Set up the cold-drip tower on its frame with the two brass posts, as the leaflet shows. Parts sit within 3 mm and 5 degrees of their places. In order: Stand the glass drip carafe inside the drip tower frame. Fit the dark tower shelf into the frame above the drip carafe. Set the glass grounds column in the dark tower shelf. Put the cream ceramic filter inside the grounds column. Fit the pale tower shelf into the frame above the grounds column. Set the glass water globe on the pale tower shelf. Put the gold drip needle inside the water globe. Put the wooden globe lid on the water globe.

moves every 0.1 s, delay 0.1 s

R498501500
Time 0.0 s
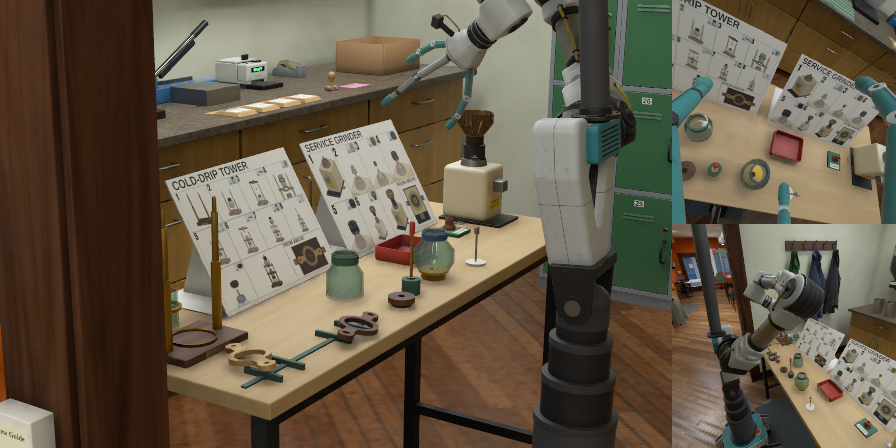C514 R542577826445564554568497573175t500404700i583548700m417548700e616523868

R498499499e503499501
R499493499e496500504
R499485499e491497507
R499476499e489492507
R499469499e491487505
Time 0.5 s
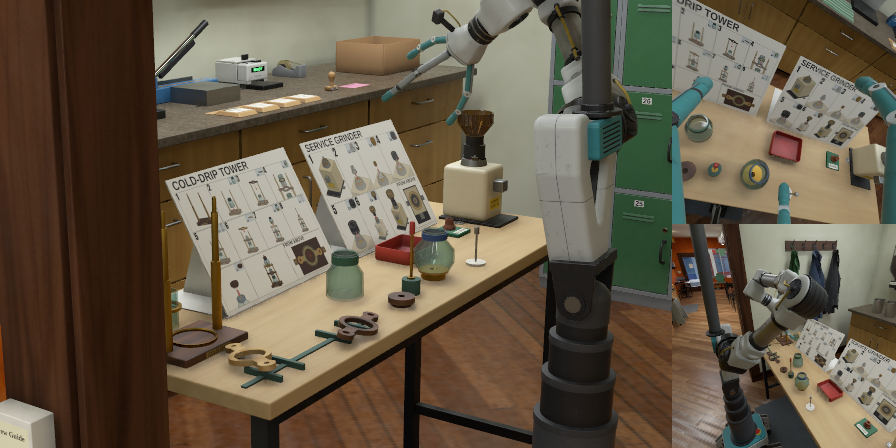C514 R542573826445564554568497574175t500404700i583548700m417548700e613523870

R499466499e492485504
R498469500e495482502
R497471500e497480501
R497473500e498478500
R497473500e498478500
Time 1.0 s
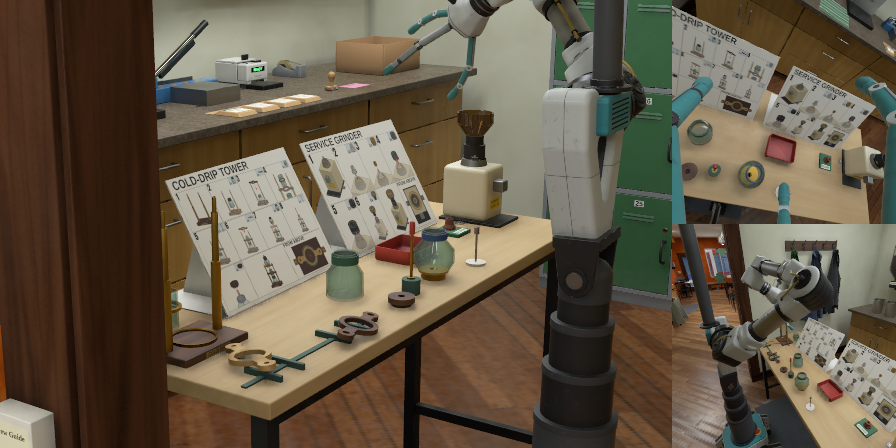C514 R543560826445564554568497574175t500404700i583548700m417548700e609519872

R497474500e498478501
R497474500e497478501
R497473500e496478501
R497475500e496478501
R497481500e498478501
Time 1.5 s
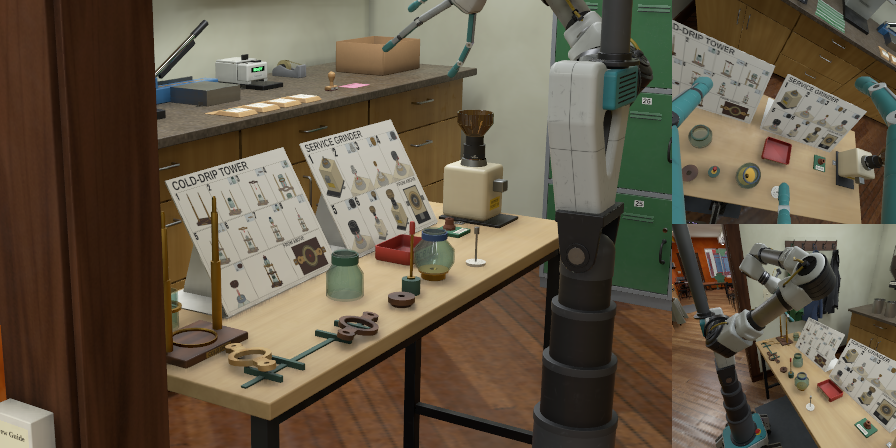C514 R542549826445564554568497574175t500404700i583548700m417548700e606511873

R497489500
hold
hold
hold
B500501500
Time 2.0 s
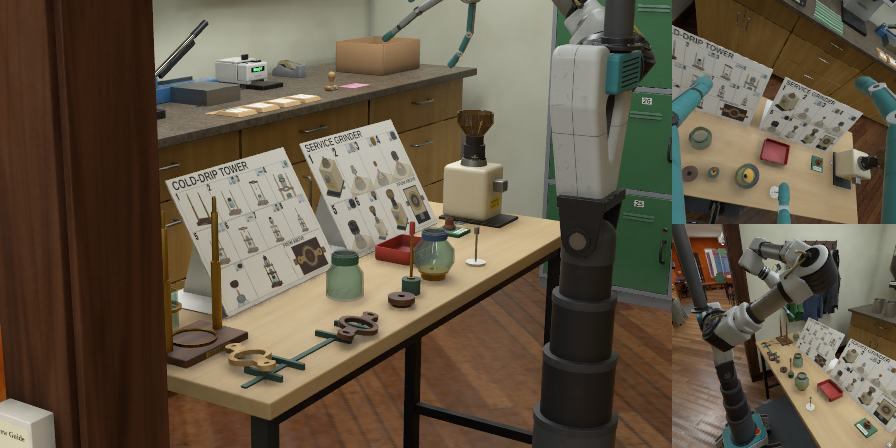C514 R542545826445564554568497574175t500404700i583548700m417548700e604507873

B500506500
B500514500
B499524500
B499533500
B499542500
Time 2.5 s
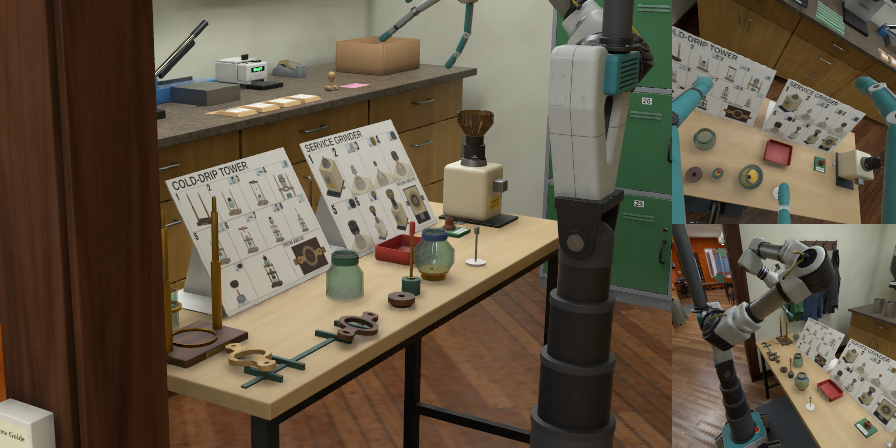C514 R540545822445564553568497574175t500404700i583548700m417548700e601506868

B499550500
B498556500
B498561500
B498566500
B498570499
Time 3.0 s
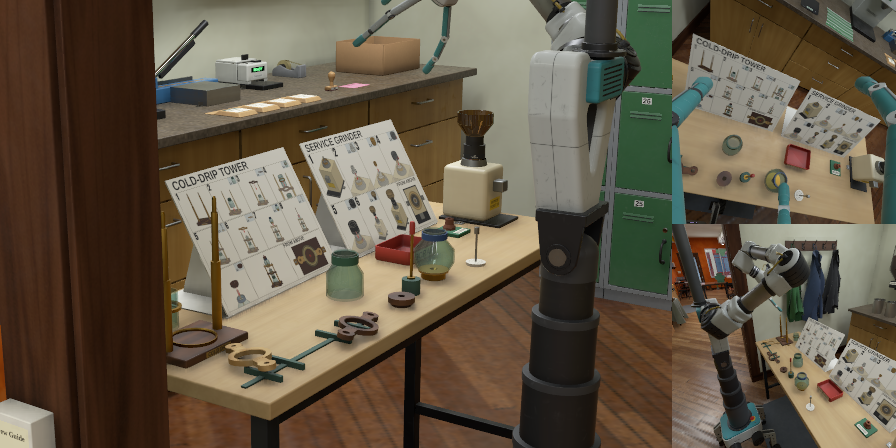C514 R526545796445564554568497574175t500404700i583548700m417548700e587506845

B498573499
B498574500
B498574500
B497573500
B498571500
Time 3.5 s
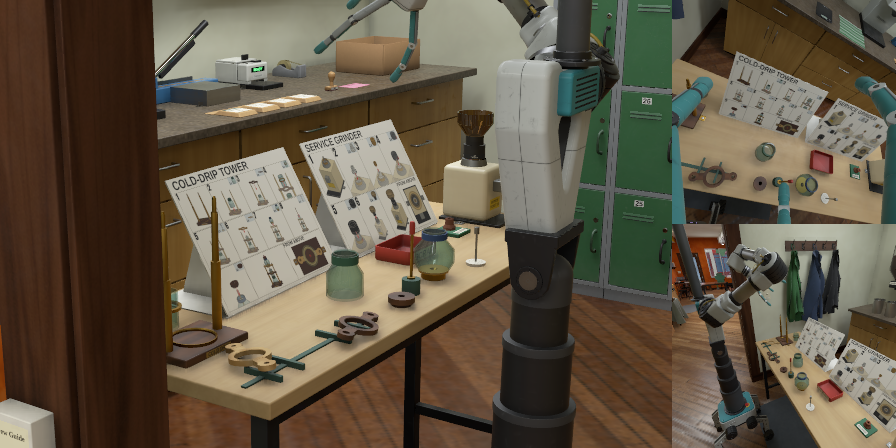C514 R508545763445564554568497573175t500404700i583548700m417548700e571506813

B498568500
B498564502
B498557500
B499550499
B499543499
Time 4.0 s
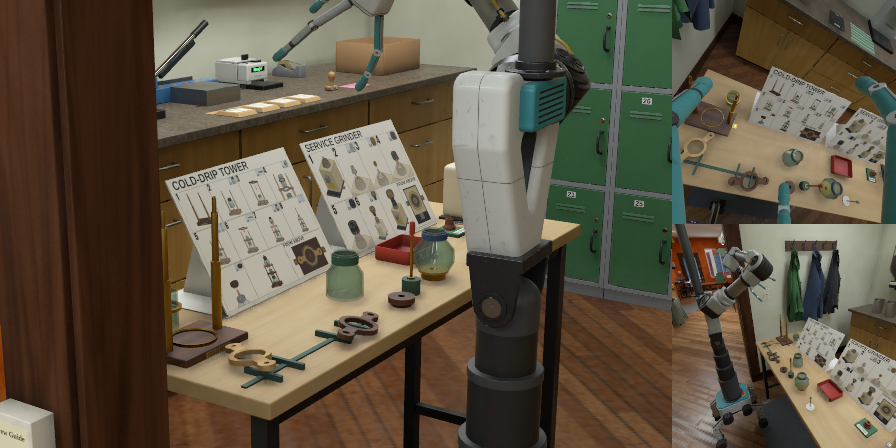C514 R492544733445563554568496574175t500404700i583548700m417548700e558507785

B499535500
B499526500
B499517500
B500508500
hold
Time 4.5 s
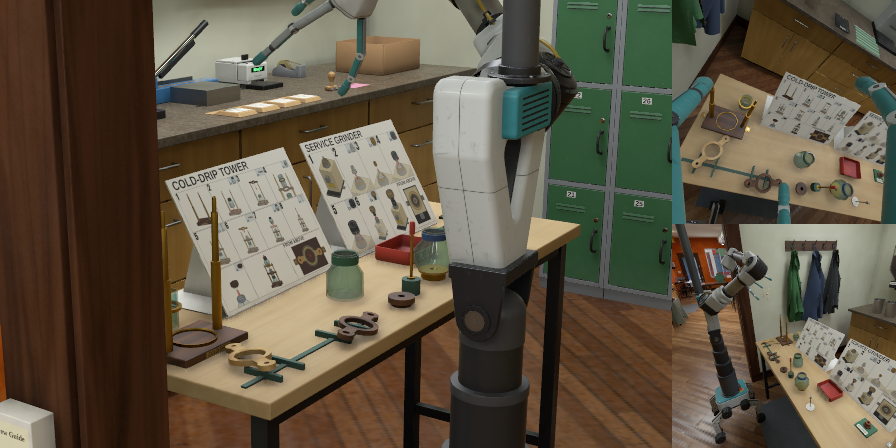C514 R485544721445564554568496573175t500404700i583548700m417548700e551507772

hold
hold
hold
hold
hold
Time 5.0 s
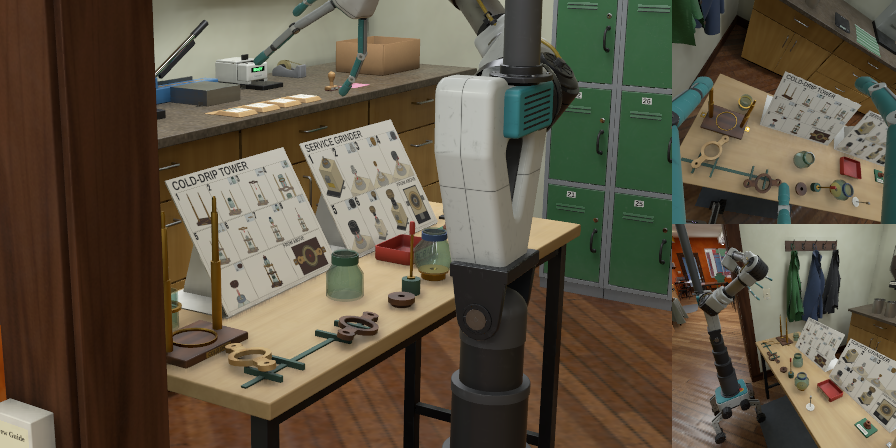C514 R486545723445564554568497573175t500404700i583548700m417548700e551507771

hold
hold
hold
R501508507500500499500t500502500i498499500m502499500e506495500
R503517514500499498500t500508500i493496500m507496500e518496504
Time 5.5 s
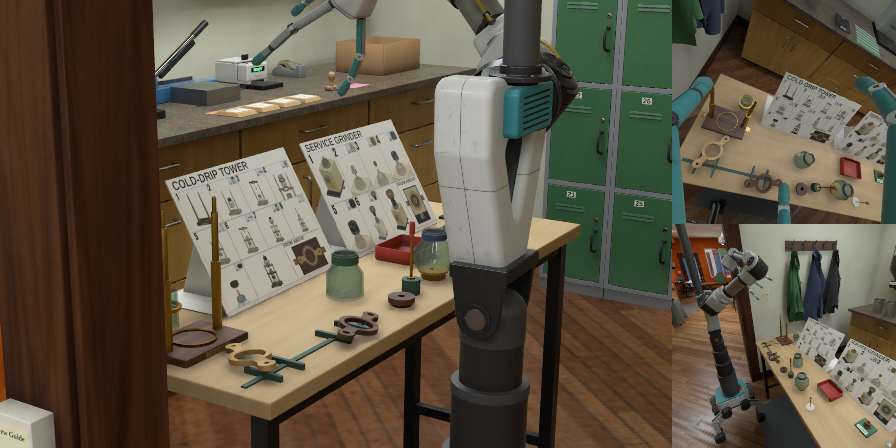C514 R485545722445564554568497573175t500404700i583548700m417548700e549506770

R506529524499498497500t500512500i490494500m510494500e536498511
R510539534498497496500t500511500i490495500m510495500e545508517
R512546541498496495500t500511500i491495500m509495500e546523524
R512551545498496493500t500511500i491495500m509495500
R511554547498495492500t500511500i491494500m509494500
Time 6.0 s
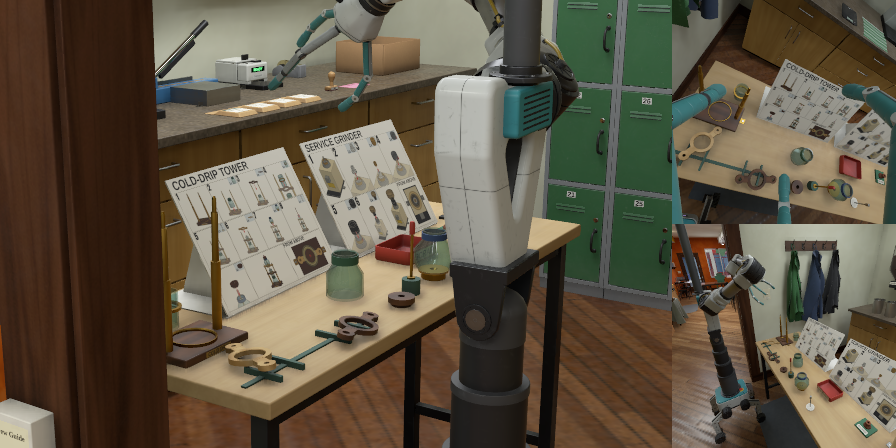C514 R489560734447567551565493576141t500424700i567539700m433539700e567513779

R511555547497495492500t500511500i491494500m509494500
R512555547497495492500t500511500i490494500m509494500
R513554546498495492500t500510500i491495500m509495500
R512554546498495491500t500507500i490495500m510495500
R512554546498494491500t500501500i499500500m501500500e552539502
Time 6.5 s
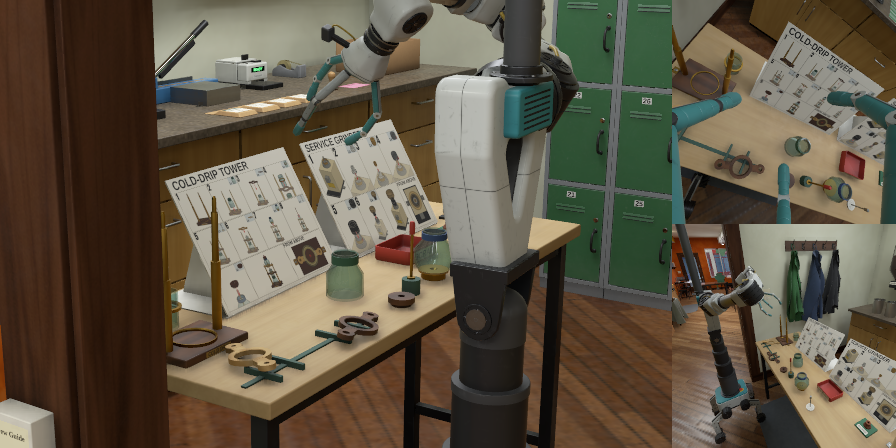C514 R494583753452575545558489581107t500440700i552530700m448530700e588535788

R512554547498494490500t500503500i496498500m504498500
R512554547498494491500t500500499i501500500m499500500
R512554547497494491500t500500499
R511554547497495491500t500499500m499501500
R512554547498495491500i501501500
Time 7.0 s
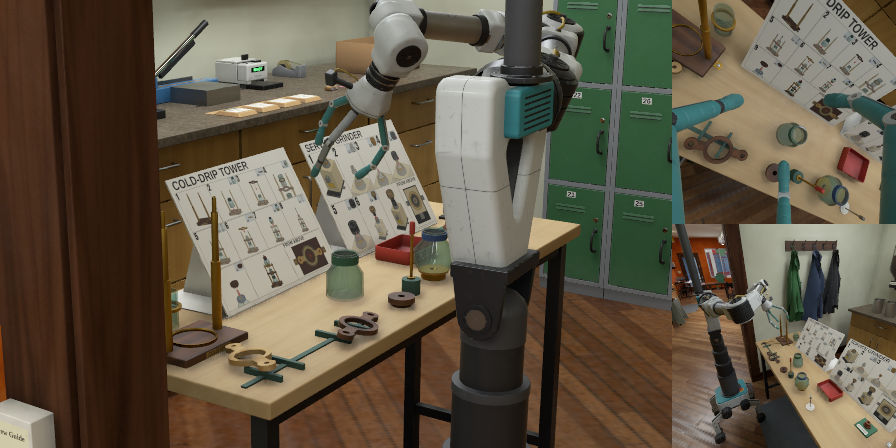C514 R499605771459583538549484586105t500441699i551529700m449529700e607549786

R512555546498495491500
R512555547498494491500
R512555547498495492500
R512555547498495492500
R511555546499496493500
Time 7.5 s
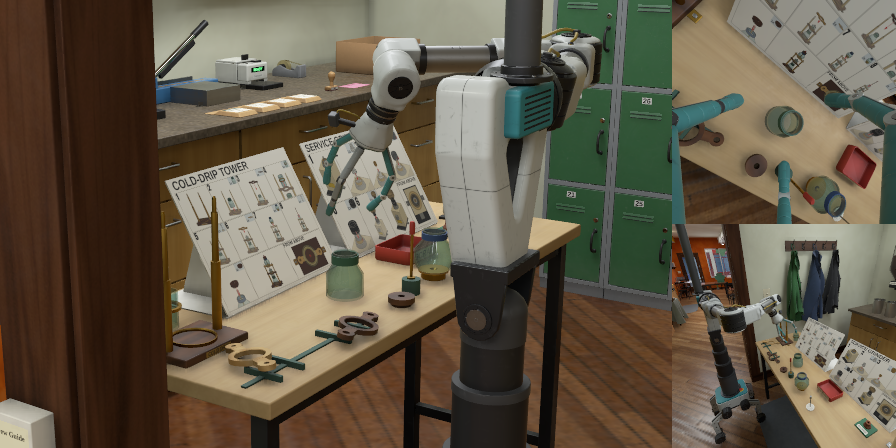C514 R504626788467588534541481589105t500441699i551530700m449530700e614555784

R509553541499496494500
R507550534499497495500
R504541523499497496500
R501533514
R499520507
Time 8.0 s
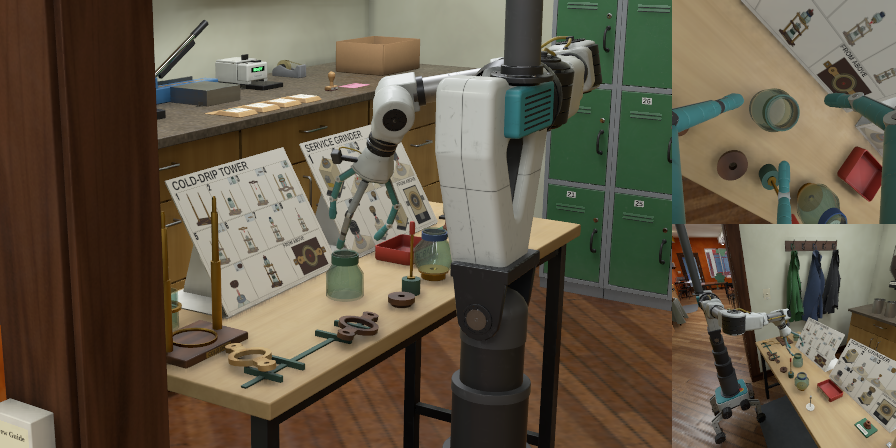C514 R508646802472591530535480592105t500441699i551530700m449530700e614558785

hold
hold
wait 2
R499502501
R499506501
R499513502e497499501
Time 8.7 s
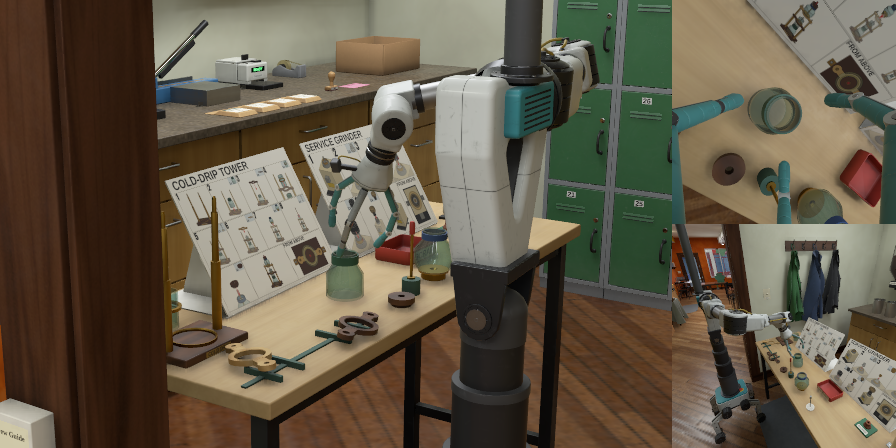C514 R508649803473591530534480592105t500441699i551530700m449530700e612559785

R498523504e494499502
R496532505500499499500
R495537506
R496538505
R497534505
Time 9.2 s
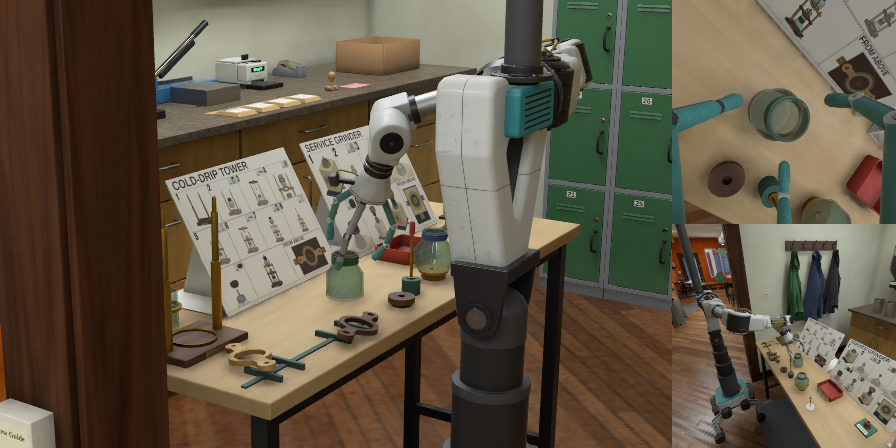C514 R507658803473591530533479592105t500441699i551530700m449530700e608559786

R497529504
R497524504t500502500i499499500m501499500
R497521504t500506500i493496500m507496500
R499517503t500502500i499499500m501499500
Rt500504500i496498500m504498500
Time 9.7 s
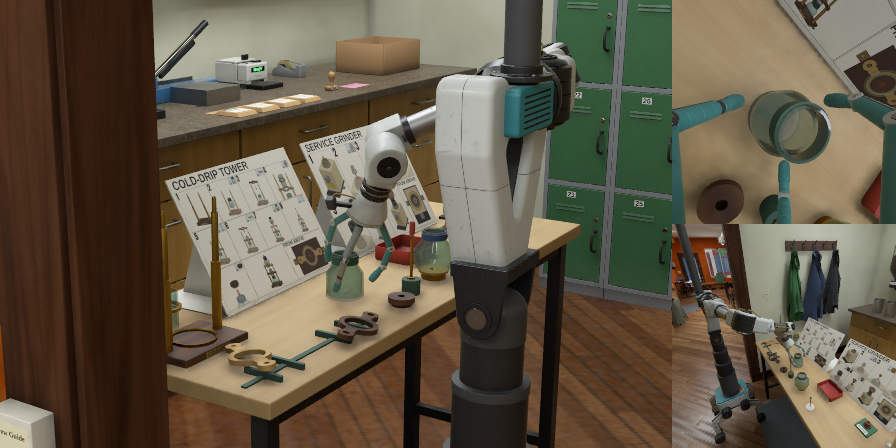C514 R506669805473592530533479592101t500443699i549528700m451528700e603561788

Rt500499500i502501500m498501500
Rt500499500
Rt500505500i496498500m504498500
R500502501499500500500t500505500i496498500m504498500
Rt500505500i496498500m504498500
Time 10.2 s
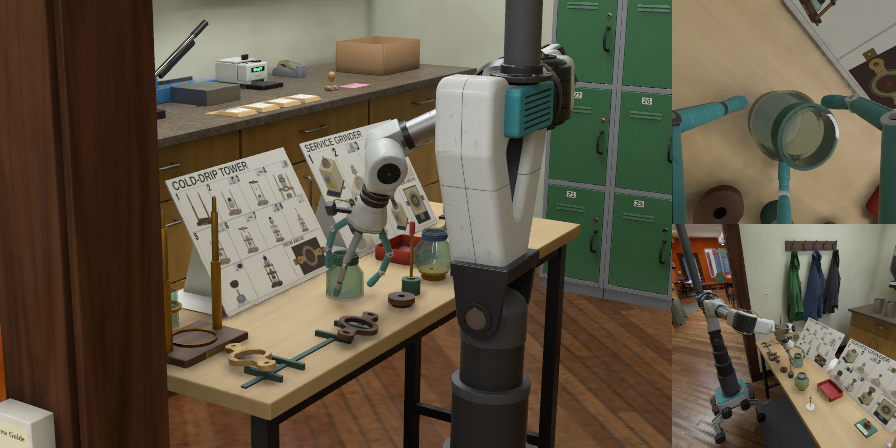C514 R505672805473591530533479592093t500448700i546527700m454527700e602562788

Rt500505500i496498500m504497500
Rt500505500i496497500m504497500
Rt500505500i496497500m504497500
Rt500505500i500500499m504498500
Rt500505500m504498500
Rt500501500i499500500m501500500
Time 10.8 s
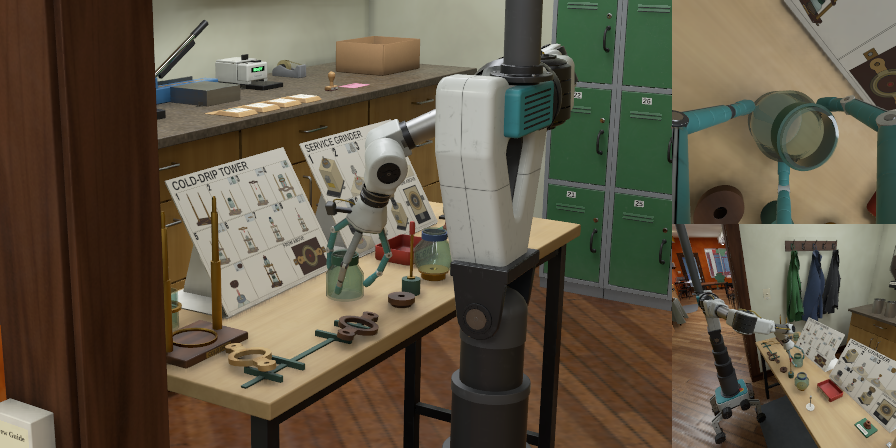C514 R506672805473592530533480592080t500457700i544525699m461523700e602562788

Rt500504499i491495500m506496499
Rt500509499i485491499m513492498
Rt500513498i482489498m517490497
hold
Ri483491497
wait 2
R499500502
R499496502
R499492502
R500487501
R500485501
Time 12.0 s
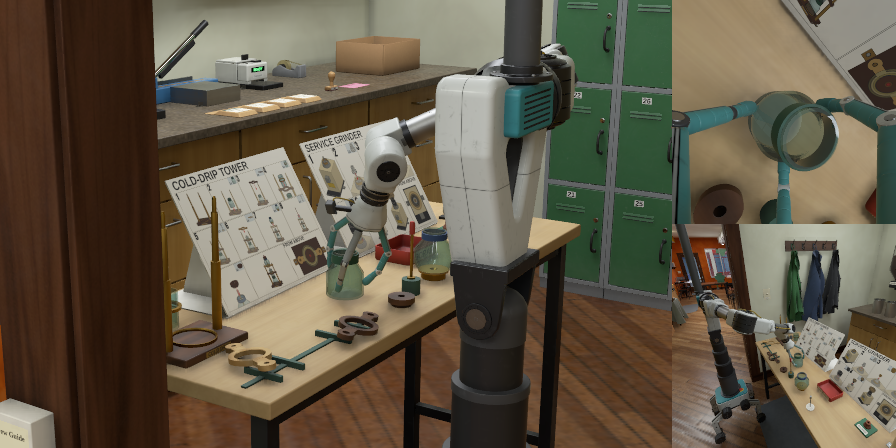C514 R505670805473592530533480592076t500458699i541524699m461522700e603561788

R499484501
R499486501
hold
hold
hold
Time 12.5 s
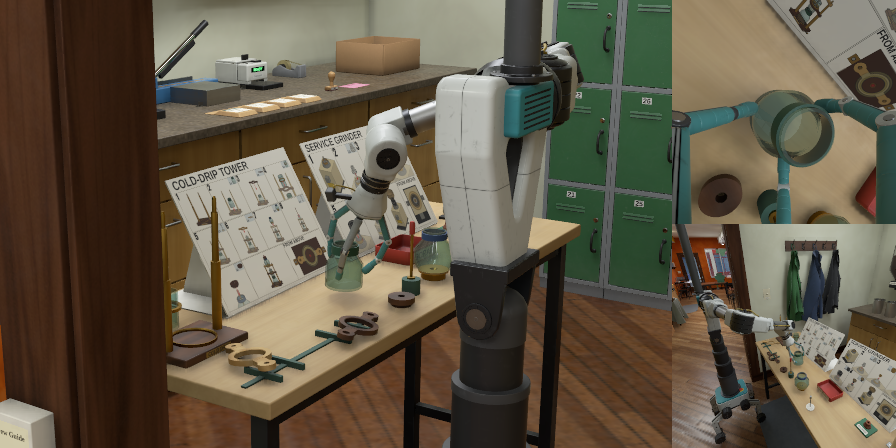C514 R505664805473592530533480592073t500460699i540523699m462521700e605560787

Ri485492498m517492497
hold
hold
hold
R499502502
R499503503
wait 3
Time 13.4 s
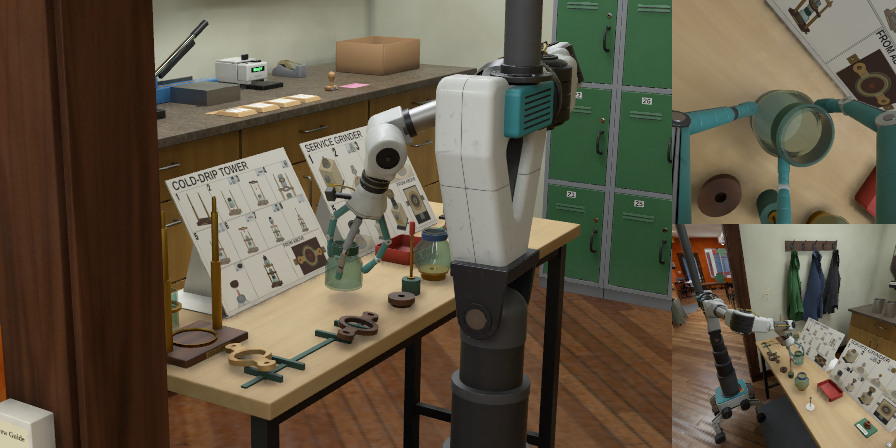C514 R505665805473592530533480592073t500460699i540523699m463521700e605560787

hold
R495500492
R490499482500499500500
R482498468500498500500e483496504
R477497457500497499500
R471496448500495499500
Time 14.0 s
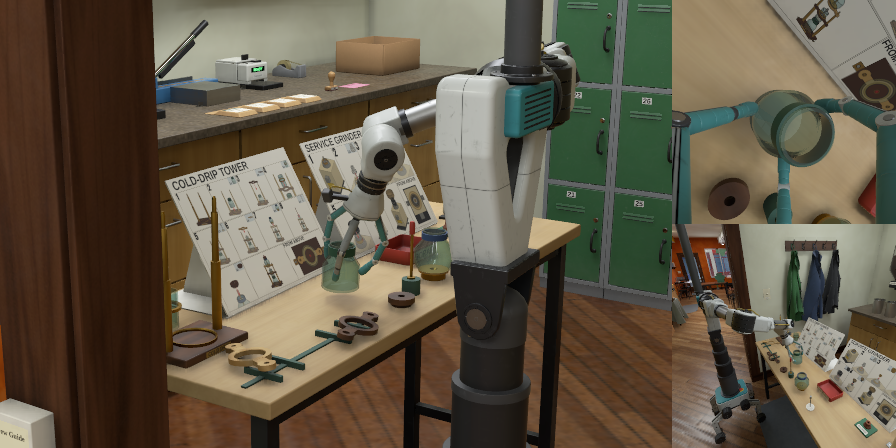C514 R502664799473592529532480593073t500460699i540523699m463521700e600560789

R469495443500495499500i484493498m517493497
R468495440500494500500
R468495439499494500500e452497503
R468495439499494500500
R467495440499494499500
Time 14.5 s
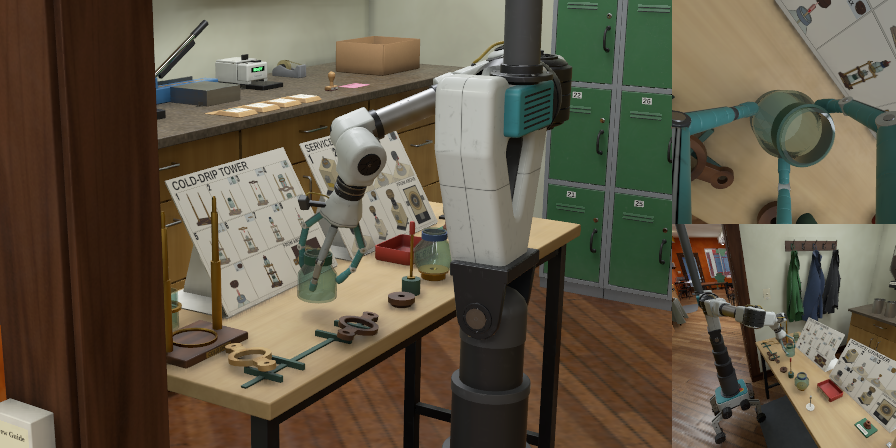C514 R491662777471592528525479595073t500460699i540523699m463522700e585560790

R468496440500493499500
R468496440500493499500
R468495439500493500500e439502489
R468495439499493500500e437501484
R467495439499493500500e437501481
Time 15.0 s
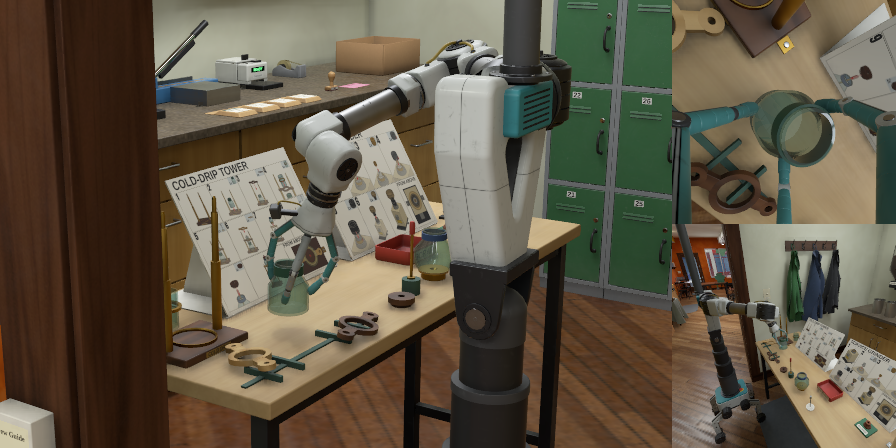C514 R477660751470592525516479596073t500460699i540523699m463522700e561560788

R466495441499492499500e438502477
R461497446500492499500e438501474
R454500454500492499500
R445504470500492500500
R440508487499492500500
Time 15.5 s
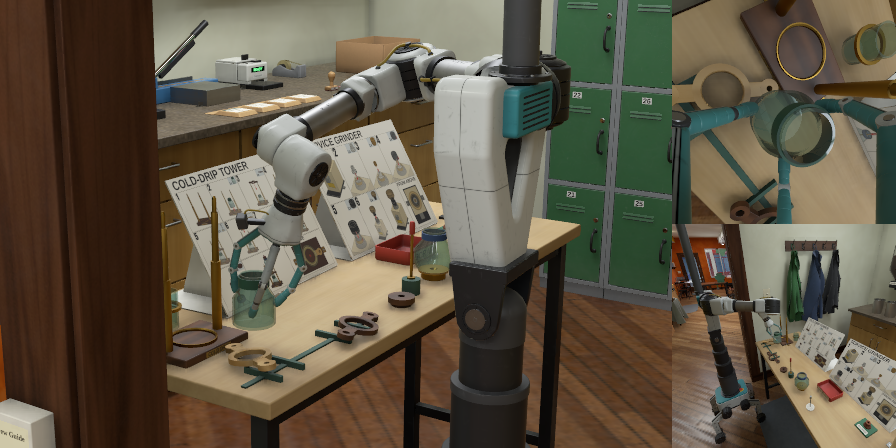C514 R460658725469592521504479598073t500460699i540523699m463522700e531561777

R442510506499493500500
R448511518499494500500
R460510521
R471509518
R483505512500499501500
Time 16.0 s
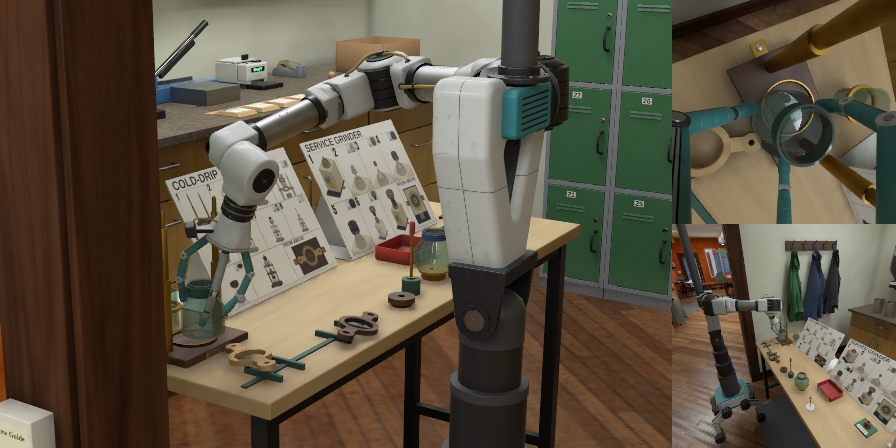C514 R439661726468593518496480598073t500460699i540523699m463522700e524564772

Ri484494498
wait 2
R500501501
hold
R500502501
R501504502
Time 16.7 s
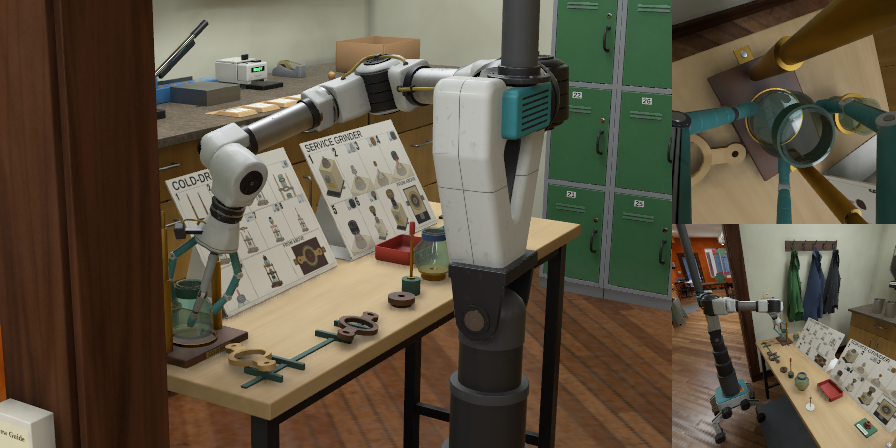C514 R435662729467593518496480598073t500460699i539524699m463522700e523565771

R501506502
R501508502
R501509502
R500509501
R500507501
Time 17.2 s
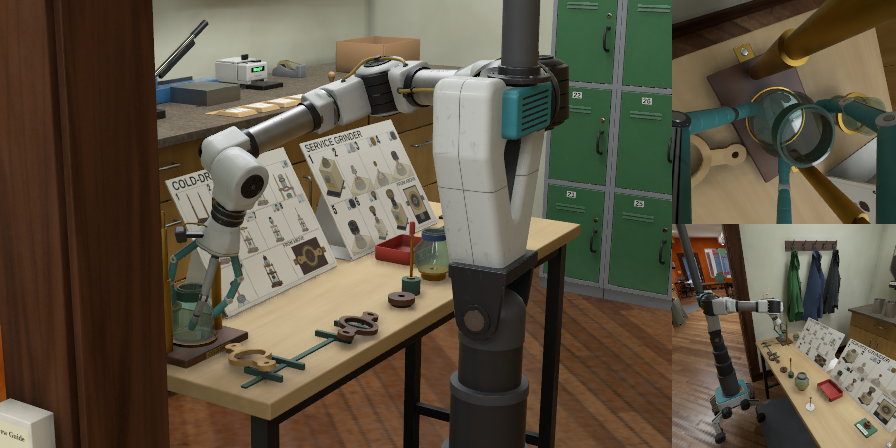C514 R436664729467593518496480598073t500460699i539524699m463522700e523566771

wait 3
R500502502t500504499i492496499m509496498
Rt500499500i499500500m500499500
Ri501500500m499500500
Rt500499500i501501500m499501500
Rt500498500i501501500m498501500
R499502501t500497500i502502500m498502500
Rt500491500i506504500m494503500
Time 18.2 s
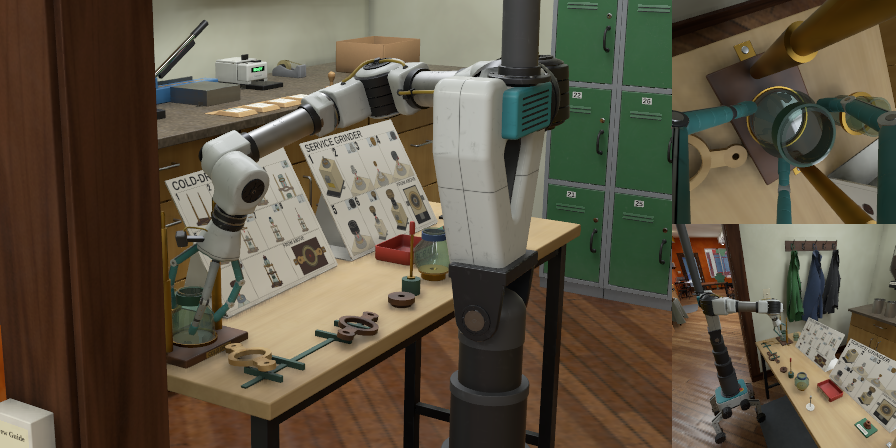C514 R436666729467593518496479598080t500457699i542525699m460523699e523567771

Ri505503500m495503500
Ri502501500
Ri499499500
Rt500499501i498498500
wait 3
R502492500501500501500t500496500i503502500m497502500
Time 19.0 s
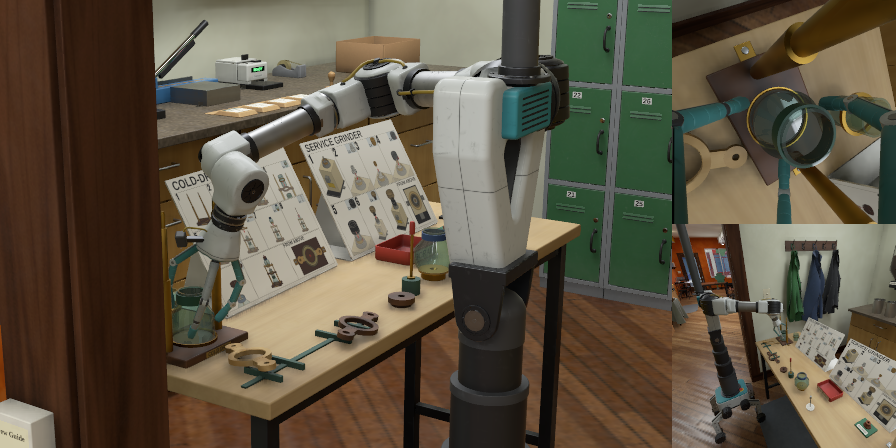C514 R436666729467593518496479598091t500448700i545526699m455526699e523567771

R506481498502500503500
R512465496503499507500
R520456495504499511500t500500499i499499500m501499500
R532453498505498514500t500505500i493496500m507496500
R545459503505498515500t500502500i499499500m501499500e538474523
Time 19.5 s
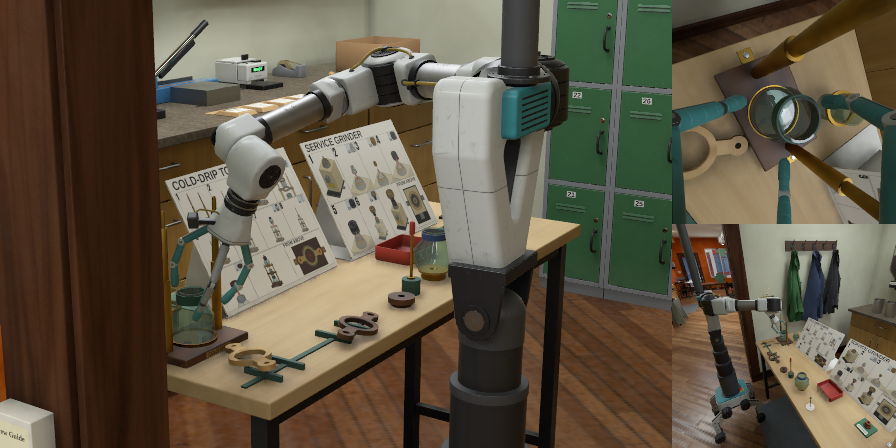C514 R441652728457588522497475597093t500446699i546526699m455526699e529560776

R556475510504497513500
R563491516503497509500
R565508520500497504500
R564517522498497499500
R562522523496497494500
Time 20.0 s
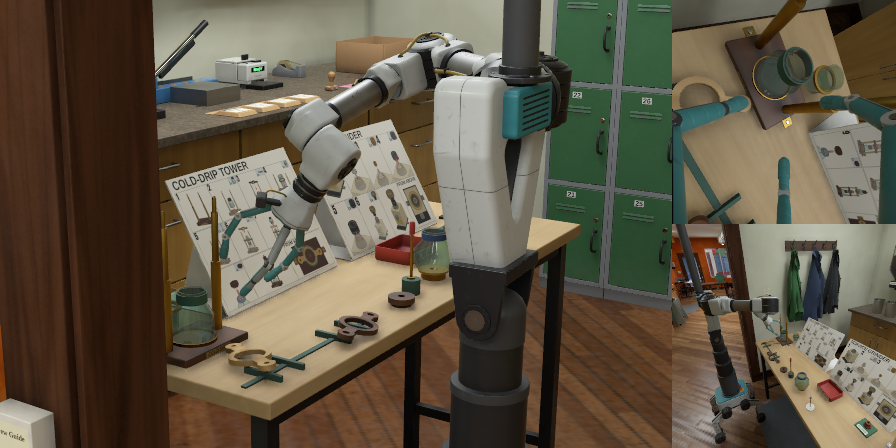C514 R465647733445581522496472596094t500447700i546527699m454526699e553557787

R561523524495498491500e563499513
R559523524493498487500
R559523525491498485500
R559524525490498482500
R558523525489498481500
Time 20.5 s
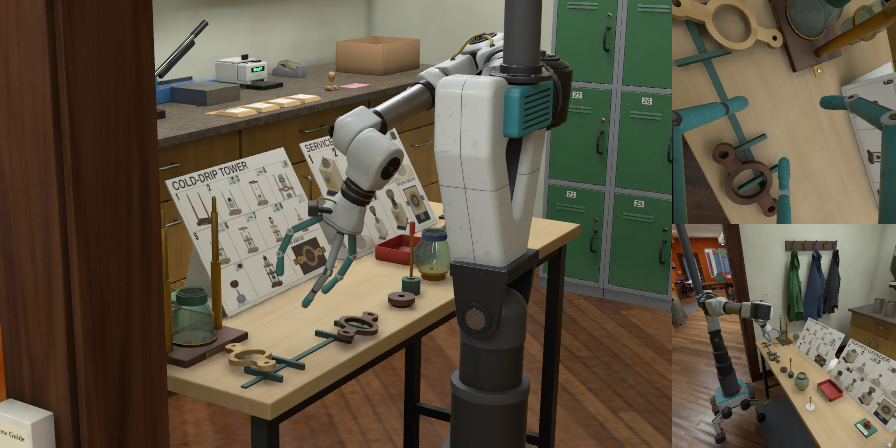C514 R491657742460591512489482598094t500447700i546527699m454526699e581557790

R554522523490498482500
R548520521490499484500
R538516517493499488500
R529512513495499491500
R517508508
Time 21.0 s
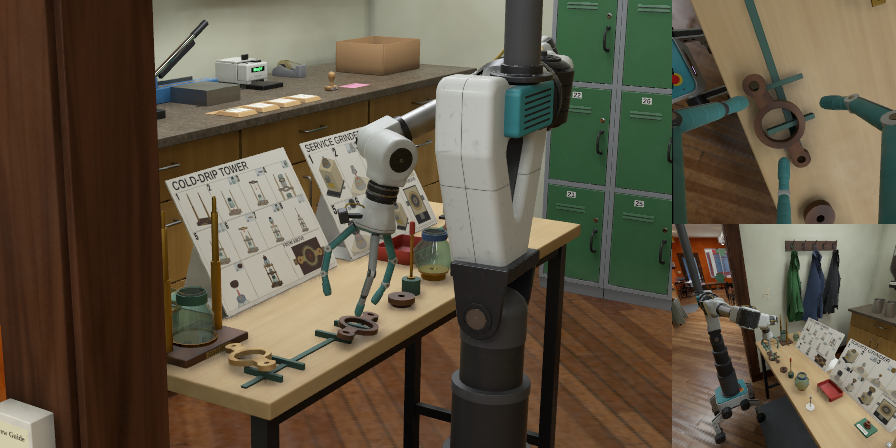C514 R511664749478598501485496599094t500447700i546527699m454526699e596558789

hold
hold
hold
hold
R498508502
R496515502
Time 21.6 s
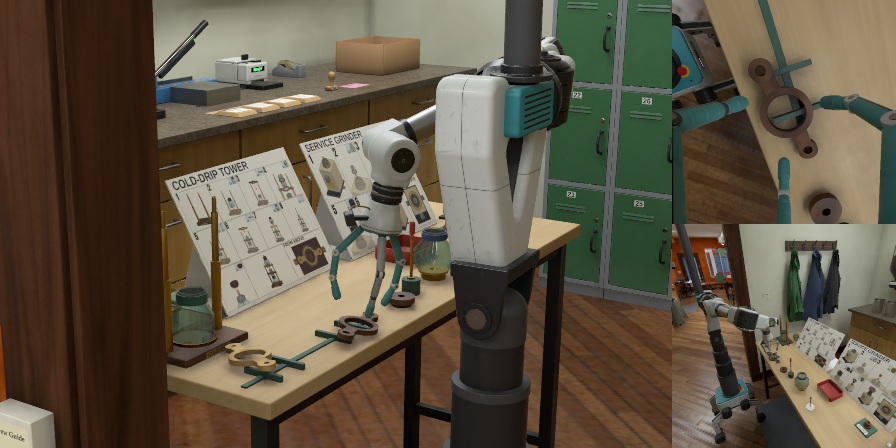C514 R514666750481598499484498599094t500447700i546527699m454526699e599558789

R495522502
R494524501t500503500i497499500m503499500e485502503
R496522501t500504500i495497500m505497500
R496518501t500509499i488493499m512493499
R498512501t500502500i498498500m502498500
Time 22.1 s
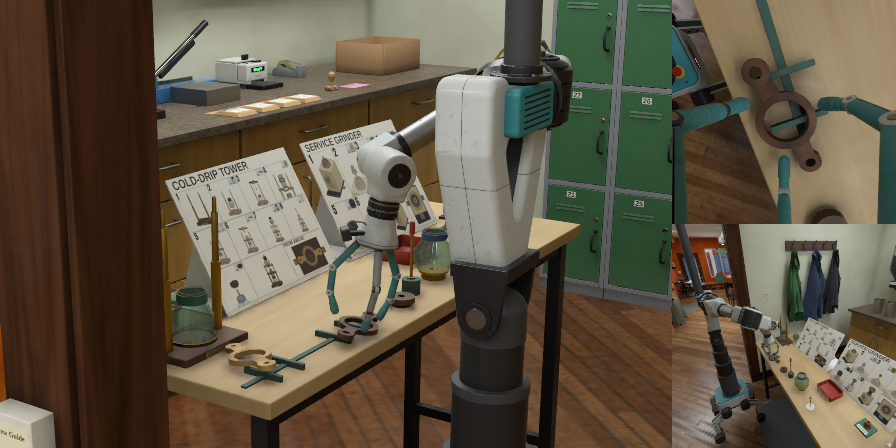C514 R512674750481598499484498599081t500452699i540523699m460523699e593560790

Rt500498500i503502500m497502500
Rm494504501
Rt500504500i497499500m503499500
Rm504498500
Rt500505500
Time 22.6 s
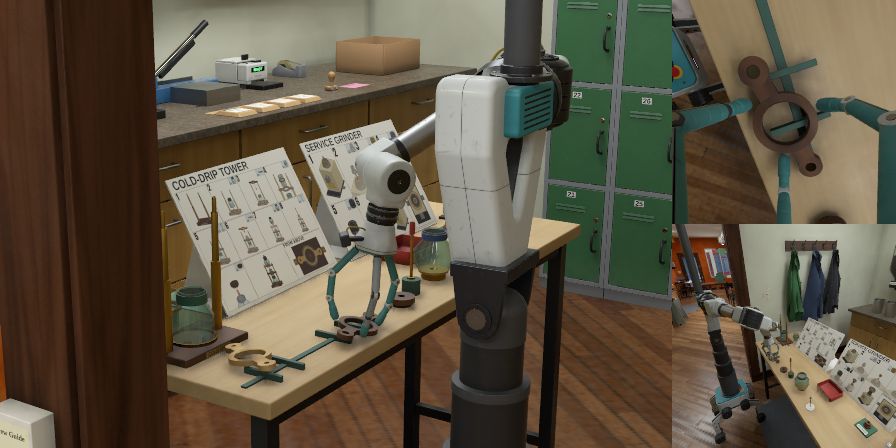C514 R512676750481598499484498599078t500454699i540523699m461523699e592560790

Rt500505500i496497500m504497500
Rt500505500i496497500
Rt500505500i500500501m500499500
Rt500505499i493496499m508496499
Rt500511498i483491497m516491497
Rt500516497i476486495m524486495
Ri477487495
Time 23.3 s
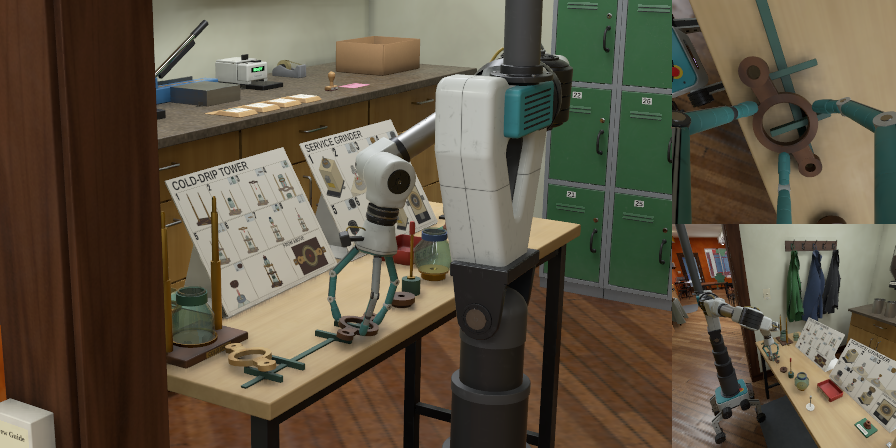C514 R512676750481598499484498599072t500459699i537521699m462522699e592560790

Ri478488495
hold
hold
R500498501
R500494501
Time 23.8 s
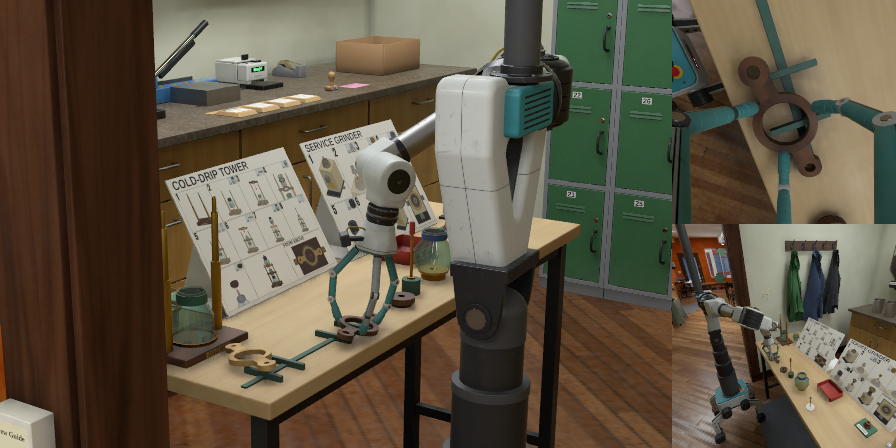C514 R512676750481598499484498599071t500460699i537521699m462522699e592560790

R499489501
R499487502499501500500i481490496m518491496
R499485502
R500485501
R500490501
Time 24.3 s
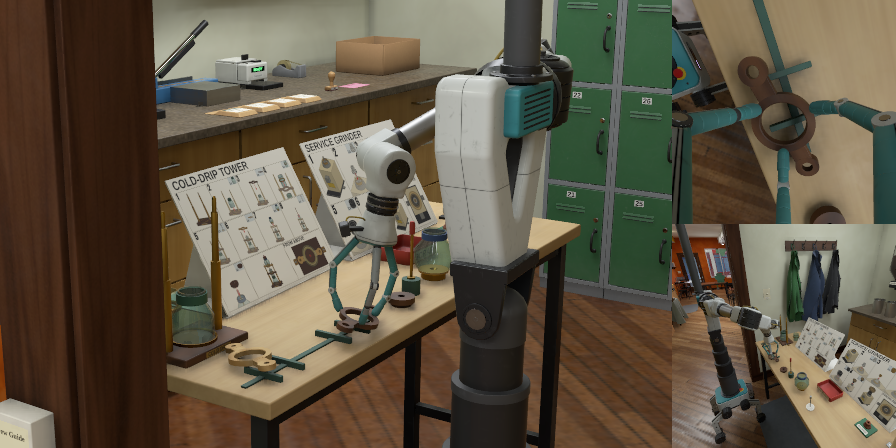C514 R512670750481598499485498599064t500464698i535519699m466519699e595559789

hold
hold
hold
R493495499
R485487495500501499500
R473475491500501498500
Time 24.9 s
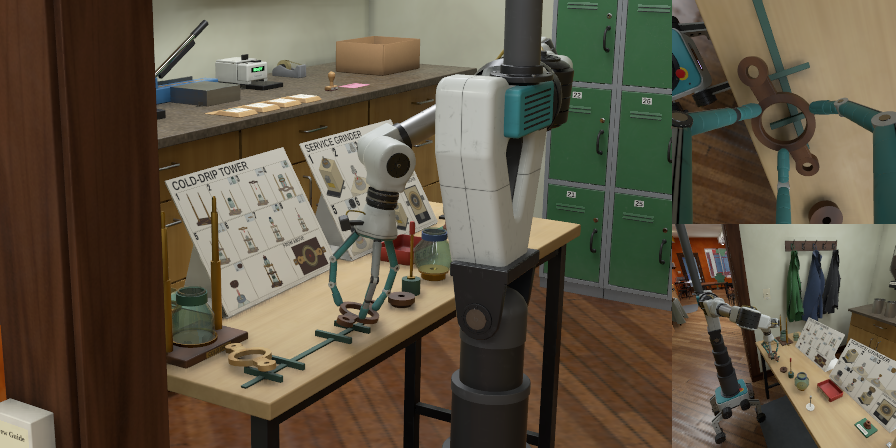C514 R511667750481598499485498599065t500463698i535519699m466519699e594558790

R465467487499502497500e460485503
R458460485499502496500e452480502
R454455483499502496500e446477499
R452453482499502495500e445476497
R452452481499503495500e444474493
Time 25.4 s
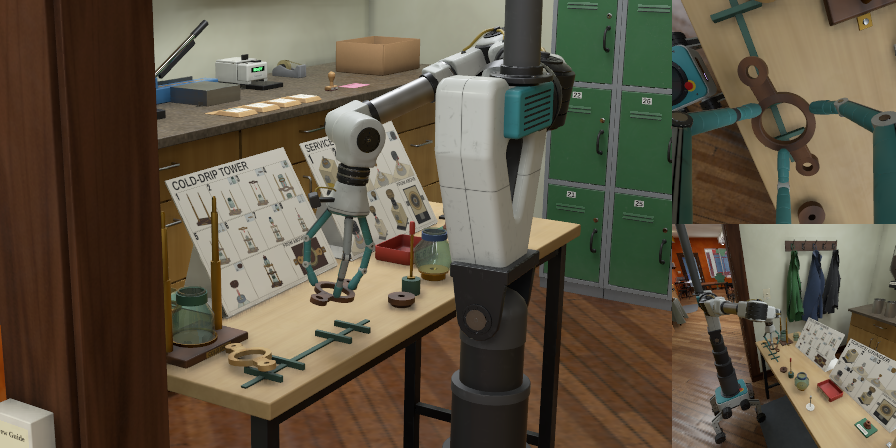C514 R496652744486599499488499599065t500463698i535519699m465519699e575550790

R452453481499503494500
R452453481499504495500
R451452482499504495500
R452453482498504495500
R452452482498503494500
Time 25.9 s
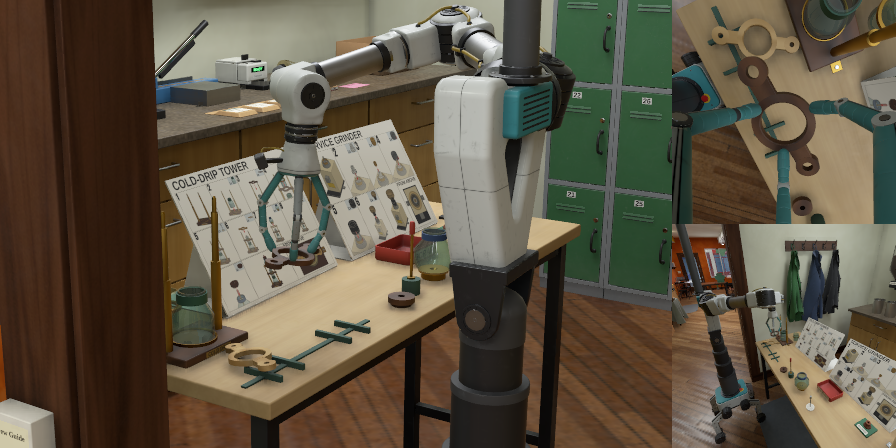C514 R477632735494600498493501600065t500463698i535519699m465519699e552541785

R452453482498503494500
R452453482499503494500
R451454482499503495500e451475468
R448457486499503495500
R444464492499503495500
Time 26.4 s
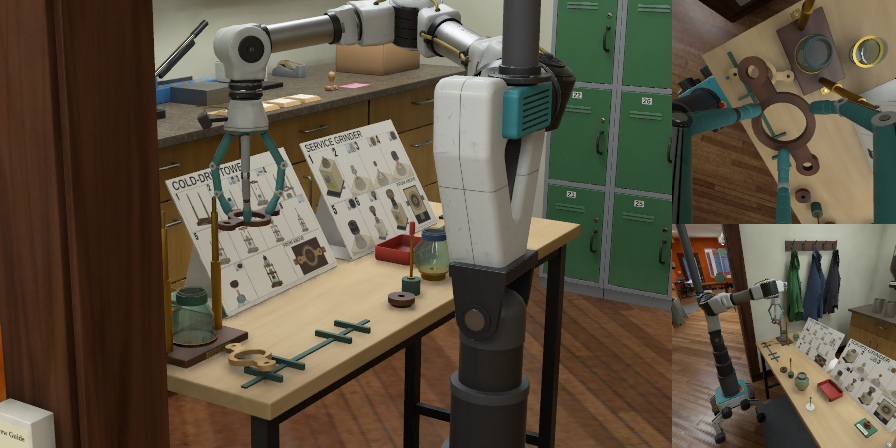C514 R457612727502600496497504600065t500463698i535519699m465519699e531532773

R444480503499503496500
R448495513500503496500
R459506518
R471509517500501499500
R484507512
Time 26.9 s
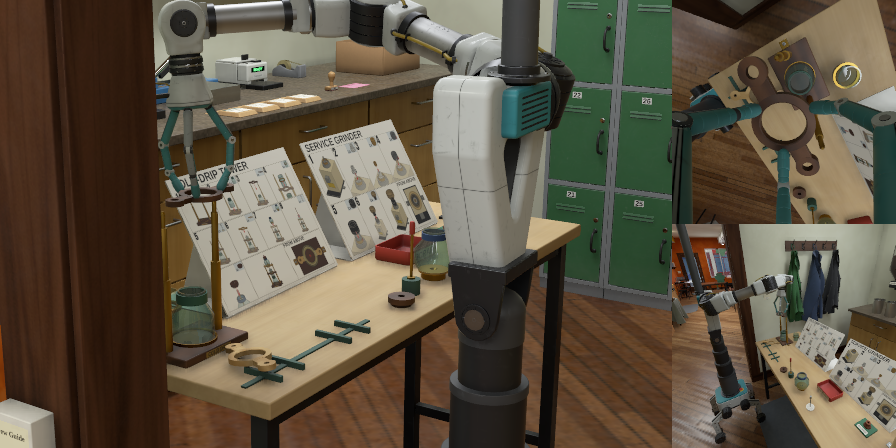C514 R437605729509599495502505600065t500463698i535519699m465519699e515534761

R493505507
hold
hold
hold
hold
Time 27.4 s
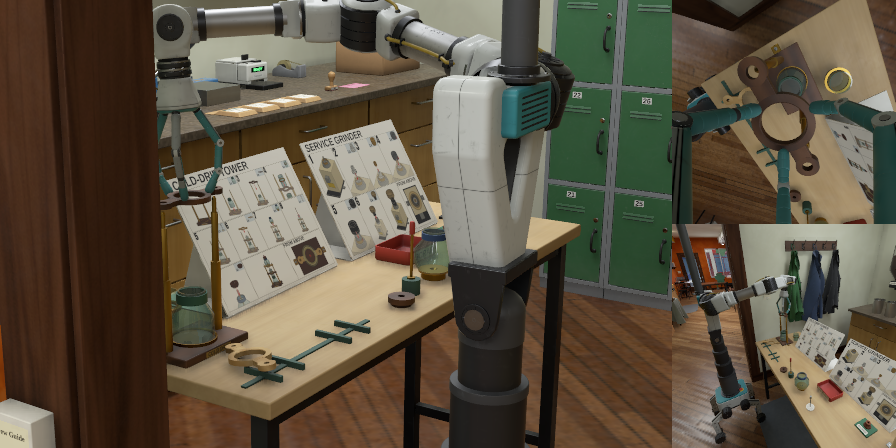C514 R434607730508600495502505600065t500463698i535519699m465519699e514535760

R499504501
R499507501500501499500
R499511501
R499512501
R499515501500500500500
R499518501
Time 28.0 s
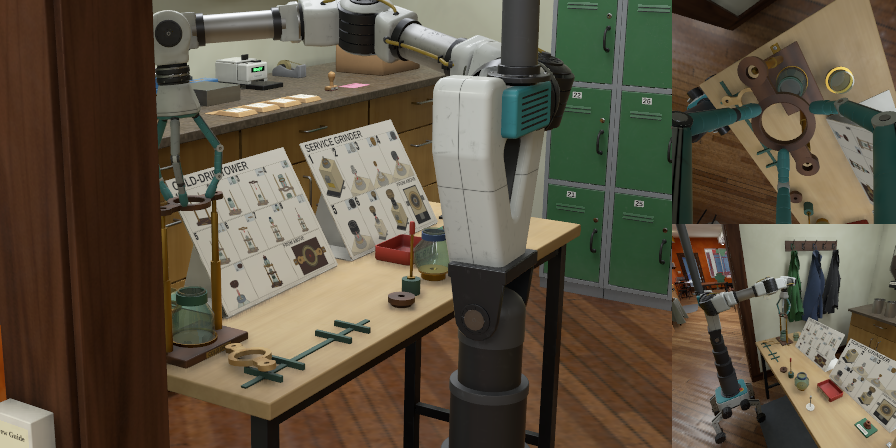C514 R434610730509599495503505600065t500463698i535519699m465519699e514536760

R500519502
R500518502
R500516502
R499516501
R499520501
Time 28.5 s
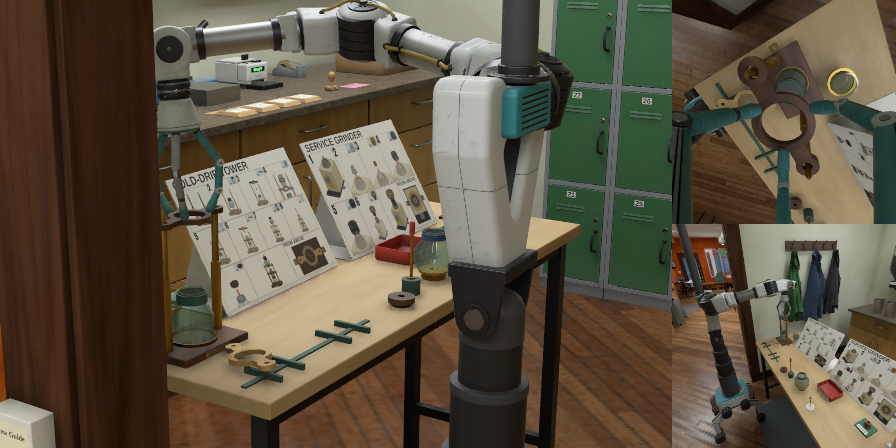C514 R434617730509599495502505600065t500463698i535519699m465519699e513540761

R499526502
R500531502
R500533502
R500534501e497512499
R500534501
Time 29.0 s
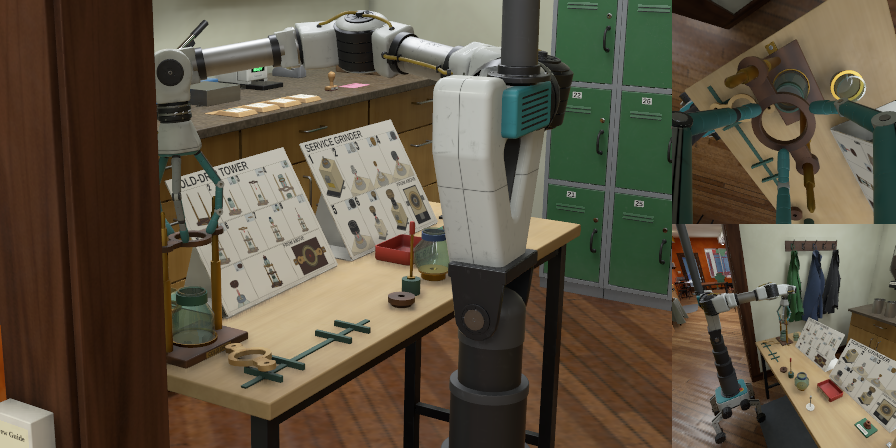C514 R434627730509599495502505600065t500463698i535519699m465519699e512544761

R499532501
R499529501
R500522502
R500515502
R500509501
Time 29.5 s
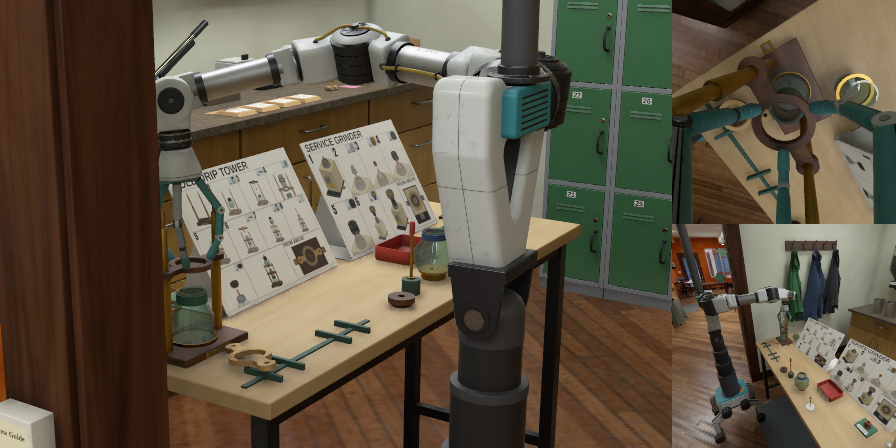C514 R434639730509599495502505600065t500463698i535519699m465519699e511550761

hold
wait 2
Rt500507499i486493498m513493498
Rt500497500i497499500m502499500
Rt500491501i504503501m495503501
Rt500490501i505504501m494504501
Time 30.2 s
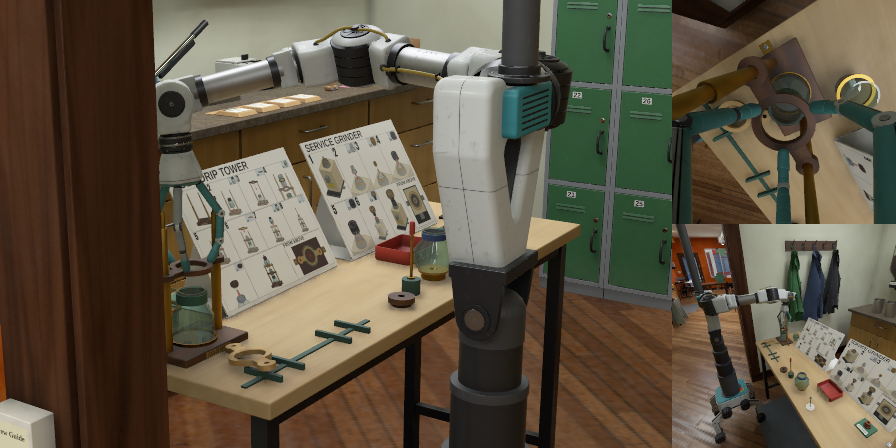C514 R434640731509600495502505600066t500463698i536520699m465519699e511551761

Rt500490502i505504501m493505501
Rt500497501m493505501
Rm494505501
Rt500502500i500500499m500501500
Rt500501499m502499499
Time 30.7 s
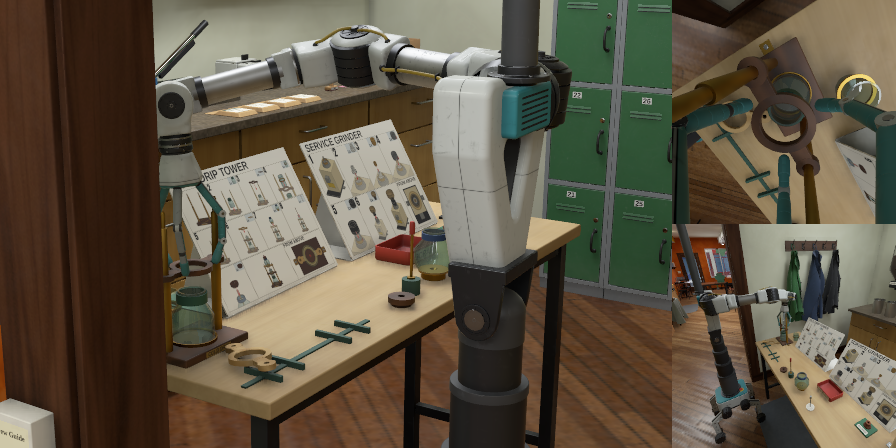C514 R434640730509599495502505600083t500452700i541524700m457525700e511551761

hold
Rm501499500
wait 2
R500492501501500503500t500497500i502501500m498501500
R501481501502500506500
R502466500504500511500
R504456500506499515500t500503500i497498500m503498500
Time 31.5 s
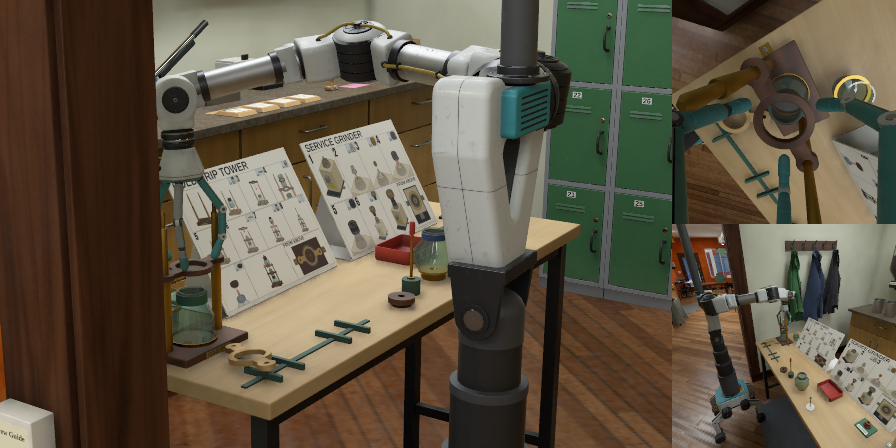C514 R434635730503600497502503600085t500450699i542524699m458525699e514547763

R504448500507499519500t500505500i496497500m504497500
R504445500507499520500t500505500i496498500m504497500e533457516
R504443500507499521500i497499500m503498500
R504442501507499521500t500508499i490495499m510495499
R502443507508498521500t500502500i497498500m503499500
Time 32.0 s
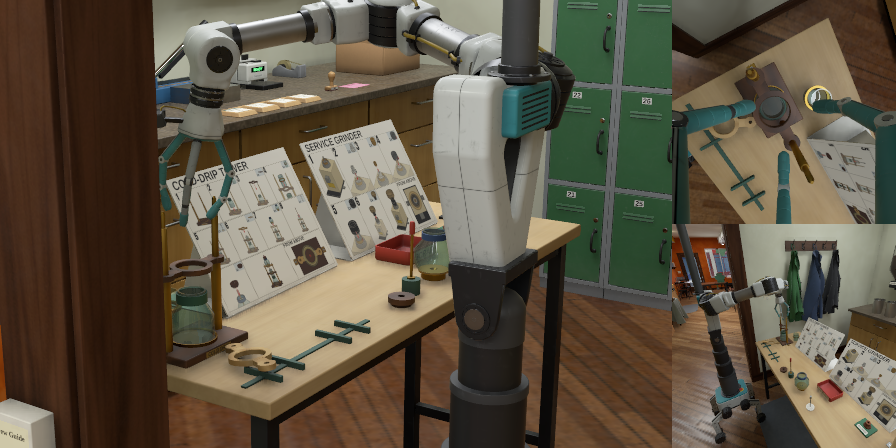C514 R434612731474596508501492600070t500458699i536521699m464520699e529530771

R499449517508498520500i502501500m498501500
R494471533507498515500t500497501
R488498546505499510500
R484527547502499504500e507515509
R482547539500499499500i500500501
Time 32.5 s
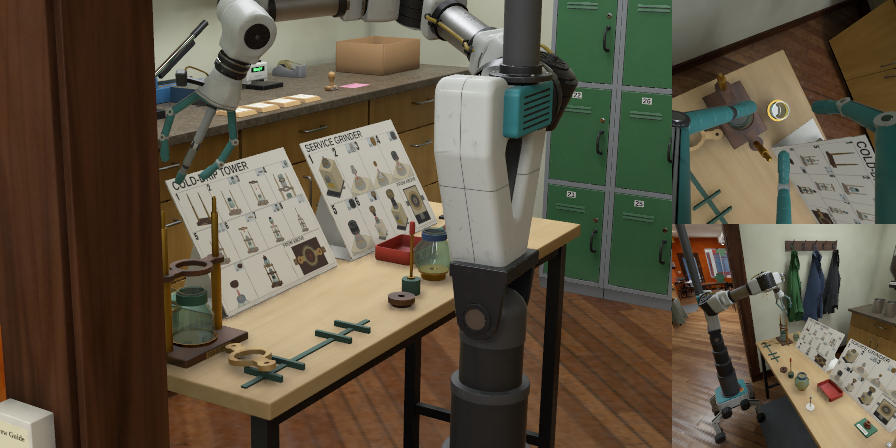C514 R430601743455588515502484599073t500457700i537522699m463521699e540527776

R482559525498498494500
R482564517498498489500
R481565513496499485500
R481566513495499482500
R481565512494499480500
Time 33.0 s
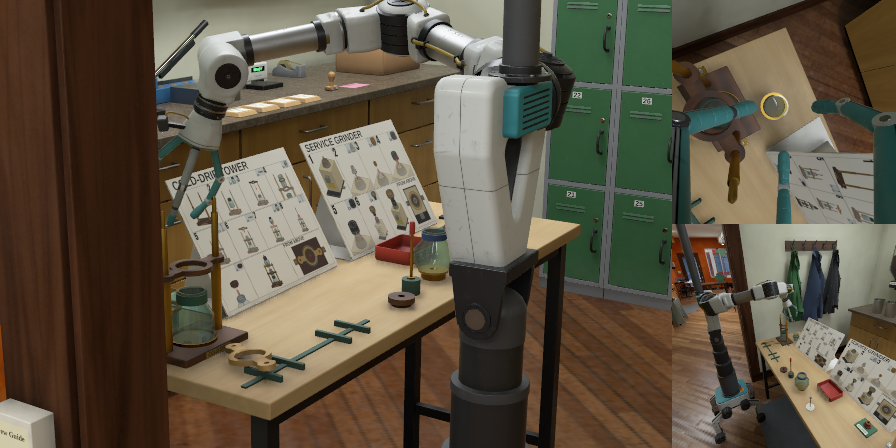C514 R424624750467594511498487599073t500457700i537522700m463521699e532538775

R481564512493499480500
R482559511494499481500
R484554510494499483500
R488543509496499487500
R492532507497500491500
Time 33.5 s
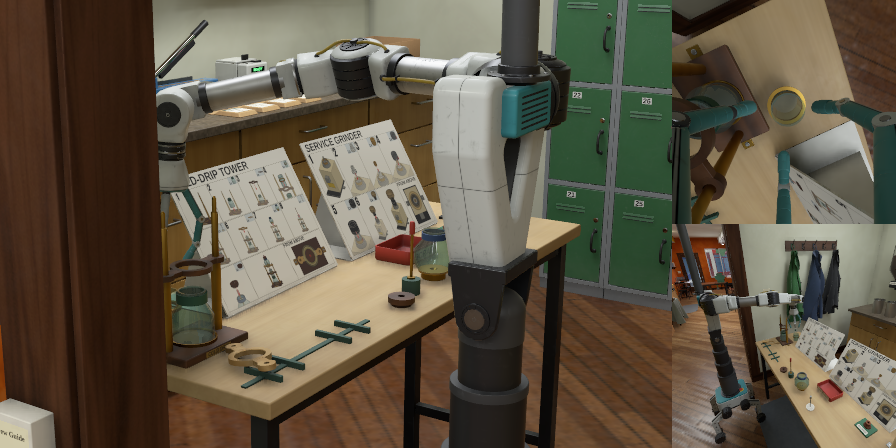C514 R418648754494600502494498600073t500457700i537522700m463521699e512557761

R495519505
hold
hold
hold
hold
hold
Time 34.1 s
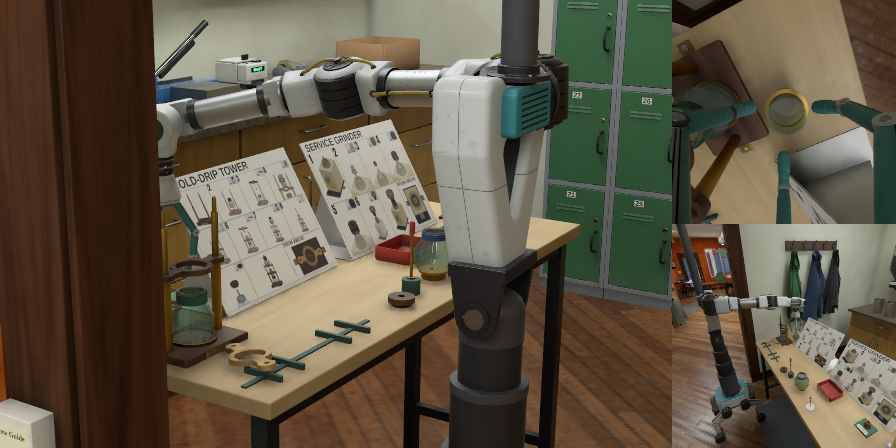C514 R417654755500600500494500600073t500457700i537522700m463521699e505564753

R499508502
R499516501
R500523501
R499525501t500503500i497498500m502499500
R500523502m503499500
R500519501t500508499i490494498m510494499
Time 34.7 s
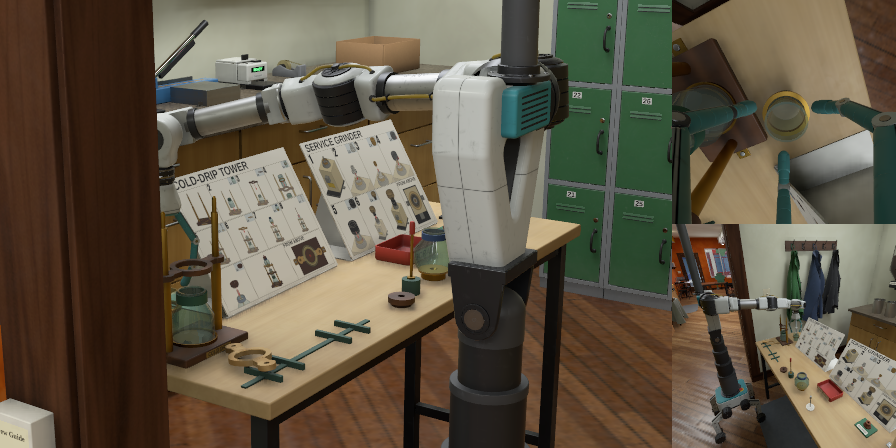C514 R417661755500600500494500600070t500459700i536521700m463521699e504569751

R499512501t500502500i498499500m503499500
Rt500506499i493496499m507496499
Rt500498501i503502501m497502501
Rt500502500i499499500m501499500
Rt500504500m499500500
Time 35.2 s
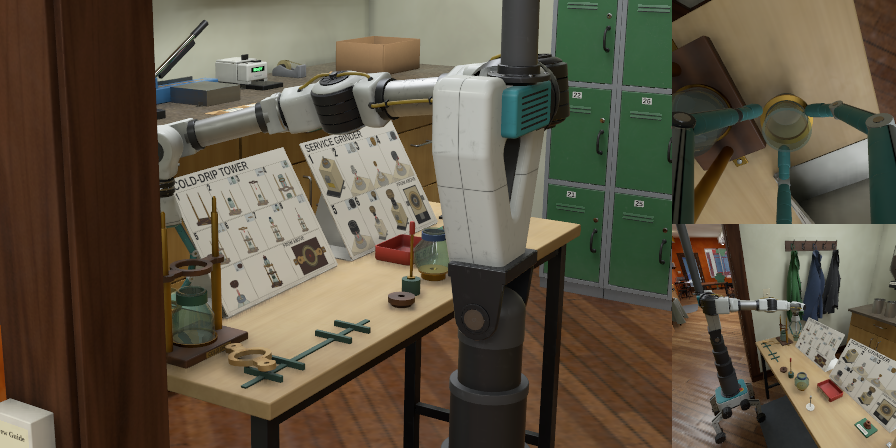C514 R417665755500600500494500600059t500463700i531518699m469518699e504571751

Ri500499500
Rt500505500i501500500
Rt500504500
Rt500504500i500501500
Rt500504500
Rt500501500i498500500m501500500
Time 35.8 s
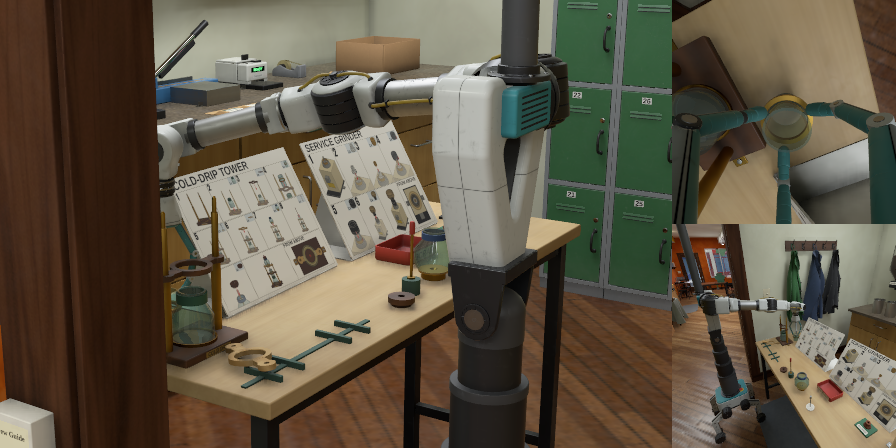C514 R417665755500600500494500600053t500472699i531518699m469517699e504570751

Rt500505499i492495499m508496499
Rt500511497i484491496m516491497
Rt500516495i479488494m521488494
hold
hold
hold
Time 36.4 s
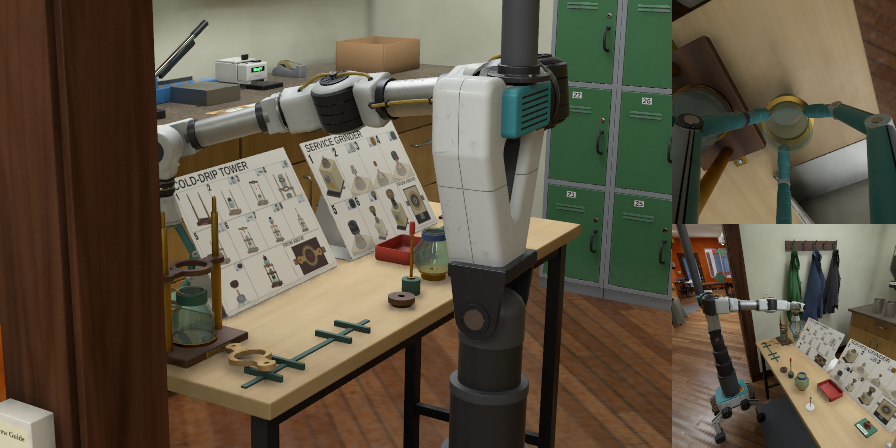C514 R417665755500600500494500600048t500475698i528517699m471517699e504571751

R500501502
R500498502
R500494502
R499489501
R499485501
R499484501
R500485501
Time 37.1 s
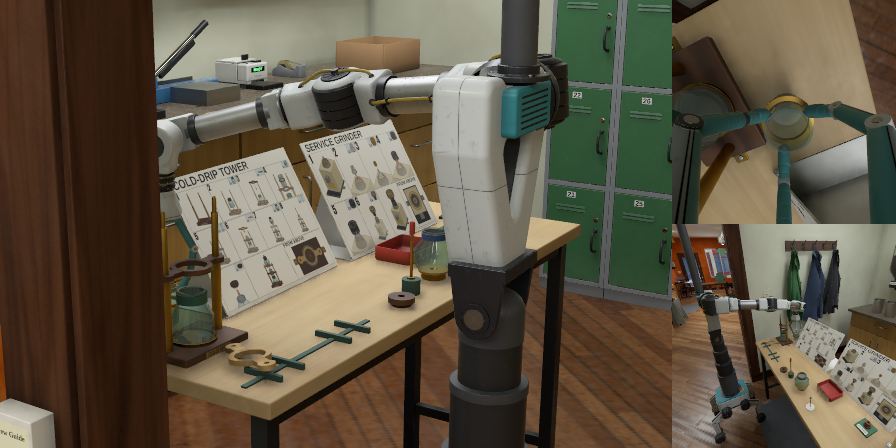C514 R417661755500600500494500600048t500475698i528517699m471517699e504569752

R500490501
R500495501
hold
hold
hold
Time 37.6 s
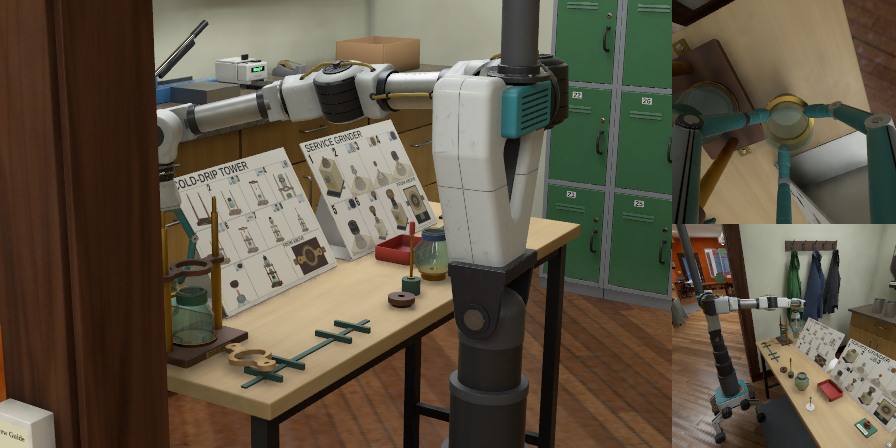C514 R417657755500600500494500600048t500475698i528517699m471517699e505566753

R500492501
R500481501t500513497
R499465501
R499454501
R500444501500499500500
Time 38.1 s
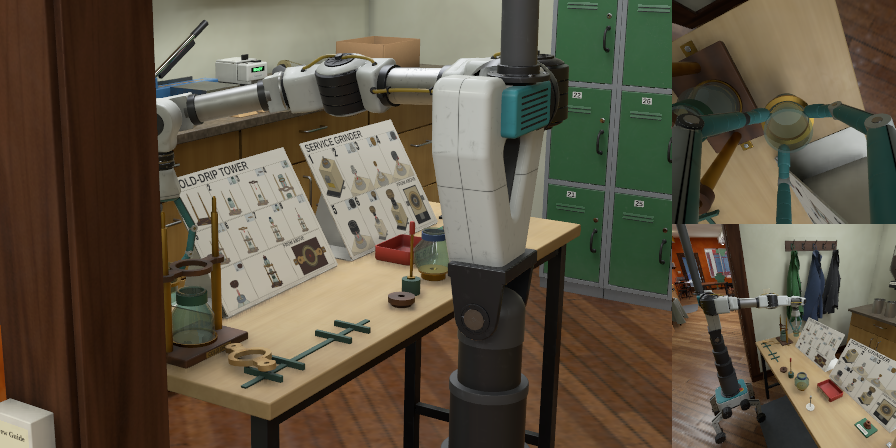C514 R417648755500600500494500600048t500475698i528517699m471516699e505561754

R500438500
R502436495501499499500e503460501
R504438486e504460499
R507445472501499499500e506460499
R511455461
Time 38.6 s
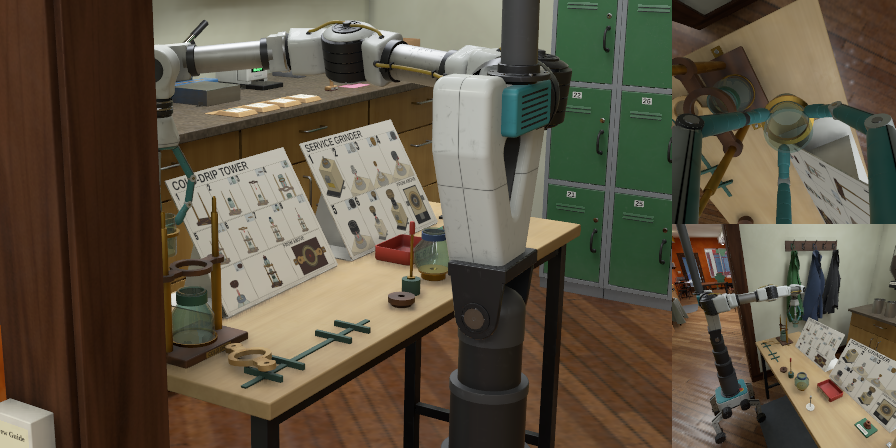C514 R418622751500600502493498600048t500475698i528517699m471516699e508545756

R520473453500499500500
R528490452
R533509459
R532520469500499499500
R527524480
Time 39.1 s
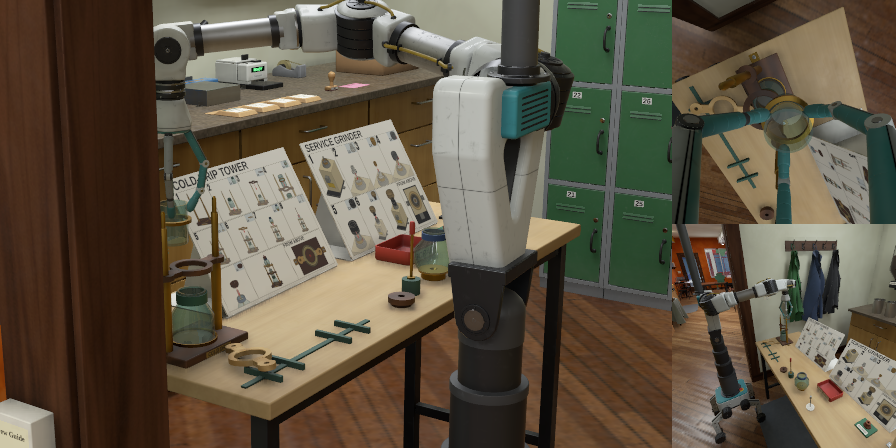C514 R428617734499600503492497600048t500475698i528517699m471516699e512538760

R520521487
R512513493
R505506498499500500500
hold
hold
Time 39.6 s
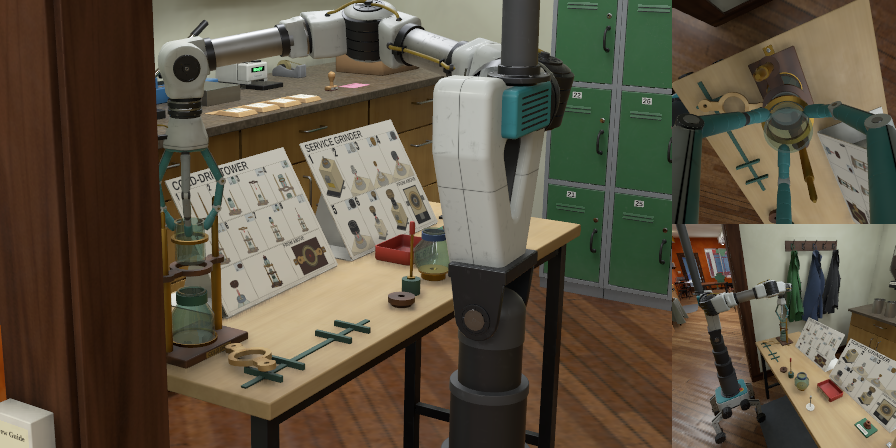C514 R435623729500600503491497600048t500475698i528517699m471516699e516539763

hold
R500504502
R500507502499500500500
R500510502
R500511502
R500515502
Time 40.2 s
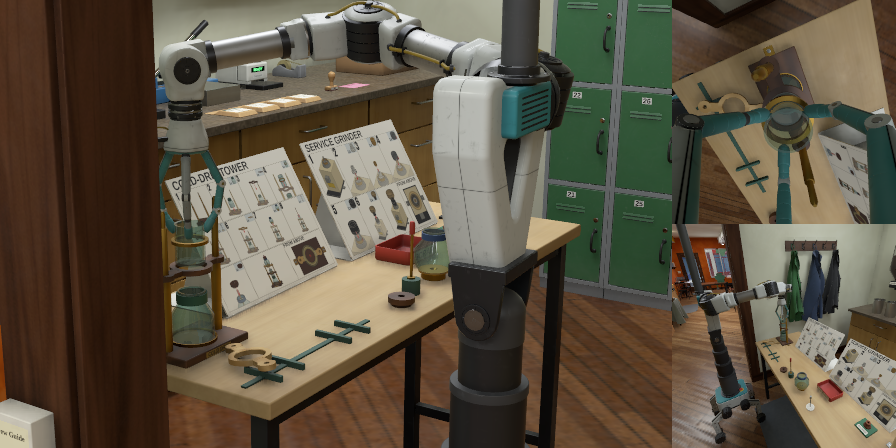C514 R435624729500600502491498600048t500475698i528517699m471516699e516540764

R500520501
R500523501
R499523501
R500519502
R500513502
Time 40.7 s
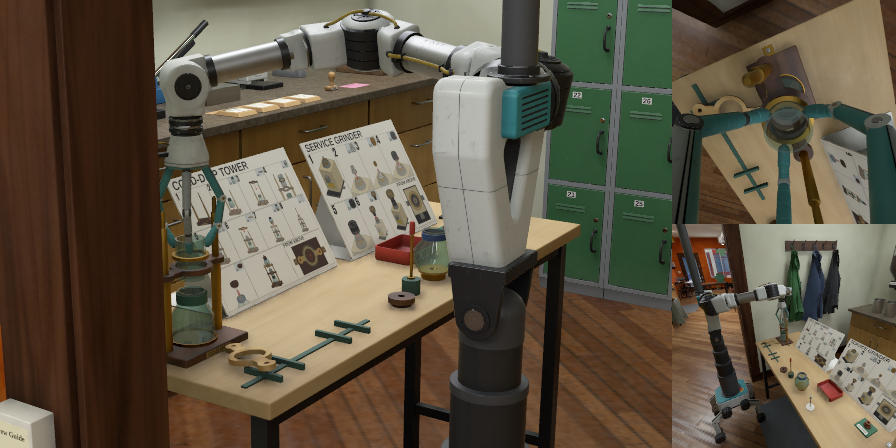C514 R435633729500600501491499600048t500475698i528517699m471516699e515545764

R500507502
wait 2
R499502501t500509498i484491496m515491496
Rt500503499i495497499m505497499
Rt500499500i501500500m499500500
Rt500499500i501501500m499501500
Rt500498500i502501500m499501500
Rt500498500i502501500m499501500
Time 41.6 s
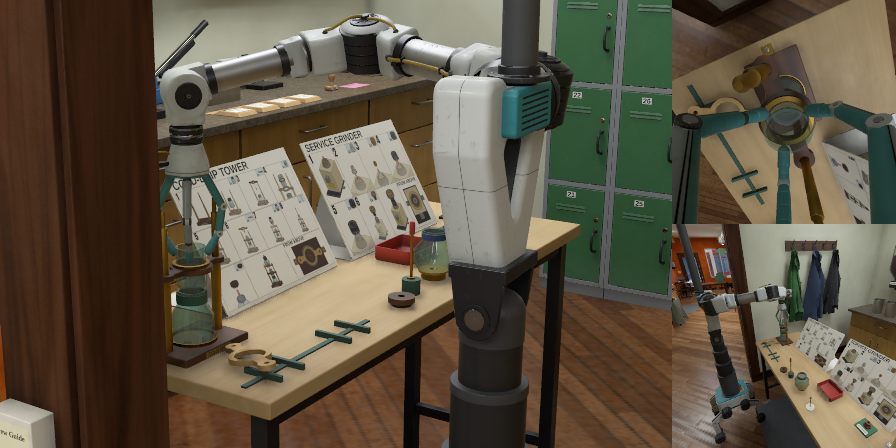C514 R435635729500600501491498600053t500473699i530518699m469518699e515546764

Rt500493500i504502500m496502500
Rt500491500m496503500
Ri501500500m497502500
Rt500496501m500500501
Rm502499501
hold
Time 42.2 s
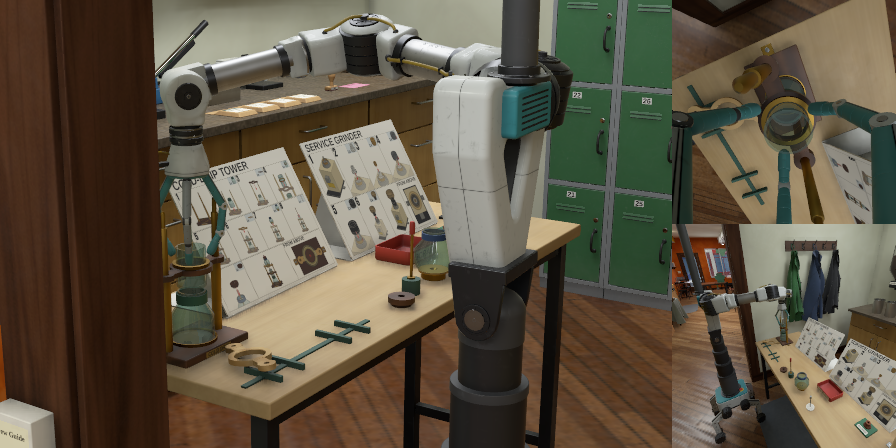C514 R435635729500600501491499600064t500462699i533519699m466520700e515546764

hold
hold
R500491501501501501500t500496500i503502501m497502500
R500479500503501502500
R501461500505502504500i503502500e502469496
R502448500508503505500t500504500i497498500m503498500
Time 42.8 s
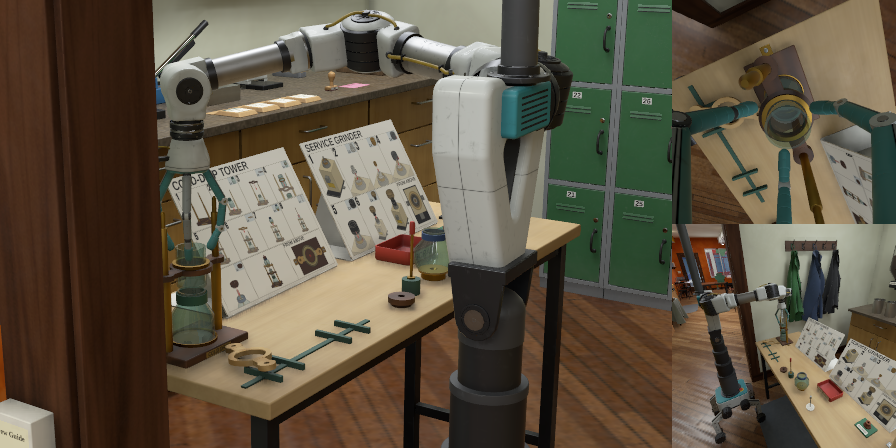C514 R435631729498600503492497600070t500458700i536520700m465521700e516544764

R506439504511505507500t500510500i491495500m509495500
R512436508514506510500t500512500i489494500m511494500
R521441515516507512500t500512500i489494500m511493500
R530449523517507513500t500512500i490494500m510494500
R541465533517508513500t500505499i493496498m506496498
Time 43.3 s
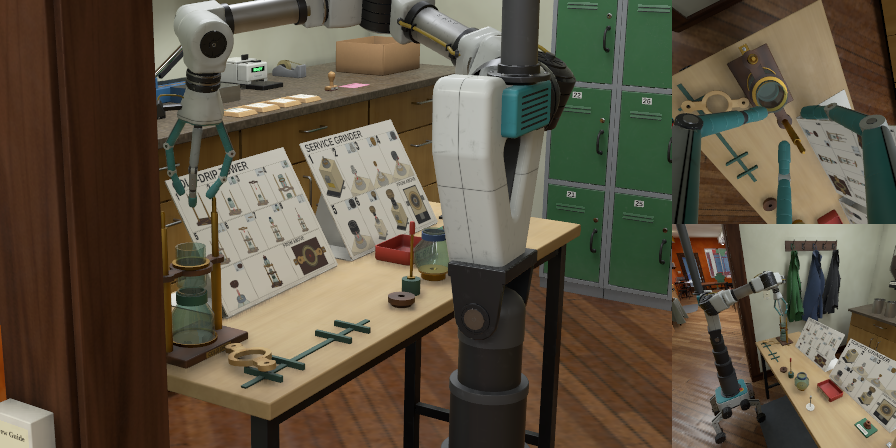C514 R438606732486597522501478598041t500473700i523514700m477513700e522526764

R547481541515508513500t500501500i498499500m502499500e550470517
R552498545513508512500t500502499i497498499m503498499
R553509547511508511500t500509498i490494497m510494497
R553517547508507509500t500499500i499500500m500499500
R552521547507507508500t500504500i494497499m505497499
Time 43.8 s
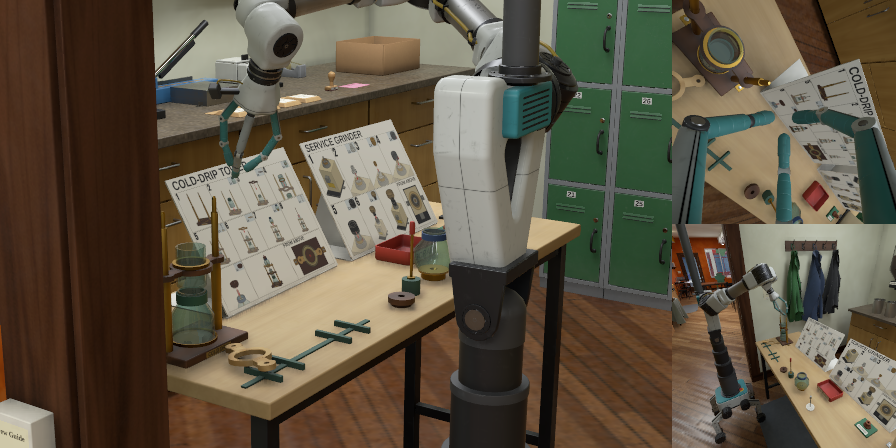C514 R460601752472585544519461590018t500482698i513507697m487507697e548516775

R552523547505506507500t500497501i505503502m495503502
R552523546504506507500e560518521
R552523547503506506500t500497501e564522519
R551523547501506506500e570527516
R551523547500506505500e575540514
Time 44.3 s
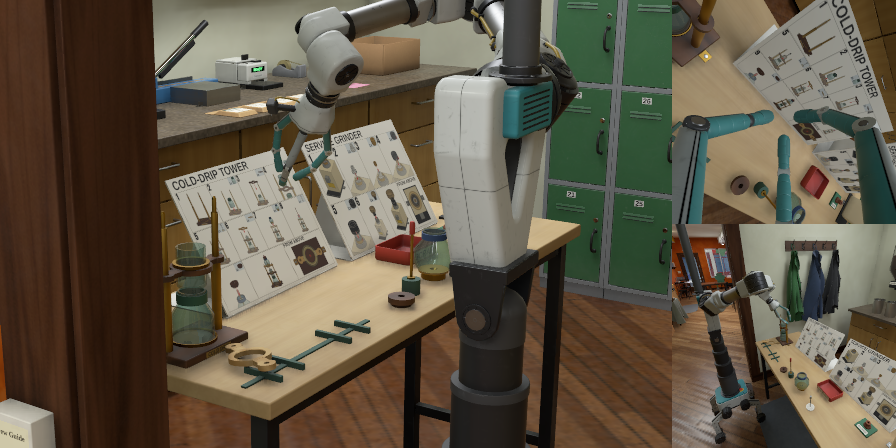C514 R481609772467580551531458586028t500479699i517510699m483510699e575525785

R551523548499506504500e581550510
R551523548498507503500
R551523549496507503500
R551523548495506502500
R551522549494506501500
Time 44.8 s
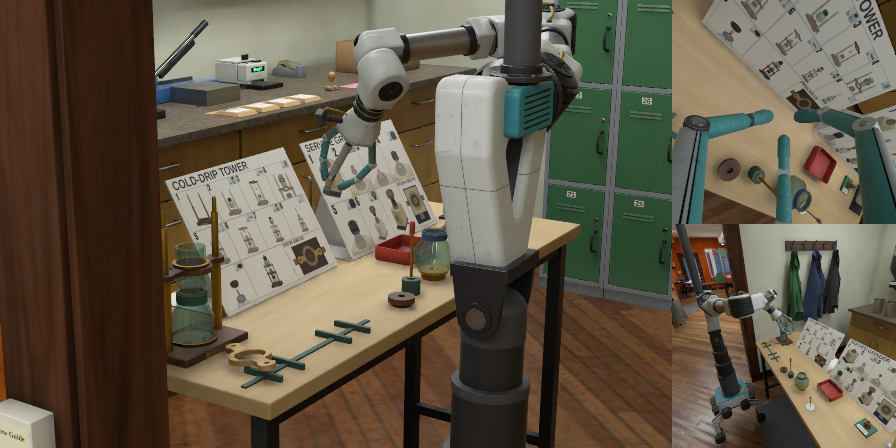C514 R502618792467580550540464584028t500479700i517510699m483510699e609547786

R551522549493506500500
R550522550492506499500
R550522550491506498500
R550522550490506497500
R550522550489507497500
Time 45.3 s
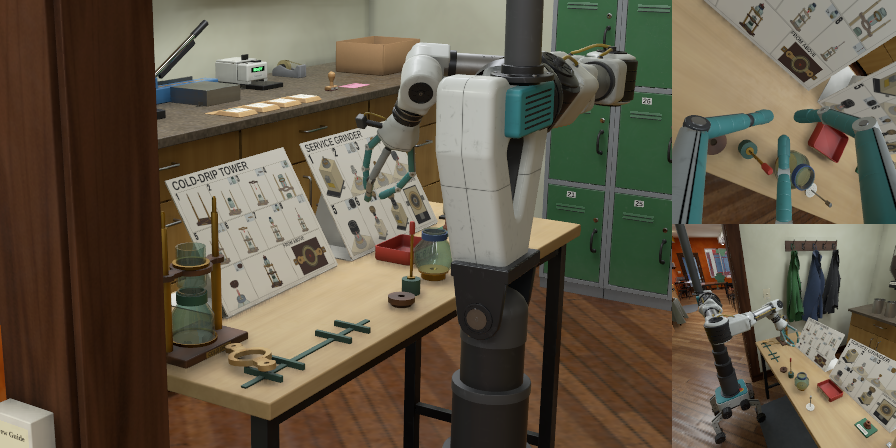C514 R522626809471585544546472584028t500479700i517510699m483510699e629562777

R550522550488506496500e524518481
R550521551488506495500e517514486
R550522551487506494500e509510492
R550522551487506494500
R549522550486506493500
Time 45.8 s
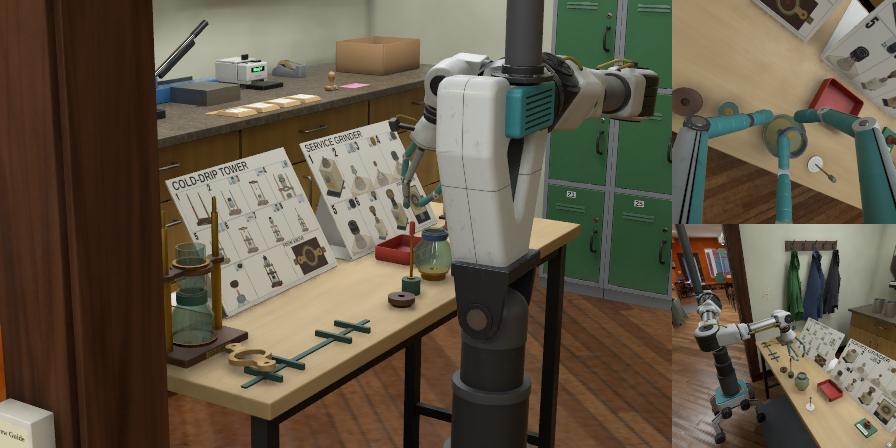C514 R545636831481594528553485584028t500479700i517510699m483510699e638568771

R549522550487506493500
R549522550487506492500
R550522551487505492500
R549522551487505492500
R546521548489505493500
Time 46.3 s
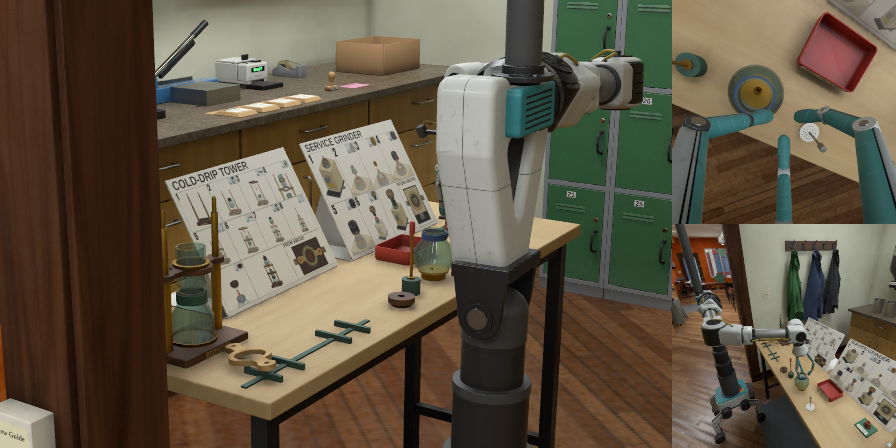C514 R565644848492599512558495582028t500479700i517510699m483510699e632564775

R542519544491504493500
R534515535494503495500
R525511526496502496500
R514506515
hold
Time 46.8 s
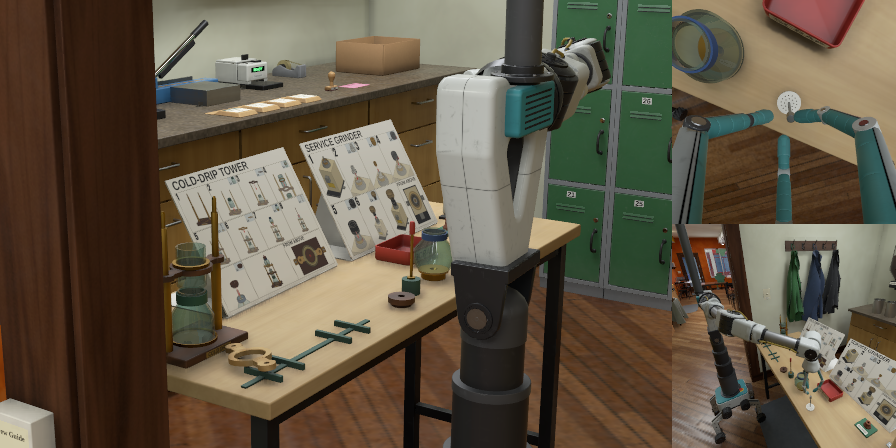C514 R581650863500600500561501579028t500479700i517510699m483510699e615558784

R501501503
R499501501
hold
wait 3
R498501500
hold
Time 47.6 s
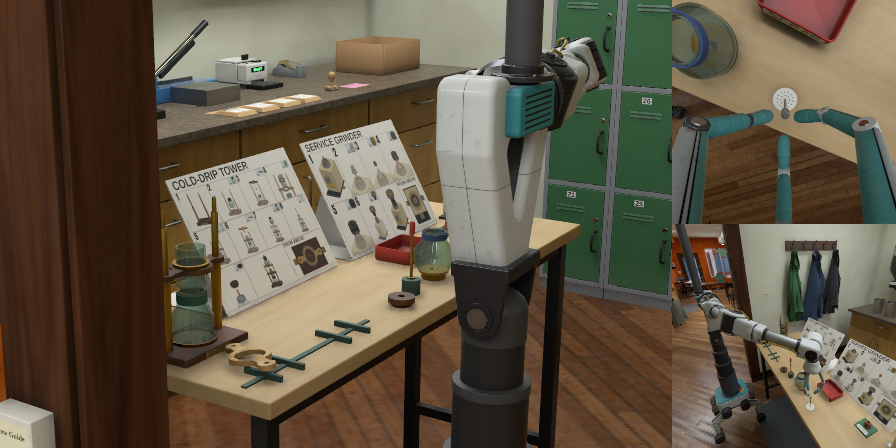C514 R581651863500600500562500579028t500479700i517510699m483510699e615558784

hold
hold
R499511501
R499520501t500503500i498499500m502499500
R499526501t500503499i497498499m503498499
R498525501t500509497i489493496m511494496
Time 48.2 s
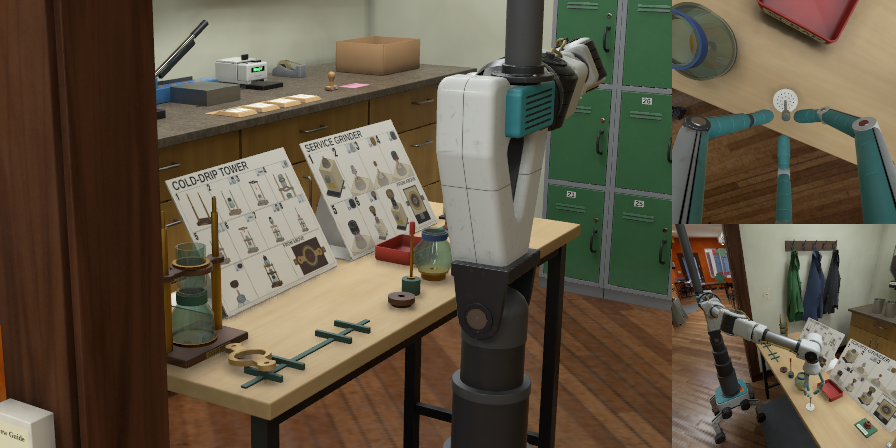C514 R581653863500600500562500579027t500480700i517510699m483510699e614558785

R499517501t500501500i499499500m501500500e500506499
Rt500506498i494496498m506496498e503506499
Rt500511497i488493496m512493496
Rt500510497i489494496m511494496
Rt500511497i484492494m516492494
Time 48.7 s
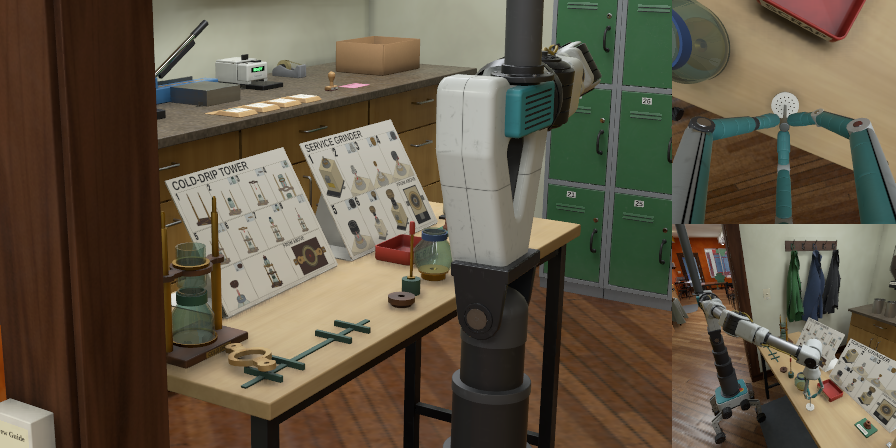C514 R581659863500600500562500579008t500489697i510504697m490505697e612560785

Rt500512496i481490492m518490492
hold
Rm518491492
Ri482491492
hold
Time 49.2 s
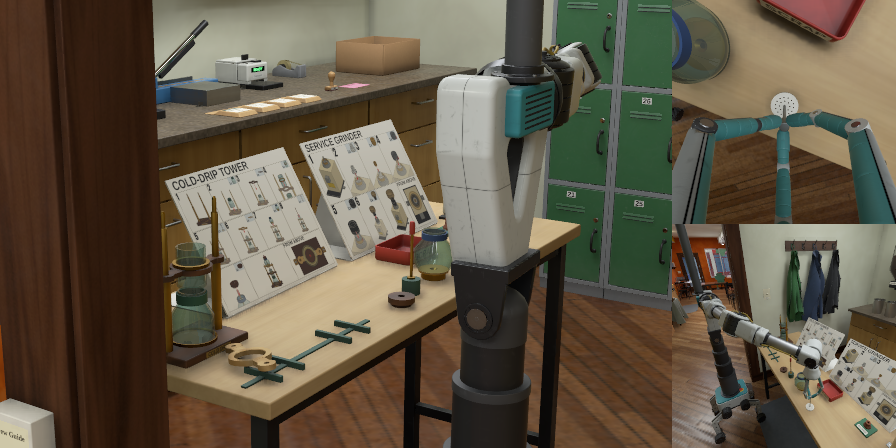C514 R581659863500600500562500579007t500491697i509504697m491504697e612560785

R499497501
R499493501
R499488501
R499486500
R499484500
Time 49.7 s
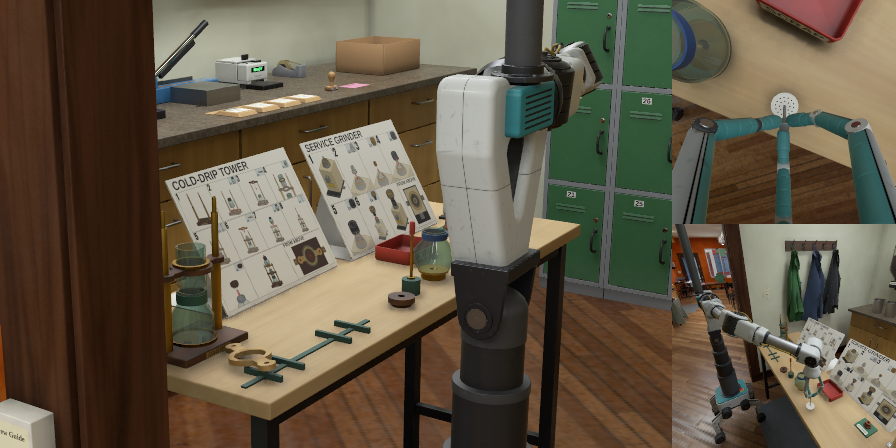C514 R581656863500600500561500579007t500491697i509504697m491504697e613560785

R499485500
R499489501
hold
hold
hold
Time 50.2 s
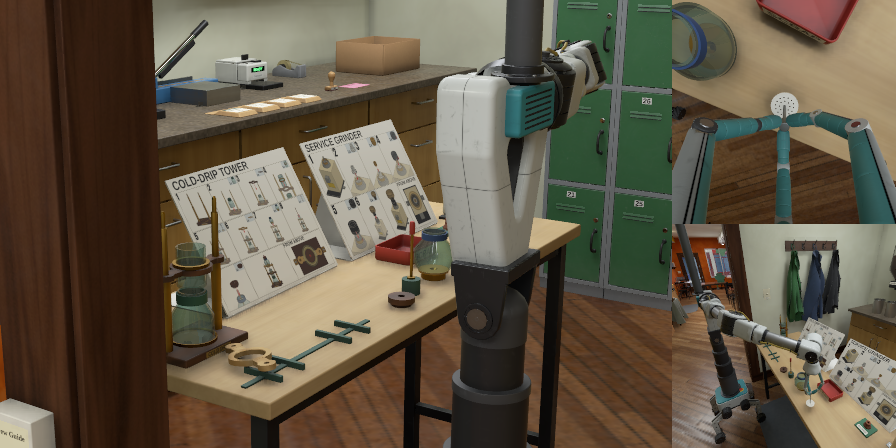C514 R581652863500600500562500579007t500491697i509504697m491504697e615559784

R499491500500499500500
R499479500
R498462499500498500500
R496449498500497500500
R491441492500495500500i481491492m519492492
R484438485499494499500
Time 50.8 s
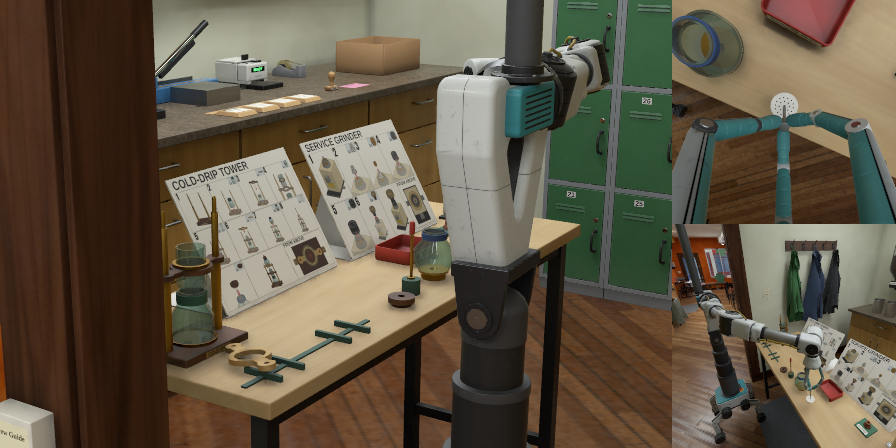C514 R581642863500600500560500580007t500491697i509504697m491504697e617558783

R475442476499493499500
R467450468499493499500
R459462460500493499500
R455473454500493500500
R451483450499493500500
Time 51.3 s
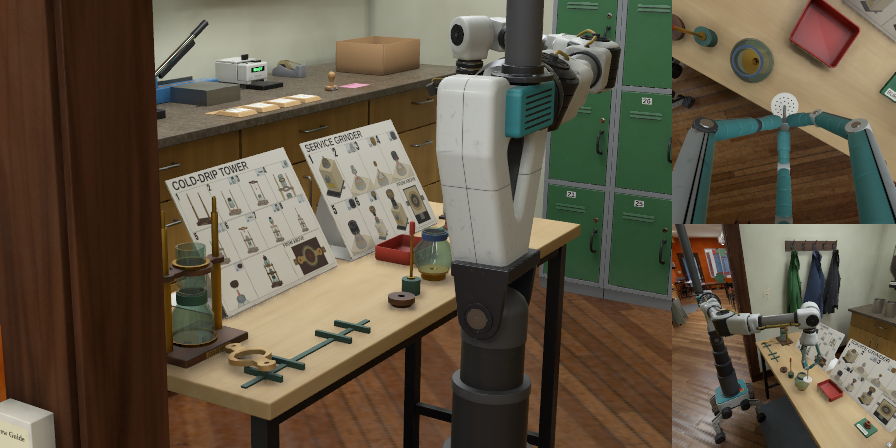C514 R569618851500600501551499586006t500491697i509504697m491505697e622556781

R449490448499493500500
R449494448499493500500
R449496448499493500500
R450496448499493500500
R449496448498493500500
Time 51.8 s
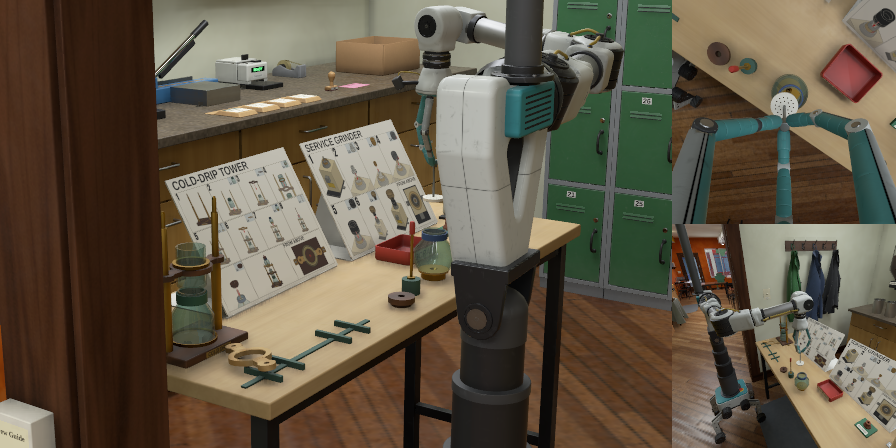C514 R549614830500600501542499591006t500491697i509504697m491505697e621555782

R449496449498493500500e485491506
R449496449499492500500
R449496449499492501500
R450496448499492500500i480492491
R450496449499493501500
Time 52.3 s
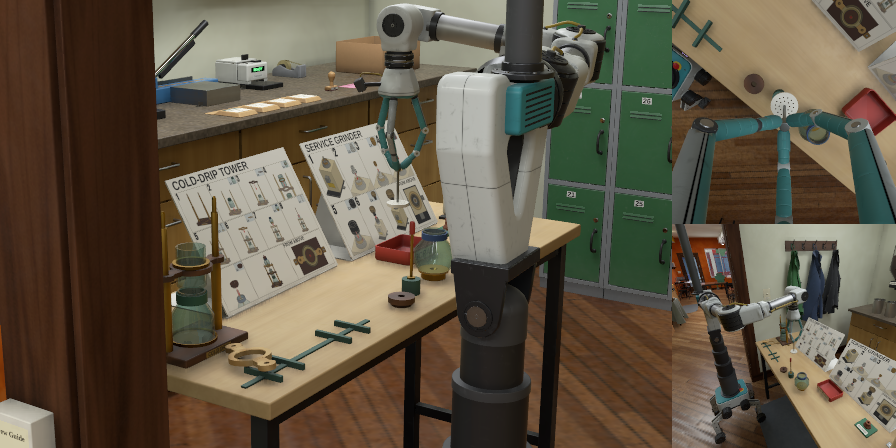C514 R528611808500600500532499595006t500491697i509504697m491505697e611551785

R450496449499493500500e467480507
R450496449499493501500
R450495449499493500500
R449494448499492500500
R449496449499492500500
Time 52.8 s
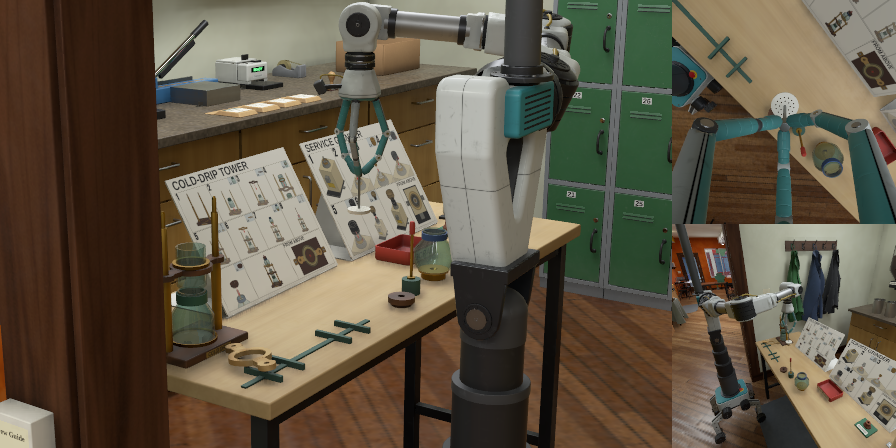C514 R508609786500600500522500597006t500491697i509505697m491505697e593543789

R450496449499492500500
R450496449499493501500e448483498
R450496449499493501500
R450496450499493501500
R450496450500493501500
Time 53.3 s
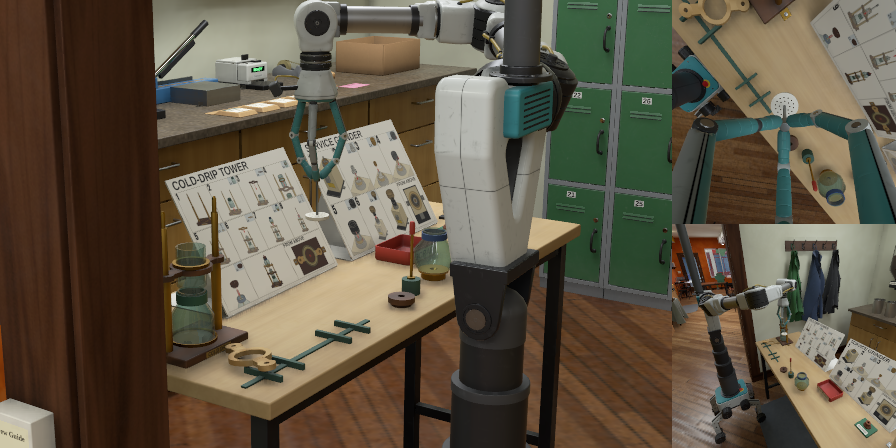C514 R489607766501600500513500599006t500491697i509505697m491505697e575538788

R450496450500494500500e441485485
R451496449500494500500
R451496450499494500500t500510496m519493492
R450496449499494501500
R450497451499494501500
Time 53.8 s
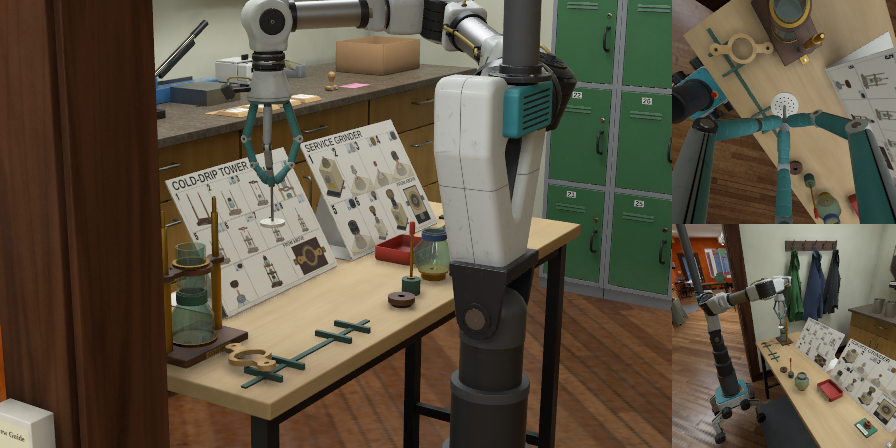C514 R469605745501600500503500600006t500491697i509505697m491505697e549533782

R447499455500494501500e442493467
R444502463500494501500e444496465
R443508480500495501500e450502467
R447514497499495501500e458509472
R458516510
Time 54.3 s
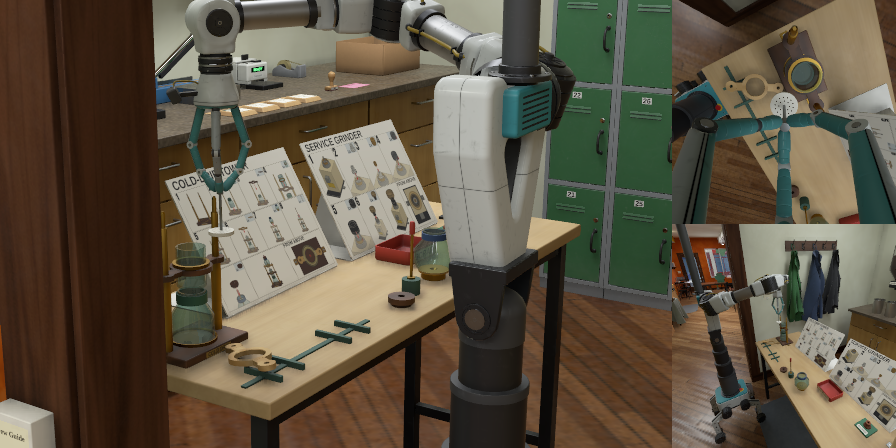C514 R446604727501600500495500600006t500491697i509505697m491505697e525531769

R471514514
R484508511500499501500
R493504507
hold
hold
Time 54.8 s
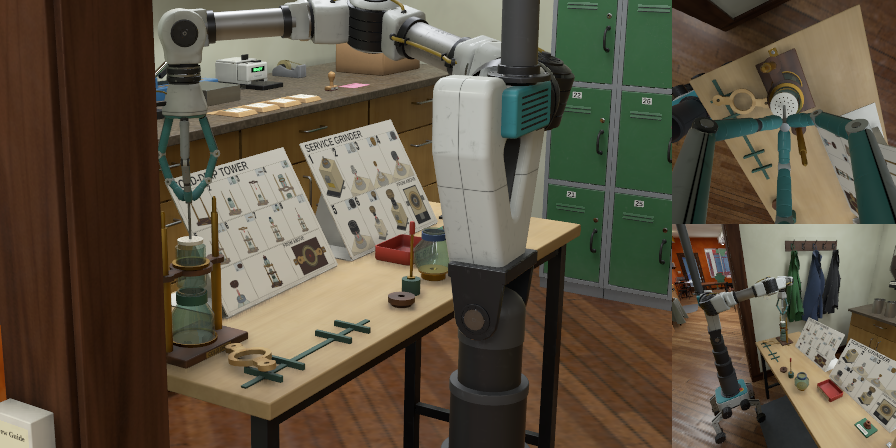C514 R434609730501600499492501600006t500491697i509505697m491505697e518535764

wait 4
R500501502
hold
hold
R500504502501500500500
R501506502502500501500
R501509502
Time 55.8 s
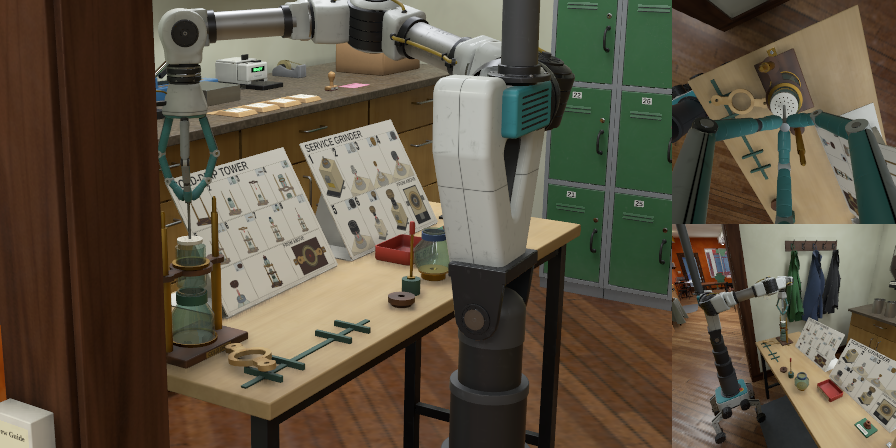C514 R434609730500600499492501600006t500491697i509505697m491505697e518535764

R501511502
R500517502
R500524502
R499530501
R500533501
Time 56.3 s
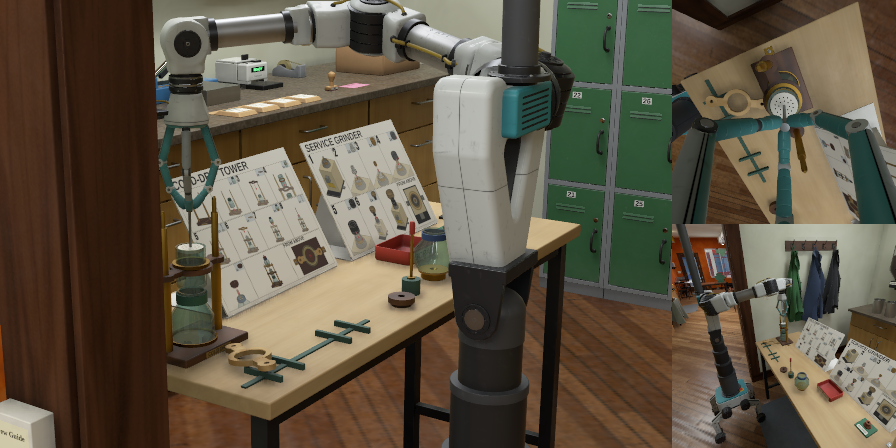C514 R435614730500600501492499600006t500491697i509505697m491505697e518537764

R500532501
R500530502t500509497i479492491m520492492
R499523502
R499516502
R499509501
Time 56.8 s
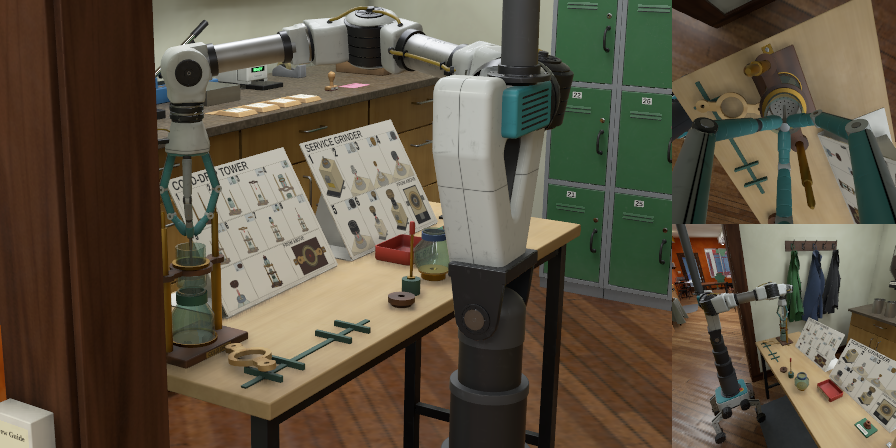C514 R435626730500600501491499600007t500491697i509505697m491505697e517543765

hold
hold
hold
Rt500507497i484494493m515494494
Rt500502499i495498498m505498498
Rt500499500i501500500m499500500
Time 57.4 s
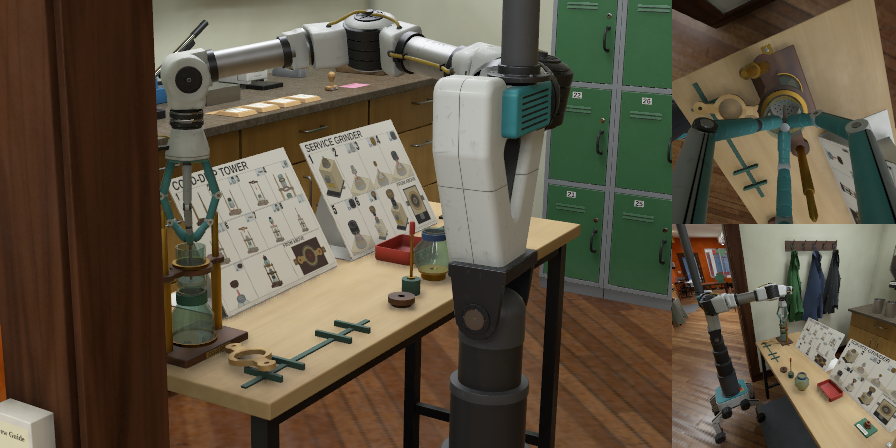C514 R435628730499600501492499600007t500491697i509505697m491505697e517544765

Rt500499500i501501500m499501500
Rt500498500i501501500m499501500
Rt500498500i501501500m498501500
Rt500494500i505503500m495503500
Rt500492502i506504501m494504501
Rt500492502i506504501m494503501
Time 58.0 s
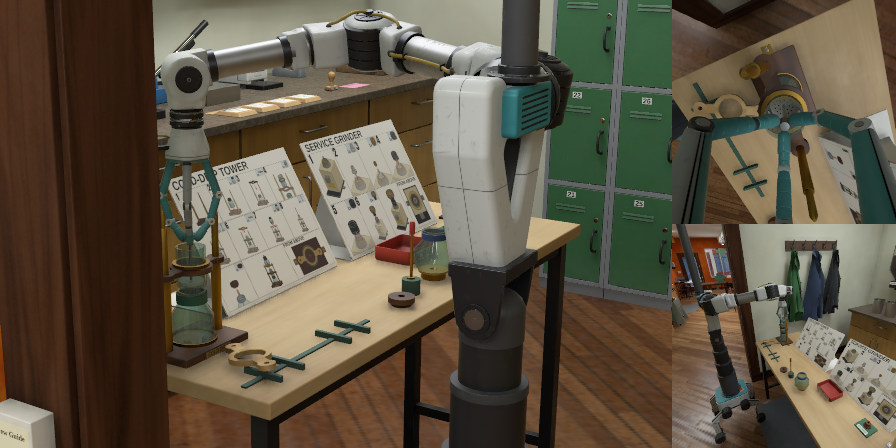C514 R435628730499600501492499600018t500485697i514508698m486508697e517544765

Rt500495502i504502502m496502502
hold
Rt500499501
Rt500499500
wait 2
R500492501500498501500t500495500i505503500m495503500
R501483500500495503500t500489500i510506500m490506500
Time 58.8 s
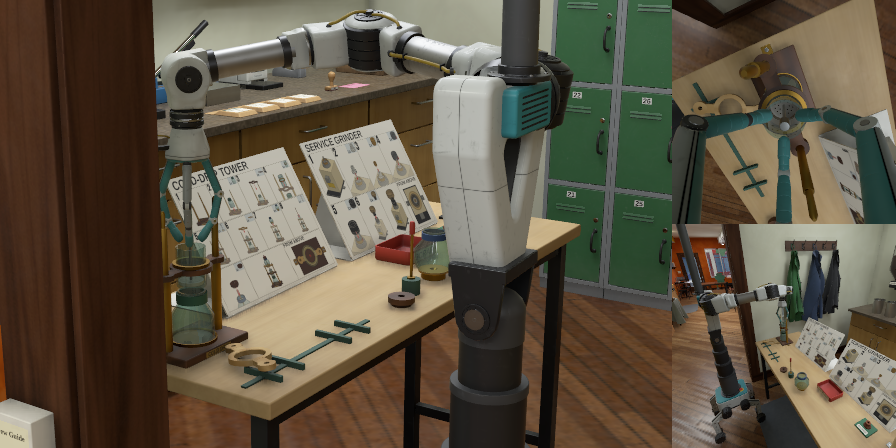C514 R435628730499600501491499600034t500476699i520511700m480511700e517544765

R506476497501490507500t500485500i514508500m486508500
R512477493501486510500t500484500i515508500m485508500
R520489488502483510500t500484500i515508500m485508500
R526504483502481510500t500485500i513508500m487508500e524492516
R532519478503480507500m492505500
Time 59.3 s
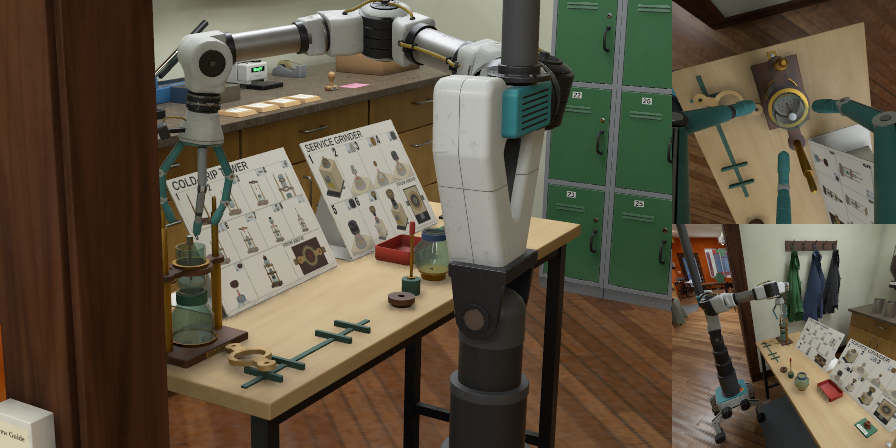C514 R438620727488599502476495597080t500453699i540523700m460523700e523540770

R534527475503479506500t500496500
R535531475502478503500
R532534476502478500500
R528536480501478497500
R524538482501478494500
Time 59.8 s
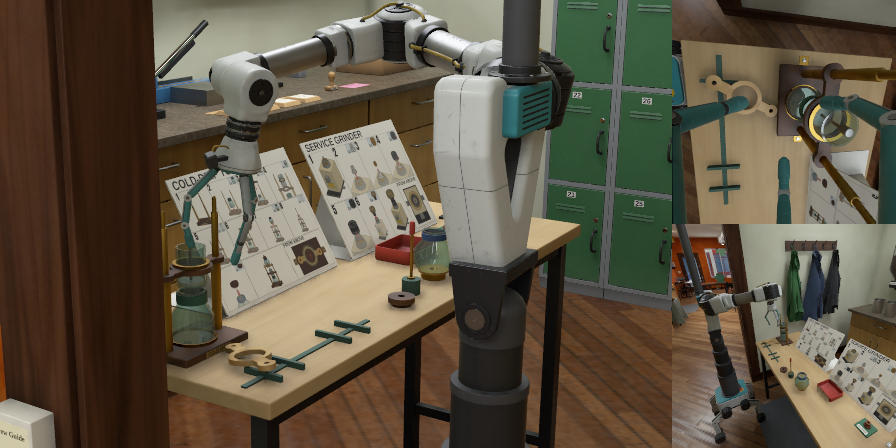C514 R453633716482598501445489583093t500447699i546527700m454526700e530543775

R519540486500479492500
R515541488499480490500
R510544492498481489500e483523491
R507546494497482487500e480525488
R503549497497483487500
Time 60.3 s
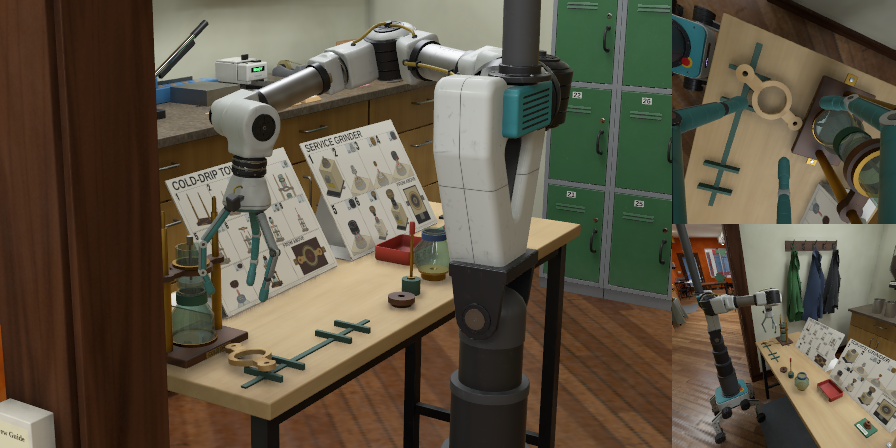C514 R460648711494600497424497565093t500447699i546527700m454526700e527550774

R500548499496485488500
R499542501497488490500
R499532502498492493500
R499519501
hold
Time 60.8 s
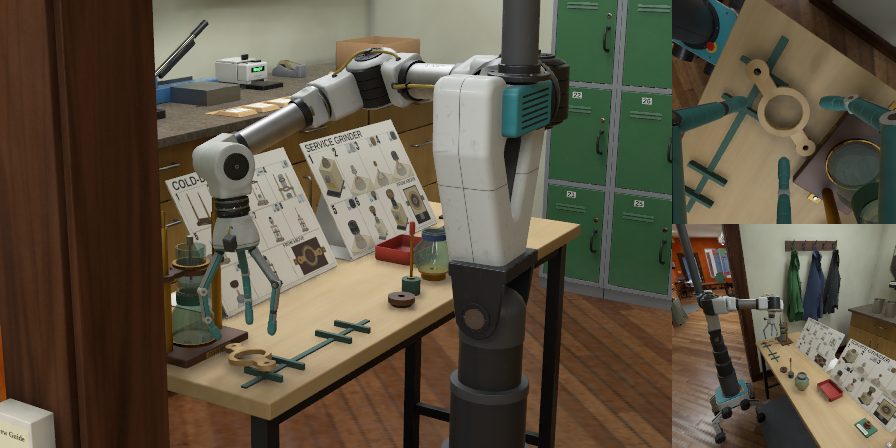C514 R461665710511599494414513550093t500447699i546527700m454526700e519563768

hold
R500502502499500500500
hold
hold
R499501501500500500500
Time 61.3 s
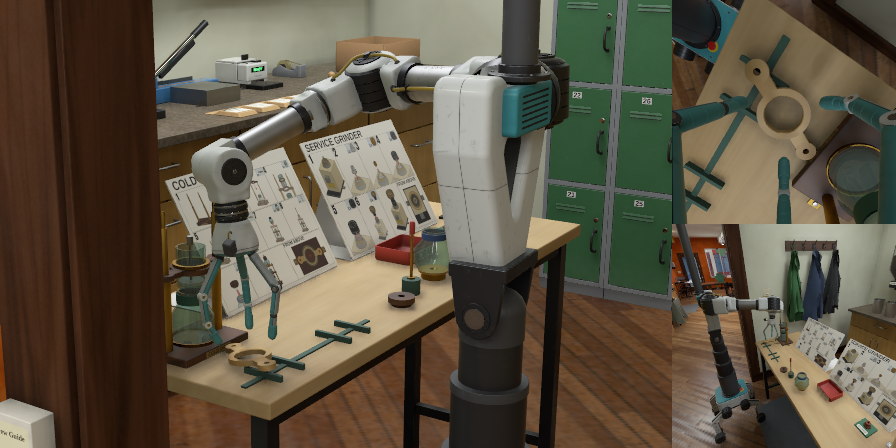C514 R461666710511599493414513550093t500447699i546527700m454526700e519563768

R500504501
R501511500
R502518500
R503523500
R502523500t500501500i499499500m501499500
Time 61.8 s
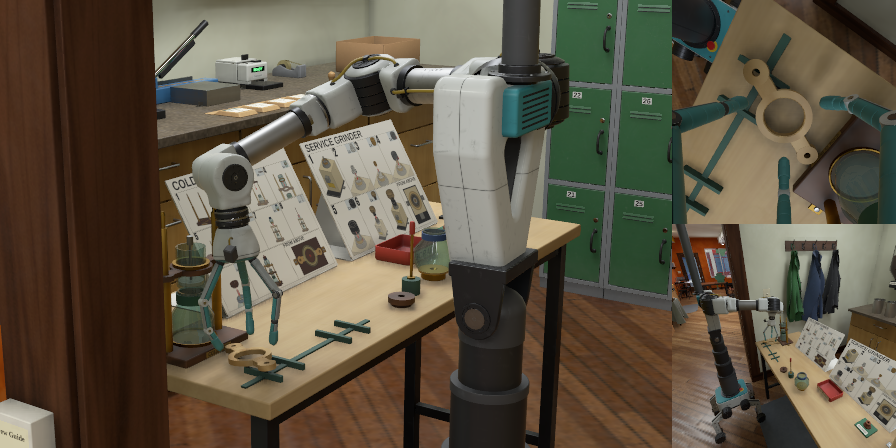C514 R462669709511599493414513550093t500447699i546527700m454526700e519565767

R502521500t500506500i493496500m507496500
R501515500t500502500i498499500m502499500
R500509501t500505500i495497500m506497500
R500504501t500499500i501501500m498501500
hold
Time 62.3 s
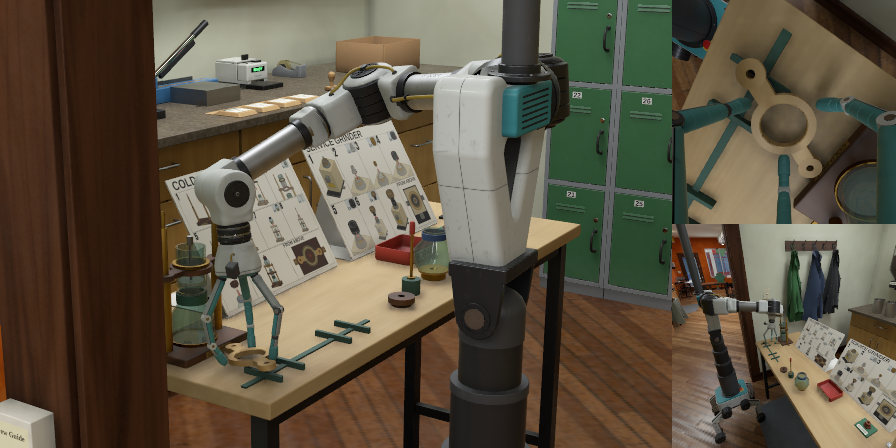C514 R462675709511599493414513550083t500452699i541524700m459524700e518569767

Rt500505500i496498500m504498500
Rt500505500i496497500m504498500
Rt500505500i496497500m504498500
Rt500505500i496497500m504497500
Ri495497500
Rt500501500i498499500m502499500
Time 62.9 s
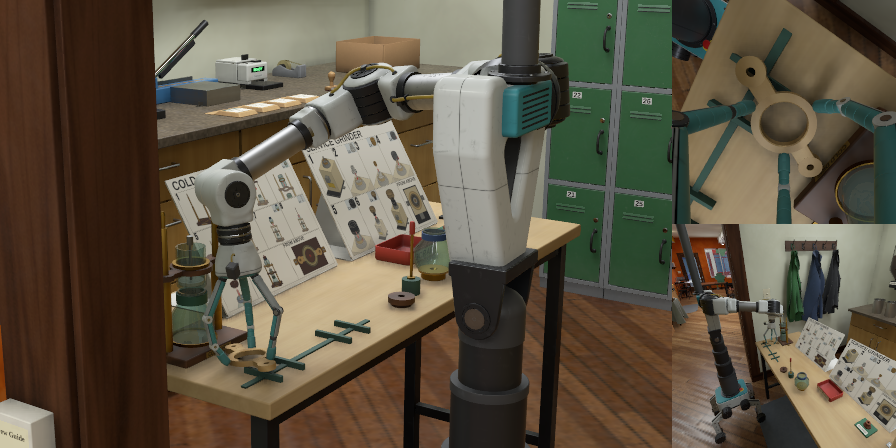C514 R462676709511599493414513550075t500457700i538522700m462522700e518569767

Rt500507499i490494498m510494498
Rt500514497i482490496m518490496
Rt500518497i477487495m523487495
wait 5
R500499501
R500496501
R500491501
R499487501
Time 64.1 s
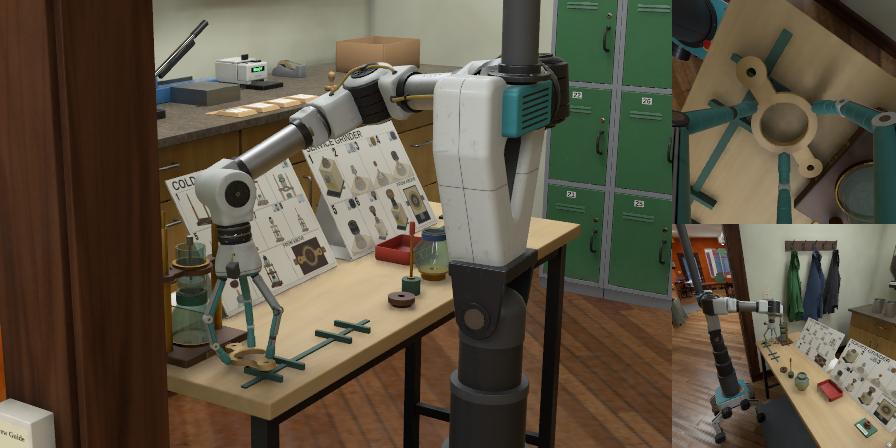C514 R462675709511599493414513550072t500459699i537521700m463522699e518569767

R499485501
R499484502
R500487502
hold
hold
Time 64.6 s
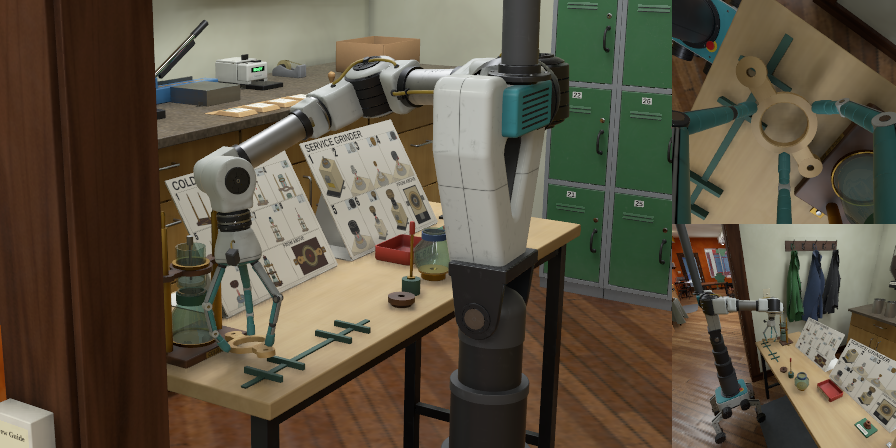C514 R462668709511599493414513550072t500459699i537521700m463522699e519565768

hold
R499501501
hold
R499499501
R500491501500502500500
R500479501501505500500e499482501
R500463501501510501500
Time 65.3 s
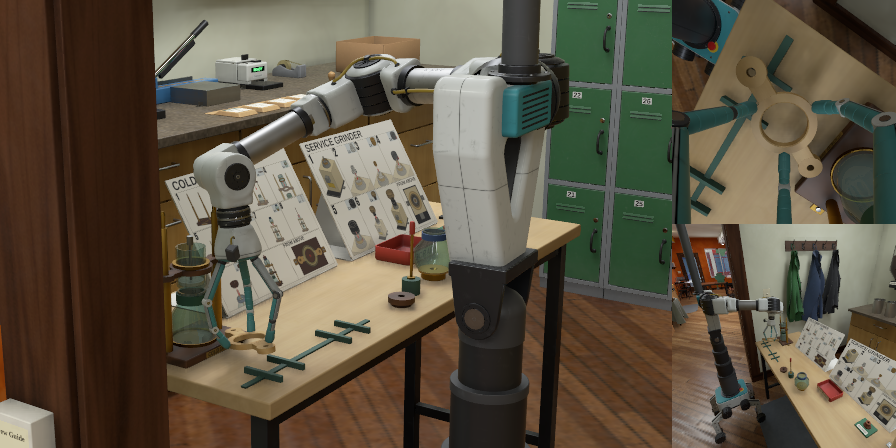C514 R462667709511599493415513551072t500459699i537521700m463522699e519563768

R500451501502514501500
R500442501502518501500
R501438501502521501500
R500438502502523500500
R500439502502524501500e508461501
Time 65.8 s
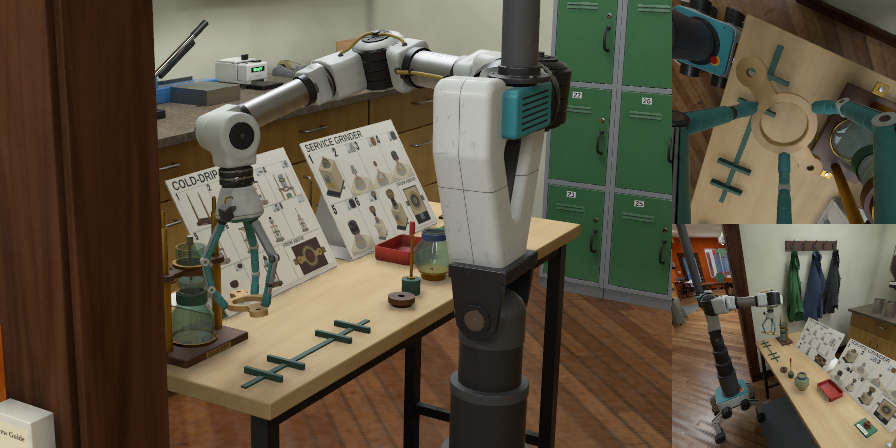C514 R462645709507600494428509569072t500459699i537521700m463522699e523550771

R499442503503524500500
R497444505503524501500
R494446508503524501500
R490449513502523501500
R483454519502523501500
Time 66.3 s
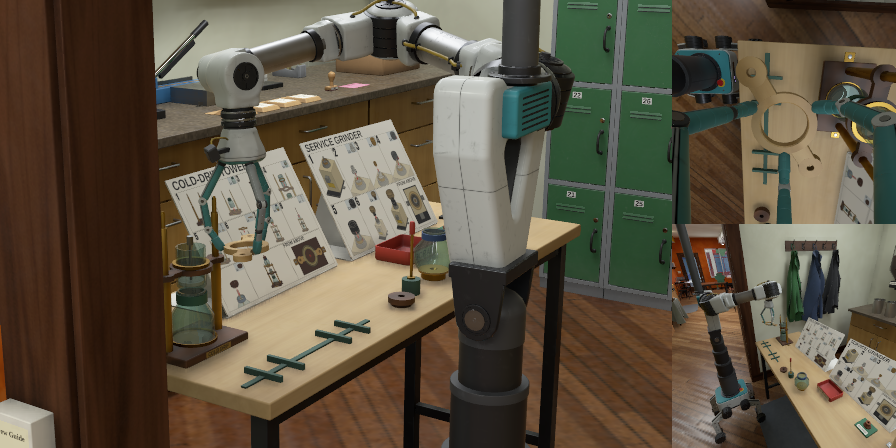C514 R461621710504600496456505590072t500459699i537521700m463522699e527536771

R476462523502523501500
R465475529503524501500e490482487
R456486533503523501500
R451495534503521501500
R452499533502518501500
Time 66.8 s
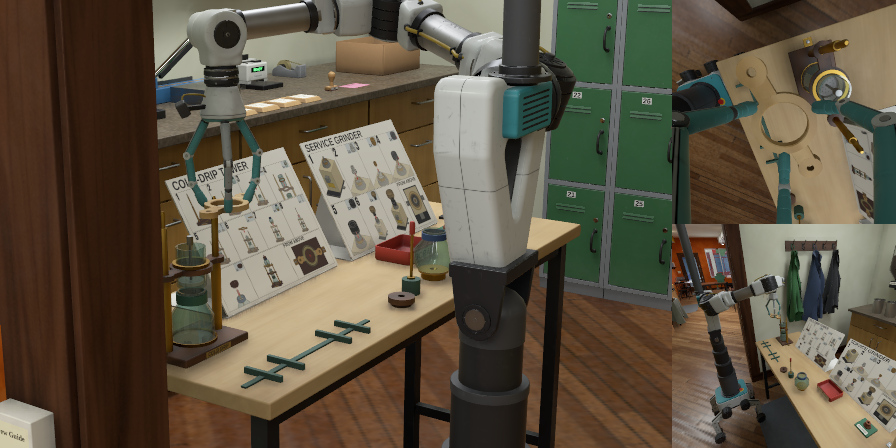C514 R449607721501600499488501599072t500459699i537521700m463522699e524530767

R461502527502513501500
R471501521502509501500t500516498i477488495
R484501512501505501500
R492501507
hold
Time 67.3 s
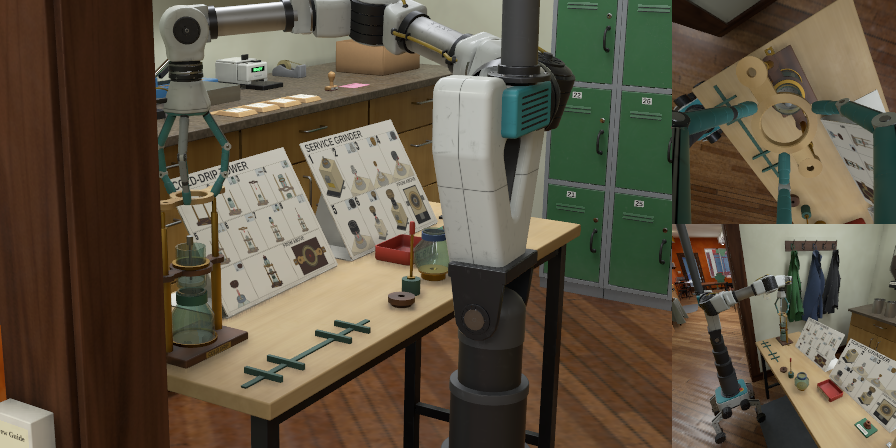C514 R435607730501600500504500600072t500459699i536522700m463522699e518532763

hold
hold
hold
R499503502
R498506502500499500500
R498508502
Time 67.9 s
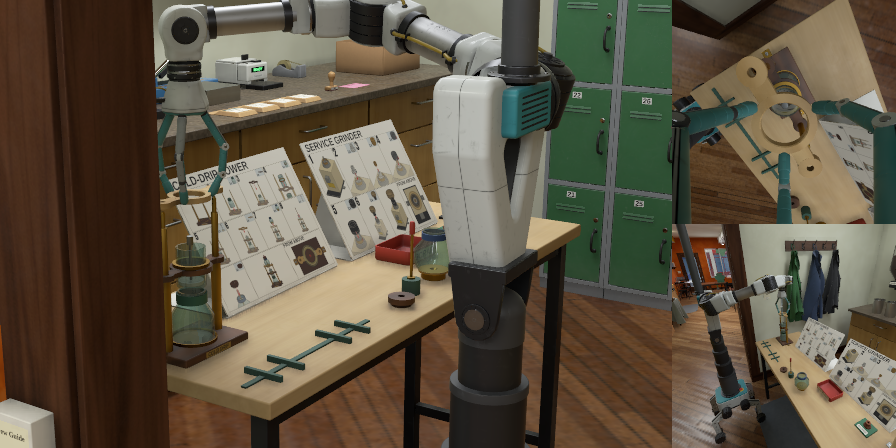C514 R435608730500600501505499600072t500459699i536522700m463522699e518532763

R499510502
R499511502
R500513502
R499513501
R499514500
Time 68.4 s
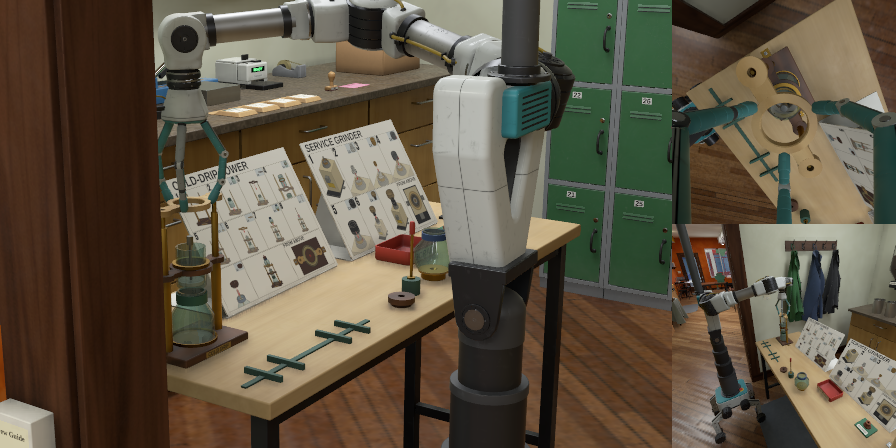C514 R434612730500600501504499600072t500459699i536522700m463522699e517534763

R499513500
R499512500
R499510500
R499509500
hold
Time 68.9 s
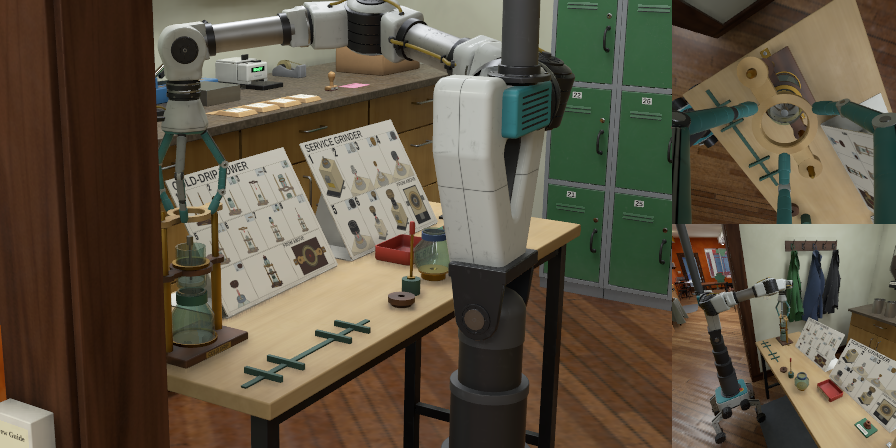C514 R434616730500600501504499600072t500459699i536522699m463522699e517536763

R499504501
hold
R499502501
hold
Rt500514497i478486495m523488495
Rt500507499i489493498m512494498
Rt500500501i500500501m500499500
Rt500499500i501500500m499500500
Rt500498500i501500500m499500500
Rt500498500i501501500m499500500
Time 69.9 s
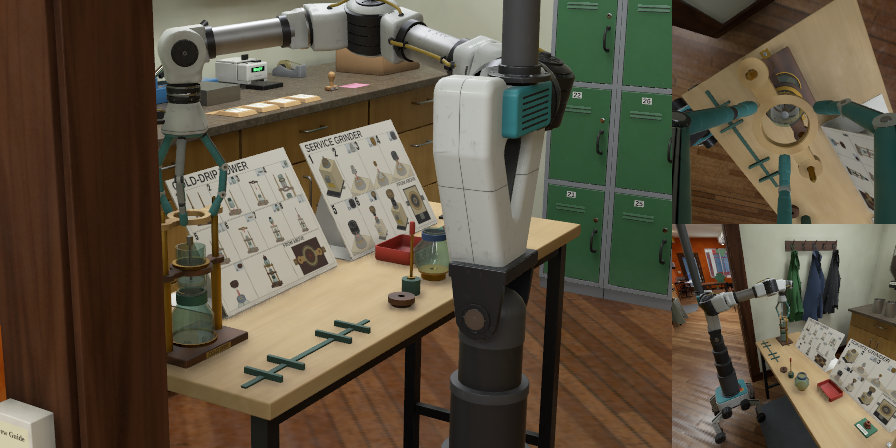C514 R434617730500600501504499600076t500458699i538524700m460524699e517537763

Rt500497500i502501500m499501500
Rt500494500i504502500m496502500
Ri504501500
Rm498500500
Rm501499500
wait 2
R504492499501501501500t500494500i505502499m496502500
R511483496503501503500t500488500i510505499m490505500
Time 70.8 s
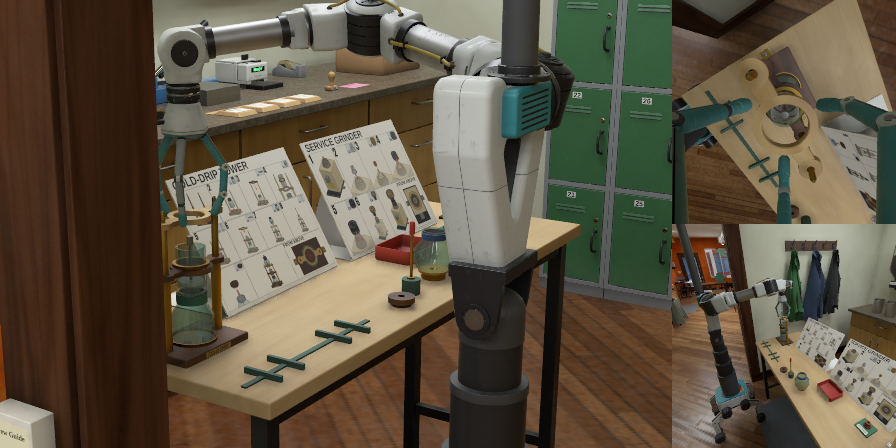C514 R434617730500600501504499600085t500451699i542525700m457525700e517537763

R524472498507502506500t500486500i513507500m487507500e523469509
R537469503510503509500m491505500
R548478518512504511500
R555491531512505512500
R556504542512505512500
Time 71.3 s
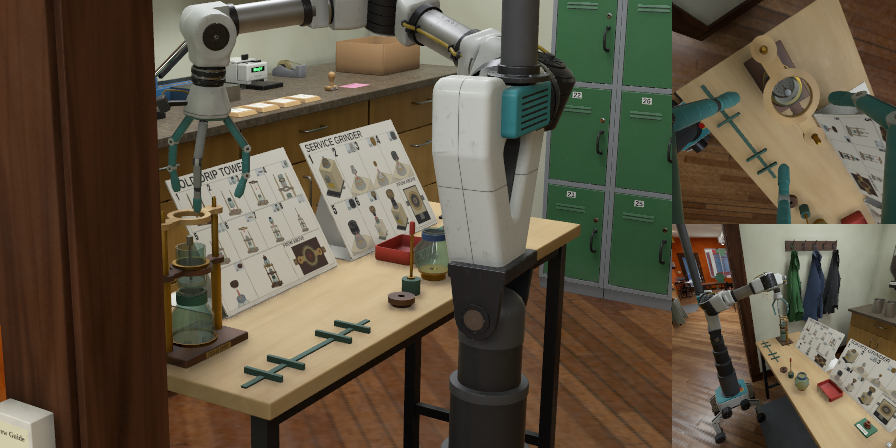C514 R444607730491599511507490599115t500436699i556532700m445532700e527526768

R556509546512506512500e563490527
R555512547512506512500
R554511546511506512500
R554512546510505511500
R554512547510505510500
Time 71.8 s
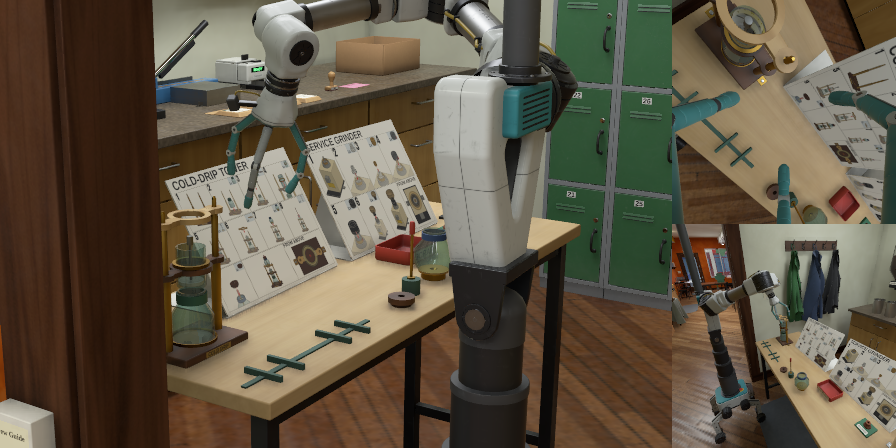C514 R466609750474592529519475595115t500436699i556532700m444532700e555524781

R554513548509506510500e574520515
R554512548508506510500e578525510
R554512548506506509500
R554512547505506508500
R554512548504506506500
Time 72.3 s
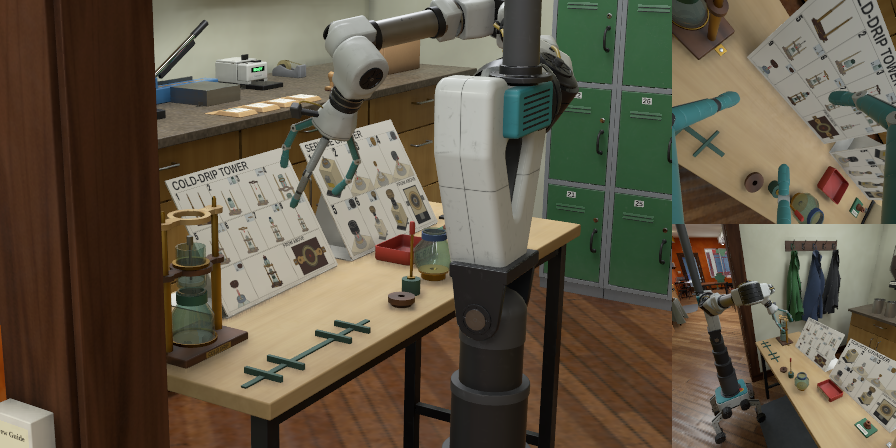C514 R490613772463582543531468589115t500436699i556532700m444532700e595538787

R553512548503506505500
R553512549502506504500
R553512549501507504500
R553512549500507503500
R552511549499507501500
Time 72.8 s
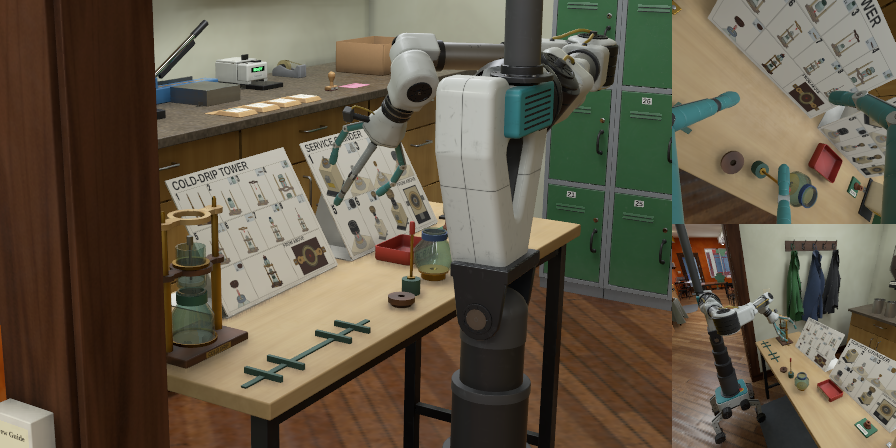C514 R512617792460578548541468585115t500436699i556532700m444532700e630563777

R552511550497506500500
R552511550496506499500e543536458
R552511551495506498500e536530462
R552510551494506497500e527523469
R551511551494506496500e519516476
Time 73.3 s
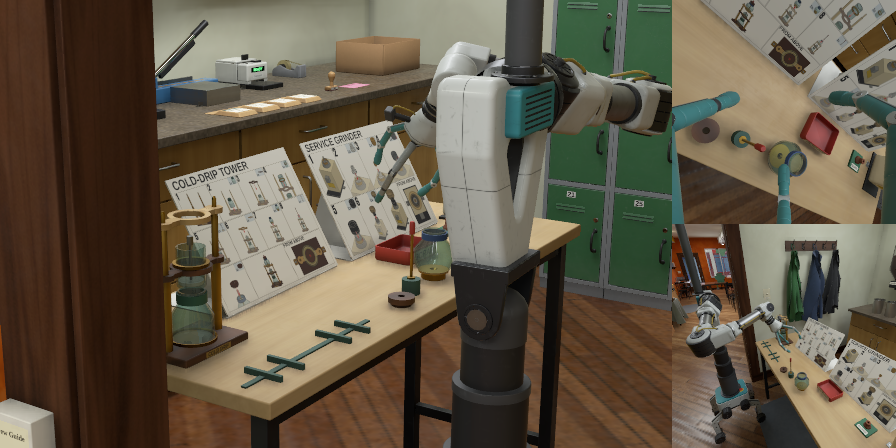C514 R532621810464580548548472583115t500436699i556532700m444532700e645575764

R550514551493506495500e514509483
R545524548492506494500e508503491
R538534545491506493500e501497500
R524545535492505493500e496495506
R512550525493504494500e492493510
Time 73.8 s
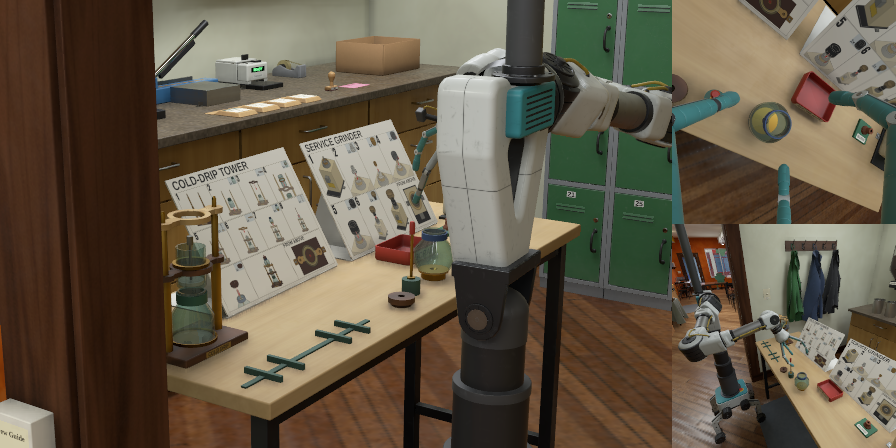C514 R554630831475588540553478582115t500436699i556532700m444532700e648577760

R503546514495503496500e493496508
R499536508497502497500e495496506
R497522504e498500502
hold
hold
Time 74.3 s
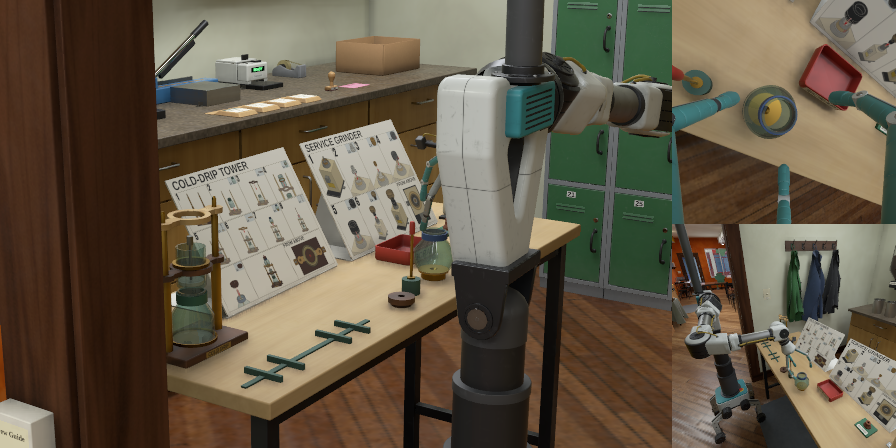C514 R556645836481591536555480581115t500436699i556532700m444532700e645574764

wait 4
R499502500
hold
hold
hold
R498510502
R498520503
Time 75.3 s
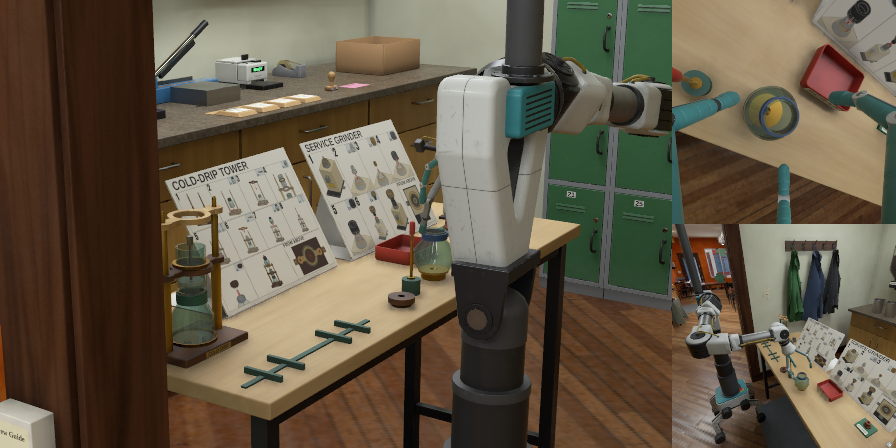C514 R556646836481591536555480581115t500436699i556532700m444532700e645575764

R497531505
R497537506e497490505
R496538506e493485509
R497537506e492482510
R497532505e491484510
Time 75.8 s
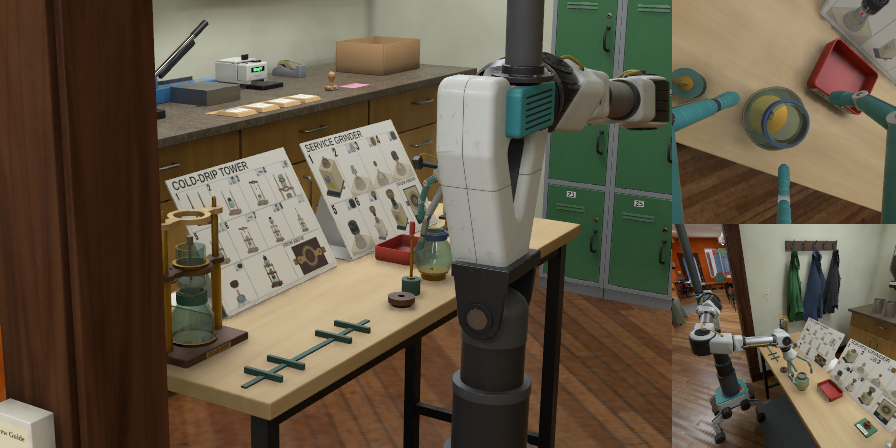C514 R555658837481591536555480581115t500436699i556532700m444532700e641569768

R498528504t500504500i498499500m502499500e491486509
R498523504t500506500i496498500m504498500e494490506
R498519503t500505500m504498500e494494505
R498513503t500501500i500499500m501500500e498496502
Rt500505500i494496500m506496500
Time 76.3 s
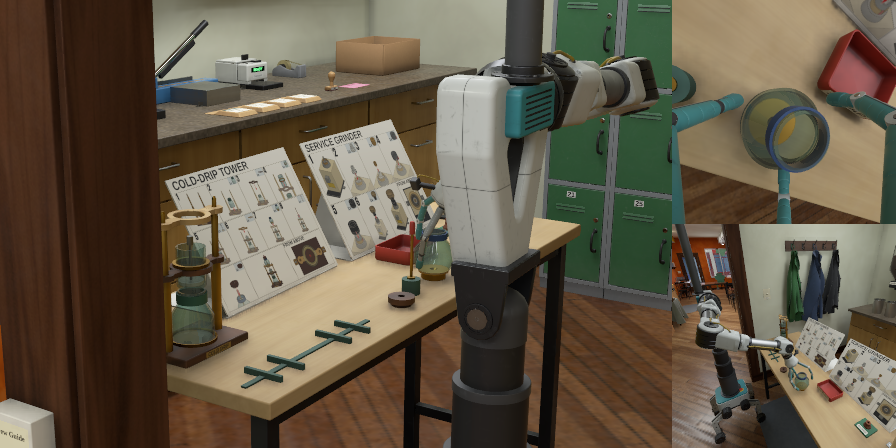C514 R554668839481591536555479581107t500442699i552531700m448530700e636564773

Rt500500501i498499500m502499500
Rt500503500
Rt500505500i497498500m504498500
Rt500504500
Rt500505500i496498500
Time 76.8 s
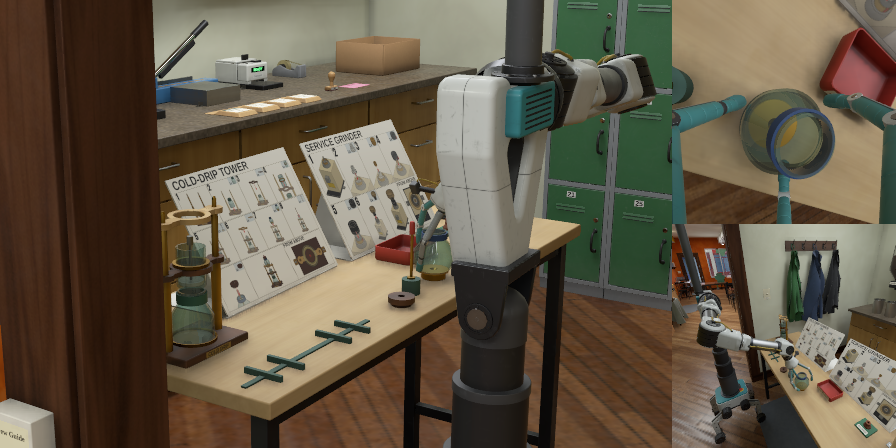C514 R554669839481591536555480581099t500446699i550529700m451528700e636564773

Rt500501500i496498500m499500500
Rt500499500i496498500
Ri496498500
Ri496498500
Ri496497500
Ri499500500m501500500
Rt500506500i493496499m508496500
Rt500512499i486492498m515492499
Rt500515498i481489497m519489498
hold
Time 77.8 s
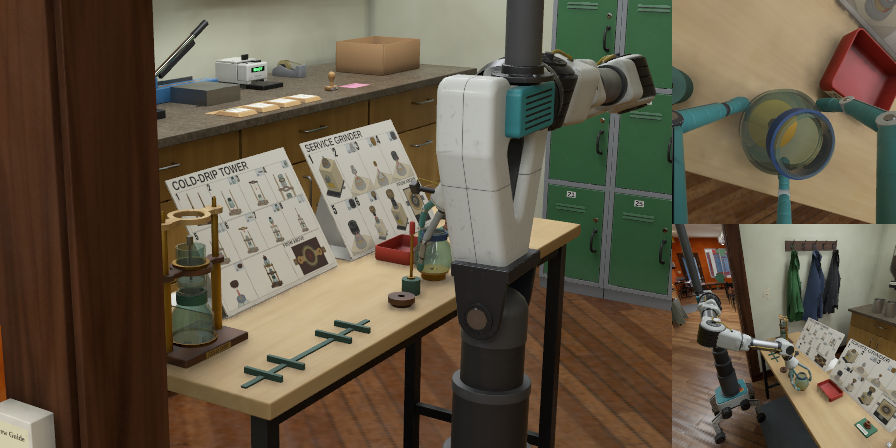C514 R554669839481591536555480581088t500449699i541524700m454527700e636564773

hold
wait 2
R499498500
R499494500
R499488500e509498494
R499484500e509496494
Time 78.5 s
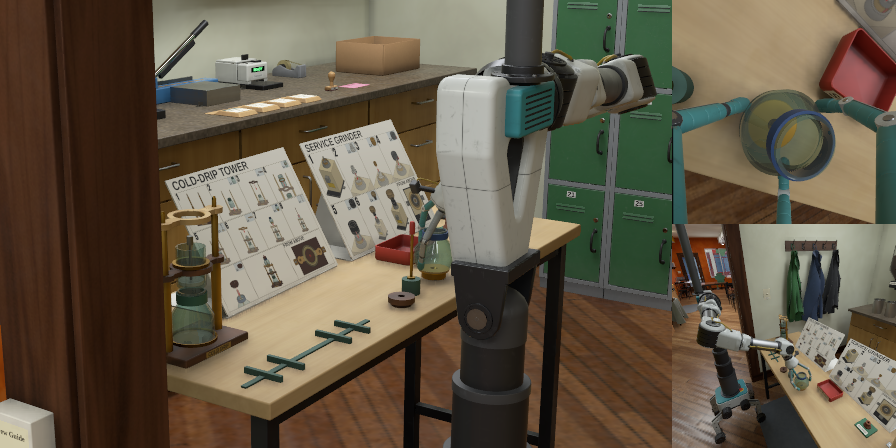C514 R554668839481591536555480581087t500449699i540524700m454526700e636564772

R500483500e510497493
R500484501e509501493
R499488501
hold
Rm519491498
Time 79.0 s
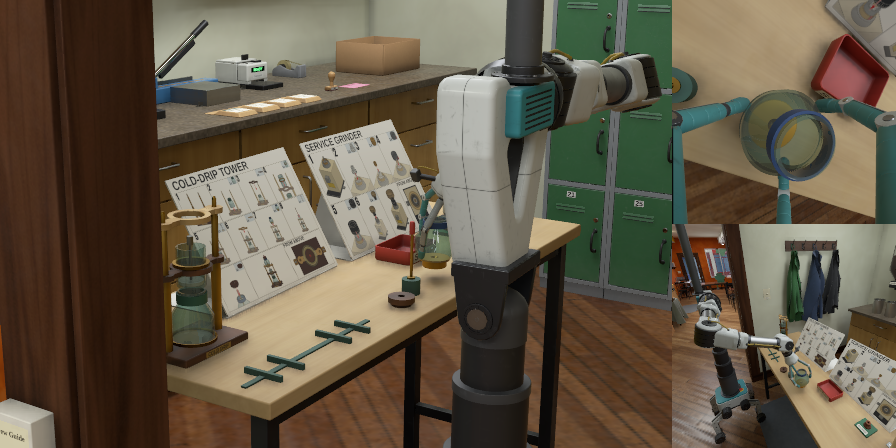C514 R554662839481591536555480581087t500449699i540524700m454526700e638563771

hold
hold
R499490500
R499478500500499500500
R498460500500498500500
R497448498500496500500
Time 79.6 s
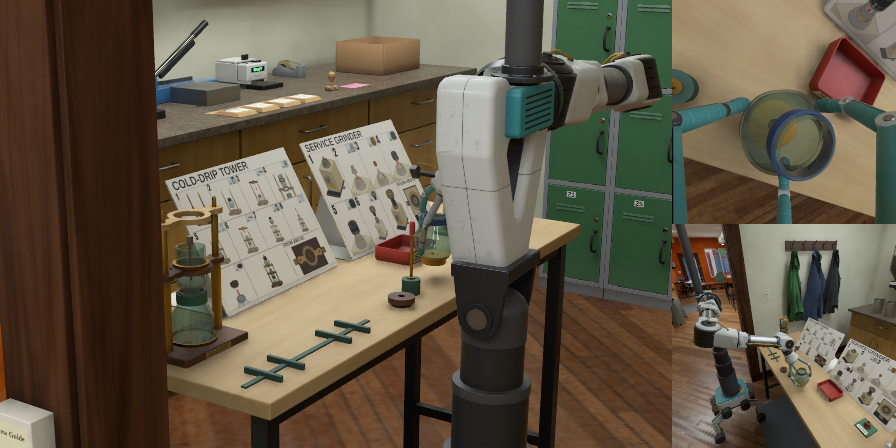C514 R554659839480591536554480581087t500449699i540524700m454527700e639563771

R491438492500495500500e514503488
R485436485500494500500e510504491
R477439476500494499500e505502496
R470446469500493499500e499501501
R462456461500493499500
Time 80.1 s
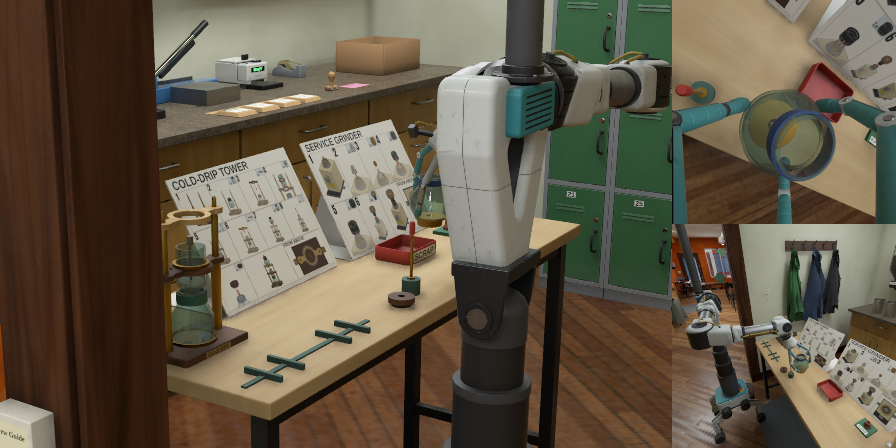C514 R550635835478591535549480585087t500450699i540524700m454527700e643564767

R456466455500492500500
R453476451499493500500
R452483449499493500500
R451486449499493500500
R450487448500492500500
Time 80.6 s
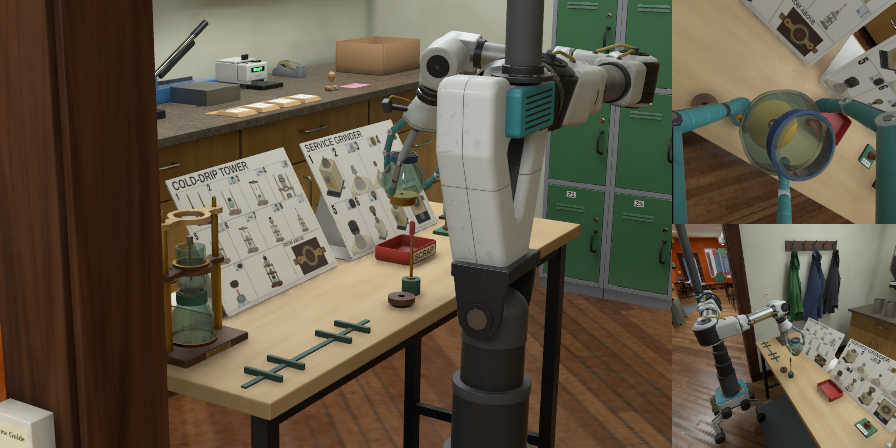C514 R533621816475591532540479589087t500450699i540524700m454527700e636561773

R450487448500492500500
R450487448500492500500
R450487449499493500500
R451487449499493500500e452483519
R451487449499492500500e449480518
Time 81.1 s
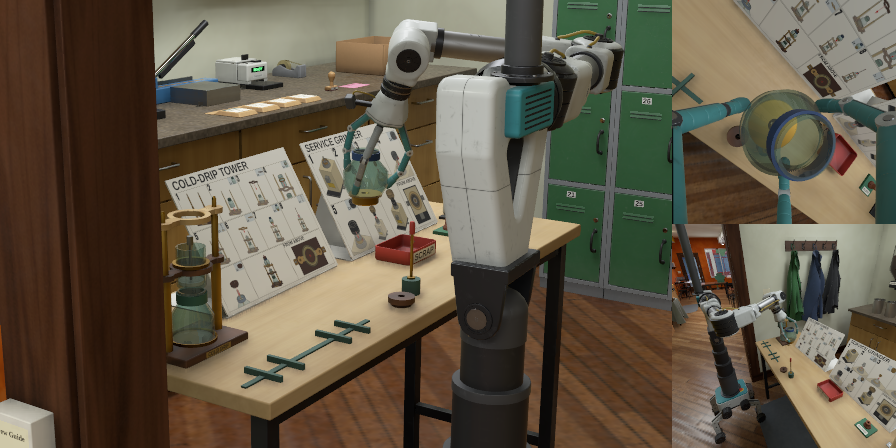C514 R512615794472591530530479593087t500450699i540524700m454527700e620556782

R451487449499492500500e446478516
R452487449499492500500e440477512
R451487448500492500500e439476510
R451487449500492500500
R451487449500492500500
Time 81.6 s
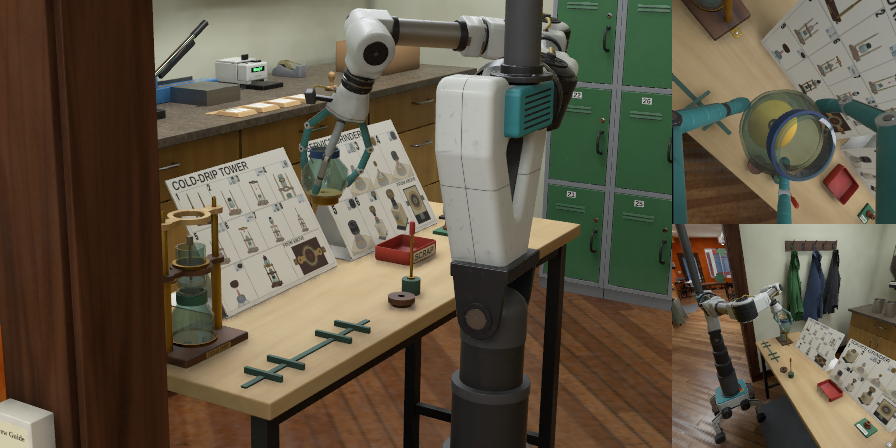C514 R492610772469591526519479596087t500450699i540524700m454527700e596547789

R451487449499493500500
R452488449499493501500
R451487449499493501500e433479488
R452487449500493501500
R452486449500494500500
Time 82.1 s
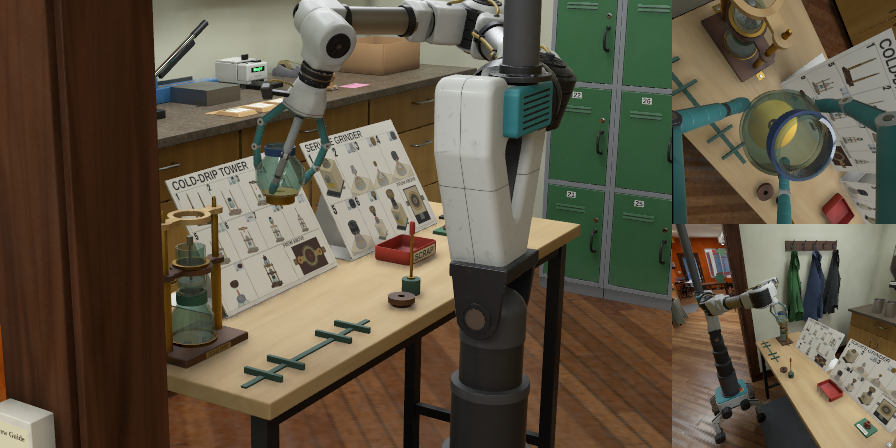C514 R469604748466591522508479597087t500449699i540524700m454527700e561536786

R451487450500494500500i482491497
R448490454499494500500
R445494461499494501500
R444502479500494501500e452497475
R446508496500495501500e463502480
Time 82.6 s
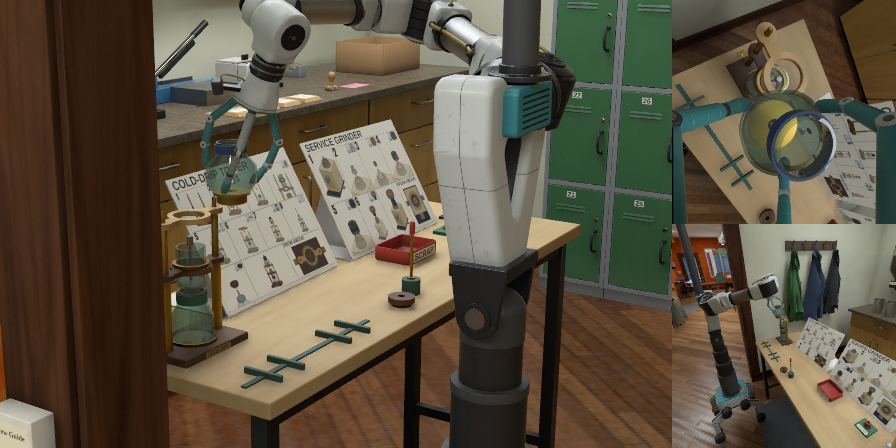C514 R450600729465592520501479598087t500450699i540524700m454527700e540533778

R457512510500496501500
R469512514
R483508512500498501500
hold
hold
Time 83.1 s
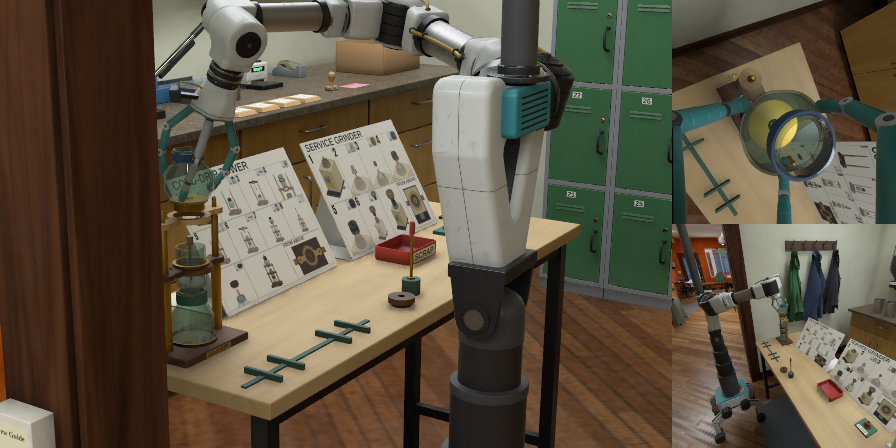C514 R433604730464591518496479598087t500450699i540524700m454527700e530535773

hold
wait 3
R501500502
hold
hold
hold
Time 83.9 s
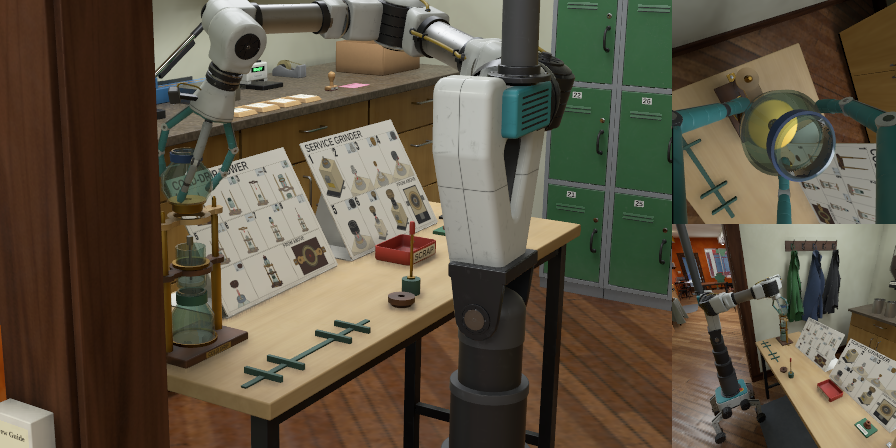C514 R433604730463591518495479598087t500450699i540524700m454527700e530535773

Rt500512500i483489497m520491498
hold
hold
R500502502
R500505502500500499500
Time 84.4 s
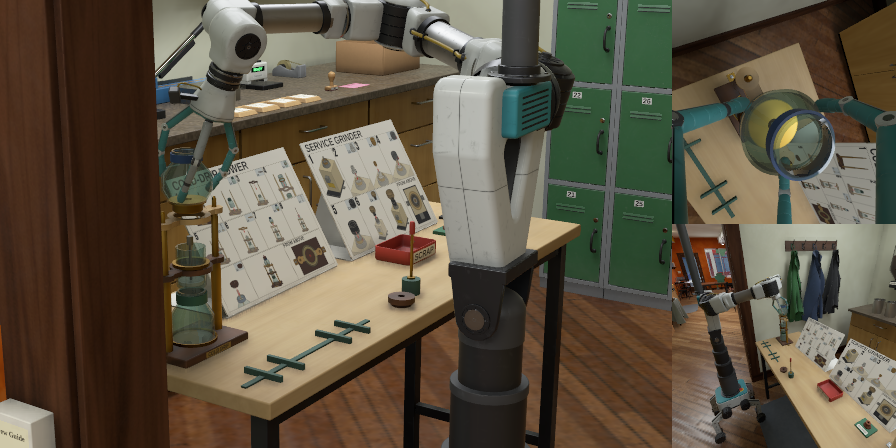C514 R433604730463591518495479598087t500449699i540523700m455527700e530535773

R500508502
R500509501i482491497m519491497
R500510501
R500511501
R500511501
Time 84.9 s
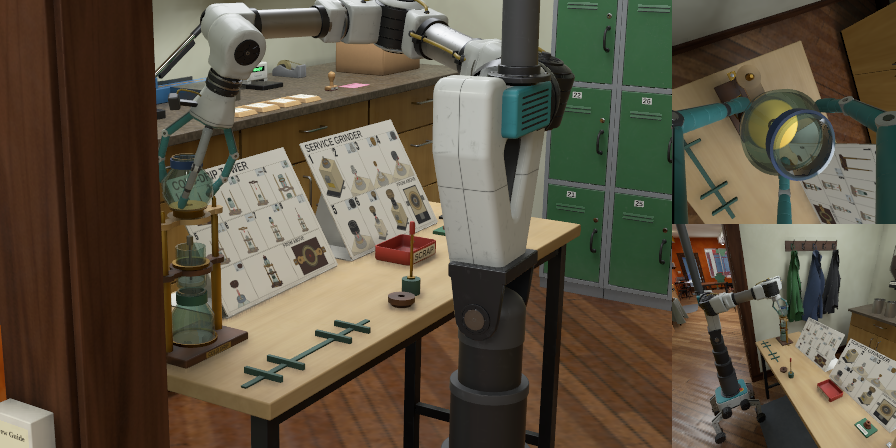C514 R433607730464591518495479598087t500449700i540523700m455527699e530536773

R500510501
hold
hold
hold
R500502502t500509499i486493498m514493499
Rt500503500i495498500m505498500
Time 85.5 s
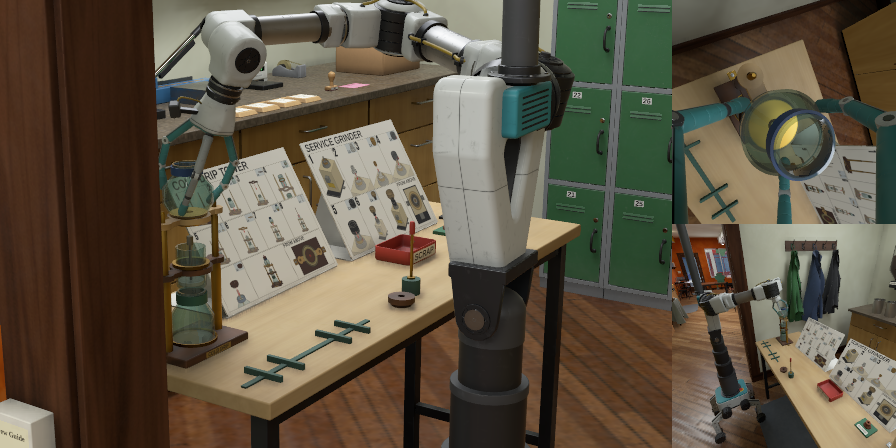C514 R433609730464591518495479598087t500449700i540524700m455527699e529538773

Rt500499500i501500500m499500500
Rt500499500i501500500m499501500
Rt500498500i501500500m499501500
Rt500498500i502501500m499501500
Rt500494500i506504500m496503500
Rt500491500i511506500m492504500
Rm494503500
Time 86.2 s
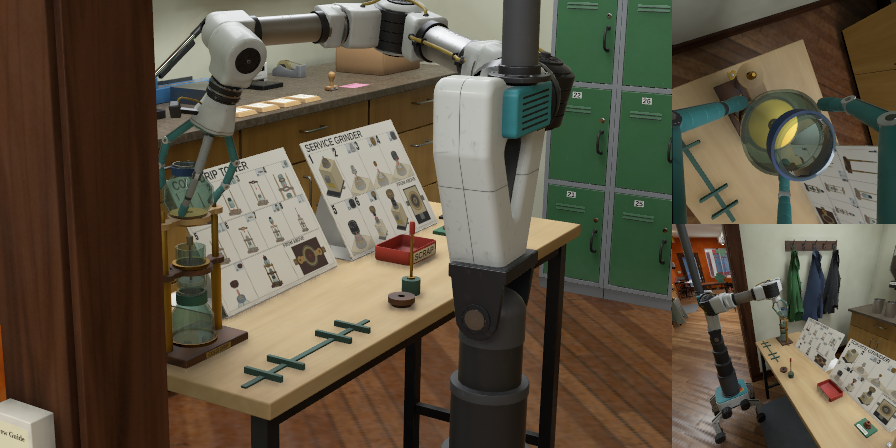C514 R433610730464591518495479598099t500443700i546527700m450530699e529538774

Rm498501500
hold
hold
R502493500500501501500t500496500i504502500m497501500
R506483498501501502500
R513470496503502504500
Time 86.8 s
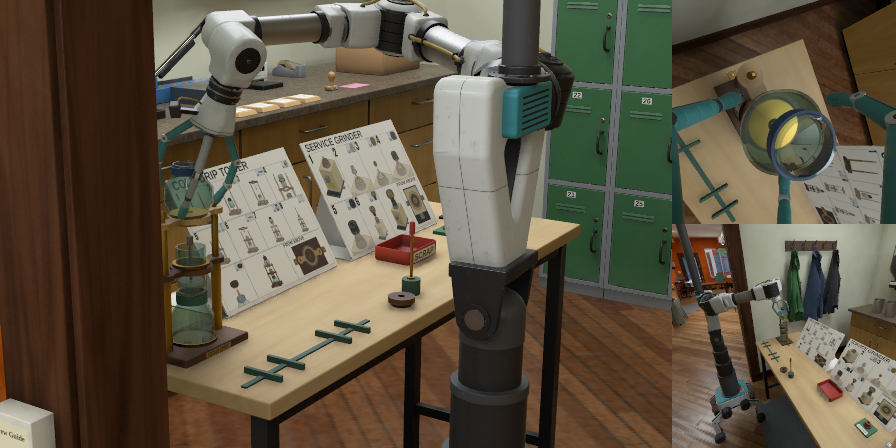C514 R433609730464591518495479598113t500437700i554531700m446532700e530538774

R520464497505504506500t500503500i498499500m503498500
R532464505507506508500t500509500i492496500m508495500
R542472515508507510500t500512500i490494500m510494500
R549488526507507509500t500512500i490494500m510494500e544485517
R551503534506507509500t500512500i490494500m510494500
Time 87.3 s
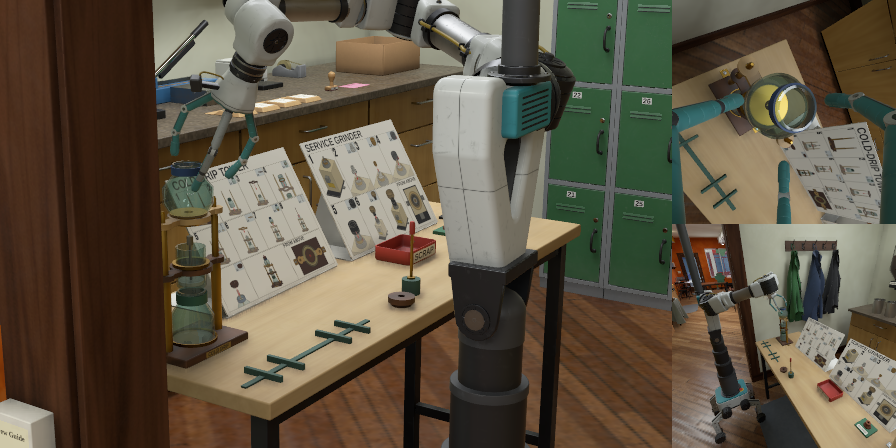C514 R442596731457586527503472596101t500443700i550529700m451528700e537530776

R550514539504507507500t500512500i490494500m510494500
R549518540503507506500t500512500i490494500m510494500
R548520541501507505500t500512500i490494500m511494500
R548520540500507504500t500512500i489494500m511494500
R547520541499507502500t500512500i489494500m511494500
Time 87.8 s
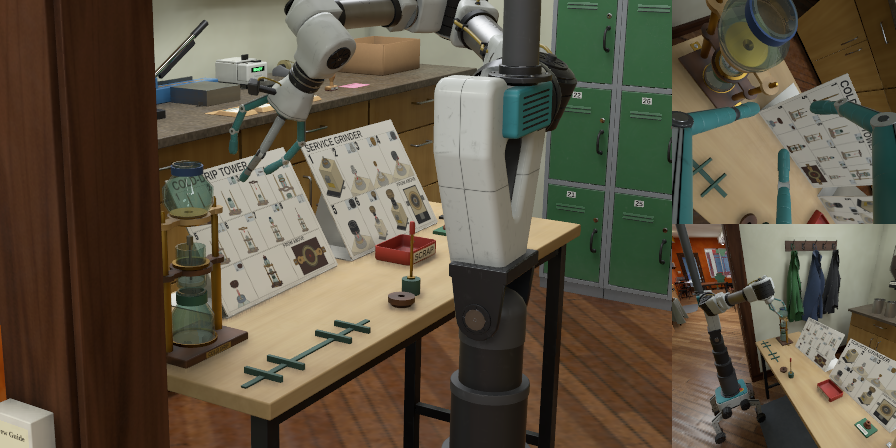C514 R463598746450579537516467593064t500463700i534520700m467519700e560533785

R547519541498507501500t500512500i489494500m511494500
R547520541496507499500t500502499i497498499m502499499e569521505
R547519541495507499500t500507499i491495498m508495498e572522500
R547519542493507497500t500503500i496498500m503498500
R546519542492507496500t500503499i496498499m504498499
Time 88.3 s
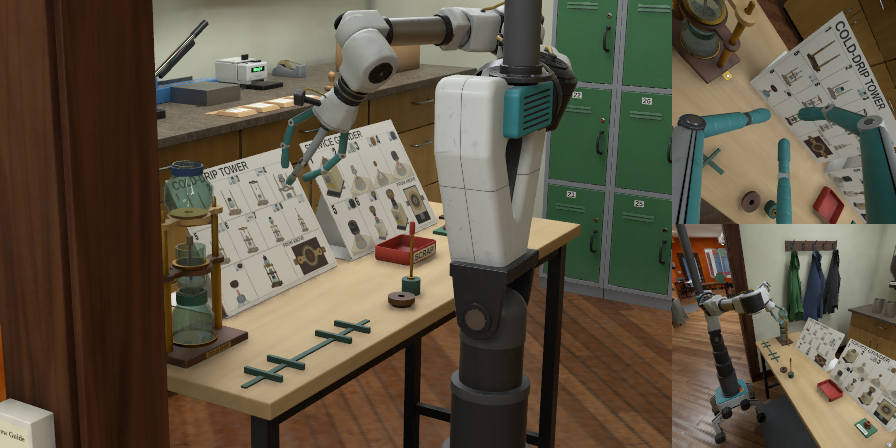C514 R483606763452579538526471592035t500476699i521512699m479512699e589543789

R546519543491507494500t500508498i490494497m510495497
R545519542490507493500t500501500i499499500m501500500
R546518543489507491500t500504499i495497499m504497499
R545518543488507490500t500495502i506503503m494503503
R545518544487506489500m496502502
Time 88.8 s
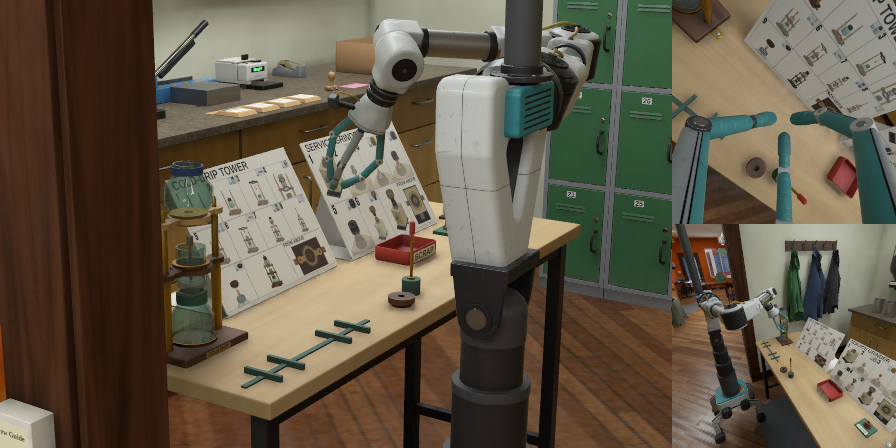C514 R505614781464588531534481592018t500484698i513507698m487508697e618554783

R545518544487506488500
R545518544487506488500
R545518544487506487500
R545519544487506487500
R543519543487506486500
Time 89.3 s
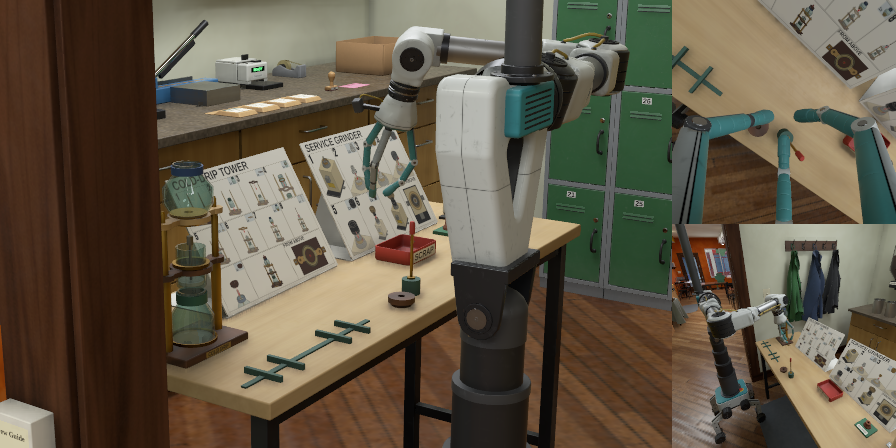C514 R525622798481597516539493592027t500480700i517510700m483510700e626558779

R538523538488505487500
R531525531490504489500
R520526521493503491500
R510523512495502494500
R502516505
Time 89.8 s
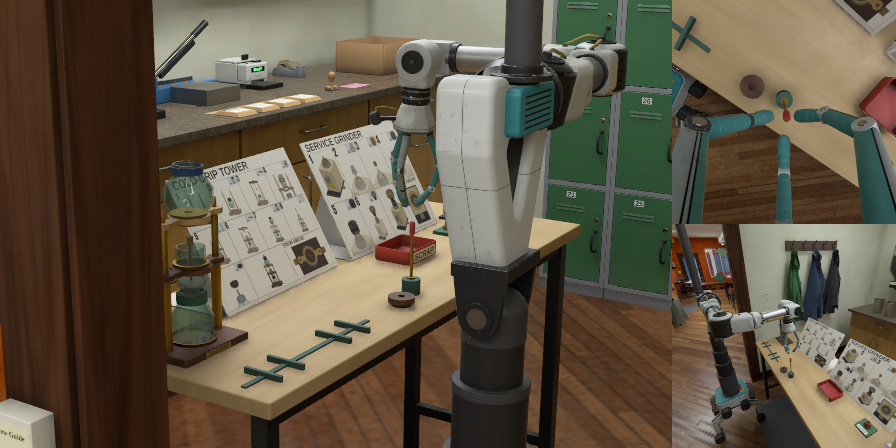C514 R540631810498600501544500590027t500480700i517510700m483510700e624558780

R500509502499501498500
hold
hold
R499502501
hold
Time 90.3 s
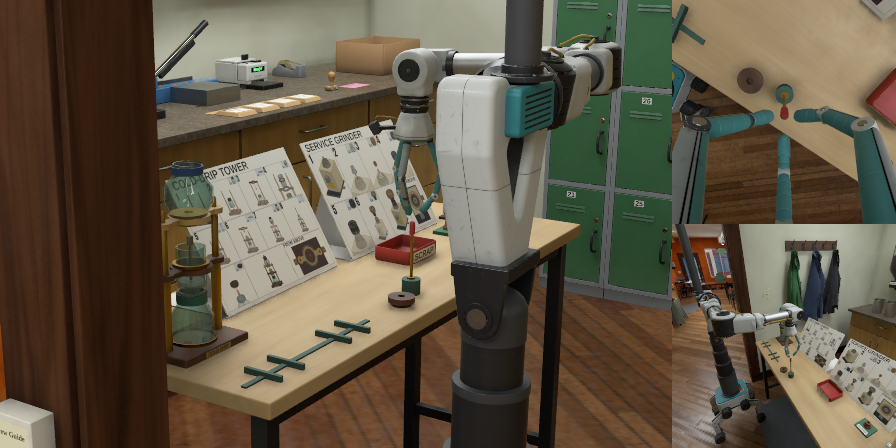C514 R540634810500600500545500589027t500480700i517510700m483510700e623558781

hold
hold
R498502501
hold
hold
R499501501
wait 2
R500508501
R500515501
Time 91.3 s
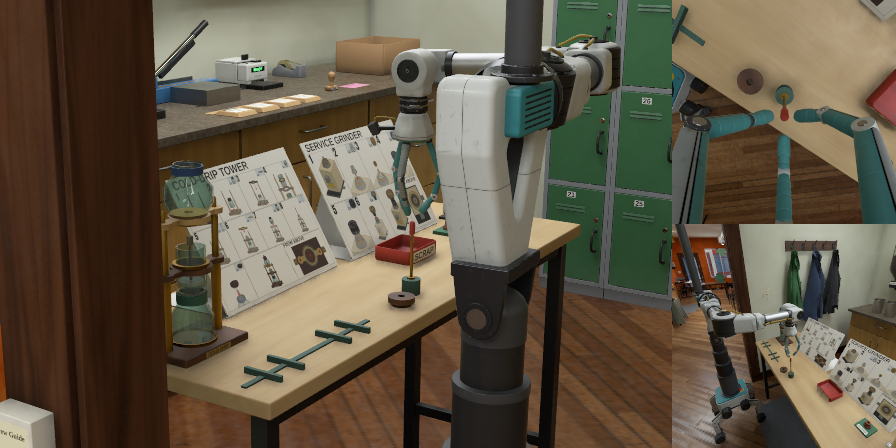C514 R540634810500600500545500589027t500480700i517510700m483510700e622557781

R500522501500499500500
R500524501t500503500i497499500m503499500
R500522501t500504499i494497498m505497499
R500518501t500510497i487493495m512493496
R499512501t500501500i500499500m500499500
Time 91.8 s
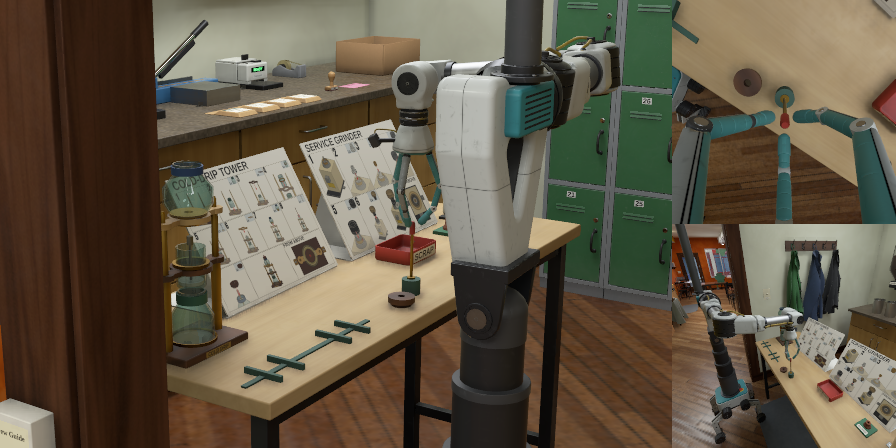C514 R540641810500600500545500589022t500482699i515509700m485509699e622558781

Ri504502502m497502501
Rt500496502i506504503m494503503
Rt500501501i499500501m501500501
Rt500505500i495497500m504498500
Rt500506500m506497500
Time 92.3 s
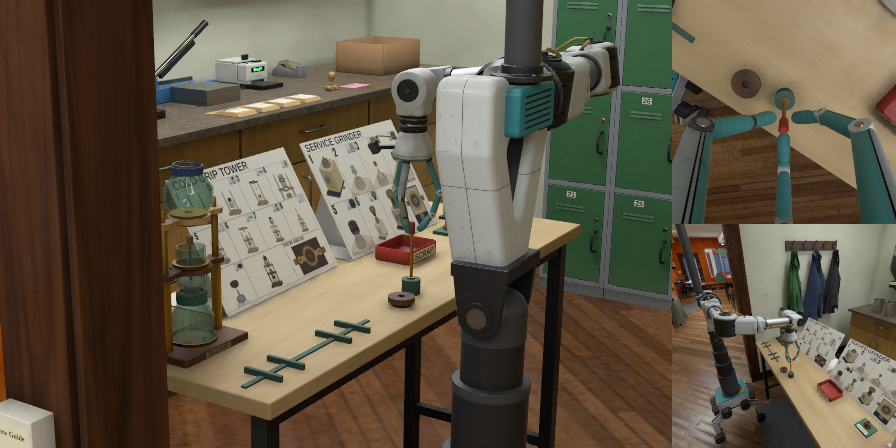C514 R540644810500600500545500590018t500484700i513508700m486508700e622558781

Rt500503499i496498499m504498499
Rt500508497i490494496m511494496
Rt500509497i488493495m512493495
Rt500510496i487493494m513492494
Rt500510496i486492494m514492494
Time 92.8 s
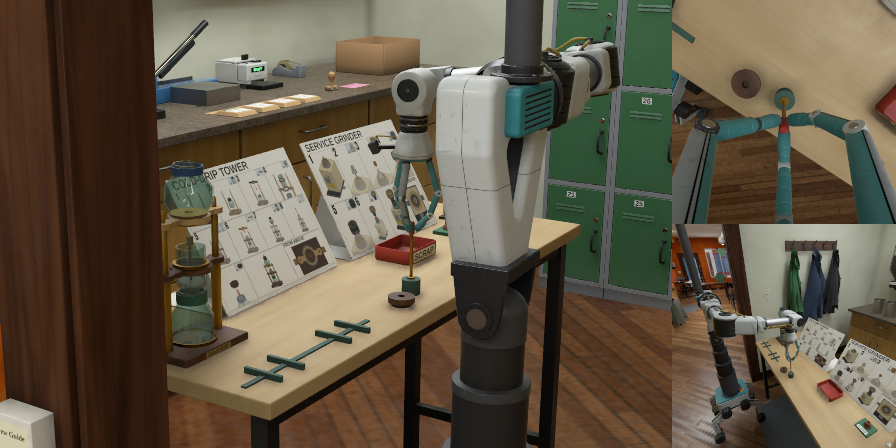C514 R540644810500600500545500590007t500490699i509505699m491505699e622558781

hold
Rt500511496i485492493m515491493
Rt500512496i483491493m516490493
R500497501
R500491502m517490493
R499483502
R499477501
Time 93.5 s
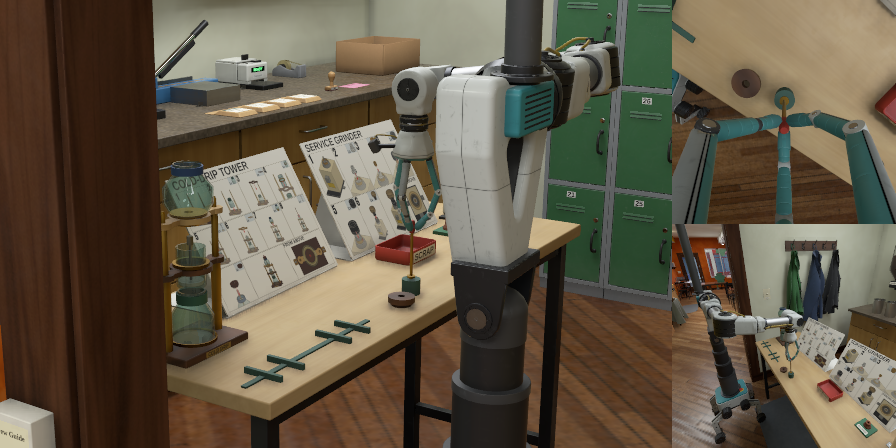C514 R540643810500600500545500589007t500490698i508505699m491505699e622558781

R499475501
R499477501
R499485501
Rt500511496i484491493m516491493
hold
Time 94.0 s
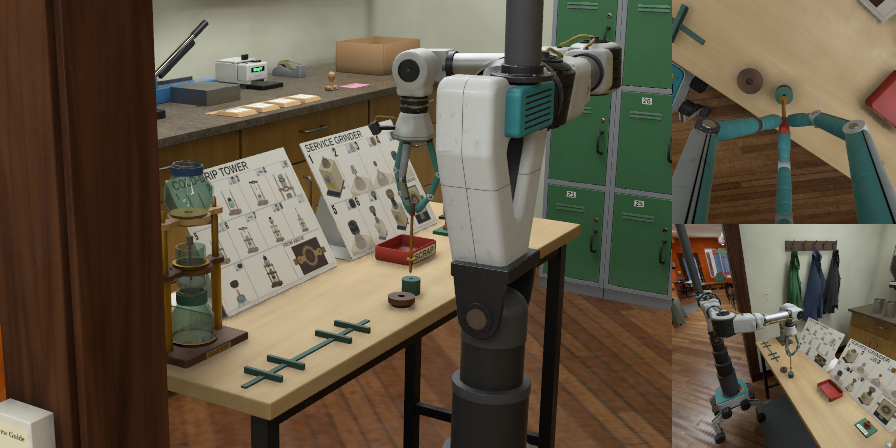C514 R540633810500600500545500590007t500490698i508505699m491505699e623557781

hold
hold
R492496496
R484490490500499500500
R472481481500497500500
R464474475500496500500
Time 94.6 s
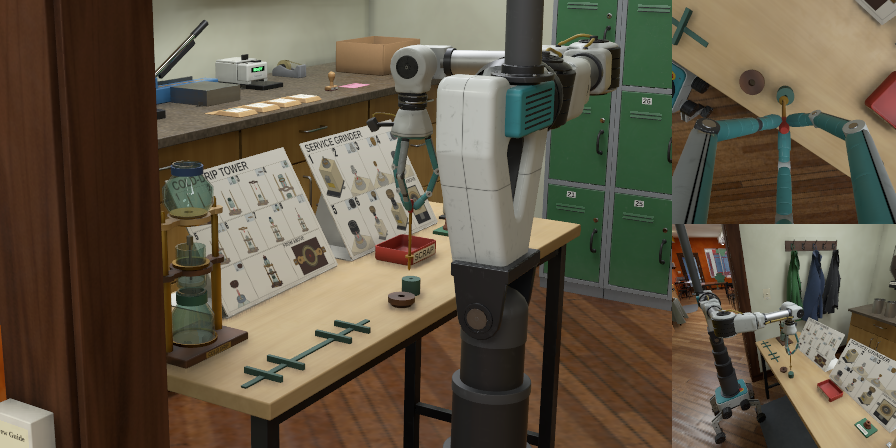C514 R537631808500600500544500590007t500490698i508505699m491505699e620557782

R457469470500495500500
R453465467500495500500
R452464465500494500500
R451463464499493500500
R451463464499493500500e457479509
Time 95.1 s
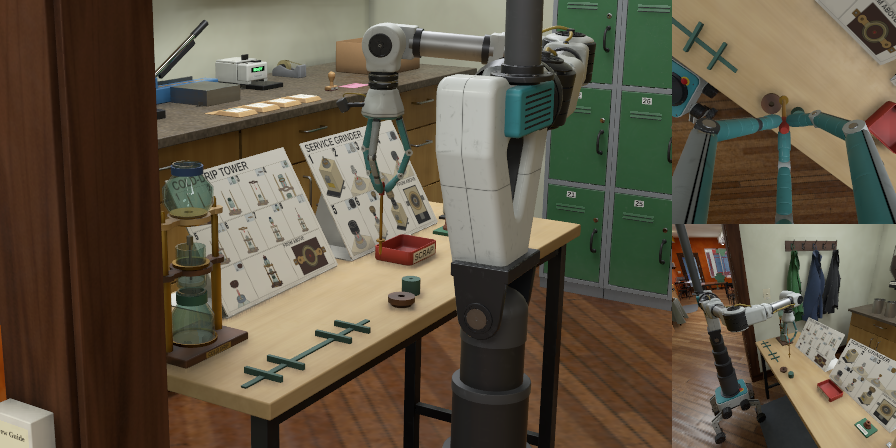C514 R522619797500600501538500592007t500490698i508505699m492505699e609554786

R451464464499493500500i483491493m516490493
R451463465500493500500
R451463465500492500500
R451463465500492500500
R451464465500492500500
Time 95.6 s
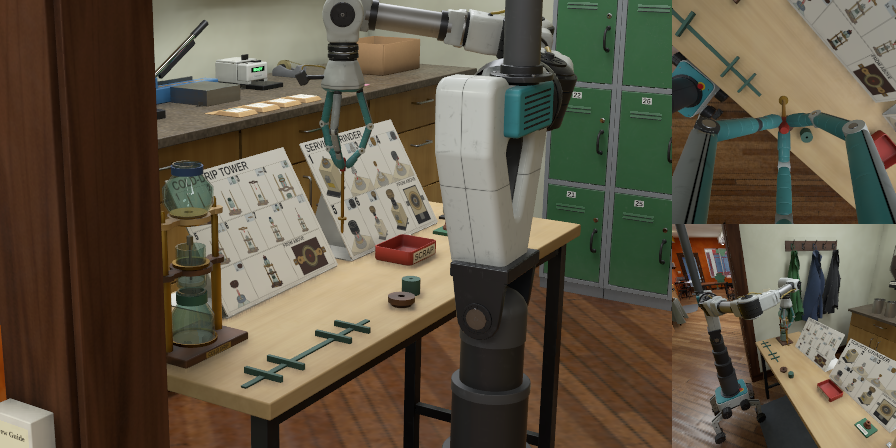C514 R499601780500600500527500596007t500490698i508505699m491505699e584544789

R451464465500492500500
R451464465500491500500e448475491
R451463465500492500500
R452463465500492500500
R452464465500492500500
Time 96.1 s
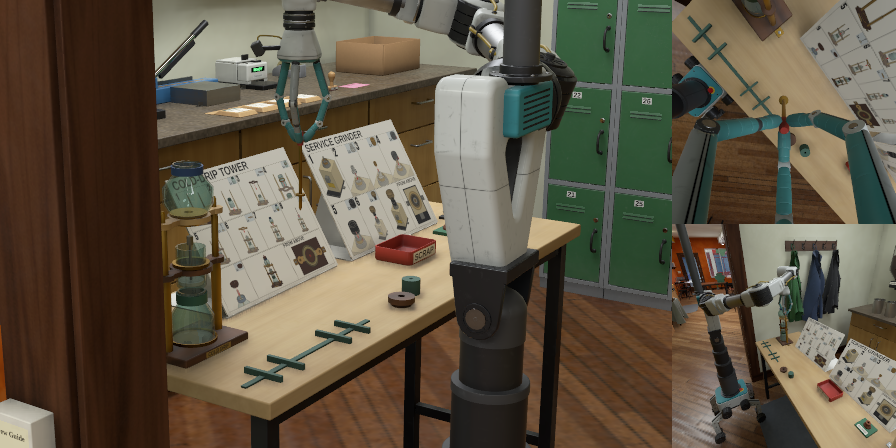C514 R481587766500600501517499599007t500490698i508505699m491505699e565536787

R451464465499492501500
R451464465500492501500e448472472
R451464465500492501500e453465467
R452463465500492500500e452462461
R452463465500493500500e453467458
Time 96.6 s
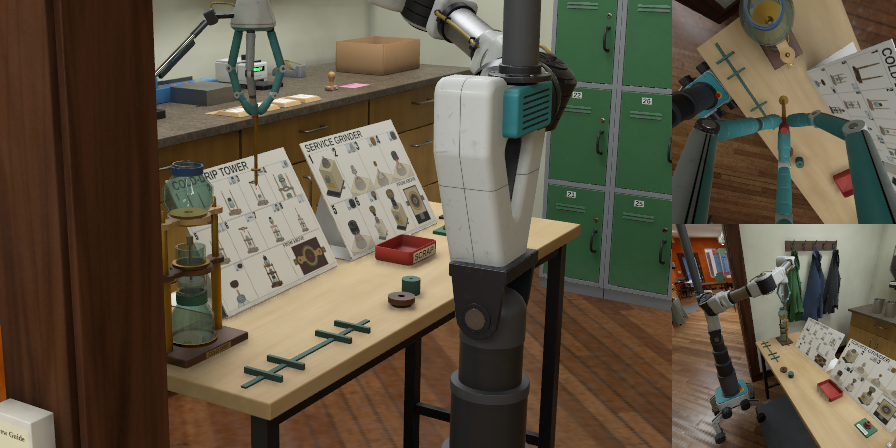C514 R459570749500600501504499600007t500490698i508505699m491505699e539522773

R451463465500493500500e453467452
R451465466500494501500e456471450
R454469468500494501500
R460477471500495501500
R471493481500496501500
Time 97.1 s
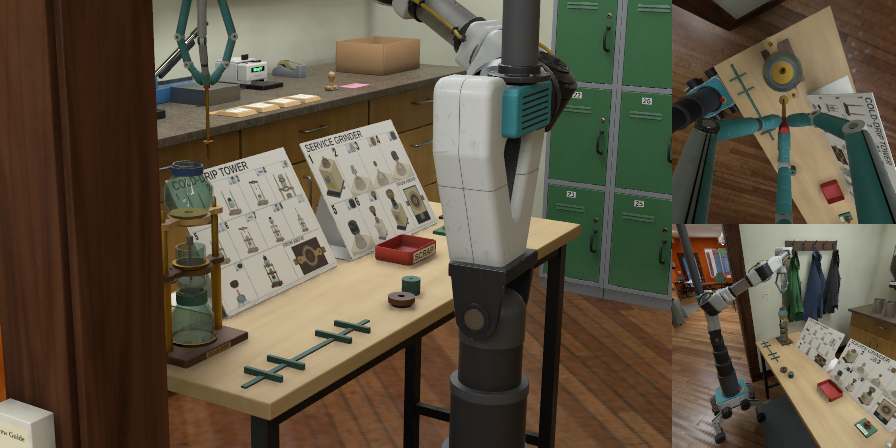C514 R440555734501600500495500600007t500490698i508505699m491505699e520512753

R484508490500497501500
R494513499
hold
hold
hold
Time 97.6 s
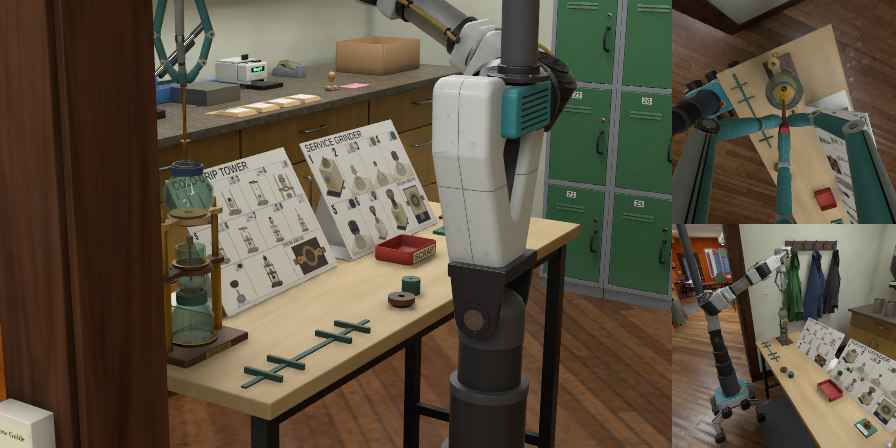C514 R434556730500600500492500600007t500490698i508505699m491505699e517513751

hold
R499508501501500500500
R500516501
R500527502
R500535502
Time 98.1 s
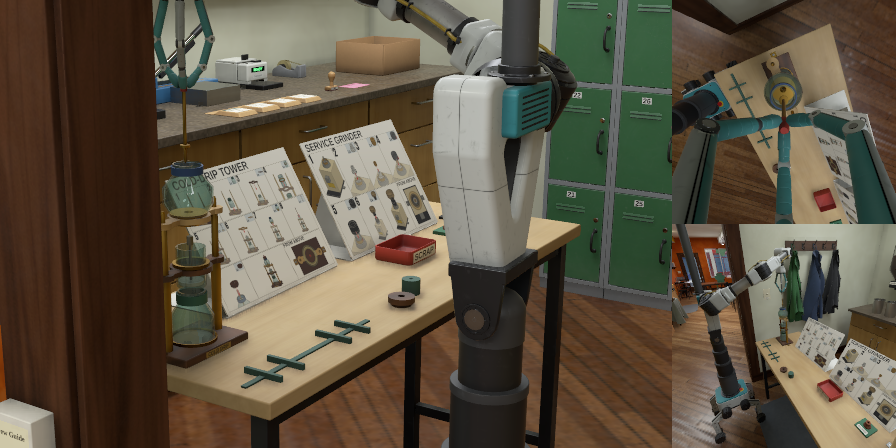C514 R434559730500600502491498600007t500490698i508505699m491505699e517513752

R500540502
R500541502
R500539502
R500535502
R500528501
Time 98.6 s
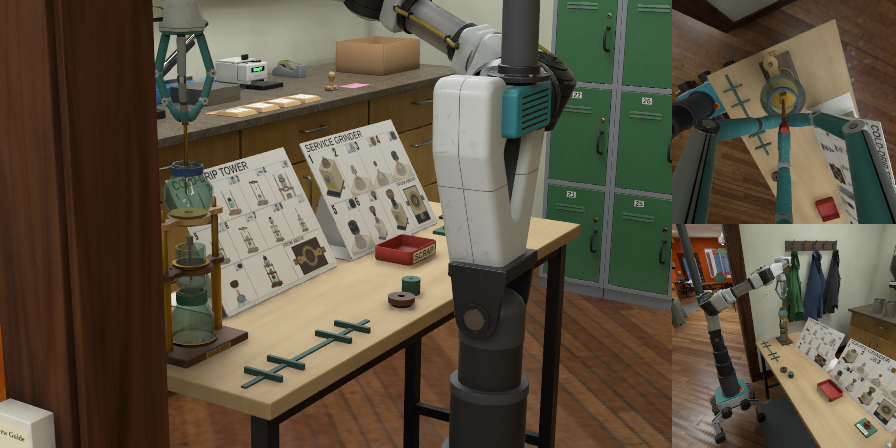C514 R434574730500600502492498600007t500490698i508505699m491505699e518520757

R499521502
R500516502
R499514502
R499516502
R499518501e498503500
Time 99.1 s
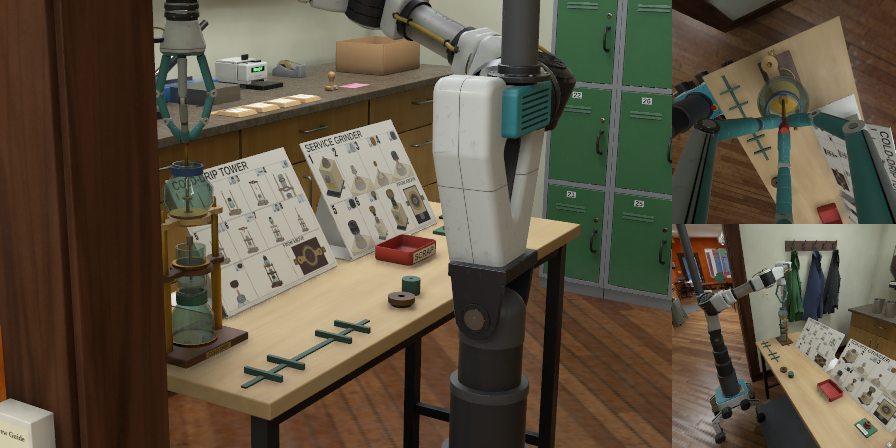C514 R434582730500600501492498600007t500490698i508505699m491505699e518524759

R500518501
R500514501
R500509502
hold
hold
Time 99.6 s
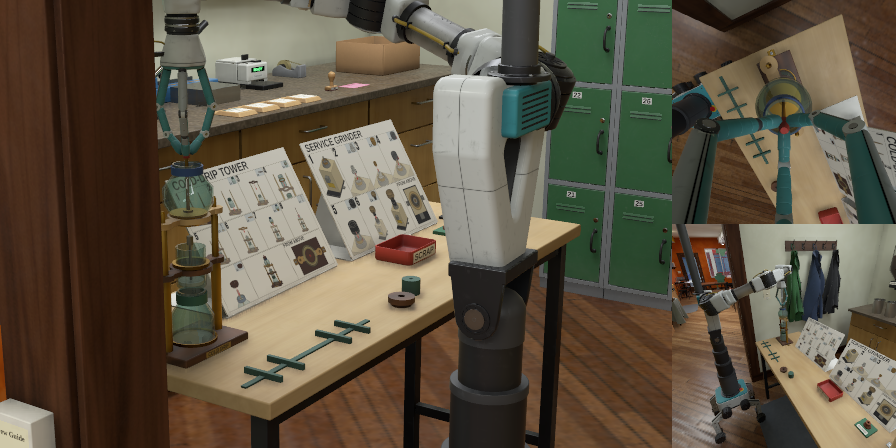C514 R434588730500600501492499600007t500490698i508505699m491505699e518526760

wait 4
R500502502
Ri483492492m516490492
hold
hold
Rt500505499i491496497m509495497
Rt500501500i500500501m500500501
Rt500499500i501500500m499501500
R499502502500500499500t500498500i501501500m499501500
Ri501501499m499501499
Rt500497500i502501500m498501500
Rt500494500i505503500m495503500
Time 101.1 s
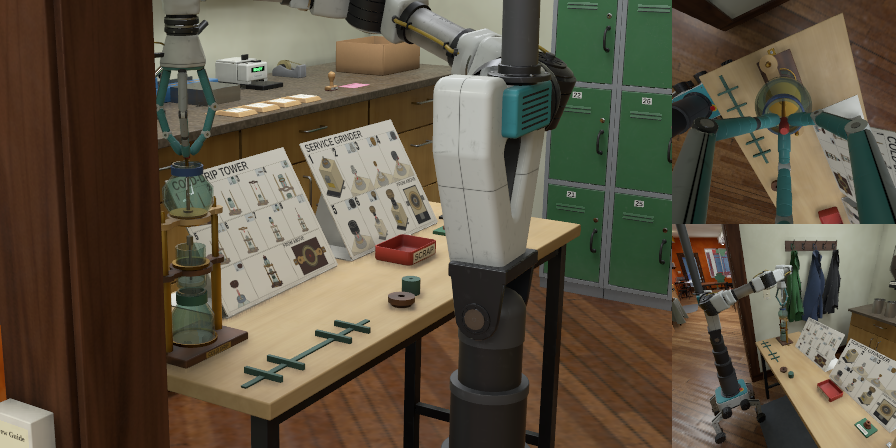C514 R434588730501600502492499600013t500487699i511506699m489507699e518526760

hold
Ri504502500m496502500
hold
hold
Rt500499501
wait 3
R503493503502501503500t500497500i503502501m497501501
R509488505505502506500t500492500i508505501m492504501
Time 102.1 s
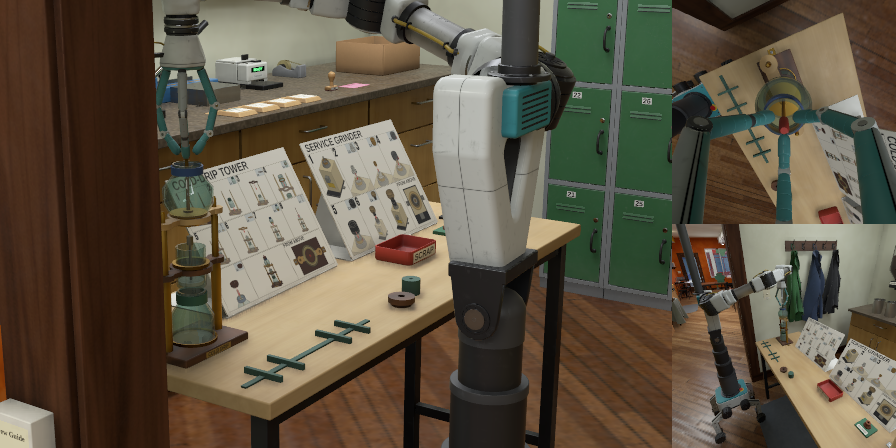C514 R434588730501600502492498600025t500481700i516509699m484510699e518526760

R521495511508503511500t500487500i512507500m488507500
R534511518510504514500t500484500i514508500m486508500
R544528525511505517500t500485500i513508500m487508500
R551537529512505518500
R554541530511506519500
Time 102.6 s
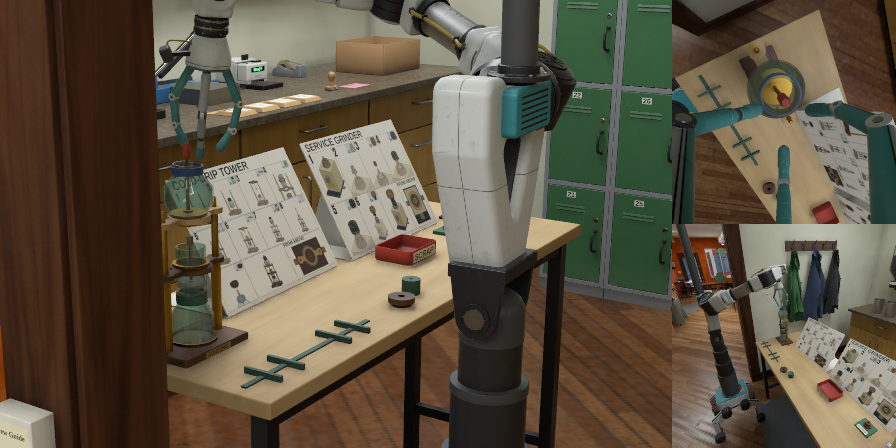C514 R443588735486598513497486599063t500462700i532519700m467519700e532523770

R555543529511506518500e564510531
R555544529509506517500e562514526
R554544529508506516500e561517522
R553543529506506514500
R553543530504506512500
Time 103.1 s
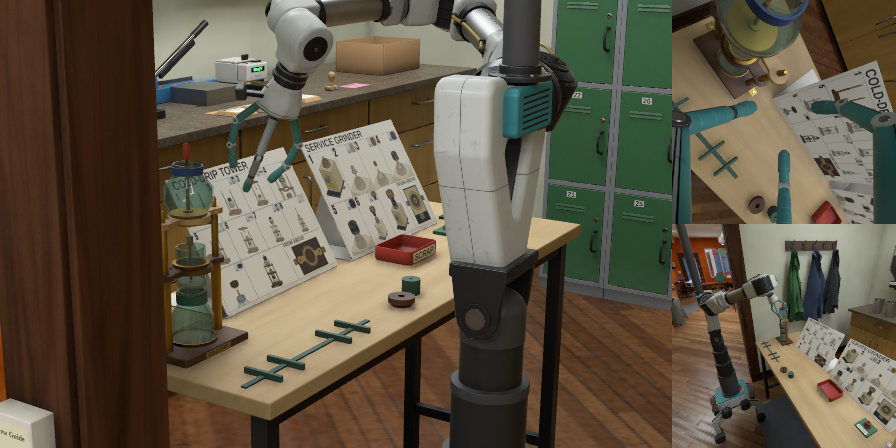C514 R466606750461587531513472595072t500458700i536521700m464521700e565530785

R552543531501507509500
R552543532499507506500
R551542532497507503500
R551542532495506500500
R550541533492506497500
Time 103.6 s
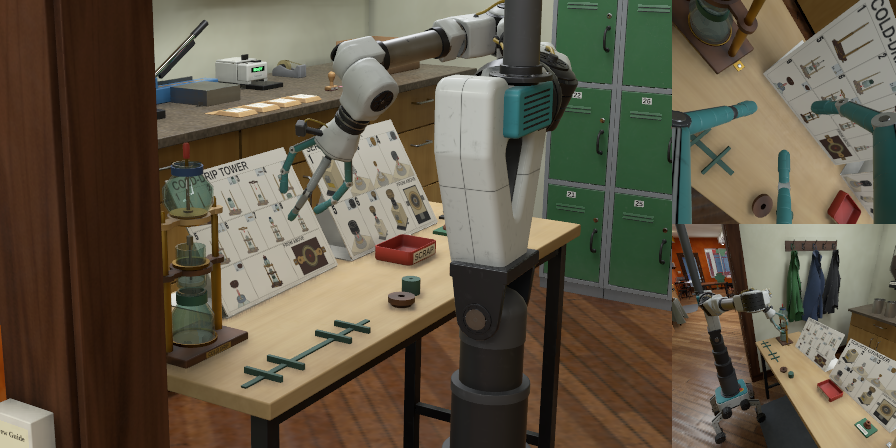C514 R485622762454581536524473593072t500458700i536521700m464521700e587543789

R550541534490507495500
R550541535489507492500
R549541535487507489500
R548540535486506486500
R548540535485506484500
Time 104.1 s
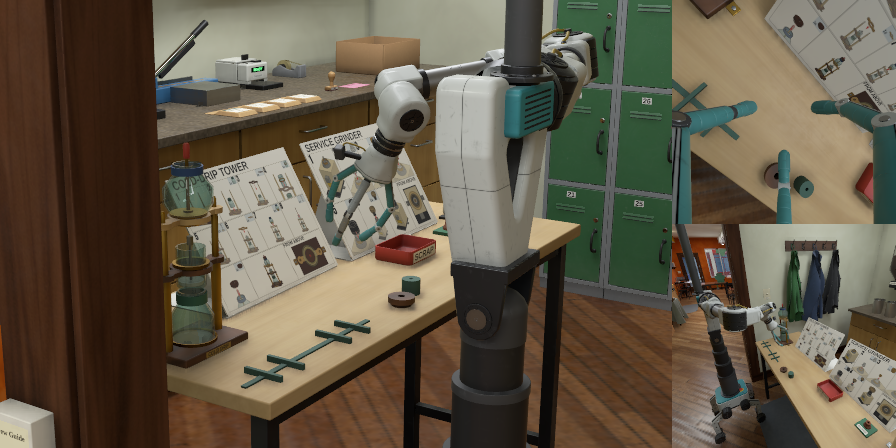C514 R506639775464589528531483594072t500458700i536521700m464521700e614555784

R547540535484506483500
R546540535484506482500
R541541532485506483500
R535541527487505484500
R523537519490504488500
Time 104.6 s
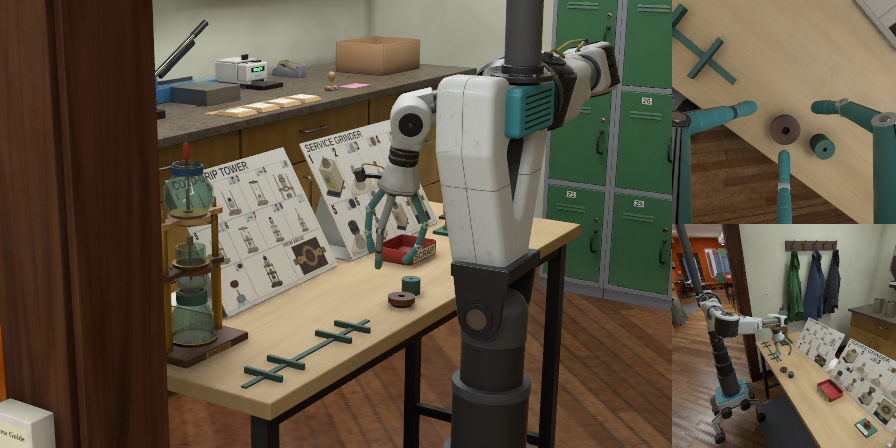C514 R527655787488599509537496593072t500458700i536521700m464521700e621559782

R512531511494502491500
R504520505
R500511502499500498500
hold
hold
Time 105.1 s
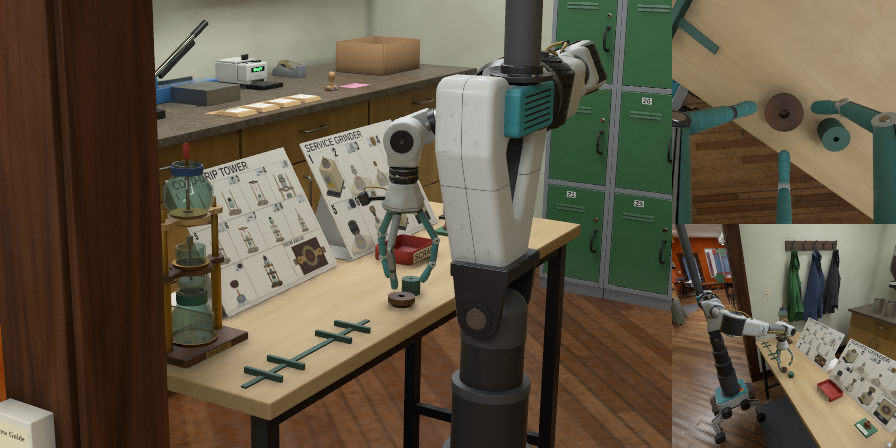C514 R534667791500600500539500592072t500458700i536521700m464521700e615559784

hold
hold
hold
R499501500
hold
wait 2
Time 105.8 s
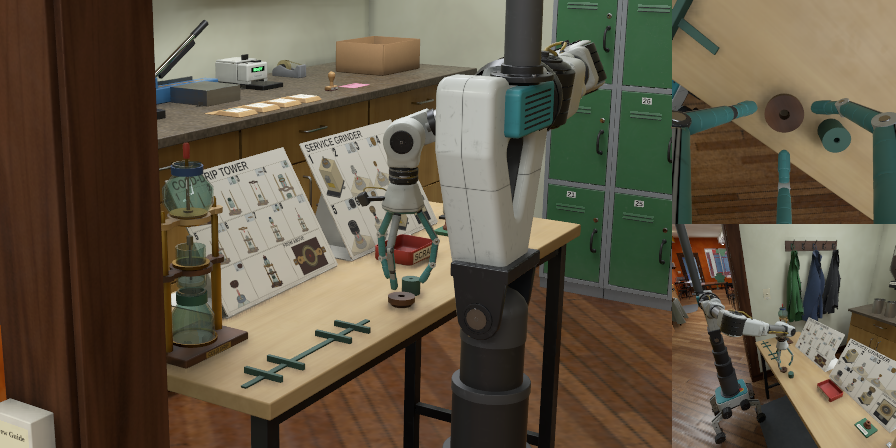C514 R534667791500600500539500592072t500458700i536521700m464521700e615559784

hold
R499508501
R499515501
R499522502
R500524502t500503500i498498500m503498500
R500522502t500504499i495497499m505497499
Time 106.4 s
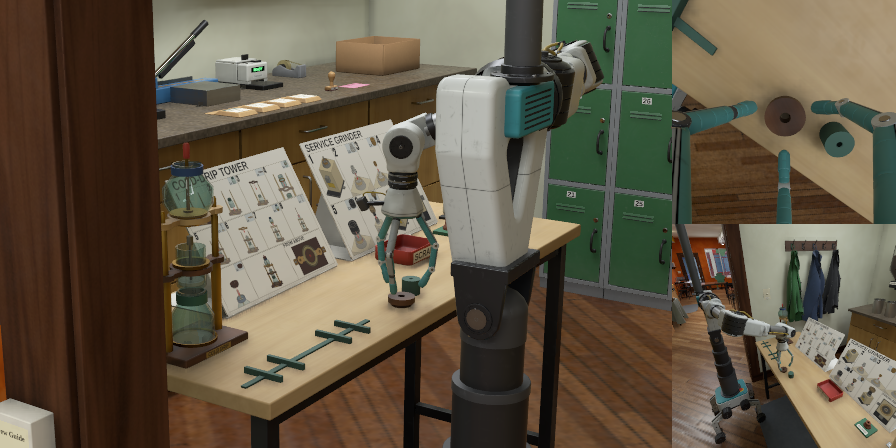C514 R534671791500600500539500592072t500458700i536521700m464521700e612560785

R500519501t500510498i488493498m512493498
Rt500503500i497498500m503498500
R500507501t500498501i503502501m497502501
Rm494504501
R500502501t500503500i497498500m503498500
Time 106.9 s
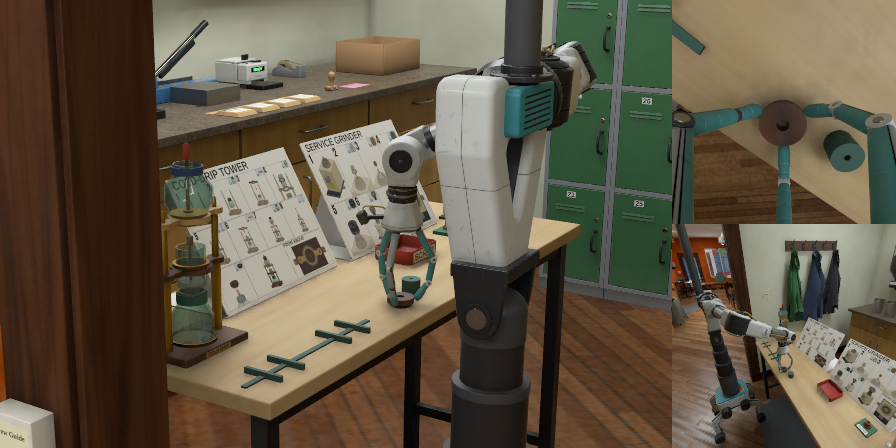C514 R534676791500600500539500592061t500462700i532519700m468518700e610560786

Rt500505500i496497500m505497500
Rt500505500i495497500
Rt500505500i496497500m505497500
Rt500505500i495497500m505497500
Rt500502499i498499499m502499499
Rt500507498i490494497m510494497
Rt500514496i482490494m518490494
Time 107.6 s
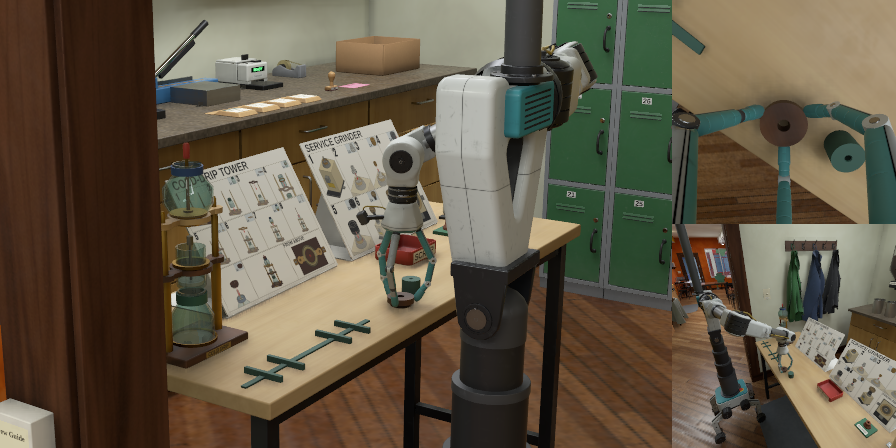C514 R534676791500600500539500592052t500467700i528516700m473516700e610560786

Rt500518495i478487493m522487493
Rt500517496
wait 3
R500498501
R500494501
R500489501
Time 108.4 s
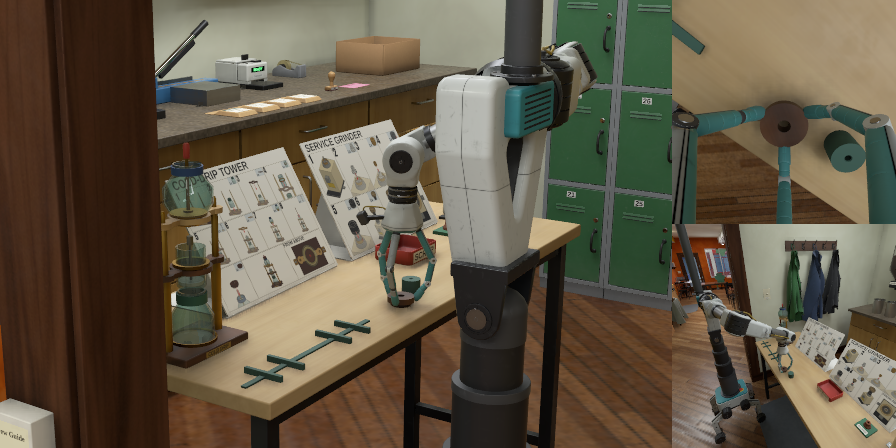C514 R534676791500600500539500592049t500469699i527516699m474516699e611560786

R499486501
R499485501
R499486501
R499490502
hold
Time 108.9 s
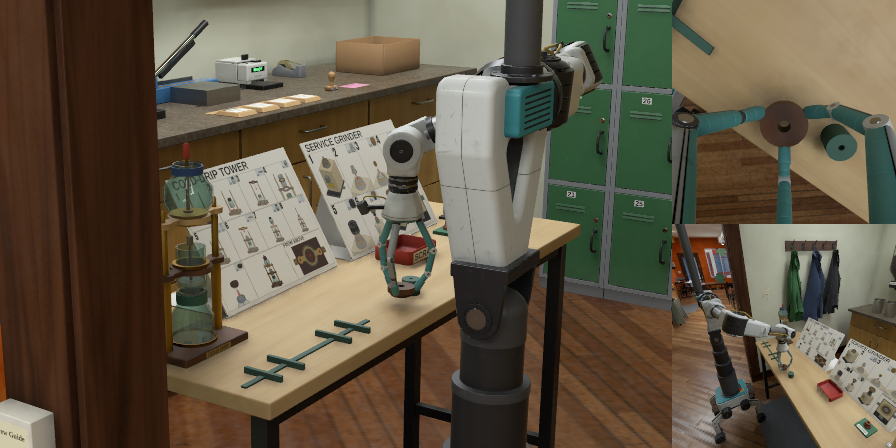C514 R534670791500600500539500592049t500469699i527516699m474516699e614560785

hold
hold
hold
R493495496
R486487491500499500500
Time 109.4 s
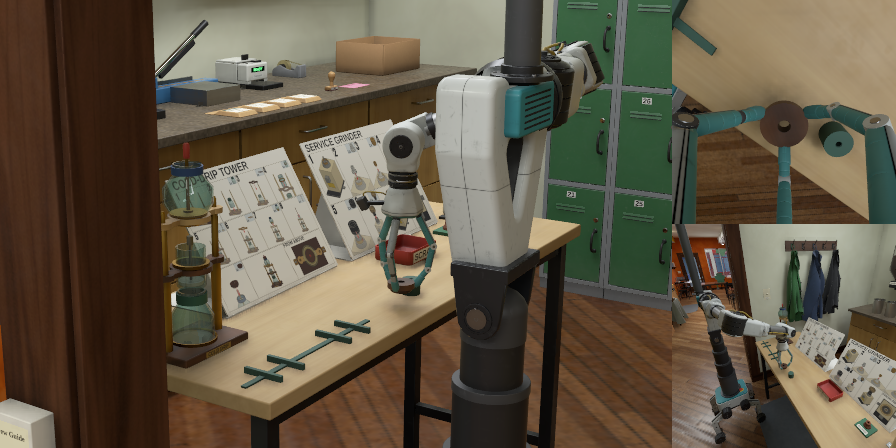C514 R534669791500600500539500592049t500469699i527516699m474516699e614560785

R476476483500498500500
R469468477500496500500
R463461472500496500500
R459457469500495500500
R458455468500495499500
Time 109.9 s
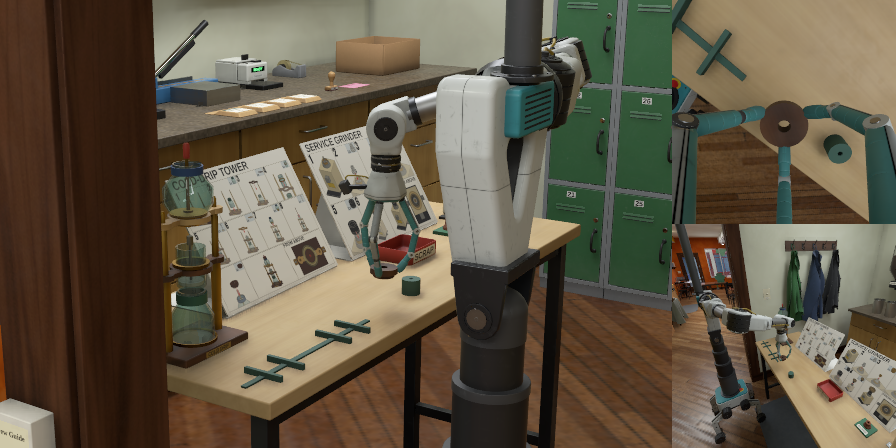C514 R523657783500600501536500593049t500469699i527516699m474516699e608558786

R457455468499494499500e464483507
R457455468499494499500e461481507
R457455468499493500500e460479505
R457455468500493500500e457478503
R458455468500493500500e457477501
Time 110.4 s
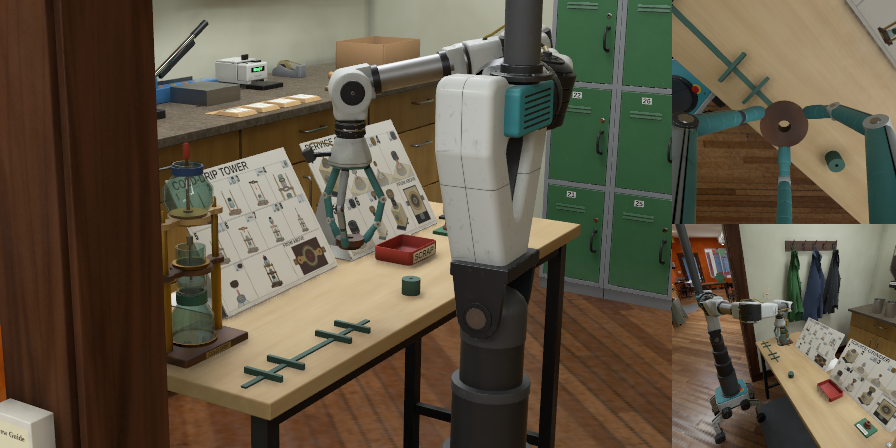C514 R506638769500600500528500596049t500469699i527516699m474516699e592551790

R458455468500493500500e453477498
R457454468499493500500e454476496
R458455468499493500500e453475493
R457454468500493500500
R458455468500493500500
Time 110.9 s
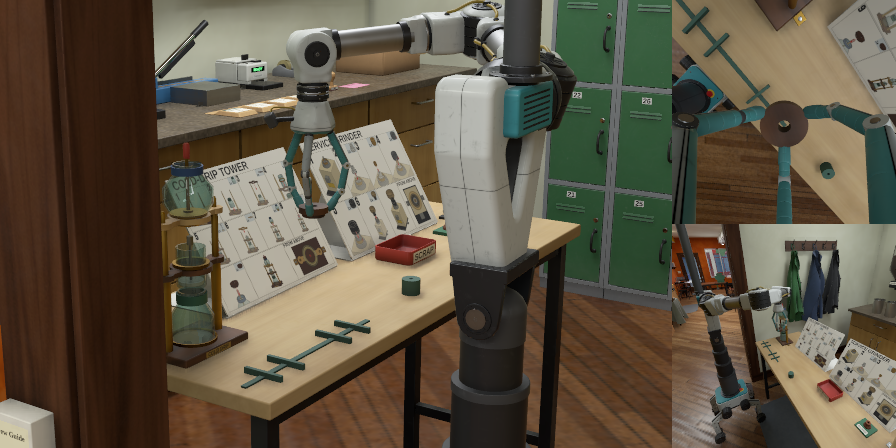C514 R488618755500600500518500598049t500469699i527516699m474516699e572542789

R458455468500493500500
R458455468500493500500
R457454469500493500500
R457455468500493500500t500515497m522488493
R457455468500493501500e455473473
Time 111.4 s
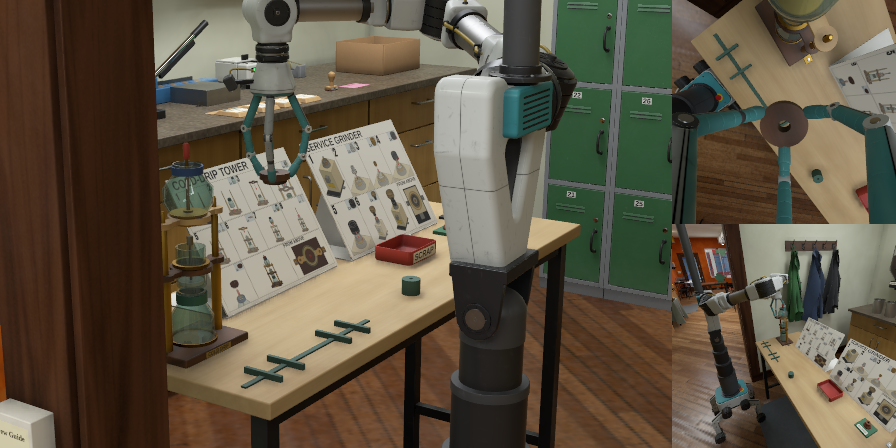C514 R471599741501600501508499600049t500469699i527516699m474516699e552532782

R458455468499493501500e457472470
R457455469500493501500
R454458473500493500500
R449464479500493500500
R447479492500494500500
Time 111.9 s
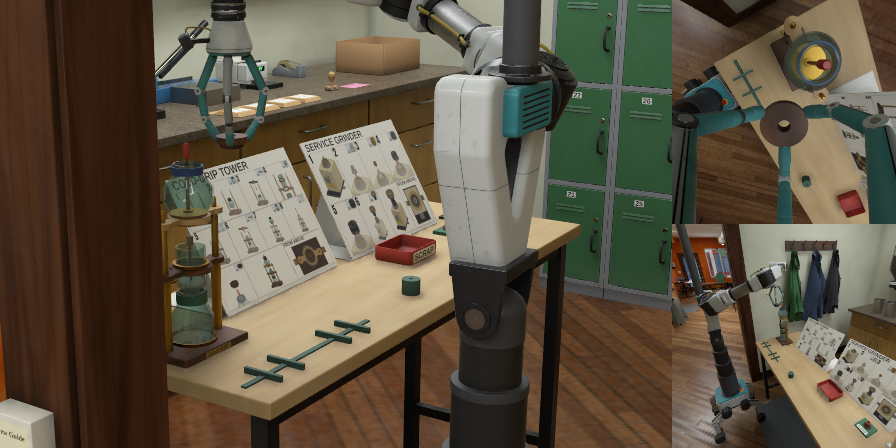C514 R450578727501600501497499600049t500469699i527516699m474516699e529520767

R449494505500495500500
R459506514
R471510516500498501500
R484508512
R493504507
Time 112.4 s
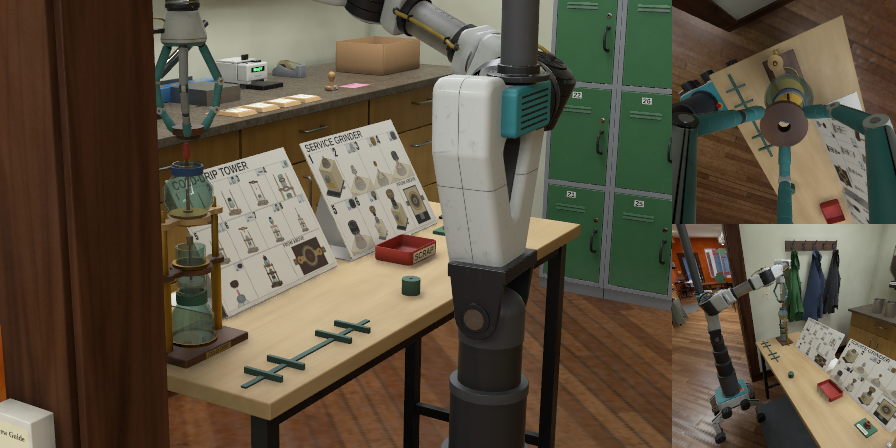C514 R434578729501600501492499600049t500469699i527515699m474516699e518522758

hold
hold
hold
R500504502
R501507502
R501510502
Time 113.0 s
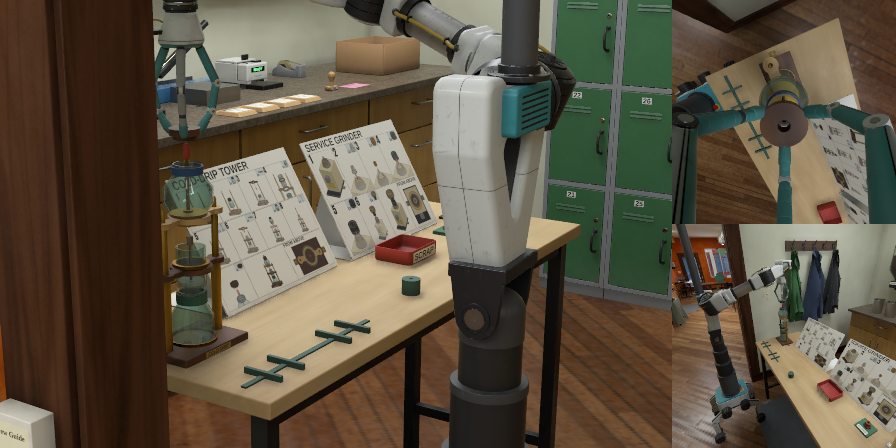C514 R434579730500600501492499600049t500469699i527515699m474516699e518522758

R500512502
R500516502
R500520502i478488493m521487493
R500522502
R500521502
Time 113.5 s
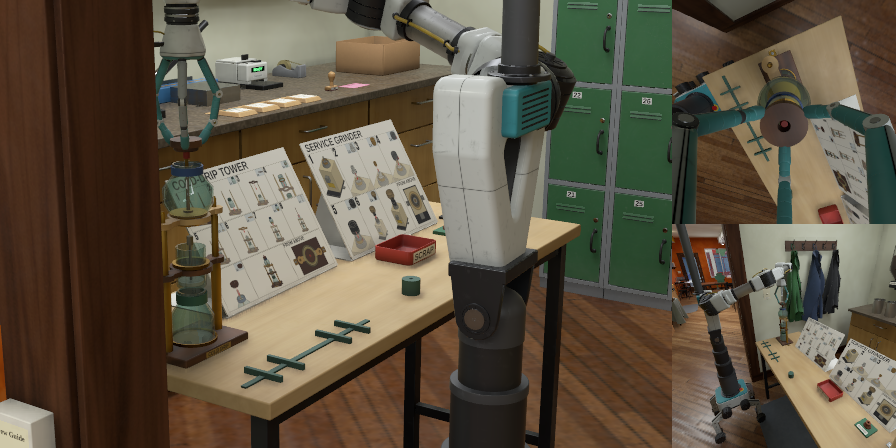C514 R434584730500600501492499600049t500469699i527516699m474516699e518524760

R499517501
R499513501
R500511501
R500510502
hold
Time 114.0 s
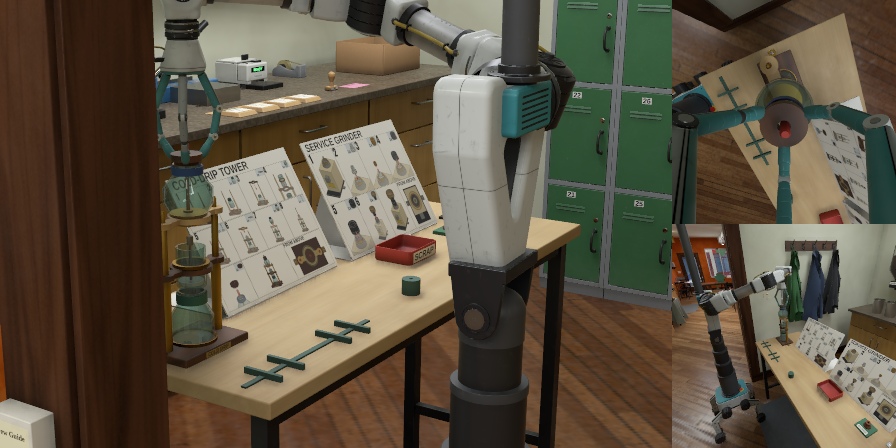C514 R434590730500600501492499600049t500469699i526516699m474515699e518527761

hold
hold
hold
Rt500511498i484490496m517491496
Rt500504499i495497499m506497499
Rt500499500i500501500m499500500
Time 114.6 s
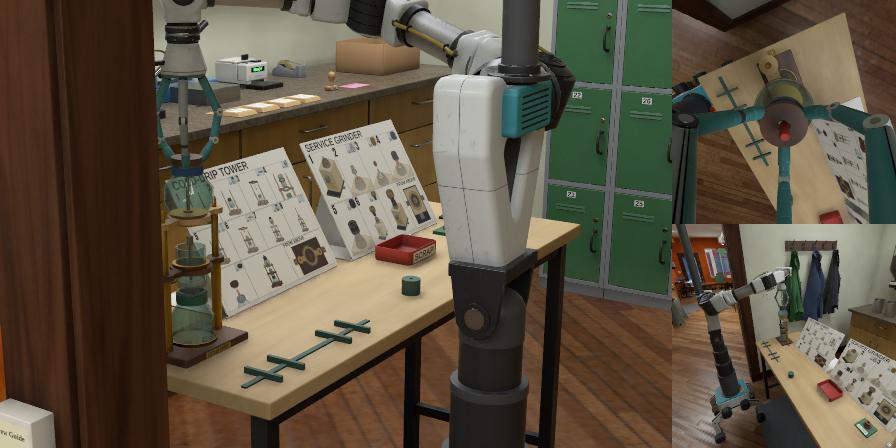C514 R434591730500600501492499600049t500469699i527516699m474516699e518528761

Rt500499500i501501500m499500500
Rt500498500i501501500m499501500
Rt500498500i502501500m499501500
Rt500495500i505502500m495503500
hold
Rt500496500
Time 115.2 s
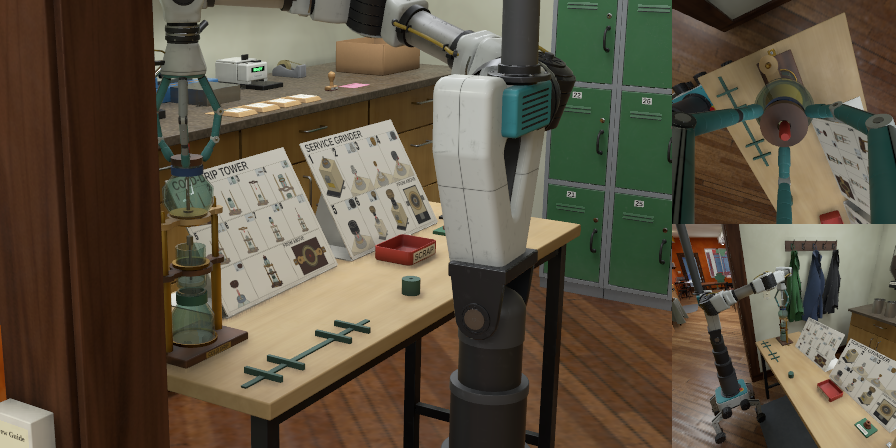C514 R434591730500600501492499600060t500464699i531519699m469518699e518528761

hold
Ri501500500m499500500
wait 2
R504494499501499505500t500497500i503502500m497502500e510489504
R509487496503498510500
R515480493504496515500
R519478491505495518500
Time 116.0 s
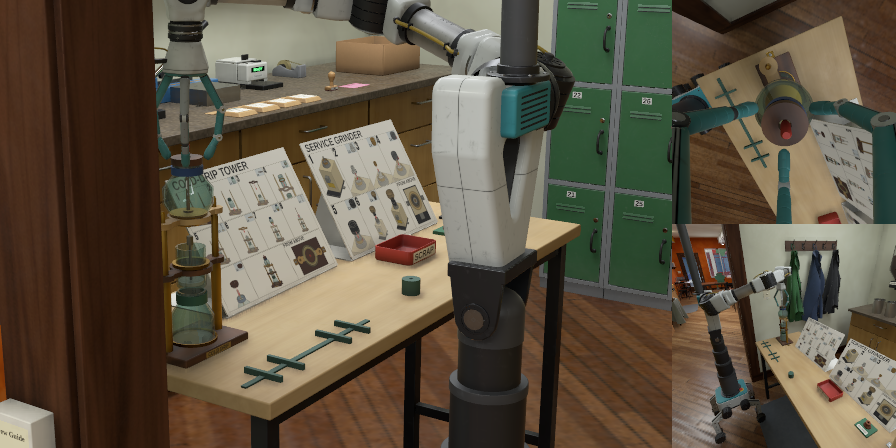C514 R435589729494600503491496599070t500458699i536521699m464521699e524524765

R520480490506495520500
R521483489506494520500
R523485487506494520500
R526487486506493520500
R530489483506492519500
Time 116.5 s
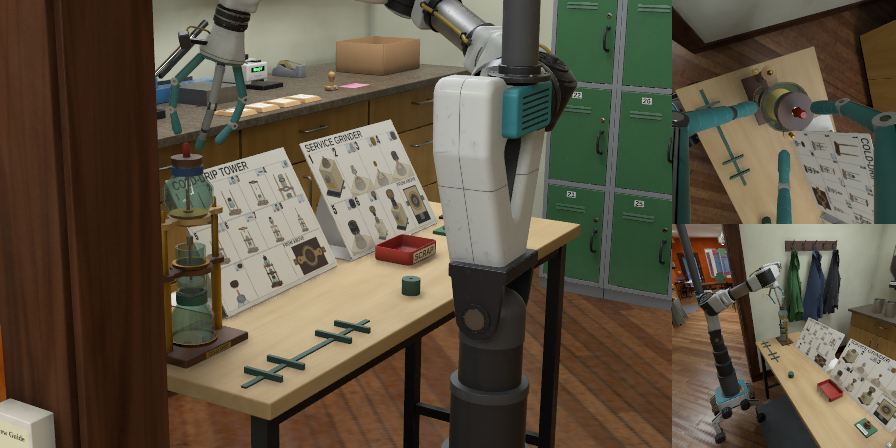C514 R442580724465593510485484598071t500458699i536521699m464521699e540519773

R535490480506491518500
R539492478506491515500
R539493477505492512500e529489506
R533496481503494508500e521489502
R525497485502495504500
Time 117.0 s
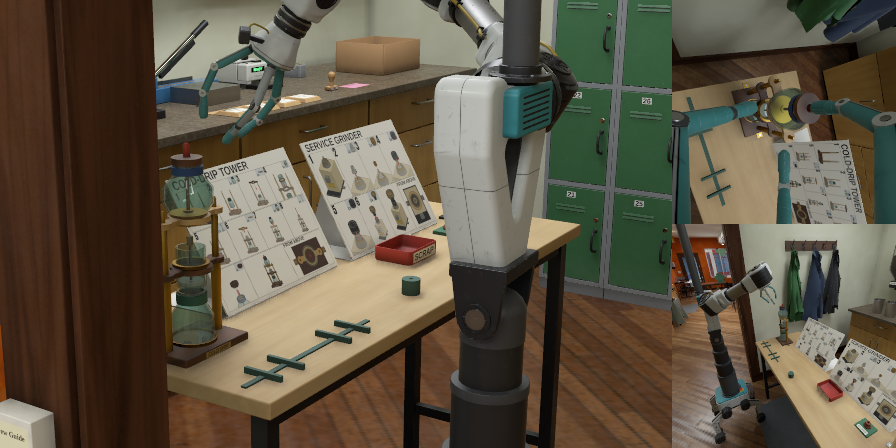C514 R456575716443581512479471593071t500458699i536521699m464521699e554516777

R514499492
hold
hold
hold
hold
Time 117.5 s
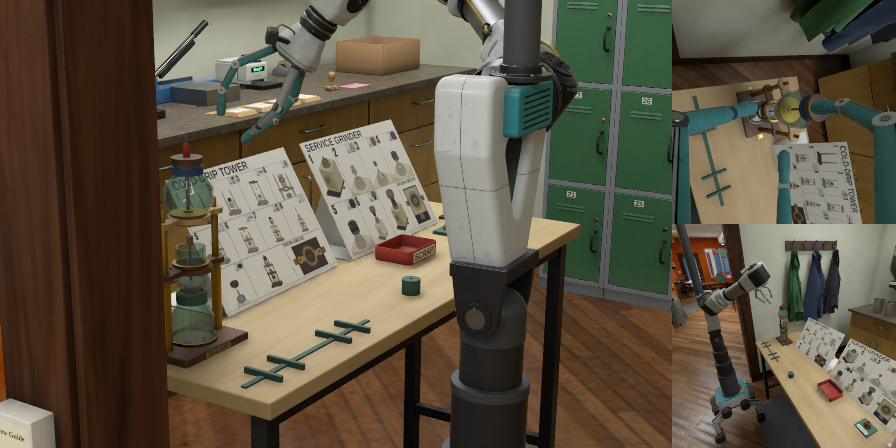C514 R461574712441580511477470592071t500458699i536521699m464521699e556515778

hold
hold
hold
hold
hold
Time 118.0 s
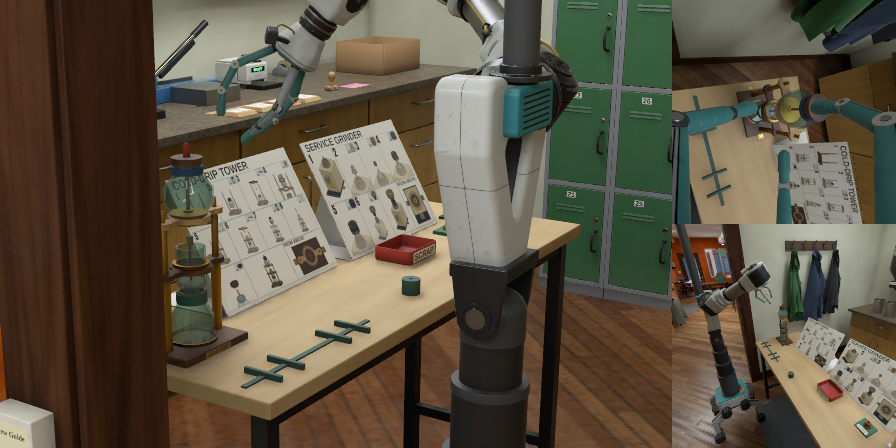C514 R461574712441580511477470592071t500458699i536521699m464521699e556515778

hold
hold
hold
hold
hold
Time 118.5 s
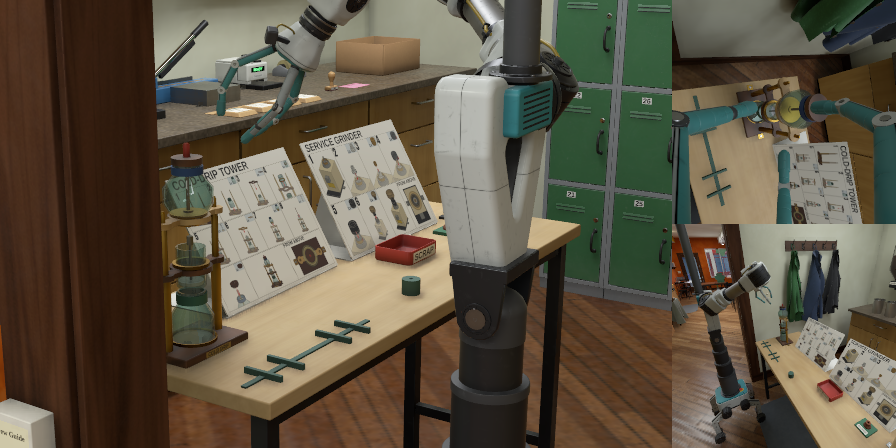C514 R461574712441580511477470592071t500458699i536521699m464521699e556515778

done
